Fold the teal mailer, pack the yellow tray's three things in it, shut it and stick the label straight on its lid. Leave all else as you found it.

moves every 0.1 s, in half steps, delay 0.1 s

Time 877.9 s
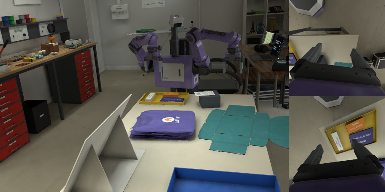C518 R506615721500600500589500454094e476579797 L633623699500600500589500454094e583566766

hold
R500498500 L500498500
R500490500e500490500 L500490500e500490500
R500478500e500480500 L500478500e500480500
R500466500e500466500 L500466500e500466500
R500454500e500456500 L499456502e500456500
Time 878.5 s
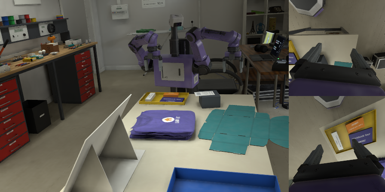C518 R506613721500600500589500454094e476578797 L633621699500600500589500454094e583564766

R500444500e502448501 L499444502e502448501
R500434500e506442501 L500434500e503444504
R499436502e504442500 L500436500e504444502
R499440502e502444501 L500440500e502444501
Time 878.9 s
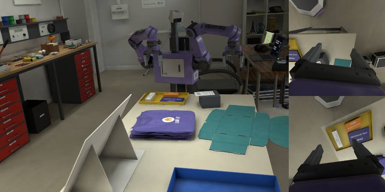C518 R506604721500600500589500454094e476570797 L633611699500600500589500454094e583557766

R500446500e500446500 L500446500e500446500
R500446500e500446500 L500446500e500446500
R500446500e500446500 L500444500e500446500
R500446500e500446500 L500446500e500446500
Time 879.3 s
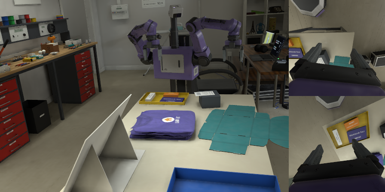C518 R506595721500600500589500454094e477561797 L633602699500600500589500454094e583548766

R500444500e500446500 L500444500e500446500
R500446500e500446500 L500446500e500446500
R500448500e498446499 L500448500e500446500
R500446500e500446500 L500446500e500446500
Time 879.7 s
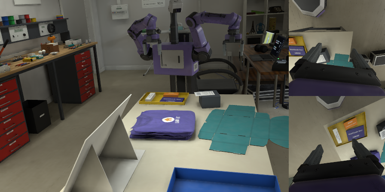C518 R506586721500600500589500454094e477552797 L633593699500600500589500454094e583539766

R500448500e498446499 L500448500e500446500
R500444500e500444500 L500444500e500446500
R500444500e500444500 L499444502e500444500
R500444500e500444500 L499444502e500444500
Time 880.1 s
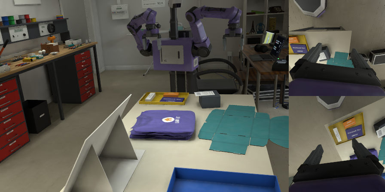C518 R506577721500600500589500454094e477544797 L633584699500600500589500454094e583530766

R499444502e499444502 L499446502e500444500
R499448502e497446501 L500446500e500446500
R499446502e499446502 L500446500e500446500
R500448500e500446500 L500446500e500446500
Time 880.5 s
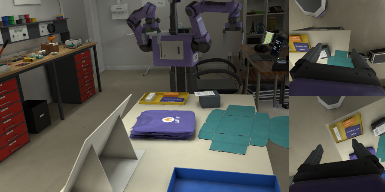C518 R506568721500600500589500454094e477534797 L633575699500600500589500454094e583521766

R500444500e500446500 L500446500e500446500
R500446500e500446500 L500446500e500446500
R500448500e498446499 L500448500e498446499
R500456500e494448499 L500456500e497446496
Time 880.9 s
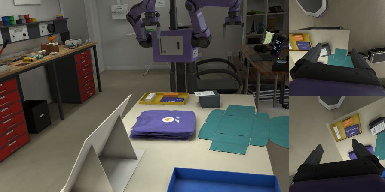C518 R506559721500600500589500454094e477526797 L633567699500600500589500454094e583512766

R500466500e494456499 L500466500e496456496
R500480500e494472499 L500480500e496472498
R500490500
hold
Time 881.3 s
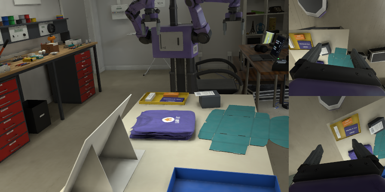C518 R506554721500600500589500454094e476518797 L633561699500600500589500454094e583504766

hold
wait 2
R498502499497502501500
R496504496497506501500
R494508490495510502500
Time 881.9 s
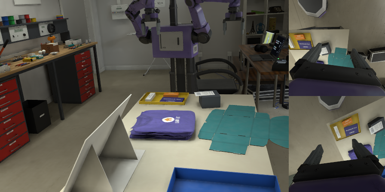C518 R506554721500600499589500454094e476518797 L633561699500600500589500454094e583504766

R493510488492514503500
R491514482489516504500
R491516478487520503500e481512497
R488518474484522501500e478514496
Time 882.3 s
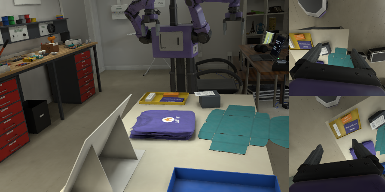C518 R505556719498600495585499447094e474518797 L633561699500600500589500454094e583504766

R488518470479526501500e473516496
R488518465478530500500e471516499
R492518462474534498500e470518497
R494514459471536495500e469520500
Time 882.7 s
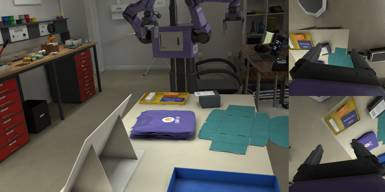C518 R503559713496599485576493435094e470521796 L633561699500600500589500454094e583504766

R497512456467538490500e464522500
R500508455463540484500e463524502
R505504453461540479500e459526502
R511496452458542472500e458528504
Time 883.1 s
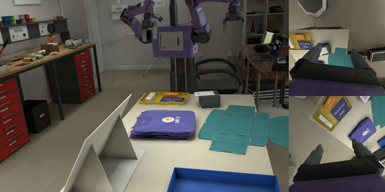C518 R502561706496595468560476423094e465524796 L633561699500600500589500454094e583504766

R515488452456542467500e458530504
R521480453453542459500e457534506
R526470457452540452500e454536506
R530460461452538443500
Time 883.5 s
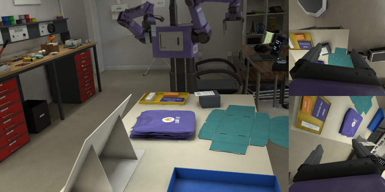C518 R505559698502584446534448421094e459529797 L633561699500600500589500454094e583504766

R536448469452536434500
R537434474453532428500
R538420481452526421500
R538400483449516419500e460536518
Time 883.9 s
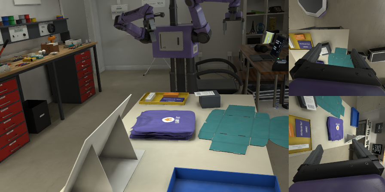C518 R511551693516563424495423436094e451535798 L633561699500600500589500454094e583504766

R534378486442504424500e464524522
R531358486433492438500e475508523
R532352494427478457500e484492523
R538360505427466477500e493482523
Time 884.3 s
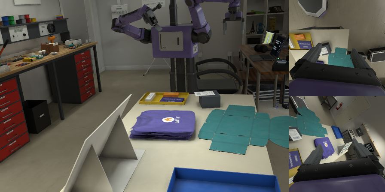C518 R516531690532524408460415464094e445539801 L633561699500600500589500454094e583504766

R547380523431456495500e497474523
R554406540441448506500e500474522
R560438559452442516500e503472521
R562472573463438526500e503474521
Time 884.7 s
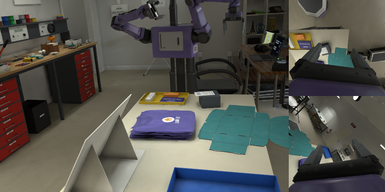C518 R524512694554489417463408488094e445536805 L633561699500600500589500454094e583504766

R556508581476438535500e502474523
R545542585489438546500e502474523
R530572584500442554500e504474524
R509596580510448561500e505474522
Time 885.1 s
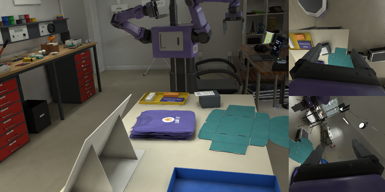C518 R533513707581492442485402492094e445531809 L633561699500600500589500454094e583504766

R487614576519456565500e505476522
R461624570525464571500e505476522
R438630563529472572500e505478521
R414628556532480576500e507478521
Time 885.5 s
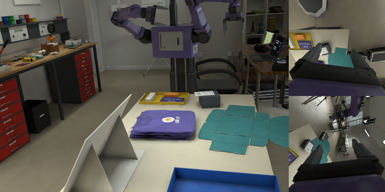C518 R531531719589528465523404482094e445528813 L633561699500600500589500454094e583504766

R396622551534488575500e506480519
R380608548534496575500e506480519
R370594542532502574500e506482519
R362580539532506571500e507484517
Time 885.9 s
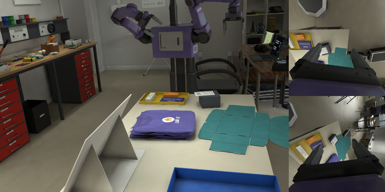C518 R515551728571567479560427469094e446525817 L633561699500600500589500454094e583504766

R361564536528510570500e506484514
R362550534526512564500e506486514
R368536533523514561500e506486514
R378526531520516554500e505488512
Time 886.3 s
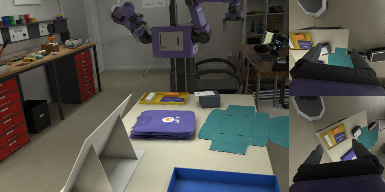C518 R492561734540591489580459456094e446523820 L633561699500600500589500454094e583504766

R388514527516516548500e505490512
R403508525514514543500e505492509
R416502521511512537500e503494508
R433498518510510529500e504494506
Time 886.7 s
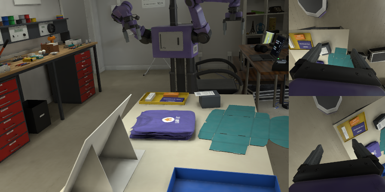C518 R474564739514599496583486446094e447521822 L633561699500600500589500454094e583504766

R449498513506508523500e502494505
R464498509504506515500e503496504
R479498505502504510500e501498503
hold
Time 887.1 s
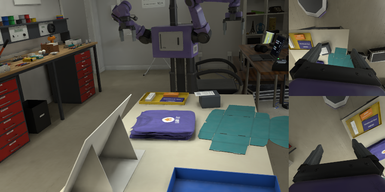C518 R466564741501600500581499442094e447520823 L633561699500600500589500454094e583504766

hold
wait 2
L498502499
L491508496503504499500
L480518490506506501500e504500496
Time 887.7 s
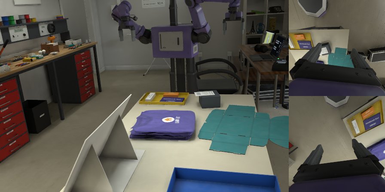C518 R465564742500600500581500441094e447520823 L633561699500600500589500454094e583504766

L468528484509512500500e509500491
L455538478513516500500e512500488
L440548472515520501500e512502484
L426556470518524500500e514502480
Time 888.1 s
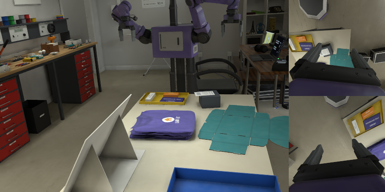C518 R465564742500600500581500441094e447520823 L629565697500600504586502450094e583504765

L409564468517528502500e516504477
L393568469519534503500e519504476
R500500500 L375568474518538504500e520504474
L359566479515542505500e521504475
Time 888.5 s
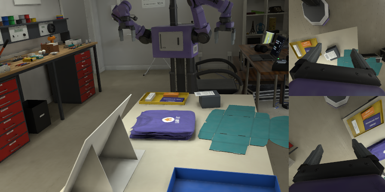C518 R465564742500600500581500442094e447520823 L615575692501599515578508438094e586505761

L342560486513546506500e523504476
L326550494508548511500e525506477
L315536504505550513500e527506478
L306522518500550518500e527506478
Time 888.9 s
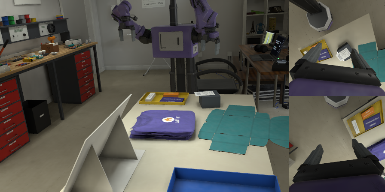C518 R465564742500600500581500441094e447520823 L591585689504597522560516421094e589506757

L307510534499552520500e529506477
L318504552502554519500e534508472
L340500570503558517500e537512467
L365498583504562515500e539516461
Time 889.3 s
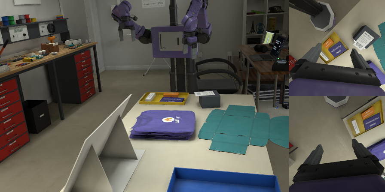C518 R465564742500600500581500441094e447520823 L560589694502597523533521408094e593507753

L393496585503566513500e544520457
L422494582501568507500e545526453
L446492574497570505500e547532450
L462484559493566505500e546534452
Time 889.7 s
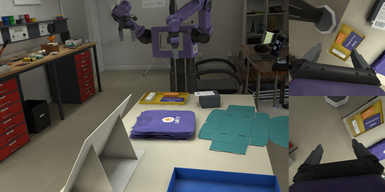C518 R465564742500600500581500441094e447520823 L540588707504597523496524403094e599510746

L470476543488560507500e545534458
L475468528484552510500e543532463
L478462518480544513500e537530469
L480460508480536513500e535526475
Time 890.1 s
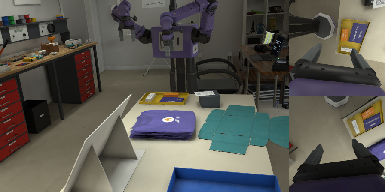C518 R465564742500600500581500442094e447520823 L535585716508598515462517409094e606515739

L485460504480528513500e530522479
L489466499484520510500e524520483
L492472498488514507500e519514489
L495482497493510505500e511510492
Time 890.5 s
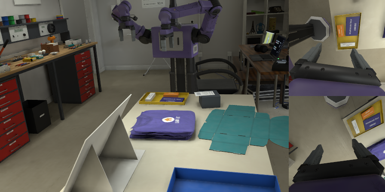C518 R465564742500600500581500441094e447520823 L532579717502600503445504417094e612519735

hold
hold
hold
hold
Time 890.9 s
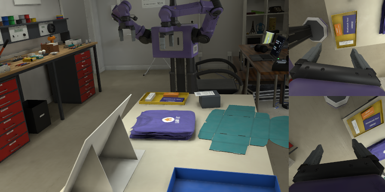C518 R465564742500600500581500441094e447520823 L531576716500600500441500419094e613520734

B495500492
B486500477
R500498504 L500498504 B475501457
L499496511 B466502442
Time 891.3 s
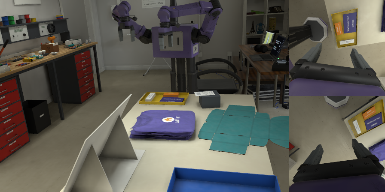C518 R464564747500600501579500439094e448520827 L528577719500600501439501421094e612520735

R499496515 L498494513 B460502433
R499498511 B459502433
B462502438
L503502495 B470502450
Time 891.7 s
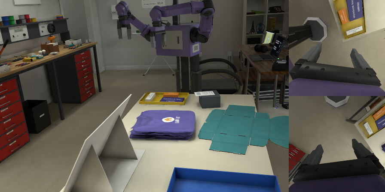C518 R458564781500600500566500425094e456520859 L517576742500600500425500434094e602520740

B481501468
R500502491 B493500487
L500504491 B504500493
L500504491 B513500485
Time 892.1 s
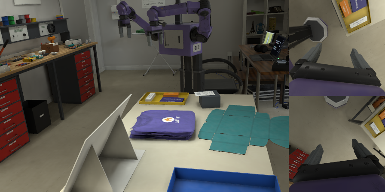C518 R458563795500600499560500420094e464520878 L513576752500600500420500440094e596520744

R496502494 L498502495 B521500471
B528499458
B535499447
R494502504 B542498438
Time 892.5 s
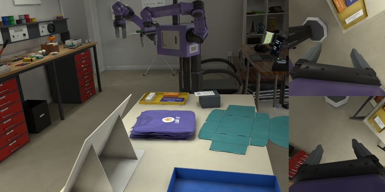C518 R447563798500600500553500415094e461520879 L499576750500600500415500447094e584520737

L496502500 B547497431
L496502498 B552497424
R497500501 B555496421
B558496417
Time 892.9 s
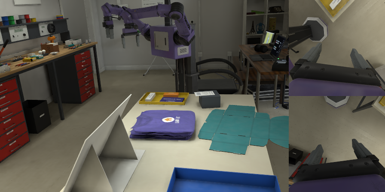C518 R424564811500600500536500407094e454520888 L465576754500600500407500464094e549520726

R497500505 B559495414
L498500504 B559495414
B558495416
B556496420
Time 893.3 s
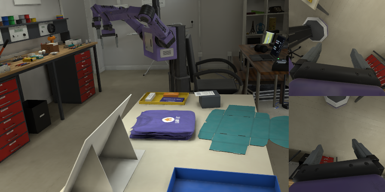C518 R400564834500600500512500401094e448520901 L426577768500600500401500488094e501520720

B553496425
B549496430
B543497438
B537498448
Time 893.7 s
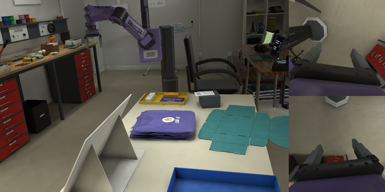C518 R384564857500600500491500400094e445520913 L395577788501600500400501509094e457520726

R504498497 L505498498 B530498458
B523499467
B515499480
B507499491
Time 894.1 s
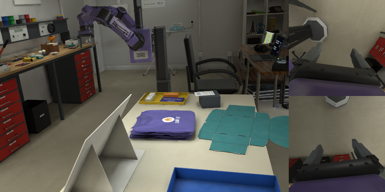C518 R377564871500600500480500402094e444520920 L381577801501600500402501520094e433520733

R504498496 L504498496 B503499499
B504499506
B509499512
B514499519
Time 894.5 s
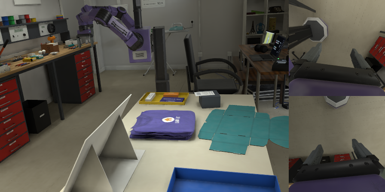C518 R376563871500600500480500402094e443520921 L380576800500600500402500520094e429520733

B519500526
R494502499 L495502497 B523500533
R497500496 B527500539
B530501544
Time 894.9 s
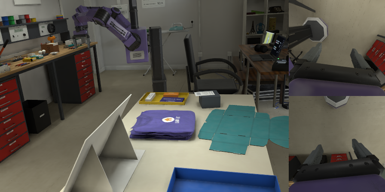C518 R365564863500600500486500401094e430520918 L373576793500600500401500514094e428520730

B534501552
B538502557
R497500496 B542502560
L497502496500498500500 B546503565
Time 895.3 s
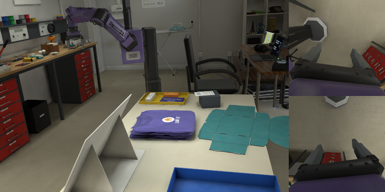C518 R347564845500600500500500400094e405520909 L364576777500600500400500500094e426520722

B549503569
B552504574
B554504576
B557505580
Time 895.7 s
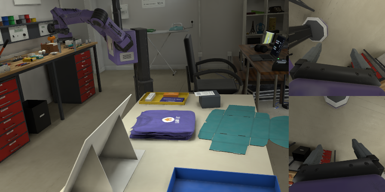C518 R325564816500600500518500402094e372520891 L355576753500600500402500481094e426520711

B560505582
R499500497500498500500 B562506584
R500500496 B564506585
B565506587
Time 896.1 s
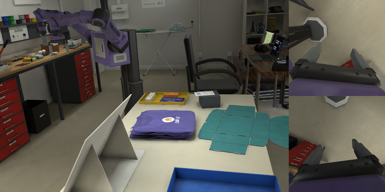C518 R306564776500600500541500409094e336520860 L350576721500600500409500459094e429520697

B567507587
B568507589
B569507590
B570507589
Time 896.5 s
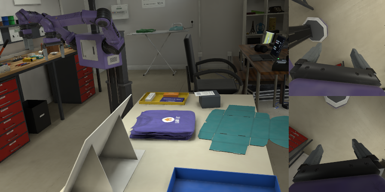C518 R297564728500600500563500422094e305520817 L353576686500600500422500437094e436520683

B570507590
B570507590
B569507590
B569507589
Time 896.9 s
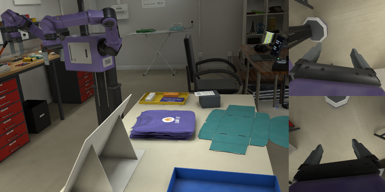C518 R300564677500600500581500441094e285520765 L365576651500600500441500419094e446520670

B568507588
B567507587
B566506585
B565506581
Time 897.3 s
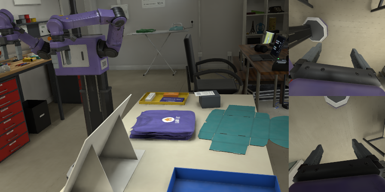C518 R316564630500600500593500464094e279520711 L386576621500600500464500407094e460520660

B563506579
B560505577
B558505572
B555504569
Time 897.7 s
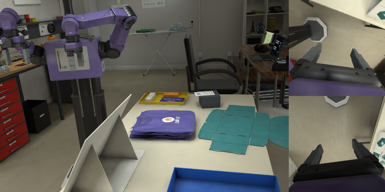C518 R341564591500600500599500487094e286520660 L411577599500600500487500401094e474520655

B553504566
B550504561
B547503557
R499500502 B543503552
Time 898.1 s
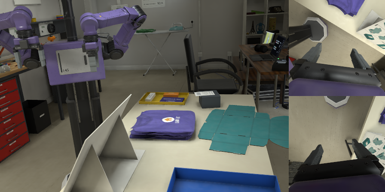C518 R369564564500600500600500507094e301520620 L436577586500600500507500400094e486520653

B540502547
L498498504 B537502543
B533501537
L497498501 B529501533
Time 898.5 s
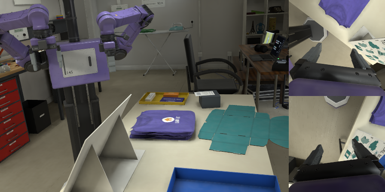C518 R393564548500600500598500522094e318520591 L456577580500600500522500402094e496520653

R499498502500502500500 B525501527
R496498503 B521500523
B517500517
R495498502 L497498501500502500500 B512500514
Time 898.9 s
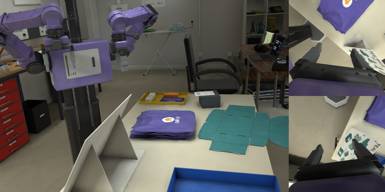C518 R408564539500600500596500529094e331520575 L468576576500600500530500405094e502520653

B508500511
L497500501
hold
hold
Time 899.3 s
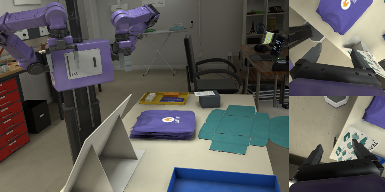C518 R412564537500600500595500531094e335520570 L471576575500600500531500405094e504520652

hold
hold
hold
hold
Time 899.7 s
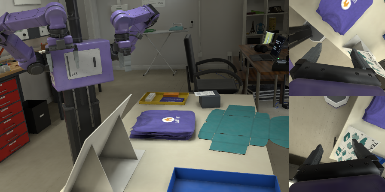C518 R412564537500600500595500531094e335520570 L471576576500600500531500405094e504520653

hold
R499500502
hold
hold
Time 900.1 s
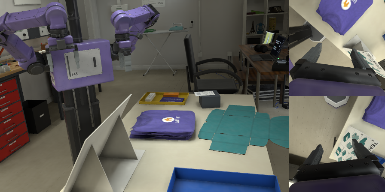C518 R412564537500600500595500531094e335520570 L471576576500600500531500405094e504520653

hold
B501500501
B505500507
B513500518
B522501530
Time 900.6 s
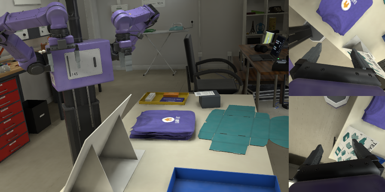C518 R414563537500600500594500533094e336520569 L472576576500600500533500405094e505520653

R509502495 B531501540
L509504495 B539501548
B546502557
R503502499 B551503567
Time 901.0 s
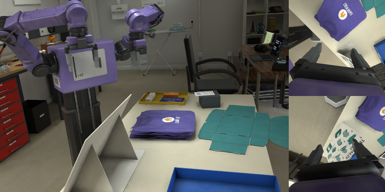C518 R437564529500600500590500544094e353520554 L490576575500600500544500410094e511520656

L504500502 B556503575
B559504579
B561504584
B562505586
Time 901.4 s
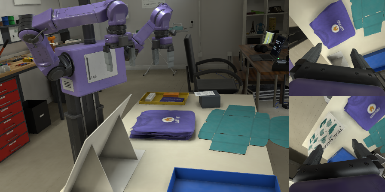C518 R477564522500600500578500562094e389520529 L520576578500600500562500422094e523520661

R503498504 B561505584
B560505582
B556504576
B552504570
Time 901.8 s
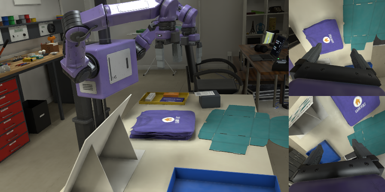C518 R523564525500600500561500579094e436520511 L551576590500600500579500439094e534520671

B546503563
R496498500 B541503554
B533502543
R494498499 L496498500 B525501533
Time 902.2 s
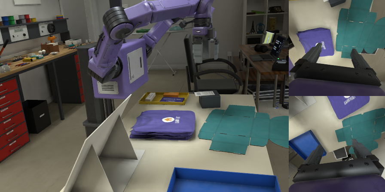C518 R556564534500600500547500588094e474520505 L571577603499600500588501453094e541520680

R494498499 B516501520
B507501510
R491498496 L493498496
R492498498
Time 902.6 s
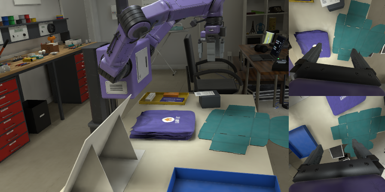C518 R565564537499600500543500590094e488520504 L578577606499600500590501457094e544520684

hold
R502500501
hold
hold
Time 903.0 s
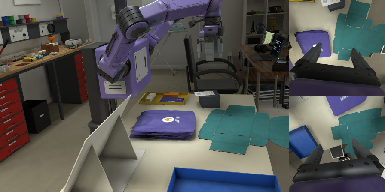C518 R564564537500600500542500591094e487520504 L577576606500600500591500458094e543520683

L498498499
hold
hold
hold
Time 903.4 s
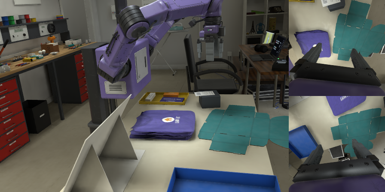C518 R564564537500600500542500591094e488520504 L576576607500600500591500458094e543520684

hold
R520542514 L496546504500500500460 B500500500
R539586530 L489590508500500500460
R555624543e567538513 L488630512500500500460e529540519
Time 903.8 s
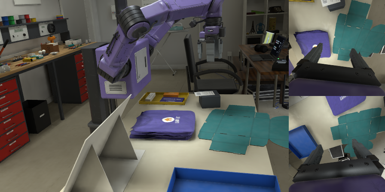C518 R565566538500600500542500591094e488520504 L576579607500600500591500458073e543520684

R563636549e574546517 L488642514499500502460e532546516
R565638550498498499500e578550523 L488644514499498502460e534550512
R563638549498498499500e579554530 L485642513499498502480e535550506
R561636548e578558536 L481640511e534550499
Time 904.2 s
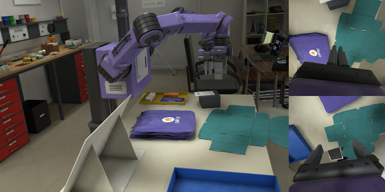C518 R575588546499600499542501591094e499527507 L574602609499600500591501458000e548527686

R561636548e578562541 L482640513500500500500e534552495
R563636549e575568546 L484642514e534554490
R563638549e572574553 L485642513500500500500e536556486
R563638549498500499500e569582559 L485642513e534560481
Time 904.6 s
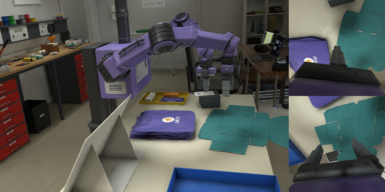C518 R585610553499600499542501591094e512536513 L572625611499600501591501459000e554535686

R561638548e566590566 L485640513e532562476
R561636548e559598574 L488638512500500500500e531566473
R559638547e552606579 L491630509e529566469
R550640538e539606575 L494592504
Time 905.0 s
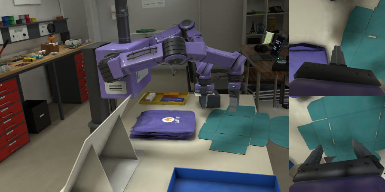C518 R595632561498600498542502591094e524550524 L570649613498600501591502459000e559545682

R537634529e530604566 L497550501
R521598517
hold
hold
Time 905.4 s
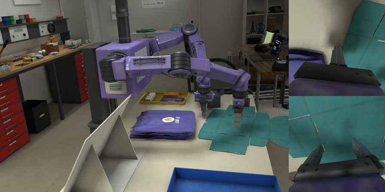C518 R601652566498600498542502591094e529567535 L569658613498600501591502459000e562552679

hold
hold
hold
R501518498 L500500500
R501532498500498500500
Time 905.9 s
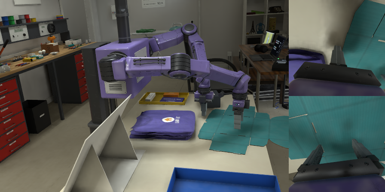C518 R601653566499600498542502591094e530569536 L569658613499600501591502459000e562551679

R499542497 L500500500499498502500
R501536498
R500532500
R500526500 L498500499500500500500
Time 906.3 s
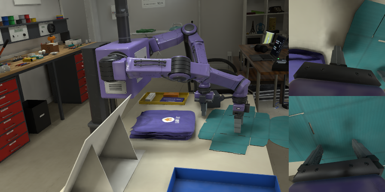C518 R601659565499600498541502591094e530572537 L569658613498600500591502459000e562552679

R498520499
R498520499
L504502500
hold
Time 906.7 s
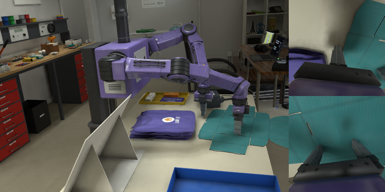C518 R602660565500600500541500591094e530573538 L568657613498600500591502459000e562552679

hold
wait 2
L507502499
hold
hold
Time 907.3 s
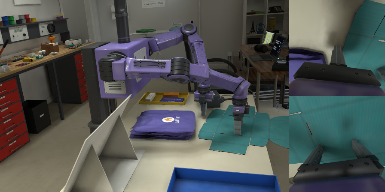C518 R602660565500600500541500591094e530573538 L569658613498600500591502459000e562552679

hold
hold
L508516497
L512526495
L517526493502502501500
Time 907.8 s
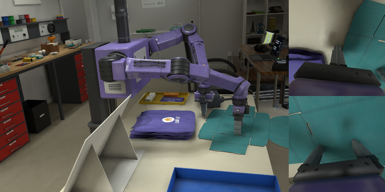C518 R602660565500600500541500591094e530573538 L569658613498600500591502459000e562552679

R497520501 L520516492
R495520502 L520506492
L517504493500500500500
R494520504496500503500 L514502494
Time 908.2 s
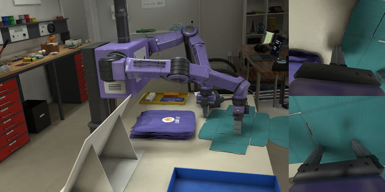C518 R602660565501600500541500591094e530573538 L571661612498600501591503458000e563554677

L513500495
L513496495
L513490495
L514482494
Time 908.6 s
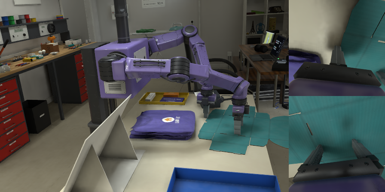C518 R602660565501600499542500591093e530573537 L572660612497600502591503459000e563554676

R493520501 L515476492
L519470489497500496500e495488511
L521466488495500493500
L528460485492500485500
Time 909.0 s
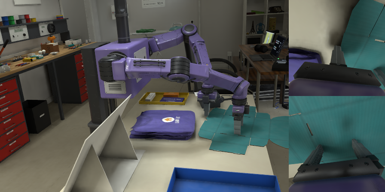C518 R602660565501600499542500591094e530573537 L573657612497600502591503458000e563552677

L533456483489500477500
R495520502 L539454479486500471500
L546456476483500467500
L554460471483500467500
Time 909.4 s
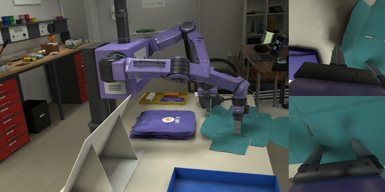C518 R602660565501600499542500591094e530573537 L576650610509600497591491459000e561548679

L565470468484500470500e496488504
L576486464488500479500e504506491
L581506462493500488500e512522481
R496520503 L581524462497500496500e517534466
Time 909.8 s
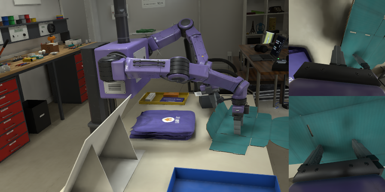C518 R602660565501600499542500591094e530573537 L585644606524597490588474460000e559544680

R497520501 L575526466499500502500e516536463
L565532472e516538463
R498520499 L559540476e515540465
L547548481e512536466
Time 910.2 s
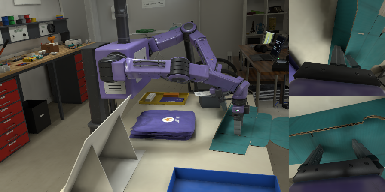C518 R602660565501600499542500591094e530573537 L596648600523597489588474460000e562550675

L536548486e511536470
L521538493e506526483
hold
R500520500
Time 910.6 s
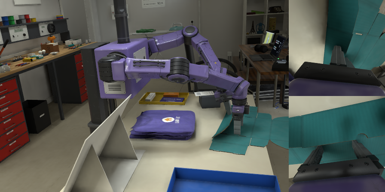C518 R602660565501600499542500591094e530574538 L601652598524596488588473460000e564555671

hold
hold
hold
hold
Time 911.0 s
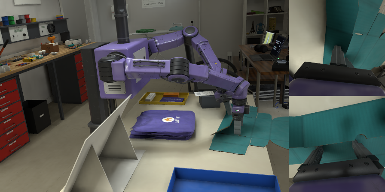C518 R602660565501600499542500591094e530574538 L601653598524596488588473460000e564555671

hold
hold
hold
hold
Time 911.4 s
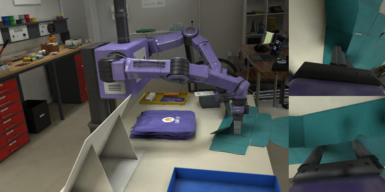C518 R602660565501600499542500591094e530574538 L601653598524596488588473460000e564555670

hold
hold
hold
hold
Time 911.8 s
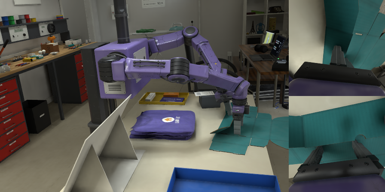C518 R602660565501600499542500591094e530574538 L601653598524596488588473460000e564555670

hold
hold
L482488518505502509500
L458466535510504516500
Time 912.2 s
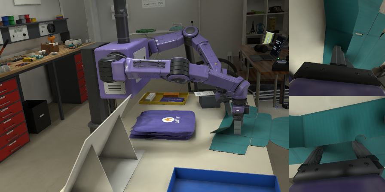C518 R602660565501600500542500591094e530574538 L601653598524596488588473460000e564555670

L434462561515504528500
L427476580516502535500e487478558
L448508595516500535500e489502562
L476538602514500529500e494522557
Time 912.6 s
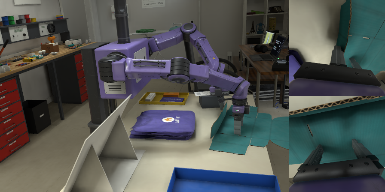C518 R602660565500600500542500591094e530574538 L591648608511599495589488457000e562550677

L510560601510500521500e496538554
L535568591
L568552570499500506500
L591532545496500504500
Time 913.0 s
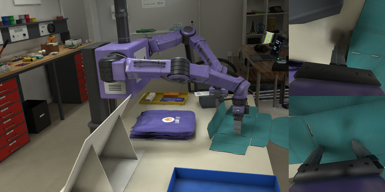C518 R602660565500600500542500591094e530573537 L592656623500600500590500457000e561555686

L598514513489500504500
L591506483486500506500
L575502448480500508500
L559502422479500510500
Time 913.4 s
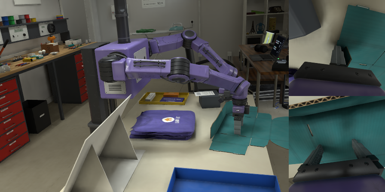C518 R602660565500600500542500591094e530573537 L607659625497600494590500456000e562562685

L532502409483500507500e514538440
L509504406488500505500e510530445
L483504413
L461504425
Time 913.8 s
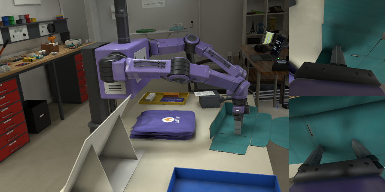C518 R602660565500600500542500591093e530573537 L611659611492599486590501456000e565568676

L439504443
L429502463
L443502481
L473502491499494502500
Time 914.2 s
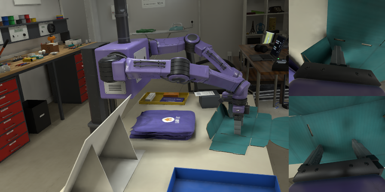C518 R602660565500600500542500591093e530574538 L602658602493599485590500456000e565566672

L515502492502470501500
L549502491505442503500
L569502487509422504500e502504452
L577500489511412505500e502510443
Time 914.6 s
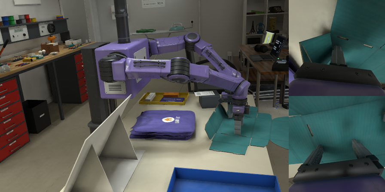C518 R602660565500600500542500591093e530574537 L603658601495599485596501474000e565564671

L576500495511408505500
L576500504512408504500
L575498515510408503500
L574496526510408503500
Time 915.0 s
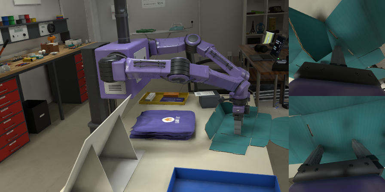C518 R602660565500600500542500591093e530574538 L615658600498599490597504525000e565566661

L569498536510408503500
L564500543512408504500
L560504550512408504500
L556504550512414504500
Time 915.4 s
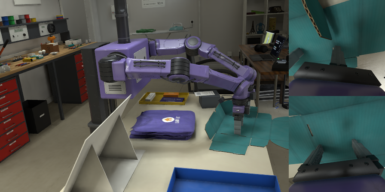C518 R602660565500600500542500591093e530574537 L626657606500600496571503570000e564568655

L539504537508438502500
hold
L510504507502488501500
hold
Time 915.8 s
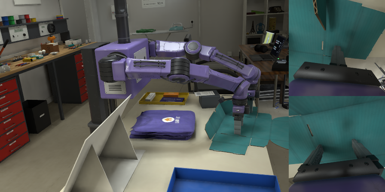C518 R602660565500600500542500591093e530573537 L631657612500600500544500590000e563573650

L504504500
hold
R498518499 L503510499
R498516499 L503516499
R498514499 L504522500
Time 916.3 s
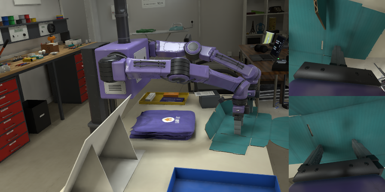C518 R602660565500600500542500591093e530574538 L631657612500600500543500590000e563574650

R498512499 L503526499
R497510496 L502522496
R495510488 L497516487
R490510479 L495514479
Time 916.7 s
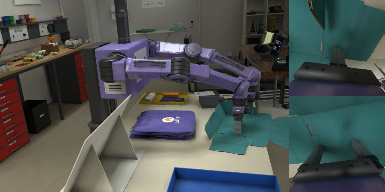C518 R602660565500600500541500591094e530573537 L632660612500600500544500590000e563576649

R487510471 L487514471
R485510463496496503500 L483516467500498500500
R483510458 L477516462
R479510456496494503500 L470516461499496502500e500490500
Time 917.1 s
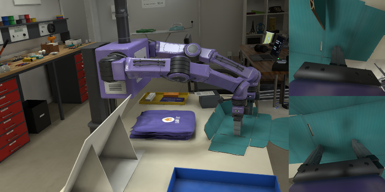C518 R600660563500600500541500591094e529571534 L631660610500600500543499590000e562576647

R476510459496494503500 L465516463499494502500e502484505
R473510460496492503500 L459516466499492502500
R471510463496492503500e488490461 L454516471499492502500
R468510462495490502500 L447516472499492502500
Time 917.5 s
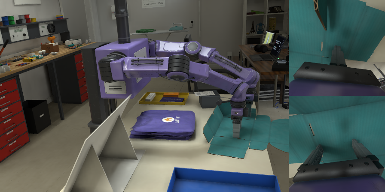C518 R597660557500600500538500592094e528568527 L626660604501600501541499591000e563573648

R465510463495490502500 L443516472499490502500
R461510463495488502500 L437516473499490502500
R457510465496486503500 L432516475499488502500
R456510467496486503500 L427516480499488502500
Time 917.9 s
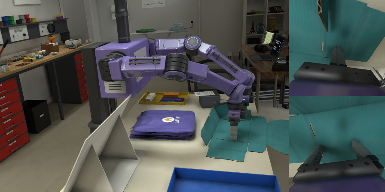C518 R592660552501600499534501594094e525566520 L619660600501600500536499593000e563566649

R455510469496486503500 L425516481501486503500
R454510471496486503500 L423516484500486504500
R453510472496484503500 L422516486500486504500e495468502
R454510475496484503500 L425516490499486502500
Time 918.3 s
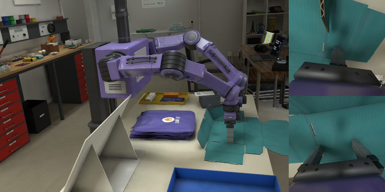C518 R585660547501600499527500596094e521562513 L608660598501600500529499596000e562558650

R455510478496484503500 L427516490501486503500
R464510482495488502500 L438516494501488503500
L457516497
R488510492
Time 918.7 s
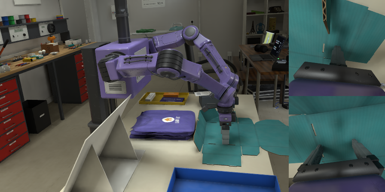C518 R578660544501600500519500598094e518560508 L598660596501600500521500598000e561552650

hold
hold
hold
R497512496496502503500 L514496507501502503500
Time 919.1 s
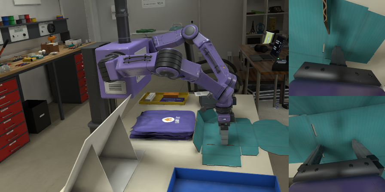C518 R577660544501600499518501598094e517559508 L596660596501600500520500598000e561550649

R499514497496506503500 L539480517501504503500
R499516497496508503500 L574476530502506501500
R502518496495510502500 L596482536
L607500542503504499500
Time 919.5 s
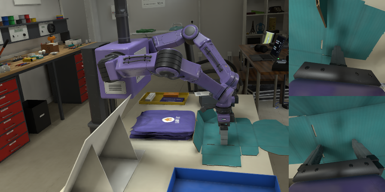C518 R577660544500600500519500598094e517559508 L600657598500600501521499598000e561551651

L601512539
L573514527
L542510514
L516506504500502500500
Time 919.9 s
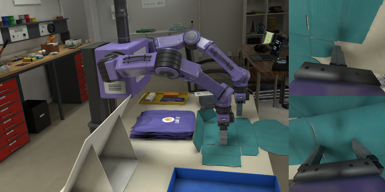C518 R577660544500600500521500598094e517559508 L616658604500600501523498597000e563560652

hold
hold
hold
L504516496e502514496
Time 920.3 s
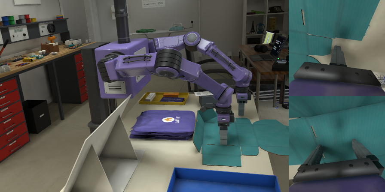C518 R577660544500600500521500598094e517559508 L617658605500600501524499597000e563561652

L504526493502498501500e500524496
R504518497 L503528486e496524489
L500518482
R504518500 L500508482
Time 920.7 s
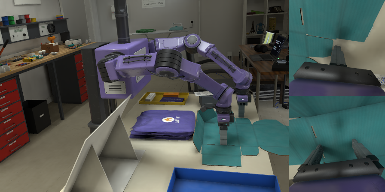C518 R577660544500600500522500598094e517559508 L617661604500600502523498597000e563564651

L501506485
L502504487
R504518500 L503502490
L503498490
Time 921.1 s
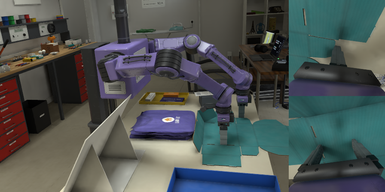C518 R577660544500600499522500598093e518559508 L617660603501600503523497597000e563565649

L503492490
L501486489
L499480488
L499474484496500500500
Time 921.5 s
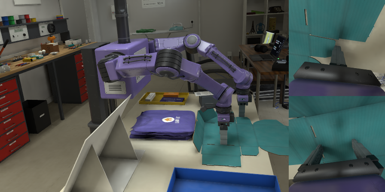C518 R577660544500600500522500598093e518559508 L617659602501600503523497597000e563564649

L498470481493500501500
L496464476485500504500
L495462469477500506500
R504518497 L494460459469500509500
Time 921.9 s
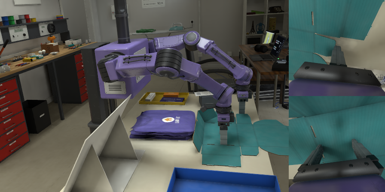C518 R577660544500600499522501598093e518559508 L617653601500600499523501597000e563560650

R502518496 L491464451464500509500
L488472438467500508500
R503518495 L485484428471500508500
L484502416
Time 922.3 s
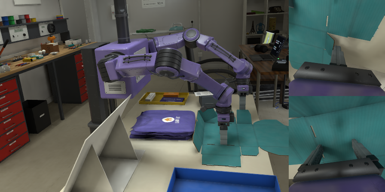C518 R577660544500600499522501598093e518559508 L615646594496598482522519596000e563557656

L486512415492500503500e494528457
L485528419503500499500
L485540426508500497500
L490550439513500497500
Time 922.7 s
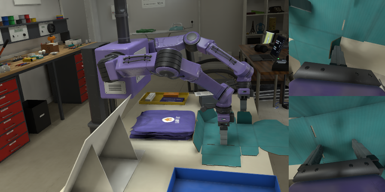C518 R577660544500600500522500598094e517559508 L612648580495597478522523595000e563561650

L493552452513500497500
L496550467513500497500
L500542478511500496500
L502530487
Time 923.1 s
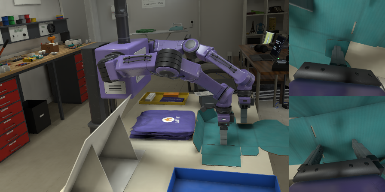C518 R577660544500600500522500598094e518559508 L610656573496599485523516596000e559569638

hold
L504508497
hold
hold
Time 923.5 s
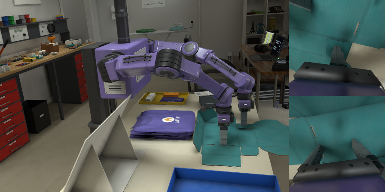C518 R577660544500600500522500598094e518559508 L610658572497599487523514596000e558572635

hold
hold
L504506497
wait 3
L498486486
L492468471501500503540
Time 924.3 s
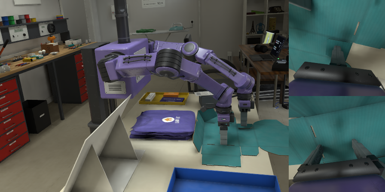C518 R577660544500600500522500598094e518559508 L610658572497599487523514596000e558573635

L483454462501500503540
R503510495496502500460e504506504 L474454463501500503540
R504474491496502500460e494486495 L461464472504500500540
R501432485495502502460e480458486 L448478483510500498540
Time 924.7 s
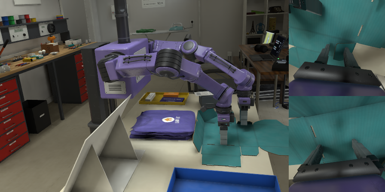C518 R577660544500600500522500598089e518559508 L607652567497599487523513596046e557569633

R478396476496502500460e461432470 L436490495513500497518
R449382472497500501460e442422455 L428496502513500497500
R416396472498500499480e422426441 L423502507513500497500
R398414472e410436438 L429510507514500498500
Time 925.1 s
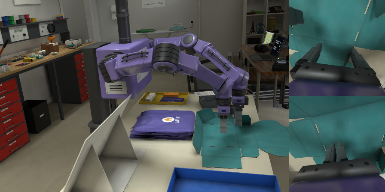C518 R575647541500600498523502597010e512551504 L598649565498600493523508597093e556560632

R380444476e405448440 L439536501514500498500
R370468483e404466441 L453560497514500498500
R360492489501500503500e407482445 L470564497
R362510494e413496450 L486550497
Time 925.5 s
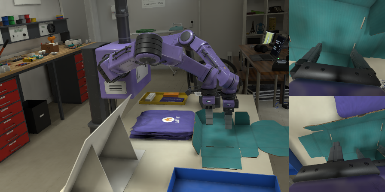C518 R557636537501600497523502597000e497542494 L588654566499600500523500597093e554556629

R387546493e444516464 L496536500
R422584490e479536474 L500528500
R460616487e519552489 L500524500
R490628479e536560495
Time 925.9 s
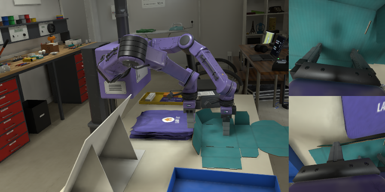C518 R538641536501600498523502597000e486543487 L586660565500600502523498597093e553560627

R520600461502500501500e523552494
R543560441504500500500
R560524434507500499500
R570508436510500498500
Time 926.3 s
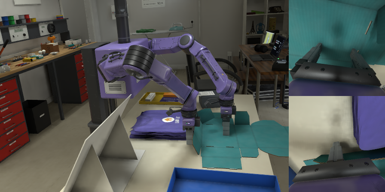C518 R538658531500600498523502597000e490551486 L586660565500600500523500597093e553560628

R579504454513500497500
R584502470518500495500e510528498
R594502500521500495500e529528510
R597502526522500495500e542528519
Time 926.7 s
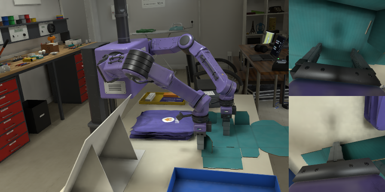C518 R549658523501600505523495597000e491555485 L586660565500600500522500597093e553561628

R583502552518500495500e553522528
R566500569513500497500e553512533
R539502579e547504532
R516502584
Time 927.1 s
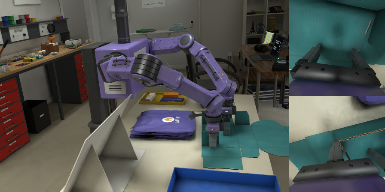C518 R563658528503599515522485596000e498559489 L586660565500600500522500597093e553560628

R490502580
R473502572
R472502547
R489502522
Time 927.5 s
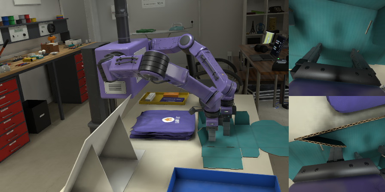C518 R563658542504599516522484596000e504557493 L586660565500600500522500597093e553560628

R532502485497500501500
R572498453493500501500e520516514
R588496421489500504500e520520514
R582494398487500503500e513524506
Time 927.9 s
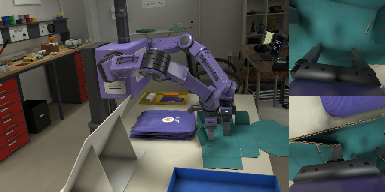C518 R565658542504599514522485596000e506557495 L586660565500600500522500597093e553560628

R569494383487500503500
R564494375487500503500
R568498377487500503500
R576502383487500503500
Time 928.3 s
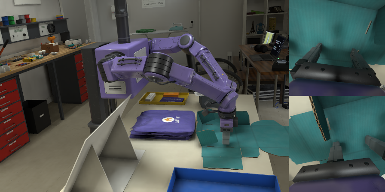C518 R577657525502600508522492597000e508560496 L586660565500600500522500597093e553560628

R584506390486500502500
R585510397486502502500
R563508426
R536506460495500502500
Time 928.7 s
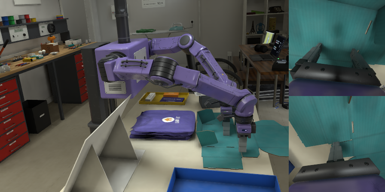C518 R589657507500600501523499597000e514566502 L586660565500600500522500597093e553560628

hold
hold
hold
hold
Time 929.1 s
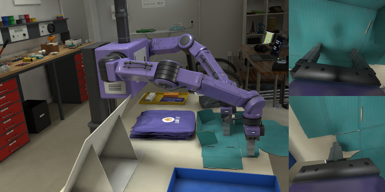C518 R593657502500600498523502597000e517569505 L586660565500600500522500597093e553560628

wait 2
R506508496
hold
R506508496
hold
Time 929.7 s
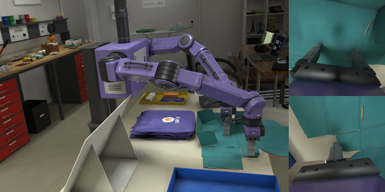C518 R593658502500600498523502597000e517570506 L586660565500600500522500597093e553560628

hold
R504504496
R501504485500496500500
R500504473500494500500
R500504473500494500500e494510490
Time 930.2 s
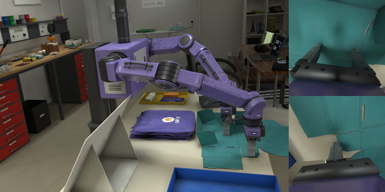C518 R593658501500600498522502598000e517570506 L586660565500600500522500597093e553560628

R502506483
R504516497
R504526506
R505528512
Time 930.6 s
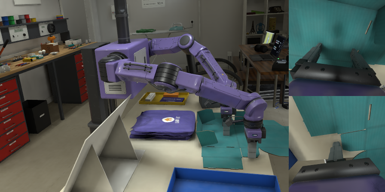C518 R593658498500600498520502598000e516571505 L586660565500600500522500597093e553561628

R506518514
R507508512 L498522499
R507506512
R506504510 L499522497
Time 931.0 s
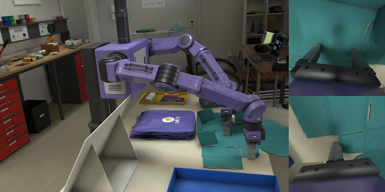C518 R593661500500600498520502598000e517573506 L586660565500600500522500597093e553561628

R505502512
R505496512
R505492512
R507486512
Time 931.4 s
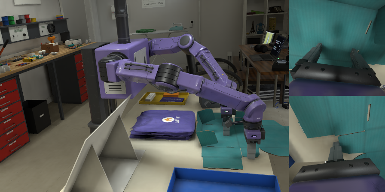C518 R593660500500600497520503598000e517572506 L586660565500600500523500597092e553561628

R506482514
R507476517
R509470522509500500500
R509466527517498497500 L498522499
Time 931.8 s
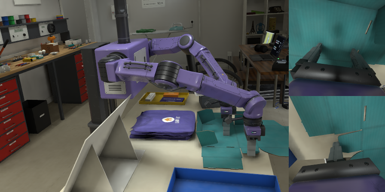C518 R593656501500600496520504598000e517570506 L586660565500600500523500597092e553561628

R512464535527498495500
R513464542534498495500
R514466552537500494500 L499522502
R516474562535500493500
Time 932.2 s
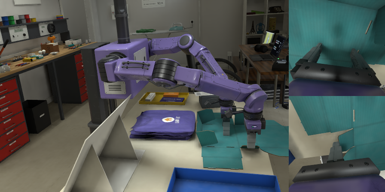C518 R594649504502600509520491598000e515567503 L586660565500600500523500597092e553561628

R517486573531500495500e495510493
R519498574
R519512579507500499500
R519528579497500501500
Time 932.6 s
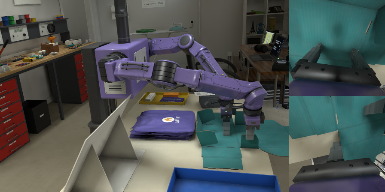C518 R596646516505597524519476595000e514568502 L586660565500600500523500597092e553561628

R517540573492500503500
R515550561490500502500
R513552546490500502500
R509550531488500501500
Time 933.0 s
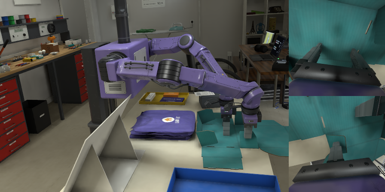C518 R599652528504598519519480596000e518569508 L586660565500600500523500597092e553561627

R508542520487500503500
R506528510
R505516503
hold
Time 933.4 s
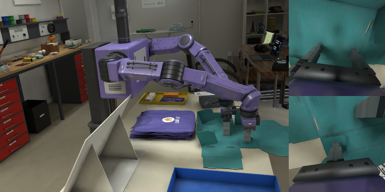C518 R599658531503599513519486597000e522571513 L586660565500600500523500597092e553561627

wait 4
R503506495
hold
hold
hold
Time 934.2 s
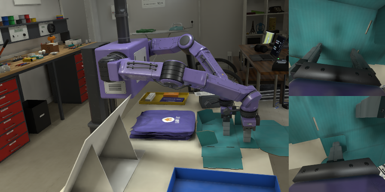C518 R599658531503599513519487597000e522571514 L586660565500600500523500597092e553561627

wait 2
R504474491495494502540
R504450479489486504540e496470496
R501448449481470502540e493470488
R497470425477452502540e494488486
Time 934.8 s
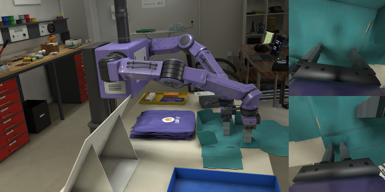C518 R599655530502599511517489598037e522569513 L586660565500600500523500597092e553560627

R496492431483432503540
R501500458492418503518
R501504485500408504500
R502504496504406504500
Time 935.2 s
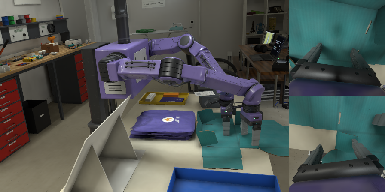C518 R598650520499600501484499599094e520568511 L586660565500600500523500597092e553561628

R501506498504406504500
R503506499504406504500
R503504499504406504500e505522509
R503504499504406504500
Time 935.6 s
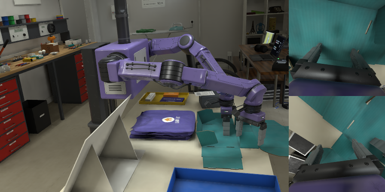C518 R598650520496600502436496577094e521570512 L586660565500600500523500597092e553561628

R501504498506406505500
R499506497504410504500
R491504500503436504500
R484504501501464503500 L501522503
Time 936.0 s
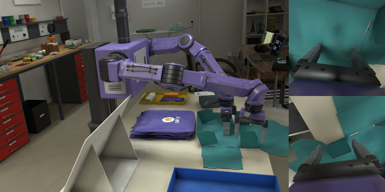C518 R598650520492600502406492534094e522574514 L586660565500600500523500597092e553561627

R477500502 L504522502
R476498504 L508522502
R479490503501502503500
R479488503502500505500
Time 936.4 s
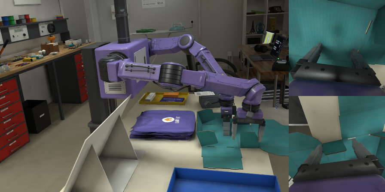C518 R595650521492600501402492519094e520571510 L586660565500600500523500597092e553561627

R477482502503500508500e488490479
R472478502504500511500
R466474505503500513500 L505522503
R461472507503500513500
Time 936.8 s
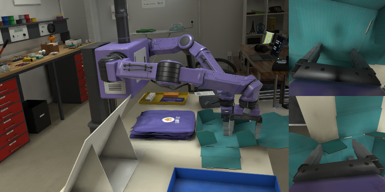C518 R591646521491600502402491519094e517569506 L586660565500600500524500597093e553561627

R455474509502500514500
R452478507504500515500 L503522504
R447484507504500515500
R445492508504502515500
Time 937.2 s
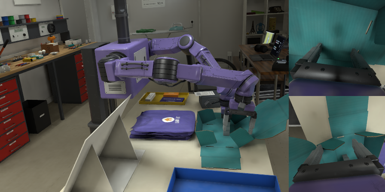C518 R585640523486599503403485519094e514565503 L586660565500600500524500597093e553561627

R444498510502502514500 L501522503
R446506509503500513500e478498476 L500522504
R462510505504500511500
R479512501503500508500
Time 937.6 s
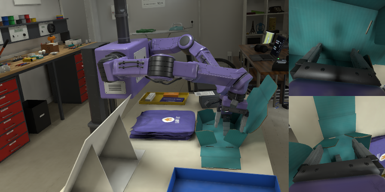C518 R576638524480598504404480519094e510561498 L586660565500600500524500597093e553561627

hold
hold
hold
R488514501501504507500
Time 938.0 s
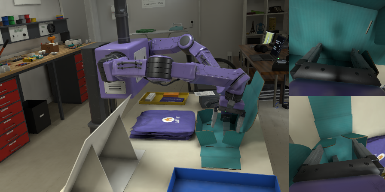C518 R573638525479598504404479518094e509562497 L586660565500600500524500597093e553561627

R476516504500506504500
R464524505499506497500
R460532505497504487500
R472532502496504485500
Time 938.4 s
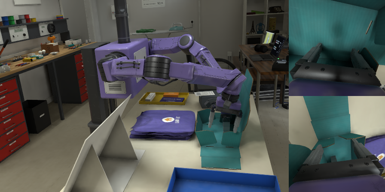C518 R570639526481598504404481520094e507561495 L586660565500600500524500597093e553561627

R487528498496502485493
R499526497497502487500
R504522497498500490492
R505524498498502490500
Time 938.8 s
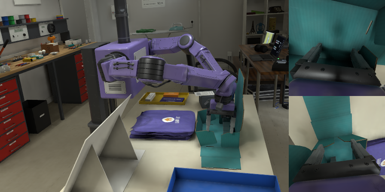C518 R568641526493600502403492521079e501561490 L586660565501600500524500597093e553561627

R508526497498502490494
R508530497498502490500
R508530497499500493494 L498514504
L492476498e497480501
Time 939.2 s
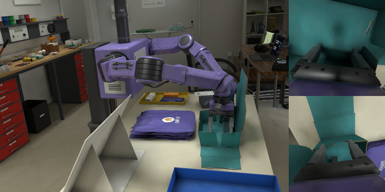C518 R569641526498600500402498521065e500561490 L586660565500600500524500597093e553561627

L484430492504498502500e495446511
R499528497500502500500 L478386485502498501500e491418518
L479364488500498500500
L485376517499498502500
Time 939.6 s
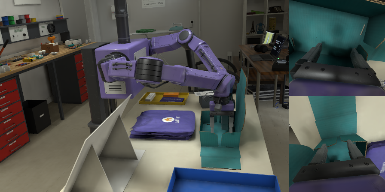C518 R570641525501600500402501521065e499561489 L583649564500600501523499597093e553554629

L494400553499498502500
L505438594
L512470620e511434604
L519492637e514452612
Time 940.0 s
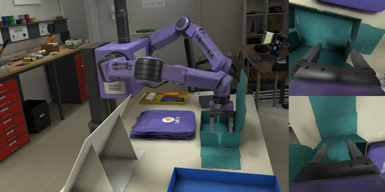C518 R570641525501600500402501521065e499561489 L582633573500600500522500598093e552539637

L521504642501500503460e511464613
L523516643502500501460e507474608
L524528641502500501460
L526542638502500501460
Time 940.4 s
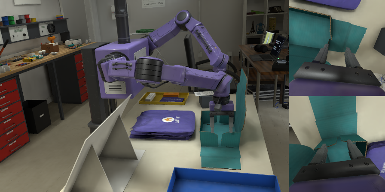C518 R570641525501600499402501521065e499561489 L585633596500600500522500598040e554532655

L528554632502500501461
L528564628e511520577
L526576618504500500500e514530567
L522596596
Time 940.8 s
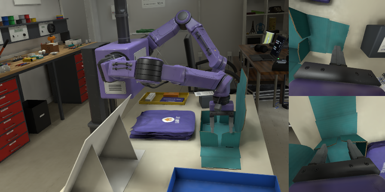C518 R570641525501600499402501521065e499561489 L589642618500600500522500598000e555532669

L516608566
L511586537
L506550514
hold
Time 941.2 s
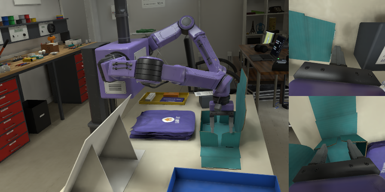C518 R570641525501600499402501521065e499561489 L591657629500600502522498598000e559540674

hold
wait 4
L503500495
hold
hold
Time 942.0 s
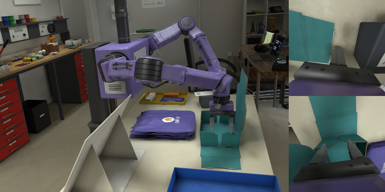C518 R570641525501600499402502521065e499561489 L591658630500600502522498598000e559541674

L504502497
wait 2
R501524498
R504520497
hold
R504522497503502504495
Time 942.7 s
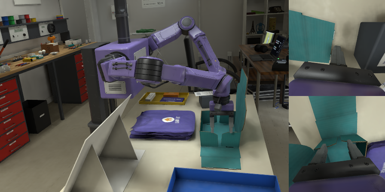C518 R570641525501600499402501521065e499561489 L591657629500600502522498598000e559540674

R501524498
R501526498501500503492
R499524497500500504500
R499524497500500504497
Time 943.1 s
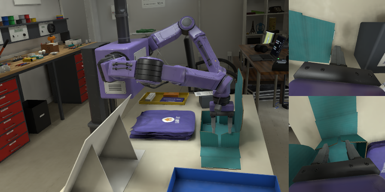C518 R570642525501600500402501522054e499561489 L591657629500600502522498598000e559540674

hold
hold
hold
L504516496
L504528491499502502500
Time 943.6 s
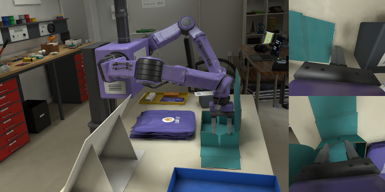C518 R570642525501600500402501521050e499561489 L591657629500600502522498598000e559540674

L503528486
L500518482
L500506482
L500504482
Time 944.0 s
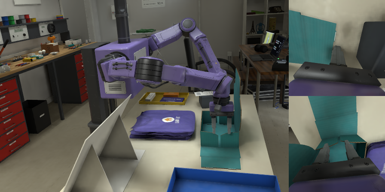C518 R570642525501600499402501521050e499561489 L591661628500600501522499597000e560543672

hold
L504500488
L504496488
L504490488
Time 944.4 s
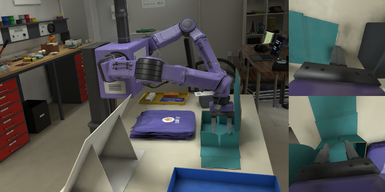C518 R570642526501600499402501521050e499561489 L591661627500600502522498597000e560543671

L502482487
L502474487
L501462485496500500500e490482520
L500450478493500501500
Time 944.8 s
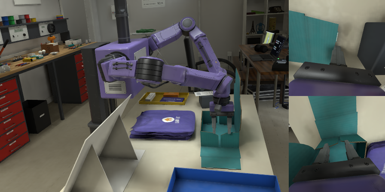C518 R570642526501600499402501522050e499561489 L591658626500600502522498597000e559541671

L496436467490500502500
L494428453487500503500
L491426437487500503500
L490430430
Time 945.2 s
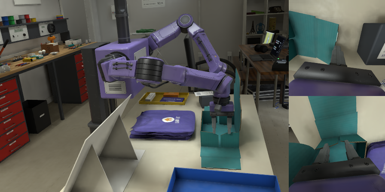C518 R570642526501600499402501522050e499561489 L590649623499600499522502598000e557536674

L492446445500500500500
L499462470510500498500e489478477
L506482510
L514500543
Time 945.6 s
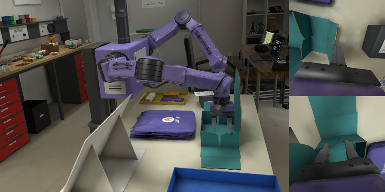C518 R570642526501600500402501521050e499561489 L588639615499600497522503597000e555532672

L520528572
L523554585
L520580572e517540533
L514594549e525550512
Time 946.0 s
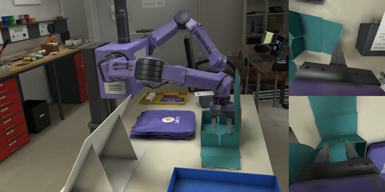C518 R570642525501600500402501521050e499561489 L591641624500600499522501598000e554532676

L506596519e529554490
L502586496
L497560474
L495530462
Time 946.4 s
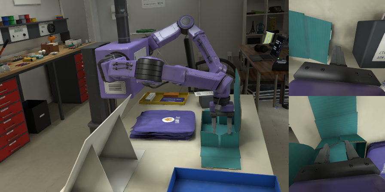C518 R570642525501600500402501521050e499561489 L592656630499600500522501598000e559540677

L495486460493500501500
L497452465485500504518
L497422465471500505500
L494410453460500509531e477492591
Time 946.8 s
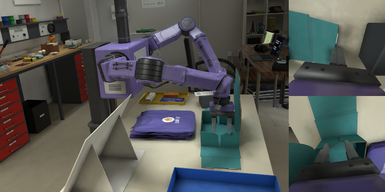C518 R570642525501600499402501521050e499561489 L591656625499600497522503598008e559541674

L492410440457500510500e478504590
L488416429456500512521
L487432422459500511500
L487448418460500509516
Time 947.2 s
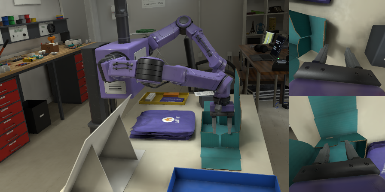C518 R571642526501600500402501521050e500561489 L589642617494597475521525594060e556540688

L485468412465500507500
L484486407468500506500
L483500400478500505500
L480514396
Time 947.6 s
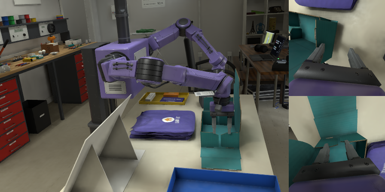C518 R570642526501600500402501521050e500561489 L586635604490589456520545587075e556544690

L480528401e526514426
L482538411502500501492e525520423
L486544428507500499500e519514422
L490548444514500498500
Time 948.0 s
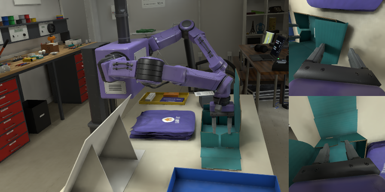C518 R571642526501600500402501521050e500561489 L583638588489586451519550584068e560547680

L493550456527500495500
L495552466540500491500
L499550479550500489500
L502548492553500488493
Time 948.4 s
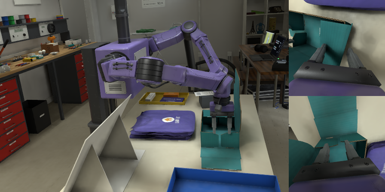C518 R571642526501600500402501521050e499561489 L581645580491592461520540590068e561546664

L503546504550500489500
L506546510543502490490
L506544514535500493500
L507540517525500495487
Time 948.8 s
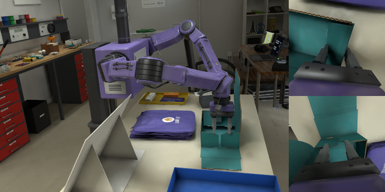C518 R571642526501600500402501521050e499561489 L580653579497599488522512597052e557544645

L506528519517500497500
L506516519507500499486
L506504519
L509502522503500499490
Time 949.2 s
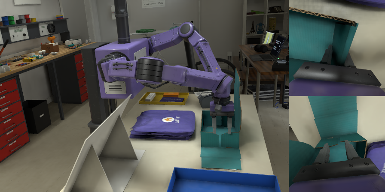C518 R571642526501600500402501521050e499561489 L581657581499600498522502598029e556546639

L508500520504500500490
L507498512504500500490
L505498509504500500490e502500505
hold
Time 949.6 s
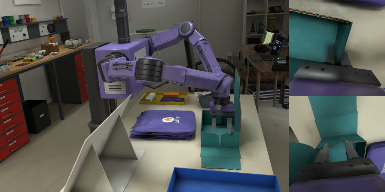C518 R570642525501600500402501521050e499561489 L581657584499600498522502598016e556545641

L504500504
hold
hold
L504498504
L504496504
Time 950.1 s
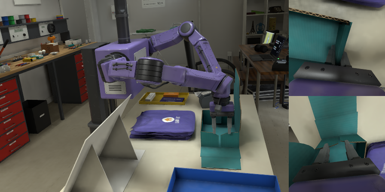C518 R570642525501600500402501521050e499561489 L581656584500600499522501598015e556545641

hold
L504498502502500501492
hold
hold
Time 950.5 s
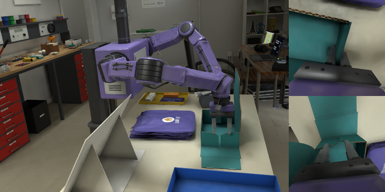C518 R570642525501600500402501521050e499561489 L581656584500600500522500598013e556545641

hold
L504500502
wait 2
L504506502500500500504
L504512502
L504518502
L504520502
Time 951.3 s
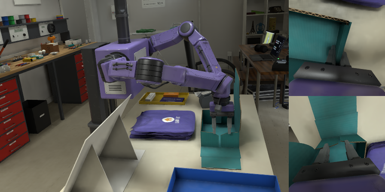C518 R570642526501600500402501521050e499561489 L581656584500600500522500598013e556545641

L504524502
L504532502
L504538502
L504540502499500502504
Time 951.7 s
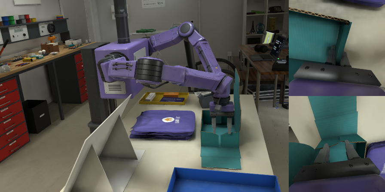C518 R570642526501600500402501521051e500561489 L582657584500600500522500598014e556546640

L504540502501500503500
L502536501501500503504
hold
hold
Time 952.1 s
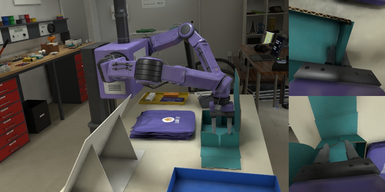C518 R570642526501600500402501521051e500561489 L582659584501600500522500598014e556547640

L502524501
hold
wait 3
R495484497 L502516501
R488452492501508503460e478482487 L502510501
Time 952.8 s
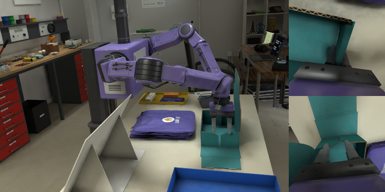C518 R570642526501600500402501521051e500561489 L582659584501600500522500598013e556547639

R482444469501532503460
R481456439500560500460
R481480417499582502485
R482494406499592502500
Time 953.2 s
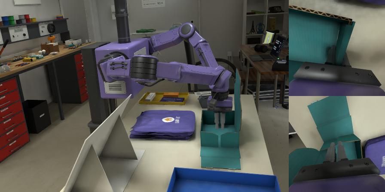C518 R567635520501600500408501540000e495558487 L582659584501600500522500598013e556547639

R483502404499594502500e457498479
R482508406500594500500
R483518409500594500500
R483526409498594499500
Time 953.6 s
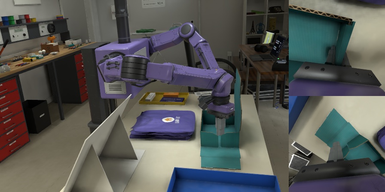C518 R564635505500600500441500581000e487557483 L582659584501600500522500598013e556547640

R484536412497594501500
R485542414497592501500e480514490
R485550421500590500500
R485562430500582500500
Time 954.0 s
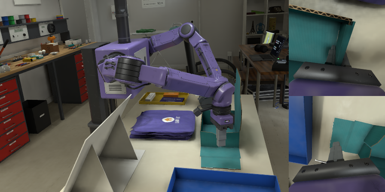C518 R561640490500600499490501599000e483557481 L582659584500600500522500598013e556547640

R489588450500558500500
R494608468
R498590486
R503554495498502499500
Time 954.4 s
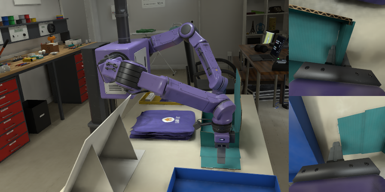C518 R559654482499600499522501598000e483561481 L582659584501600500522500598013e556547640

hold
R502504501
hold
hold
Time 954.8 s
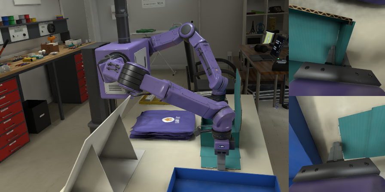C518 R559658482500600499522502597000e485564481 L582659584500600500522500598013e556547640

R501512503
R502522505
R502522510
R504514515e508508502
R505506516e502504501
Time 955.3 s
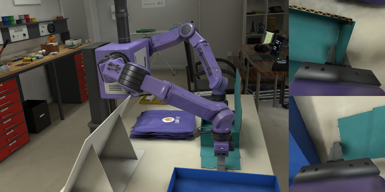C518 R558660482500600499522502598000e486564482 L582660584500600500522500598013e556547640

R505502516e502502501
Re502502501 L500508500
R504498511
R505494509
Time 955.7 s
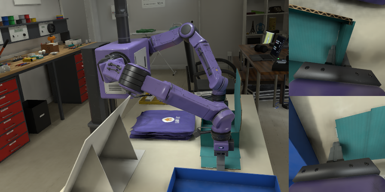C518 R559661484500600498522502597000e486565482 L582660584500600500522500598013e556547640

R505488509
R505480509
R505474512
R505462516504500500500
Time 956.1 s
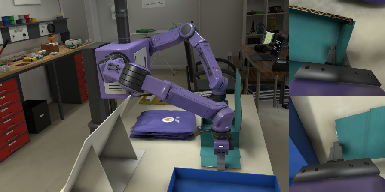C518 R559659484499600498522503597000e486564482 L582660585500600501522499598013e556547640

R507448521507500499500
R509434531510498498500
R512426544513498497500
R515426559513498497500e487480498
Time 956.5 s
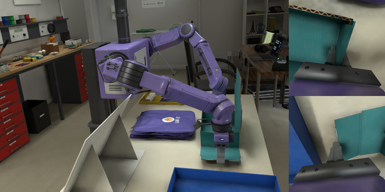C518 R559652486500600500522500597000e484561481 L582660585500600501522499598013e556547640

R516432566510500498500
R514446554502500501500
R508462529492500503500
R499480488
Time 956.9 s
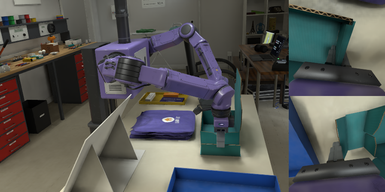C518 R561640495501600504522496597000e483557481 L582660585500600500522499598013e556547640

R492500454493500501500
R485526423
R484554412
R484578425e495540491
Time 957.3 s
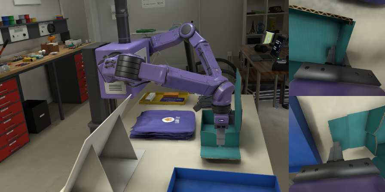C518 R560639491500600500522500598000e482556481 L582660585500600500522500598013e556547640

R490594448
R495596478
R502586501
R506560523
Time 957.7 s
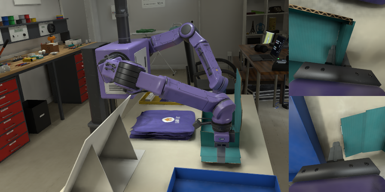C518 R558652481500600500522500598000e482562480 L582660585500600500522500598013e556547640

R509528536
R509484536507500499500
R508450533517500497518e481492493
R509424536529500495500
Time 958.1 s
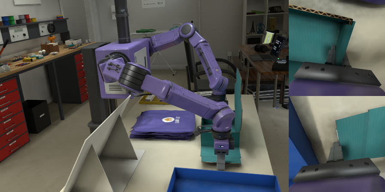C518 R559659485500600500522500598000e486564482 L582660585500600500522500598013e556547640

R511410546540500491537
R515412561545500491500
R517418569545500491522
R519432574542500492500
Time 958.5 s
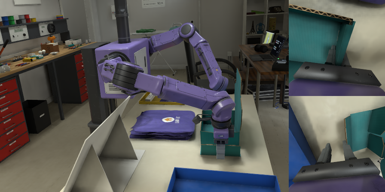C518 R560645491504598519522481596038e480562480 L582660585500600500522499598013e556547640

R519448579540500491516
R521468584536500491500
R523486589532500494500e508512502
R524502597522500495500e520514505
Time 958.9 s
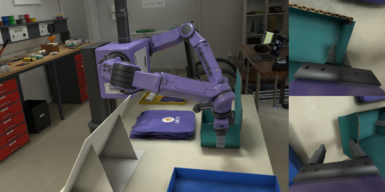C518 R563636504509591540520459589076e478561479 L582660585500600501522499598013e556547640

R523514598
R522528596
R518538585500500500492
R515544570495500502500
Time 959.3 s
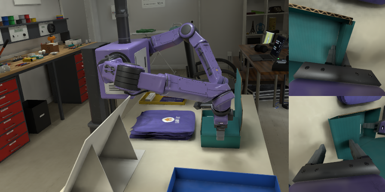C518 R567636519511587549519450584076e482563480 L582660585500600500522500598013e556547640

R513546555486498502500
R509548540472498506500
R507550530460498509500e565480536
R505550516450500511500
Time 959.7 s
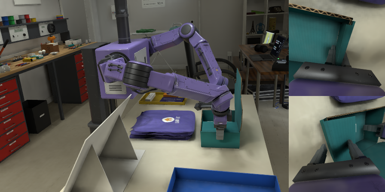C518 R569643530510589544520455587068e490562484 L582660585500600500522499598013e556547640

R503548504447500512493
R501546494450500511500
R500544487457500510491
R499542484465500507500
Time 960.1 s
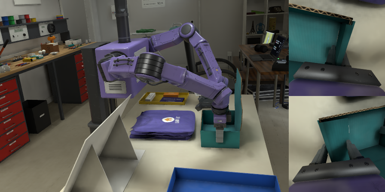C518 R570651532503598517522482596061e501557491 L582660585500600500522500598013e556547639

R498540481475500505487
R497528479
R496518480493500501490
R496504480497500501486
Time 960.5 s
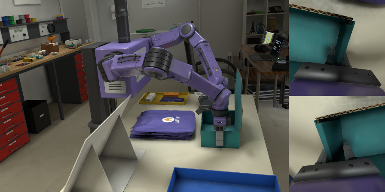C518 R569657529500600501522499598039e507556497 L582660585500600500522500598013e556547639

R496498480497500501490
R497496483497500501490e494500495
R499496488497500501490e494502495
R501496494497500501490
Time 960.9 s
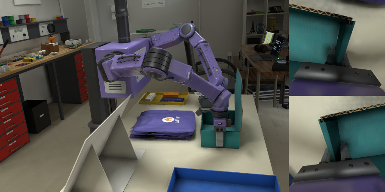C518 R569657527500600501522499598023e506556495 L582660584500600500522500598013e556547639

R502498496497500501490
hold
hold
hold
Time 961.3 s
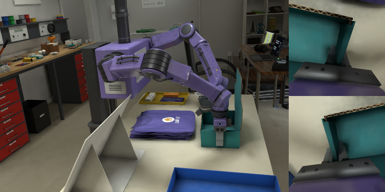C518 R568656526500600501522499598015e505556495 L582660584500600500522500598013e556547640

hold
R500498500
R501496503
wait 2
R501500503498500499490
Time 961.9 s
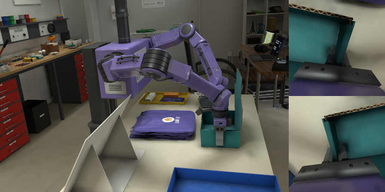C518 R568656526500600500522500598014e505556495 L582660584500600500522500598013e556547640

hold
hold
R501500503500500500500
R503500504500500500504
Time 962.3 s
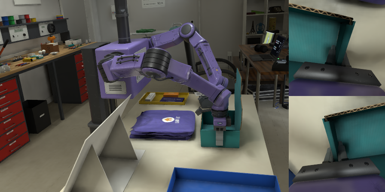C518 R568656526500600499522501597013e505555495 L582660584500600500522500598013e556547640

hold
hold
R503504504
R502510505
R500516504
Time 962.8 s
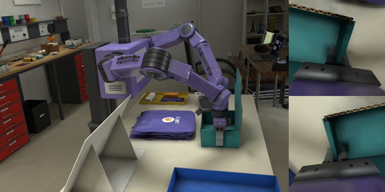C518 R568656526500600499522501597013e506555495 L582660584500600500522500598013e556547640

R501518503
R501522503
R501526503
R501532503
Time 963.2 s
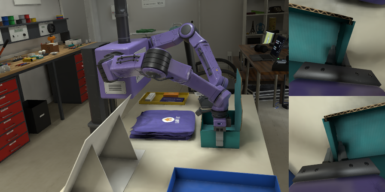C518 R568657526500600499522501597013e506556496 L582660585500600500522500598013e556547640

R501536503502500501504
R501536503
R499534502501500503504
hold
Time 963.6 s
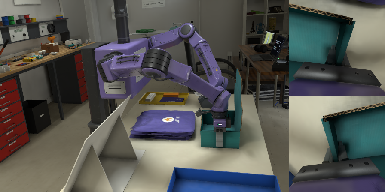C518 R568658526501600499522500598014e506556496 L582660585500600500522500598013e556548639

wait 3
R498526504
hold
hold
R506498523499498502500 L506492519
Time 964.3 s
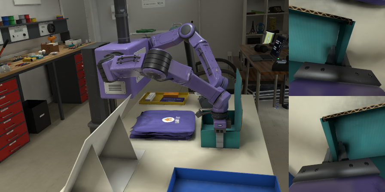C518 R569658526500600499522501598014e507557496 L582660585500600500522500598013e556547640

R514476543500496500500 L512478539499498502500
R524466568e527484531 L520472563499496502500
R532464580500494500500e534490539 L522470578499494502500
R530476588500492500500e541498547 L520478586500492500500
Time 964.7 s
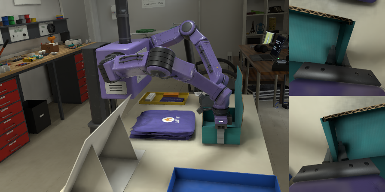C518 R571655532500600499521501598013e509555498 L584657591500600500521500598013e557544644

R532486589e543502553 L520486586
R534494588501492498500e545504558 L520492586502492501500
R536498589501492498500e542508559 L522498587502492501500
R535502591501492498500e541514561 L521502588502492501500
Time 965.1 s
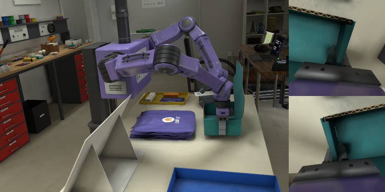C518 R577653546499600499517501598013e515555506 L587655605500600500517500598013e557539654

R533506590501492498500e540520562 L521506588500492500500e505498563
R532510589501492498500e539524566 L520510586
R532514588501492498500e535524569 L521514584502494501500
R534518588501492498500e531530569 L521516584502494501500
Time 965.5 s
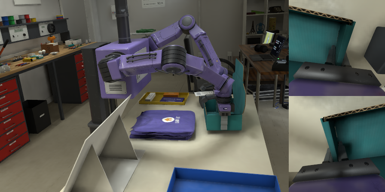C518 R582654560499600499514501599013e522558517 L591656620500600500514500599013e558538664

R532518585e527532567 L520518581502492501500
R523518563 L514518558
R513518538501496498500 L506518532
R505514513 L502514510
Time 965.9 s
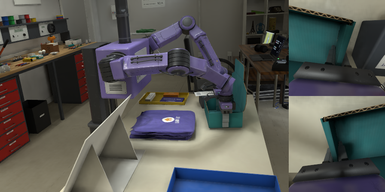C518 R587657572499600499511502599013e527563528 L594659632500600500511500599013e559539672

hold
hold
hold
hold
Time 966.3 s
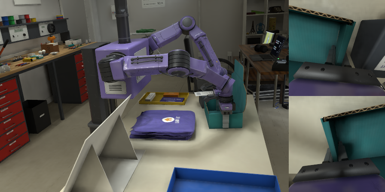C518 R587658573500600499510501599013e528564529 L594660633501600500510499599013e559540672

R501494503500500500521 L499496497499500502521
R499486502 L499490497
hold
R498490499
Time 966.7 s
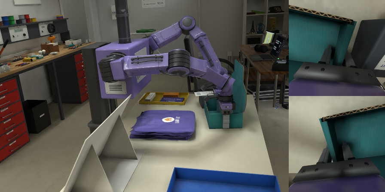C518 R587657573500600499510501599034e528564529 L594659632500600500510500599034e559540673

L498496499
hold
hold
hold
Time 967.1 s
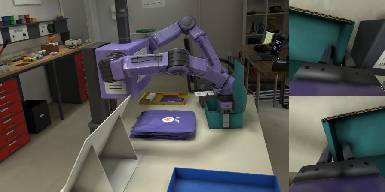C518 R587656573500600499510501599034e528563529 L594658632500600500510500599034e558539673

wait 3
L499498502
R497500501 L496498503
hold
hold
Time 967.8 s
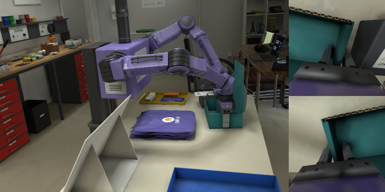C518 R587656573500600499510501599034e528563529 L594658633500600500510500599034e558539673

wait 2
R501498498 L500498500
R500488500e499488497 L500488500e502490501
R500470500e499472497 L500470500e502472501
R500450500e499452497 L500450500e500452500
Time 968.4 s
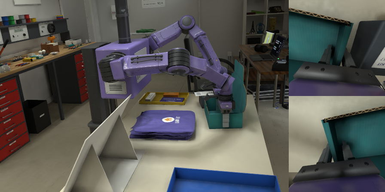C518 R587656573500600499510501599034e528562529 L594658633500600500510500599034e558538673

R498436499e499438497 L498436499e497440501
R500430500e499434497 L498430499e496436503
R500434500e498436499 L498434499e496438503
R499442502e500442500 L500442500e500444500
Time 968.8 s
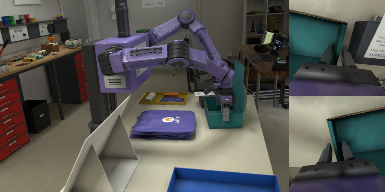C518 R587647573500600499510501599034e527553528 L594648633500600500510500599034e558530674

R500452500e500448500 L500452500e503450499
R500464500e502458501 L500464500e504460496
L500480500
hold
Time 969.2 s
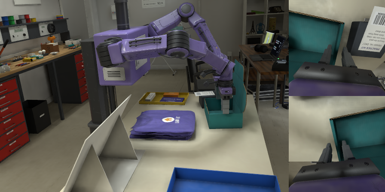C518 R587638573500600499510501599034e527545529 L594640633500600500510500599034e558521674

hold
hold
hold
hold
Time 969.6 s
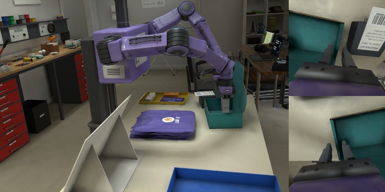C518 R587637573500600499510501599034e528543529 L594639633500600500510500599034e558520673

R498470499 L500470500
R498446499 L500446500
R500444500 L500444500
hold
hold
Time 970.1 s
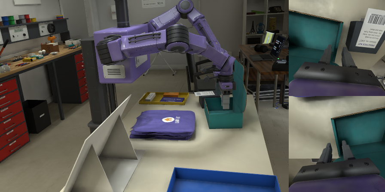C518 R587631573500600499510501599034e527539528 L594633633500600500510500599034e556516675

hold
hold
R500500500
hold
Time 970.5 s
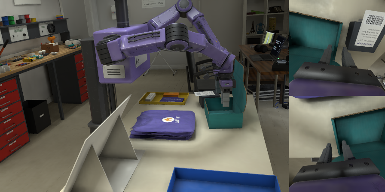C518 R587630573500600499510501599034e527538528 L594631633500600500510500599034e556515675

B499500505
B497500515
B494500528
R500500504 B492500540
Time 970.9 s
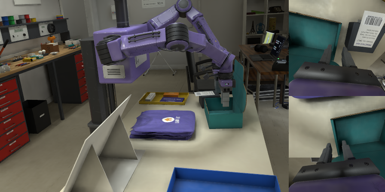C518 R587630575500600499509501600034e527538529 L593631634500600500509500600034e554515677

R497498505 L497498505 B490500550
R497498505500498500500 B488499559
B486499567
R499498502 L499500502 B484499573
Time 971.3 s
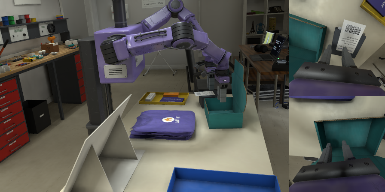C518 R587630593500600499496501600034e534538540 L585631653500600500496500600034e541515690

B483499578
B482499583
L497498501 B482499586
R499500502 B482499586
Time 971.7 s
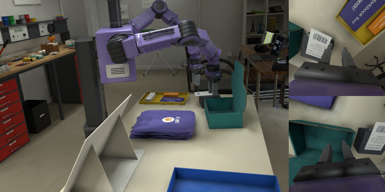C518 R582630623500600499474501597034e541539559 L567631681500600500475500597034e516515707

B483498586
B483498583
B483499579
B484499571
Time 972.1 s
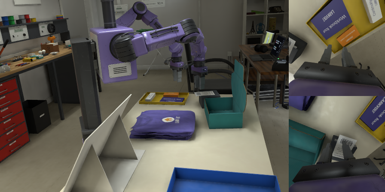C518 R569630654500600499451501587034e545539582 L540631706500600500452500588034e485515719

R500498496 B486499565
B488499558
L503500499 B490499548
B493499537
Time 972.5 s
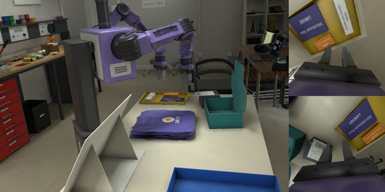C518 R553629674501600499436501577034e543538599 L515631721500600500437500577034e459515723

R503502499 L504500497 B495499525
R504502497 L504500497 B497500514
R504502496 L504500496
L504500497
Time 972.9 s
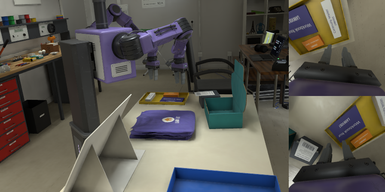C518 R546630682501600499430501571034e542539607 L504631725500600500431500572034e447515724

hold
hold
hold
hold
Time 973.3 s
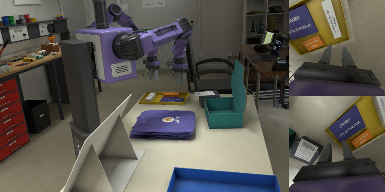C518 R546630682500600500430501571034e542538606 L505631725500600500430500572034e448515723

hold
hold
R527482482503474504466 L489520472500478500520
R555462465505446507500 L478542445500456500500
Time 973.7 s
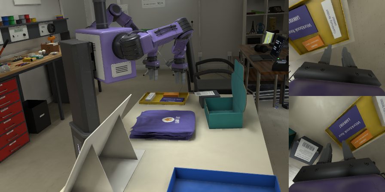C518 R546630682500600500430501571034e542538606 L505631725500600500430500572034e448515723

R579446450506424510500 L467558419500436500500
R583446445507422512500e539510426 L468562412500432500500
R561462459505444509500e527514446 L470568420500438500500
R533478478502468505500e514512471 L473572437500450500500
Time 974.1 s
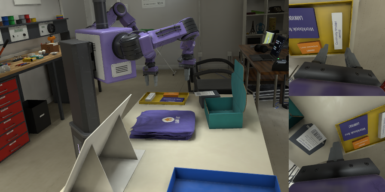C518 R557622674495600502408494539000e547538597 L500640713500600500411500545054e456513716

Re504504493 L481556462500468500500
L488532483
L496510496
hold
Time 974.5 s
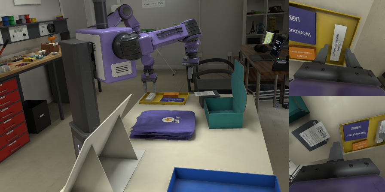C518 R560620673493600502405493531000e549540593 L497649707500600500404500528054e465516708

hold
L500498500500500500500
L500508500
L500524500
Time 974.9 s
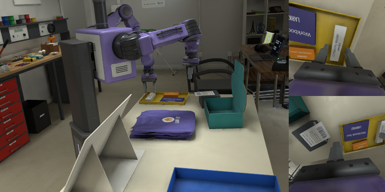C518 R560620673493600502405493531000e549539593 L497649707500600500404500528054e466516708

L500538500
L500546500
L500540500
hold
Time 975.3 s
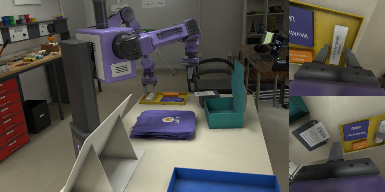C518 R560620673493600502405493531000e549539593 L497655707500600500404500528054e468520707

hold
hold
L500500500
L500500500500498500497
hold
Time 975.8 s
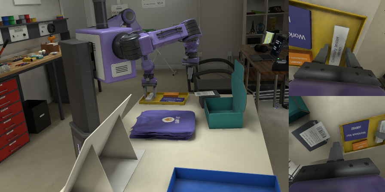C518 R560620673493600502405493531000e549539593 L497657707500600500404500528054e470523707

L500500500500500500497
hold
L500500500500500500497
hold
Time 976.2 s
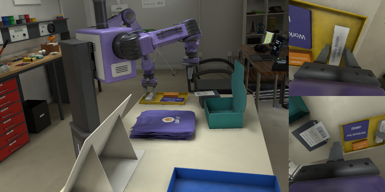C518 R560620673493600502405493531000e549539593 L497657707500600500404500528048e470523707

L500500500500500500497
hold
L500500500500500500497
hold
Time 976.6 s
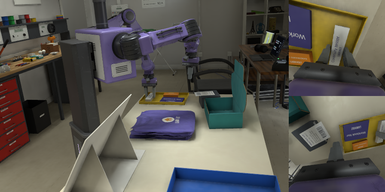C518 R560620673493600502405493531000e549539593 L497657707500600500404500527042e470523707

L500498500500500500497
hold
L500500500500500500497
hold
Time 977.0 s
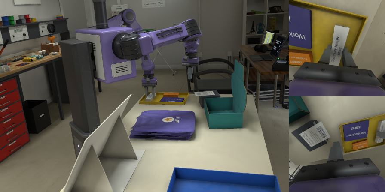C518 R560620673493600502405493531000e549539593 L497657707500600500404500528035e470523707

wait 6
L509476491500516500500
L521456481500534500500e479470507
L537446469501558498500
L546456460500574500500
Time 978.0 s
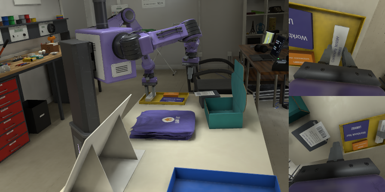C518 R560620673493600502405493531000e549539593 L498654706500600500406500534035e469521707

L554474453500584500500
L561488450500588500500
L562500448500588500500
L564504447500588500500e516542508
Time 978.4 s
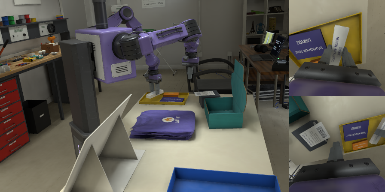C518 R560620673493600502405493531000e549539593 L506649699500600500429500571035e467520708

L562506446500588500500
L562506446498588499500
L562508448499588497500
L562508446499586497500
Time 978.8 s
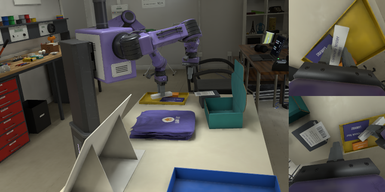C518 R560620673493600502405493531000e549539593 L517649690500600500472500596035e470527709

L562514448501584498500e523556489
L554518453500576500500
L538522468500552500500
L520520483500528500500
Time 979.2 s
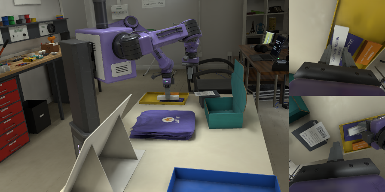C518 R560620673493600502405493531000e549539593 L527652681500600500520500598035e474536708

L505514494
hold
hold
hold
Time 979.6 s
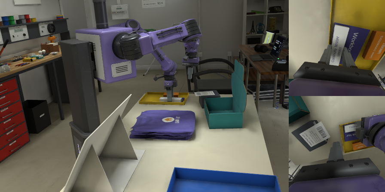C518 R560620673493600502405493531000e549539593 L529654679500600500532500595035e476540706

L500500500500500500508
hold
L500496504500500500527
L503474521500498500500
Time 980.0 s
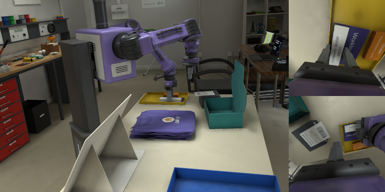C518 R560620673493600502405493531000e549539593 L529654679500600500532500595043e476540706

L505450545501494498500
L507444575501492498500
L507454599500490500500e459484551
L509472616500490500500
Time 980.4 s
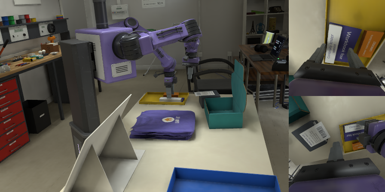C518 R560620673493600502405493531000e549539593 L530649685501600500530500595070e473536709

L511486622500488500500
L509510612500490500500
L508526596500490500500
L505528563
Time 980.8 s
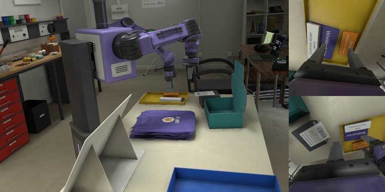C518 R560620673493600502405493531000e549539593 L532645704501600500524500597070e467538717

hold
hold
hold
hold
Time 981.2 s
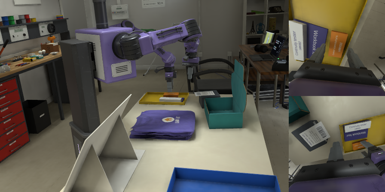C518 R560620673493600502405493531000e549539593 L532649712501600500521500598070e466542719

hold
L496516476501500503497
L493530456
L494540454
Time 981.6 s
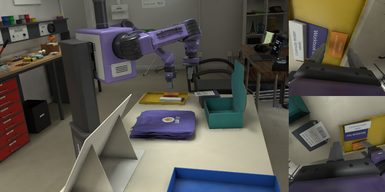C518 R560620673493600502405493531000e549539593 L532649711501600500521500598067e467542719

L496536471
hold
L499512497
L498504495
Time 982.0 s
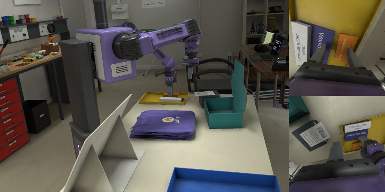C518 R560620673493600502405493531000e549539593 L531655705499600501521500598067e470544716

L497504487e499506502
L495504482e500502500
L495504479
R500500500 L495504484
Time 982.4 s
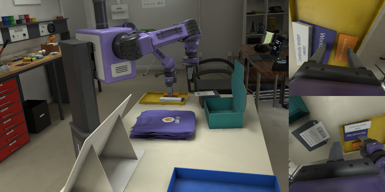C518 R560620673493600502405493531000e549540593 L531655704500600501521499598067e470544716

L495502491
L498494499
L500484504
L504482524
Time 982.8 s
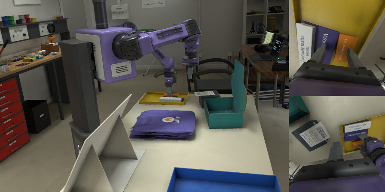C518 R560620673493600502405493531000e549540593 L531655702500600501521499598067e470544715

L509486540500502500503
L507494539500502500503
L505498525500500500503
L502500510
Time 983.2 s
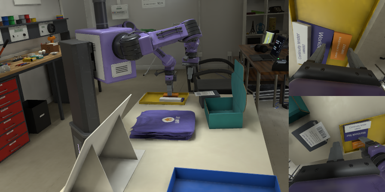C518 R560620673493600502405493531000e549540593 L532653707500600501522499598070e468544717

hold
hold
hold
hold
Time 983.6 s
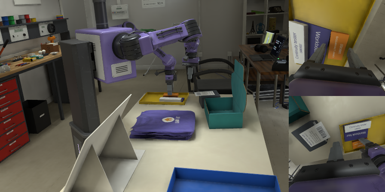C518 R560620673493600502405493531000e549540593 L532653708500600501521500598070e468544717

hold
L500518500498500499500
L501532498
L499532497
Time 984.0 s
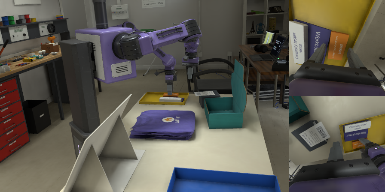C518 R560620673493600502405493531000e549540593 L532653708500600500521500598070e468544717

L500518500500500500497
hold
L501500503500500500497
hold
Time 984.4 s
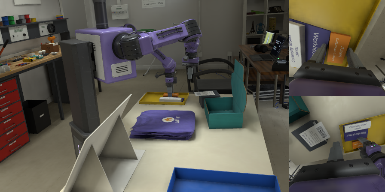C518 R560620673493600502405493531000e549540593 L532657708500600500521500598067e469547717

L499500502500500500497
L500500500
L500500500500500500497
hold
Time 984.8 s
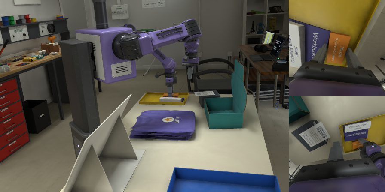C518 R560620673493600502405493531000e549540593 L532657709500600500521500598061e469547717

L500498500500500500497
hold
L500500500500500500497
hold
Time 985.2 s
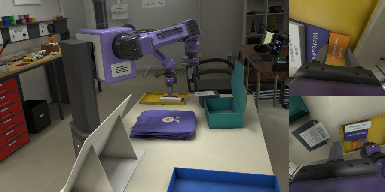C518 R560620673493600502405493531000e549540593 L532657709500600500521500598055e469547717

L501488494500502500500
L501466485500504500500
L505452467501508498500e495466502
L506454447501510498500e504468493
L508474435500514500500e513482482
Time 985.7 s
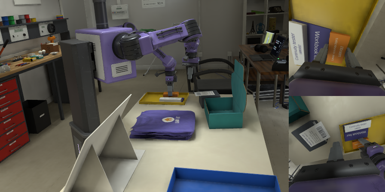C518 R560620673493600502405493531000e549540593 L532653707500600500523500597054e469544717

L510502431500514500500e522500473
L510522445500512500500e522512473
L506530465
L503522486
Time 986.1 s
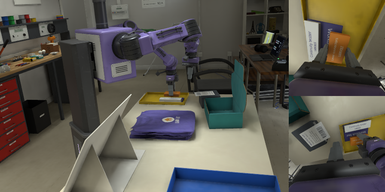C518 R560620673493600502405493531000e549539593 L534651696500600500530500595054e471543713

hold
hold
hold
hold
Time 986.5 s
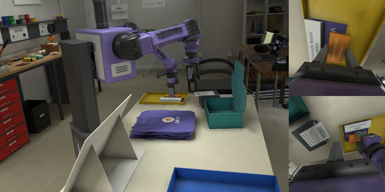C518 R560620673493600502405493531000e549539593 L534654694500600500532500595054e473544712

R503538513499500497540 L500500500500500500507
R507578526498500495540 L500496500500498500504
R508612533497500492540 L492478503500484500500
R509622536500502491518 L482462505500466500500
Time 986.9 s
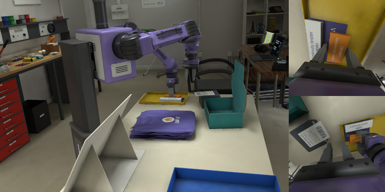C518 R560625674494600501405494531040e548542596 L534654694500600500531500595058e473544712

R508624529500502491500e473582549 L470462507500444500500
R505618521500502491500 L459476506499428502500
R503584513 L453490506499418502500
R502546505 L452496507499414502500e491458496
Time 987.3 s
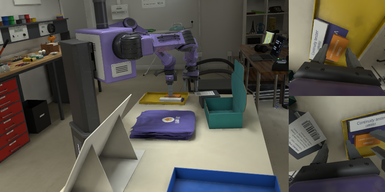C518 R562645679498600500405498532058e544554605 L530649695501600500507500600058e471537712

R503516504 L452498507500414500500
L452498507500414500500
L452498507500414500500
L452498507499412502500
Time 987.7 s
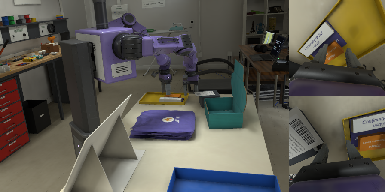C518 R562651680500600500405500532058e542558607 L522649696500600500459500591058e470529711

L452498507499412502500e496460480
L452500507499414502500
L455508509500420500500
L461516507500428500500
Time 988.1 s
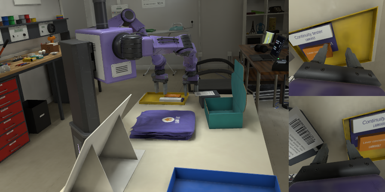C518 R562651680500600500405500532058e542558607 L514648698500600500421500561058e470523707

L473514505500450500500
hold
hold
hold
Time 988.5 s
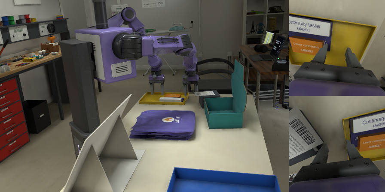C518 R562651680500600500405500532058e542558607 L509650699500600500405500532058e471521704

hold
R484500501500496500467 L495502493500498500500
R471502504500492500500 L491504487500494500500
R471502504 L492504485
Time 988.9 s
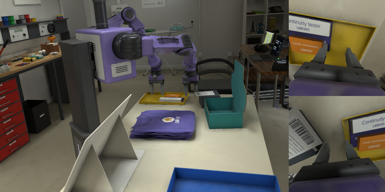C518 R561651680500600500405500531034e542558607 L509651698500600500405500531058e471521704

hold
hold
R498502499 L500504500
R500512500 L500520500
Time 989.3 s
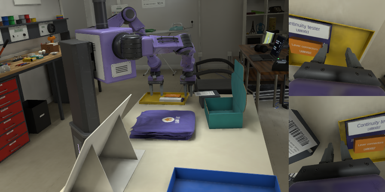C518 R558651681500600500404500528025e542557607 L508651697500600500404500529058e472520702

R498524499 L500538500
R500532500 L500544500
R500532500 L500540500
R500522500 L500526500
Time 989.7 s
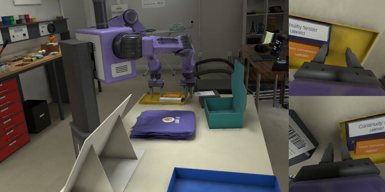C518 R558654680500600500404500528025e541559608 L508656697500600500404500529058e474524702

hold
L487510503
L477510506
L466510510
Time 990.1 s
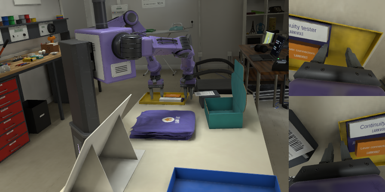C518 R558656680500600501404500529025e541561609 L508658697502600500404502529059e474526701

L462510510
L471510508
R500504500 L484506505
R500494500 L492494503
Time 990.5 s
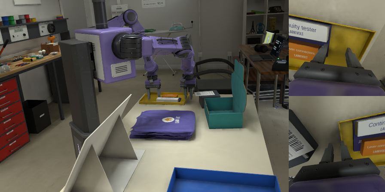C518 R558656680500600501404500529025e541561609 L503658698502600499404502529059e474524702

R493484501499500502475 L496480500500500504460e489482504
R462484505501500507500e506490492 L503474490499500497460e490478497
R432488511503500513500e505494494 L509476478497500487463e493476492
R434496507503500513500 L506486479e498484490
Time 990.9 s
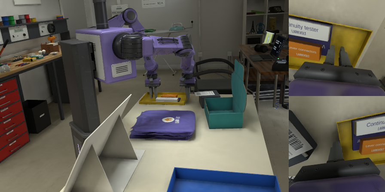C518 R555654681498600501404498529000e541559608 L503655698502600499404502529003e472522702

R460500505 Le501492494
hold
hold
hold
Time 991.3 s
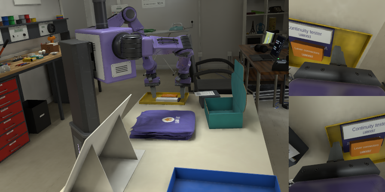C518 R548654682493600502404493529000e541559608 L504654695506600498404507529000e472520700

L500500500
hold
hold
hold
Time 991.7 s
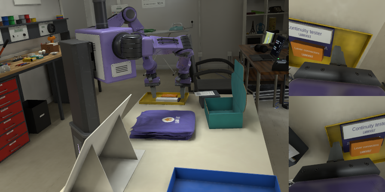C518 R548654682493600502404493529000e541559608 L504654695506600498404507529000e472520701

R500510500 L500512500
R499520497 L498522499
R497530496 L497530496498500499500
R497532496502500501500 L497530496
R496524498 L501522498
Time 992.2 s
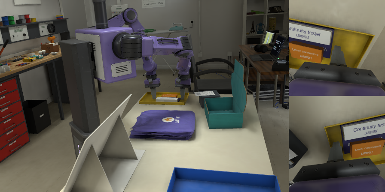C518 R548656682493600502404493529000e541561608 L504657695506600498404507529000e474522700

R496512500 L503512499
R489504504 L510504498
R482500505 L516500495
R479500507 L520500492
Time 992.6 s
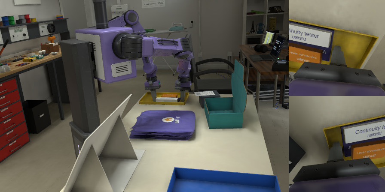C518 R548659682493600502404493529000e540563608 L504659695507600497404507529000e475525700

R479500505 L521500493
R487500505
R487500503500500500500
L511500496
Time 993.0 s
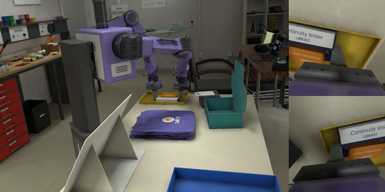C518 R546659682494600502404494529000e540562609 L506659694506600498404506529000e475525700

hold
hold
R489488508 L513488502
R492474512 L513474504
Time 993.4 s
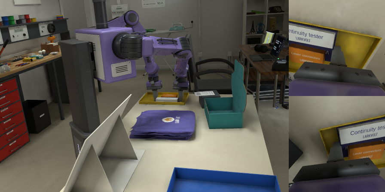C518 R546659682495600502404495529000e540562610 L506659694505600498404506529000e475526700

R491454513e507482495 L514454507
R488438510 L512438504
R487428505 L509426500
R487422503 L511420496
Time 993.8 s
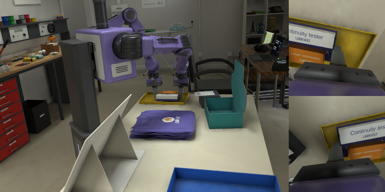C518 R546652684495600502404495529000e541559609 L507653696505600498404505529000e472522702

R487424503 L511420496
R487424503 L511420496
R487424503 L510422498
R487428503e509462482 L508426497
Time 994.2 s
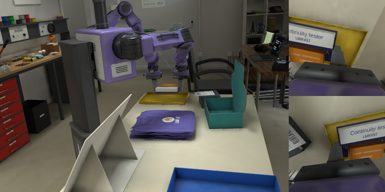C518 R546640683495600502404495529000e543551607 L507640695505600498404505529000e466512702

R487446503 L509444495
hold
hold
hold
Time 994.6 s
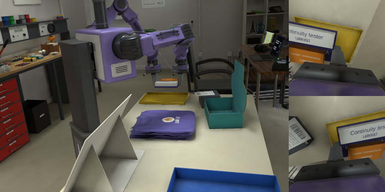C518 R546632683495600502404495529000e544545605 L507632695505600498404505529000e461506703

hold
L510496498
hold
hold
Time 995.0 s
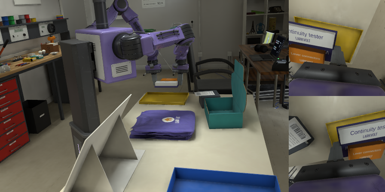C518 R546632683495600501404495529000e544545605 L507632695505600498404505529000e461506703

B500500498
B501500496
B501500494
B502500492
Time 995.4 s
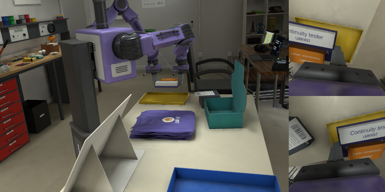C518 R547632683495600501405495530000e544545605 L507632695505600498405505529000e461506703

B502500490
B502500488
B502500487
B502500485
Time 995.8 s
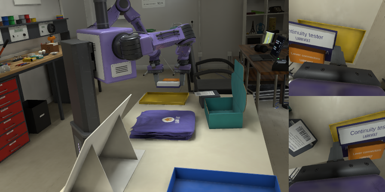C518 R549632680495600502406495532000e544545602 L510632693505600498405505532000e464506702

B503500484
B503500483
B504500482
B503500482
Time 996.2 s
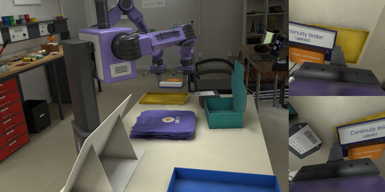C518 R553632675495600502407495537000e545545598 L515632690505600498407505536000e469506702

B503500481
B503500481
B504500481
B504500482
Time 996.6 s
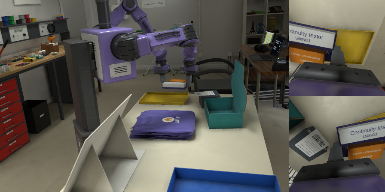C518 R558632670495600502409495541000e545545593 L520632687505600497409505541000e475506700

B503500482
B503500483
B503500484
B503500485
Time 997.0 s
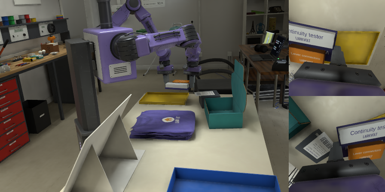C518 R562632664495600502411495546000e545545588 L525632683504600497411505545000e481506699

B502500486
B502500488
B502500490
B502500492
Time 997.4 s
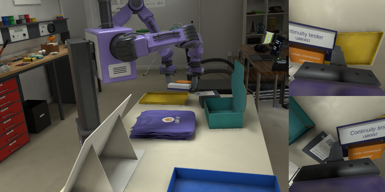C518 R565632660496600503413495549000e545545584 L529632680504600497413505549000e485506697

B501500493
B501500495
hold
hold
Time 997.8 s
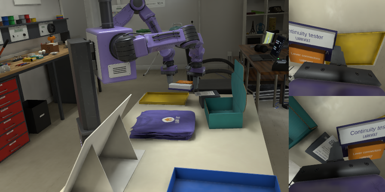C518 R566632658496600503414495551000e545545582 L531632679504600497414505550000e487506697

B500500499
B501500497
B501500494
B502500492
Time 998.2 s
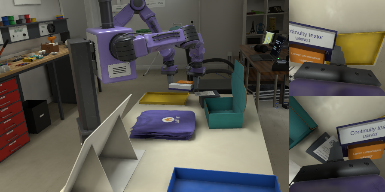C518 R566632657496600503414495551000e545545582 L531632678504600497414505551000e488506697

B502500490
B502500488
B502500486
B503500485
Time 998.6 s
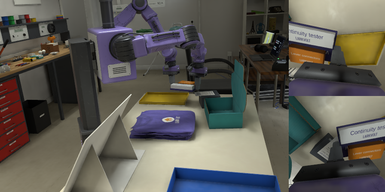C518 R568632654496600503416495554000e545545579 L534632676504600497416505553000e491506695

B503500484
B503500483
B503500482
B503500482
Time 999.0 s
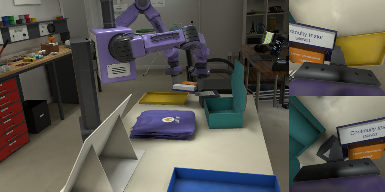C518 R571632648496600503418495557000e545545575 L538632672504600497418505557000e495506693

B503500481
B504500481
B504500481
B504500482
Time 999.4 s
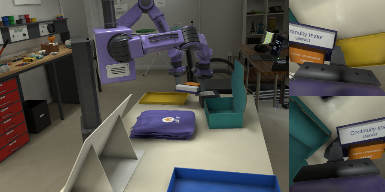C518 R574632641496600503421495562000e544545570 L542632667504600496421505561000e501506691

B503500482
B503500483
B503500484
B503500486
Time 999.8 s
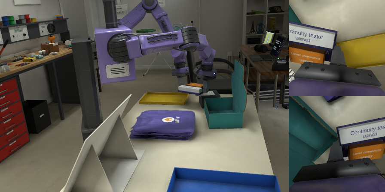C518 R577632635496600503425495565000e543545565 L546632662504600496424505565000e506506688

B502500487
B502500489
B502500490
B502500492
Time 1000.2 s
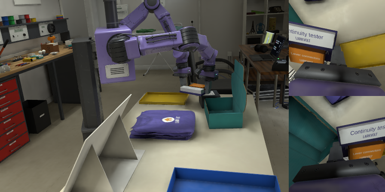C518 R579632631496600504427495568000e542545561 L548632659504600496427505568000e510506686

B501500494
B500500496
hold
hold
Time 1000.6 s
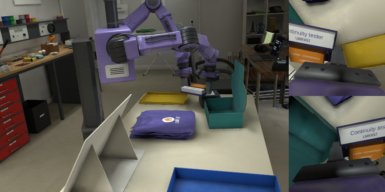C518 R579632628496600504428495569000e542545560 L550632657503600496428505569000e512506685

B501500498
L507496495497500496500 B501500496
B502500493
B502500490
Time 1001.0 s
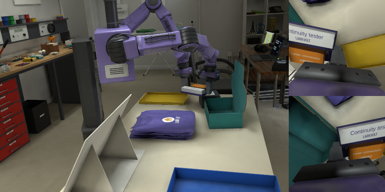C518 R579632628496600504428495570000e541545559 L550632656504600496428505569000e512506684

B502500488
B502500487
B502500486
B503500484
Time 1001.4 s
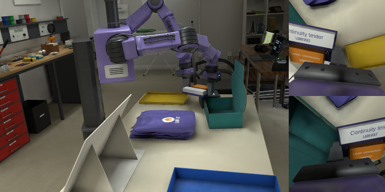C518 R581632623497600504431495572000e541545556 L552632653503600496431505572000e515506682

B503500483
B504500482
B503500482
B503500481
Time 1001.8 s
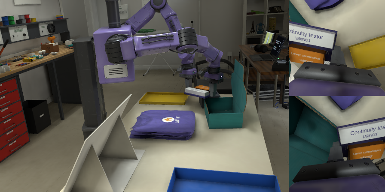C518 R582632617497600504434495575000e539545552 L555632648503600496434505575000e519506679

B503500481
B504500481
L506498492 B504500482
B503500483
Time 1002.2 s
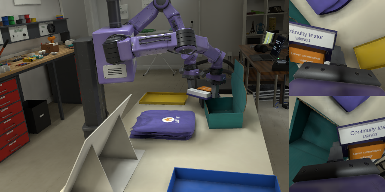C518 R584632610497600504438495579000e537545547 L558632642503600495438505578000e524506675

B503500484
B503500485
B503500487
L506496492 B502500488
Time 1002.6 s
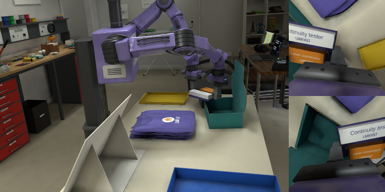C518 R585632603497600504442495581000e535545543 L561632637503600495442505581000e528506671

B502500490
B501500492
B501500494
B501500496
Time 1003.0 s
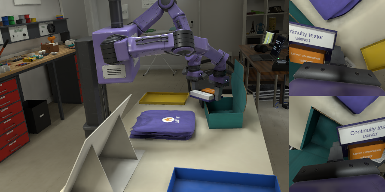C518 R585632600497600504444495583000e534545540 L562632634503600495444505583000e531506669

hold
hold
hold
hold
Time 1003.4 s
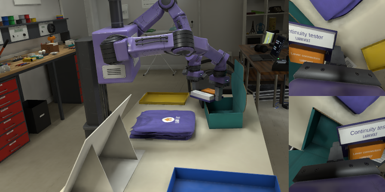C518 R585632599497600504445495583000e534545540 L562632633503600495444505583000e531506668

R496500496504514502500 L527498486496516498500
R501502480504530502500 L552500481496532498500
R507504468504544502500 L572502476496544498500
R511506465505548503500 L580504473495548497500
R510506467505548503500 L582504469495548497500
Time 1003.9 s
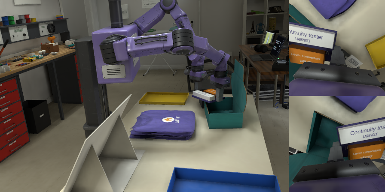C518 R586632595498600504456495589000e533544538 L568633632502600495456505590000e534510671

R506506470504548500500e494498472 L580502468495548497500
R505504471504548500500e495496478 L580502464495548497500
R506504474504550500500e496498480 L579502461495548497500
R508504475504550500500 L579502459495548497500
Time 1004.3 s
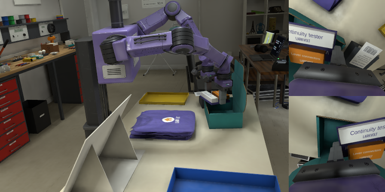C518 R588634588500600505481495598000e532543534 L580634629500600495482505598000e540519675

R508504479504548502500 L574502459496546498500
R504502491504534502500 L553502466496534498500
hold
R498498508
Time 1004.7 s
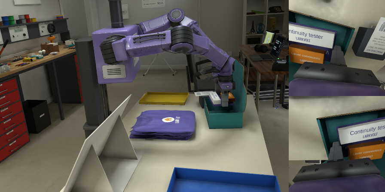C518 R590635583501600505507495600000e532541532 L592635624498600495507505600000e544530673

L502496487495502497500
hold
R499496511506500501500 L499498488
hold
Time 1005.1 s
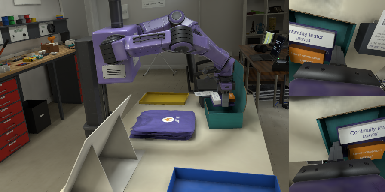C518 R590635583501600505510495599000e532541532 L594635624499600495510505599000e544531673

hold
hold
hold
R501540512 L502540487
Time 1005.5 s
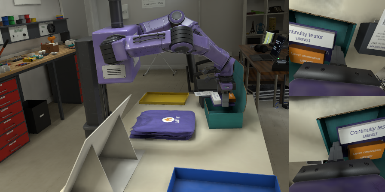C518 R590635582501600506510494599000e532541532 L594635623499600494510506599000e544531673

R506584510 L504582487e514564485
R509622509 L507622486e517596475
R511628510 L512626486e513604473
R506602510 L507602486e507586477
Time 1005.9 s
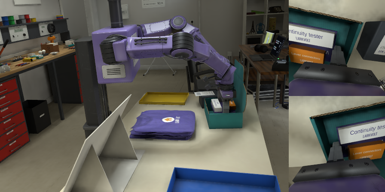C518 R591648582501600506510494599000e533548534 L595648623499600494510506599000e546539671

R501568512 L502568487
R498532513 L497532487
L495512488
hold
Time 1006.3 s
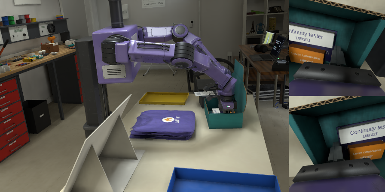C518 R591659582501600506510494599000e533558539 L596659623499600494510506599000e547551668

hold
R498496499 L500496500
R496484489 L501482512
R497444487e496462462 L502440514
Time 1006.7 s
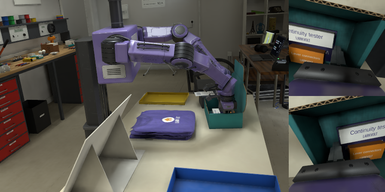C518 R591659582501600506510494599000e533558539 L595659623499600494511506599000e547551668

R500398487e495434455 L502394514496502498500
R502368492501494498500e490416457 L497364514496510496500
R503356490501482498500e488414461 L492360521492524494500
R506360487501460498500e484430461 L488374537485546486500
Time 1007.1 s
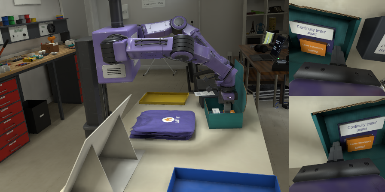C518 R591644580502600507509493599000e532550532 L596643625500600492513508599000e546539673

R514364480500438496536e482446460 L486388551478566480536
R519370476500420496500e482458464 L487400558472580475500
R522370473501414494500e483466467 L489404559470584474500
R522372473501412494500e486470475 L497410552471586472500
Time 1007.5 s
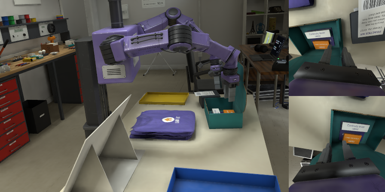C518 R593622577502600508475492596036e530539526 L594625633506597478548516586036e540527692

R523376471501412494500e487476480 L505418545471586472500
R525392468501412494500 L514428534471586472500
R529412463501412494500 L522434529471586472500
R533446456501412494500 L529438523471586472500
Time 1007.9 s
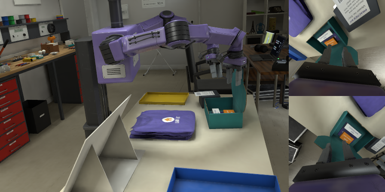C518 R597602572501600510431494572036e527535522 L594611640506591459585517550036e532531712

R538476450501412494500 L534442521471586472500
R545514442501412494500e512546508 L546450520472578475500
R548540439503416495500 L562464524478566478500
R537542453502438496500 L590490525485544486500
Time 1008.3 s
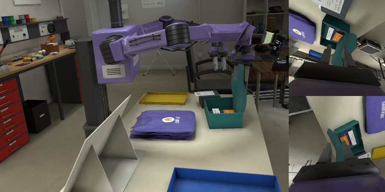C518 R603598564499599511405496531036e528537522 L600602644496583445600508504036e531538716

L607514524
R506510492 L586522516
L547514508499502497500
hold
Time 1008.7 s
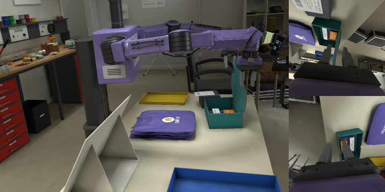C518 R607603559498599511401497510036e529543524 L616603647491581441599504489036e540545703

hold
hold
hold
hold
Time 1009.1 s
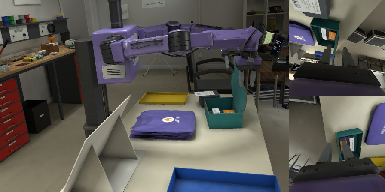C518 R607602560498599511401497510036e529543524 L616603648492581441599502489036e541546701

hold
R500498500 L501500498
R500498500
hold
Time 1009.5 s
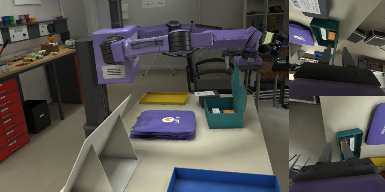C518 R607603559498599511401497510036e529543524 L617603647492581442599502489036e541546701

hold
R500516500499500497500 L497512492
R498534504 L494526481500498500500
R497558505 L492546467
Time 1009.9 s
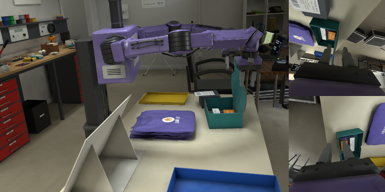C518 R607603559499599511401498510036e529543524 L617604647492581442599502489036e541546701

R498572508500500500496 L492558458500498500496
R501558507 L496548467
R501536503500500500496 L498528481500500500496
R502510501500500500496 L499508493500500500496
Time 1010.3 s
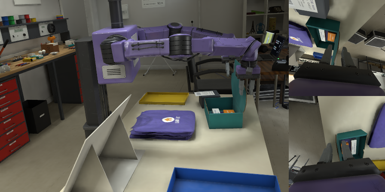C518 R607614560499599511401498510031e530547525 L615612641492581442599503490030e542549699

R497500501500500500496 L498500499500500500496
R497498501500500500496 L498498499500500500496
R500498500500500500496 L500500500500500500496
R501500498500500500496 L500500500500500500496
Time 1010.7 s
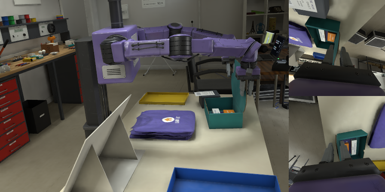C518 R607614561499599510401498510023e530548525 L615613641492581442599503490022e542550699

R500500500500500500496 L500500500500500500496
R499500502500500500496 L500498500500500500496
R499498502500500500496 L500498500500500500496
R500500500500500500496 L500498500500500500496
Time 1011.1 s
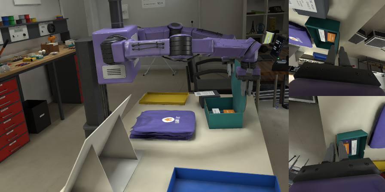C518 R607614561499599510401498510015e530548525 L615613641492581442599503490014e542550699

R500500500500500500496 L500500500500500500496
R500500500500500500497 L500500500500500500497
R500500500500500500497 L500500500500500500497
hold
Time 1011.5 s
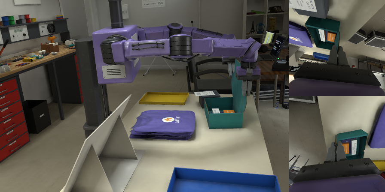C518 R607614561499599510401498510007e530548525 L615613641492581442599503490005e542550698

R500500500501500498497 L500500500500500500497
hold
hold
R498498499500500500506
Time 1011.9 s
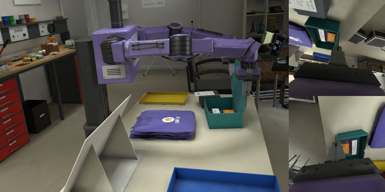C518 R607614561500599511401499510006e530548525 L615613641492581442599503490002e542550698

hold
L497500501500500500506
hold
L498500499e498492499
Le504478488
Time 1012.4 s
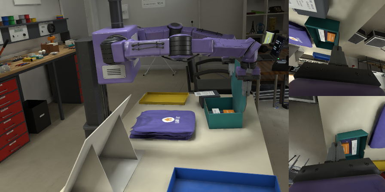C518 R607614561499599511401498510006e530547525 L615613641492581441599502490002e542549699

Le505464480
Le506456474
Le505456471
Le505456467
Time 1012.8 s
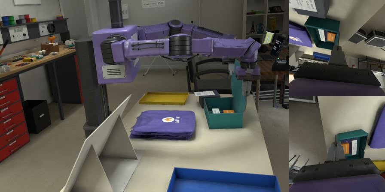C518 R607614561500599511401498510006e530547525 L615613640492580441599502490002e542545697

Le506462465
Le507462459
Le505466458
Le506466452
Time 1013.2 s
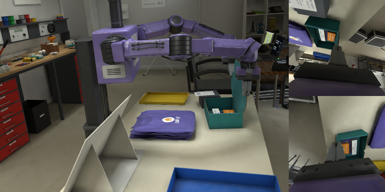C518 R607614561500599511401498510006e530547525 L615613640492580441599502490002e543539692

Le504470451
Le503474448
R497500501500508500500 L496500500503494499500e497464456
R487500503499524497500e492496476 L488500501504476497500e484438479
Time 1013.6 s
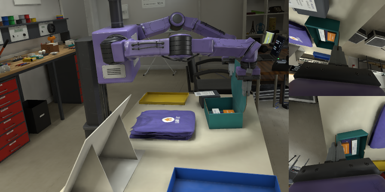C518 R607614560500599511401498510006e530547525 L615613641492580441599502490002e544534684

R477500506500546496500e483486462 L478500500502454496500e470410498
R468500511500568496500e479478456 L467500495504432497500e455394509
R462500517501586498500e482470464 L460500491503414499500e448392506
R462500523500596500500e485464477 L459500484502404501500e445400498
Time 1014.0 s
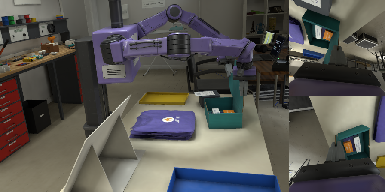C518 R604614561505599509407501536006e528545520 L612613640509581441599500516002e540522682

R463500529502602501500e488460488 L459500480500400500500e449416490
R465500534503602499500e492458498 L460500473498398499500e459438497
R468502538503604495500e495458506 L460502469499400497500e473470522
R471504541504602493500e497458514 L460506464497402496500e493506550
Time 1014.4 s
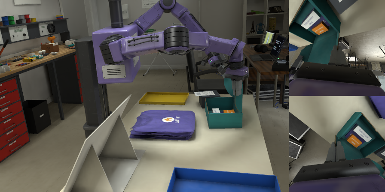C518 R598614565509599506441501580006e525539517 L606613638541580457574499568002e532507682

R474508543504600488500e499456520 L460508464495406493500e511532550
R477512542505594485506e499456524 L462508463491410487500e526542520
R478516536505584476500e497454523 L466512465488420479500
R473520527506564470500e492454516 L468518471487438471500
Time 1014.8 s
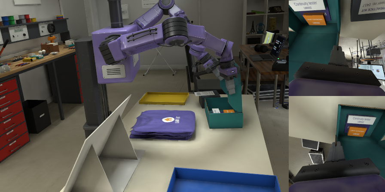C518 R594615573519598500492502600003e525532520 L600614633562576483528498596002e532510689

R470526516504542460500e490460511 L463524480488458461500
R462534508502524452500e489464508 L459532489490478453500
R458542504498510445500e495476511 L457540497490492444500
R456550503496504440500e505498513 L458548499492498440500
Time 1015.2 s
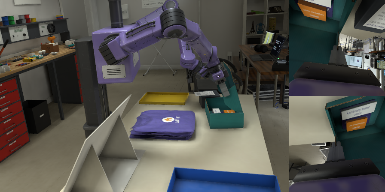C518 R589619576541591494516499599003e524525522 L593618631580560496505500600002e537516682

R457554501494500439500e517526515 L460552500491500437500
R465554503497500443500 L464550500491500442500
R474546503499500453500 L471542499493500452500
R485530504501500471500 L481526497
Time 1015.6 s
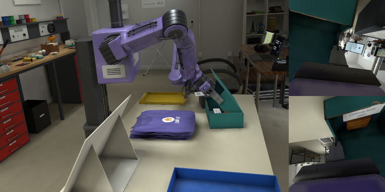C518 R582627576569572491515497599003e526527524 L587626631596529493506503600002e543529663

L489512499496498485500
hold
hold
hold
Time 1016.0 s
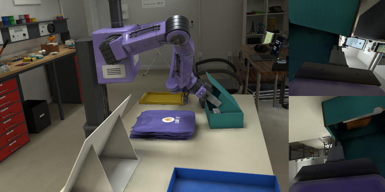C518 R581630576575565492515496599003e528532525 L585629631598520494506504600002e543537653

R500502500500500500513 L501498498500500500500
hold
R500500500
hold
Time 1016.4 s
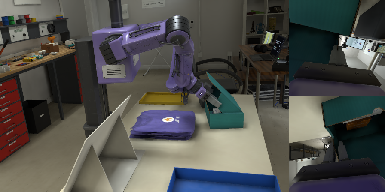C518 R581630576575565492515496599016e528532525 L585629631598520494506504600002e543536653

R498498499
R477482502497498501500
R453462501496496500500
R446458473
R460470438497496501540
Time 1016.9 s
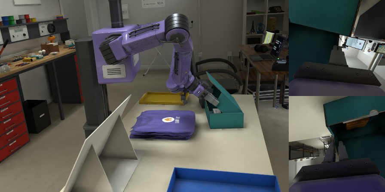C518 R577627577575566492513497599016e527530525 L586629631598521494506504600002e543536654

R482470451491480509540
R499456502483458521540
R508436555473438531540
R509426585469428536537
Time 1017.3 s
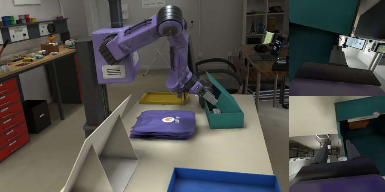C518 R574621571572570498500503600072e521522517 L585629630598520494506504600002e543536653

R507426589470430534500
R507432581473434531500e457398597
R507436572476438530500e460418594
R509440567478442527500e475454559
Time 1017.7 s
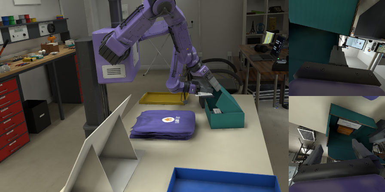C518 R575609585555583509461516591094e514504529 L585629631598520494506504600002e543536653

R509440567479442525500
R513446564477440529500
R519452556474434534500
R531462546472428538500
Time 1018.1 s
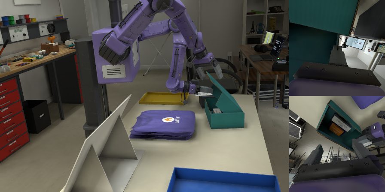C518 R577600595538592513432518571094e512500535 L585628631598520494506504600002e543536653

R542474537470424539500
R558488522470424539500
R574504508470424539500
R562518497476436530500
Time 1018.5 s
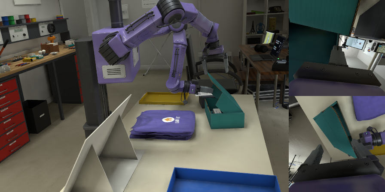C518 R585595601512599507406509534094e523513536 L585628631598520494506504600002e543536653

R526530497486458520500e531562540
R489536499
R469538500
R464540500
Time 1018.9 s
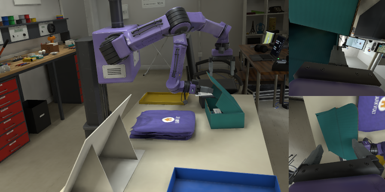C518 R589600601499600500401499510094e530525545 L586629631598520494506504600002e543536653

R466548501
R472558502
R479566501
R489568499
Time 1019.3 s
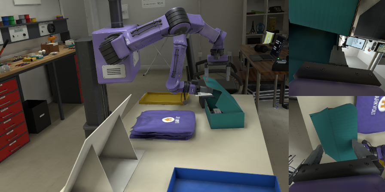C518 R584608601500600500401500510094e530525543 L585629631598519494506504600002e543537653

R498566499
R508562497e512538508
R517556497e512538512
R519544498e509536509
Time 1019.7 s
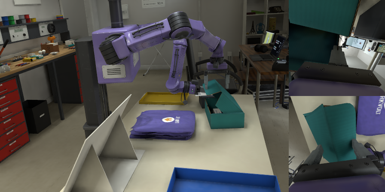C518 R584617601499600500401499510094e531529544 L585629631598520494506504600002e543537653

R514530498
R503508499
R492488498
R487478500
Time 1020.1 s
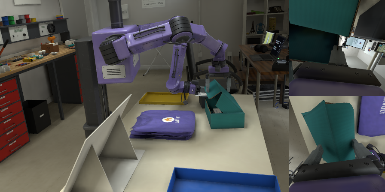C518 R585621601498600501401498510094e532534545 L586629631598519494506503600002e543537653

R487478500
hold
hold
hold
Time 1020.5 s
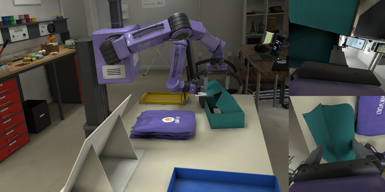C518 R583618601499600500401499510094e531530544 L585629631598520494505504600002e543537653

hold
L500498500498500499514
hold
hold
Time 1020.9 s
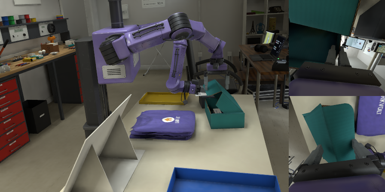C518 R583618601500600500401499510094e531530544 L586628631598520494505504600016e543536653

hold
L487500500501502498500
L462496501503502499500
L453496523
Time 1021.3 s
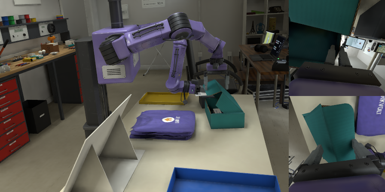C518 R583618601500600500401499510094e531530544 L585628631598519493506504600016e543536653

L466496559503500499500
L496500589502502514484
L520506599500506540500
R502502501498500499500 L544508582498508564500
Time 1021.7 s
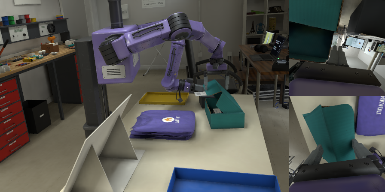C518 R583617601500600501401500510094e531530544 L580628640597523493507503600000e542535652

L569508550495510573500
L591504518494510575500
L606500501494510575500
L612498495494510575500
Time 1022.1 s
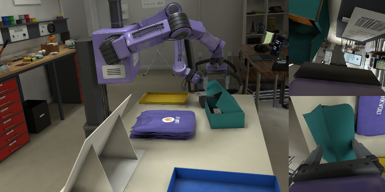C518 R583617601500600500401500510094e531530544 L592629649581557488509508599000e540520679

L610494494494510575500
L606492492493510572500
L599490484490512569500
L586492471491512567500e531564393
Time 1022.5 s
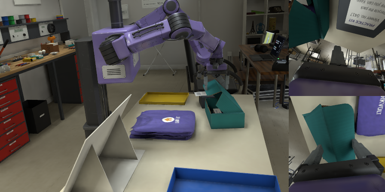C518 R583618601500600500401500510094e531530544 L610629649551584483509514599000e537514677

L571496464494512566500e541602435
R501502498 L554502458501528543500e539602470
L542508456502548510500
L528512444501568480500
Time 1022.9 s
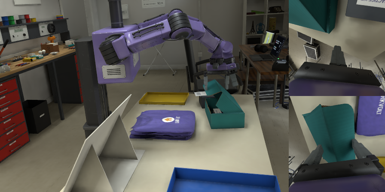C518 R583618601500600500401500510094e531530544 L622629643519595477514521597000e542526663

R501500498 L518516433497578465500
R500500500 L507522423497580461500
L499526417497580461500
L493528411497580461500
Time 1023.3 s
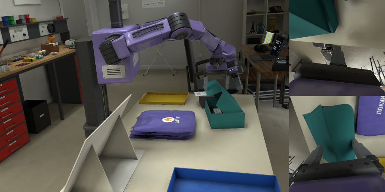C518 R583617601500600500401500511094e531530544 L625631632523591467556515581000e544533665

L491528411497580461500
L489528410495580460500
L488528411495580460500
L486530411497582461500
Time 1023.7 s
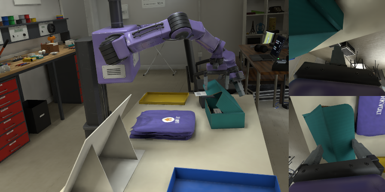C518 R583617601500600500401500510094e531530544 L623636617525585454588500548000e546539668

L485528412497580461500
L476526432497562470500
L461524461498538481500
R508510497 L461516488
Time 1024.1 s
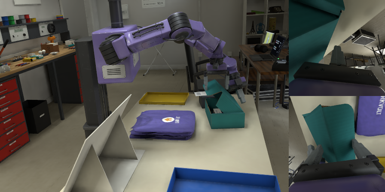C518 R583618601500600500401500510094e531530544 L620641604520580443598482509000e547550668

R517520497499498497500 L470510498
R525530495
R531538495499498497500
R531544495500500500500
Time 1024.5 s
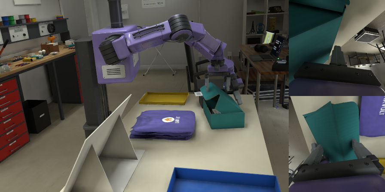C518 R585620601500600500400500509094e532532545 L616642603519580442598480504000e547549670

R531548495500500504500
R530548497499500502500
R528546498500500496500
R521542497499500484500e504518502
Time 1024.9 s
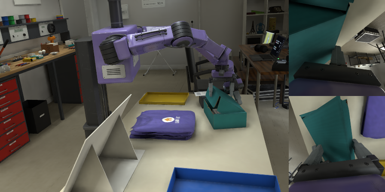C518 R589627600497600500400497509094e534539548 L615642603519579442598480504000e547549670

R514538498498500477500e498500490
R508536497497502470500
R504536497496502467500
R498534499499502479500 L495504497
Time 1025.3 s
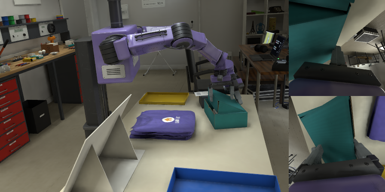C518 R590633600508600499401508508094e534540548 L616642604520579442598479505000e547550670

R496528500499502497500
R498520499501502507500
R501512498501502507500
R504506500
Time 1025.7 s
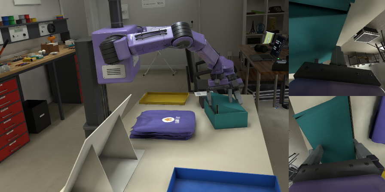C518 R588637600510599499401510508094e534540548 L616642604520579442598479505000e547549670

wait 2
L501486521
L502466546500500504500
L483442574508500511500
L455430587518498518500
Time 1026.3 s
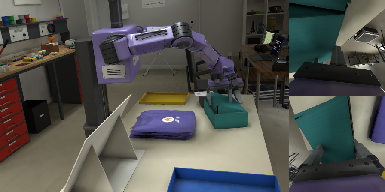C518 R588637600511599499401511508094e534540548 L617640605520579442598479505000e547548672

L418436566522500520500e474368516
L391448535522500518500e464368500
L373458508521500517500
L372468497519498516500
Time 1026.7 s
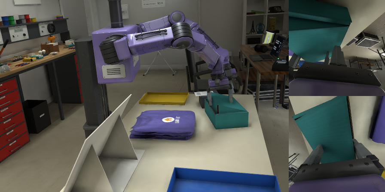C518 R589637600511599498401511508094e534540548 L606630617513586450599487503000e544529677

L402492496
R498500499 L439516497
R485484499 L471534499
R470464498 L485540499
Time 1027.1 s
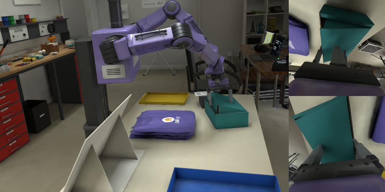C518 R589637600511599499401511508094e534540548 L589627616508590457600493504000e538517674

R461446498 L489540499
R463434497e486446473 L489542499
R471436499 L491540500
R481444502 L493538501
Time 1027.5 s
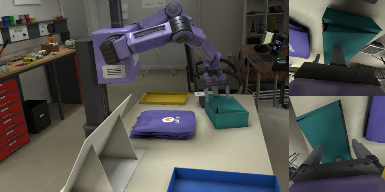C518 R584630600511599499401511509094e532533545 L587633616507590457600494504000e540520674

R488464501 L497534501
L499528502
L500518500
R500498500
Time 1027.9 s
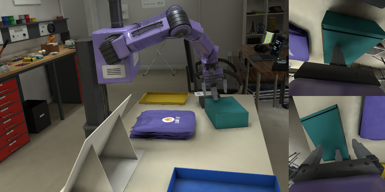C518 R581623600510599499401510509094e531528543 L586639616507590457600494504000e542524674

L500504500
hold
hold
R533508483500496500460 L500476500
R567514464499492497460 L496452507500502496534
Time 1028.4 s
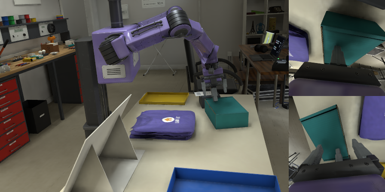C518 R581623600510599499401510509094e530527543 L586640616507590457600494504000e542525674

R594520446499490497460 L478442540498504477500
R601520441499488497460e514562494 L454454580497506456500
R603520442501488498460e513570500 L432466609495508437500
R596520447499488497480e512570508 L423470620493508429500
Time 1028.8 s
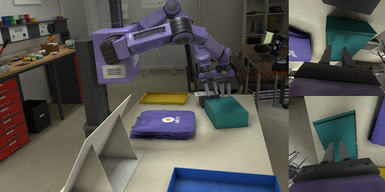C518 R596626592511599499401511503008e532534542 L582632624519588456598480502034e538517681

R571516461 L420476621493510425500
L422484617493510425500e409566701
R514502489 L425506610493510420500e394618700
L428528600491510420500
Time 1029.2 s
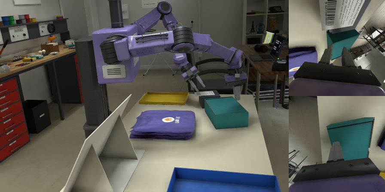C518 R606628586511599500401511499000e534544543 L570628644550571451581442498034e527518710

R499498497501500498500 L436558589492508422500
R500500500 L445574580493506428500e418662584
R502502501e499502497 L460566558496504449500e461608534
Re499500502 L475540532
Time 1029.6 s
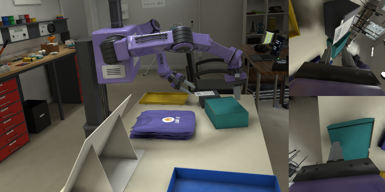C518 R606628586512599500401512499000e534543543 L560637658573542445549413499034e509544736

hold
hold
hold
hold
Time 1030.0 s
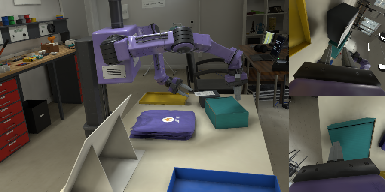C518 R606628586512599500401512499000e534544543 L558640661575536444542409499034e507551737

hold
L508506502
L517512502501502498500
L529512501
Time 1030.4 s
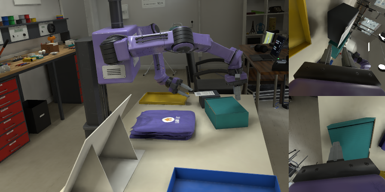C518 R606628586512599500401512499000e534544543 L559640661575536444542409499034e508551737

L536510500
L541502498
L540502500
L530498499
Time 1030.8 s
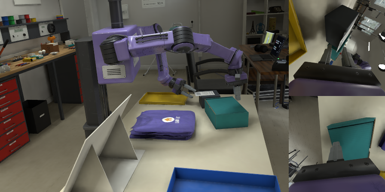C518 R606628586512599500401512499000e534544543 L564642661575535444542409498034e512551735

hold
hold
L500500500
hold
L500500500500500500496
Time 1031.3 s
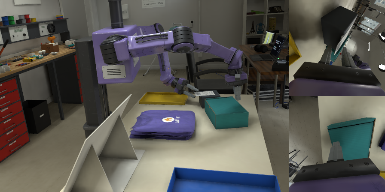C518 R606628586512599500401512499000e534544543 L567642661575535444542409498034e514550733

L500500500
L500500500500500500496
hold
L500500500500500500496
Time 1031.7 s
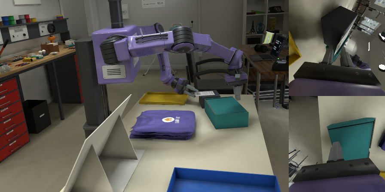C518 R606628586512599500401512499000e534544543 L567642661575535444542409498026e514550733

hold
L500500500500500500496
hold
L498500499500500500496
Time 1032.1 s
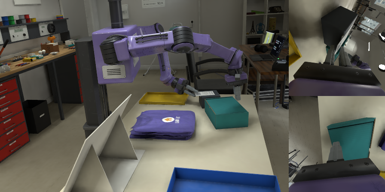C518 R606628586512599500401512499000e534544543 L567642661575535444542409498018e514550733

hold
L498500499500500500496
hold
L500498500500500500497
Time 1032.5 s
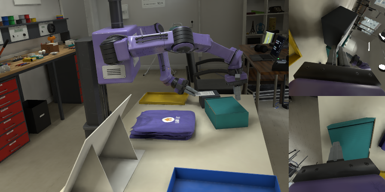C518 R606628586512599500401512499000e534544543 L567642661575535444542409498010e514550733

hold
L500502500501500503497
R500500500
L502508501
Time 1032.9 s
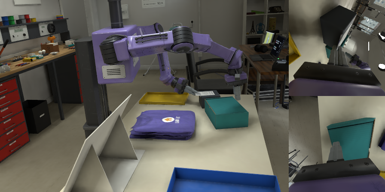C518 R606628586512599500401512499000e534544543 L567641661575534443541409498004e514550733

L500504500
R503500499 L500492500
L497472501500500504506
L493450501501500503506
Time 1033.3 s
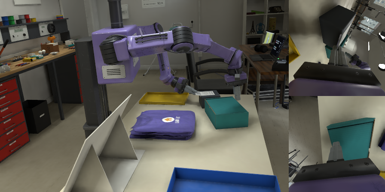C518 R606628586512599500401512499000e534543543 L567640661575535444541409498003e513549734

L481430502499500502506
L471414499500500500490
L468406497
L477420497
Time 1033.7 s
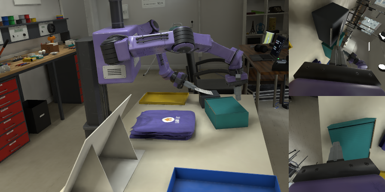C518 R607628586512599500401512499000e534543543 L565631661574536444542409498000e505543738

L489450499
R503504499
hold
hold
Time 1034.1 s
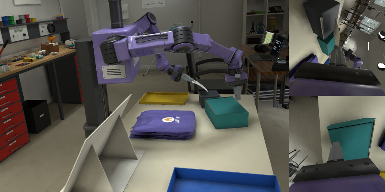C518 R607628585512599500401512499000e534543543 L562621661574536444542409497000e503532737

hold
hold
R501500498
R497500479 L512498477499498502500
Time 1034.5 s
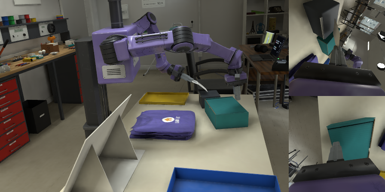C518 R606628586512599500401512499000e534543543 L562621661574536444542409498000e503532737

R492498445 L529494441
R488498429 L547490405500496504500
R491498442 L559486382
R496500471 L562486370501498507500
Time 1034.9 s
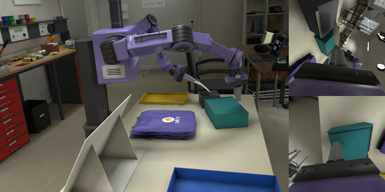C518 R605628580512599500401512499000e533542538 L566620654575536444543410499000e506537737

L564488367499498506500
L563488368499496506500
L560488369500496504500e604482371
L560486369500496504500
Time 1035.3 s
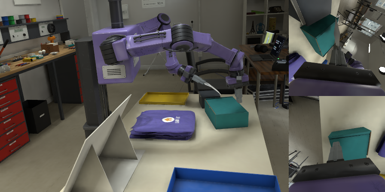C518 R605628576512599500401512499000e532541535 L577618634574539446546411499000e527535720

L561486367500496504500
L561486367499496506500e556492374
L561486367e544496379
L551488389498498504500e530500403
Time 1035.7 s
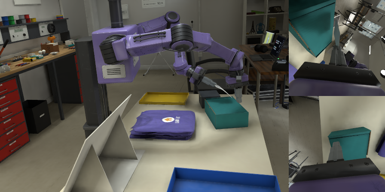C518 R605628576512599500401512499000e532540535 L586616612575541448548412500000e540533699

L530492430e517500439
L513494469499500502500
hold
L502498501
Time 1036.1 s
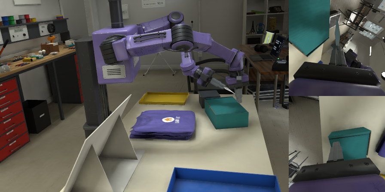C518 R605628576512599500401512499000e532541535 L593615598574542448550413501000e543533687

hold
hold
hold
L491522500
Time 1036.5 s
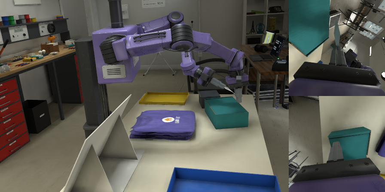C518 R605628576512599500401512499000e532541535 L593614598574542448550413501000e543533687

R499500506 L482544500
R501506543 L474564498502498501500
R503514584500498500500e513526560 L472568497e512550481
R504522618e515540592 L472568497
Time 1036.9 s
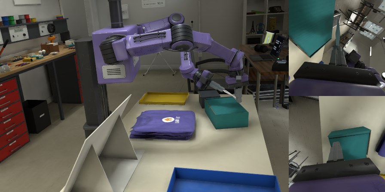C518 R605628577512599500401512499000e533541536 L591620598574542448550414501000e544536685

R505522625e508544600 L473566500
R502516595e504532578 L473564500
R501508552e499518542 L473558500
L481540497
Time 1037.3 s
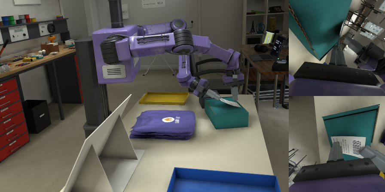C518 R606631596512599500401512498000e534547551 L587631598574543449550414501000e546545682

L488522496
hold
hold
hold
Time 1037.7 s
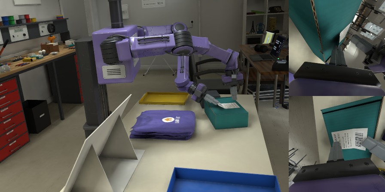C518 R606632598512599500401512498000e534548553 L584636597575543449550414501000e546549680

hold
hold
hold
L499498502
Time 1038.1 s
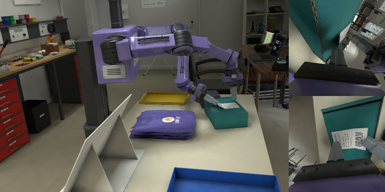C518 R606632598512599500401512498000e534548553 L584636598574543449550414501000e546549680

R498498499
hold
hold
hold
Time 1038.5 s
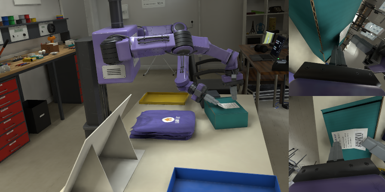C518 R606632598512599500401512498000e534548553 L584636598574543449550414501000e546549681

hold
R501526503
R500548504
R500556504
R501540503501500498500
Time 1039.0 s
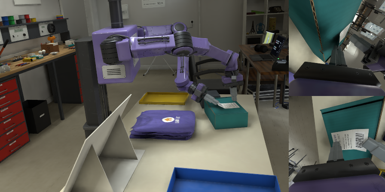C518 R606635598512599500401512498000e534550554 L584636598574543449550414501000e546549681

R500524500
R500516500
R500512500
R500508500 L499500502501500498513
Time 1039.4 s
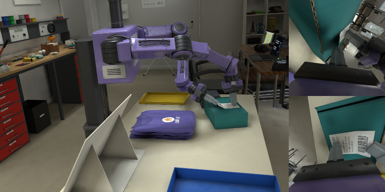C518 R606640598513599501401513498000e534553555 L584636598574543449550414501000e546549681

L499496502
L500494500
L503492499
L501496498
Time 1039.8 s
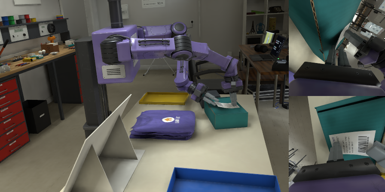C518 R606640598513599500401513498000e534554555 L584635598575542449550413501013e546548681

L489496499
L476494499
L463492497
L456494498500502500487
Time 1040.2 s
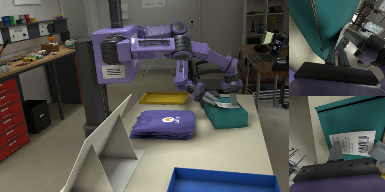C518 R606640598513599500401513498000e534554555 L582634598575542449550413501013e546547680

L447508498
L443528498e503526486
L461550498e502544483
R497508501 L489562499e501552485
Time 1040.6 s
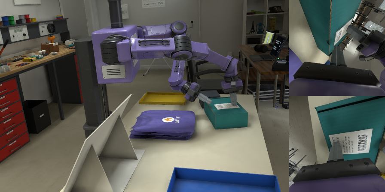C518 R606640598513599500401513498000e534554555 L574635598574542448550413500000e546547679

R482508500 L508550502
R464508500 L509530500
R446510500e503470462
R439510497
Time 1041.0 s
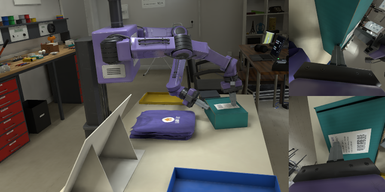C518 R604640598514599500401514498000e534551554 L572642598575541448549413501000e547554677

R440508495 L508510497
R440508495
R439508497
R437508496
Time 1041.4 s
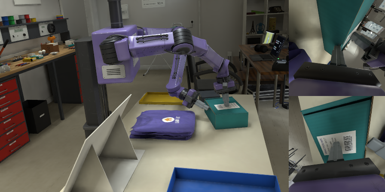C518 R595641598514599500401514498000e534545547 L572643598575541448549413501000e547555677

R436508498
R441508498
R456508498
L504502500
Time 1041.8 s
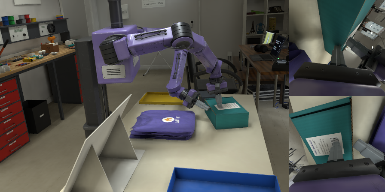C518 R586641598514599500401514498000e533539545 L572643598574542448549413500000e547555677

hold
R496506500
hold
hold
R499462497e496484485 L491464500
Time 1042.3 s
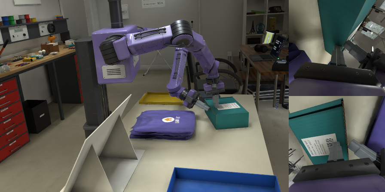C518 R583641598513599500401513498000e533538544 L573643598574542448550413500000e547555677

R504420491 L478430505
R523386476 L467402517
R537382456500500500540 L461396534500500500540e489420546
R548392439500500500540 L463398548500498500540e482418563
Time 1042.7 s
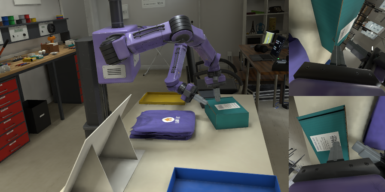C518 R584629596513599501401513498000e532533541 L569633599574543448550413500000e547548679

R555406434499500502540 L467408553498498499540
R543436450499500502540 L478436540498500499540
R525466472499500502540 L488466523498500499538
R509488491500500500525 L496488509500500500500
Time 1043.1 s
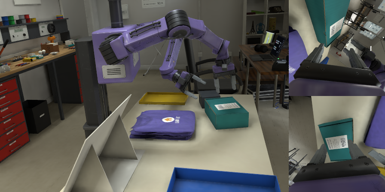C518 R592615586512599500401512498080e529527534 L564619607574542448550413501092e543535688

hold
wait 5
R499502502
hold
hold
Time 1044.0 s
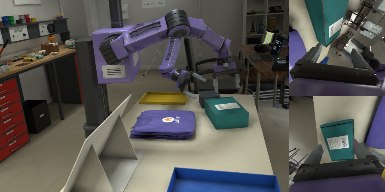C518 R593614586512599500401512498094e529527534 L564618607575542448550413501093e543534690

hold
hold
hold
hold
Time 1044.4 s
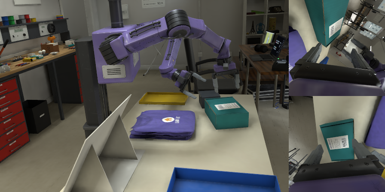C518 R593614586512599500401512498094e529527534 L564618607575542448550413501093e543534690

hold
hold
hold
hold
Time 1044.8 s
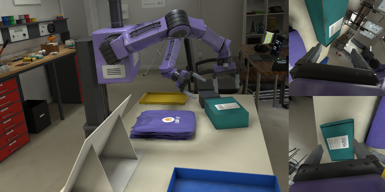C518 R593614586512599500401512498094e529527534 L564618607575542448550413501093e543534690

done
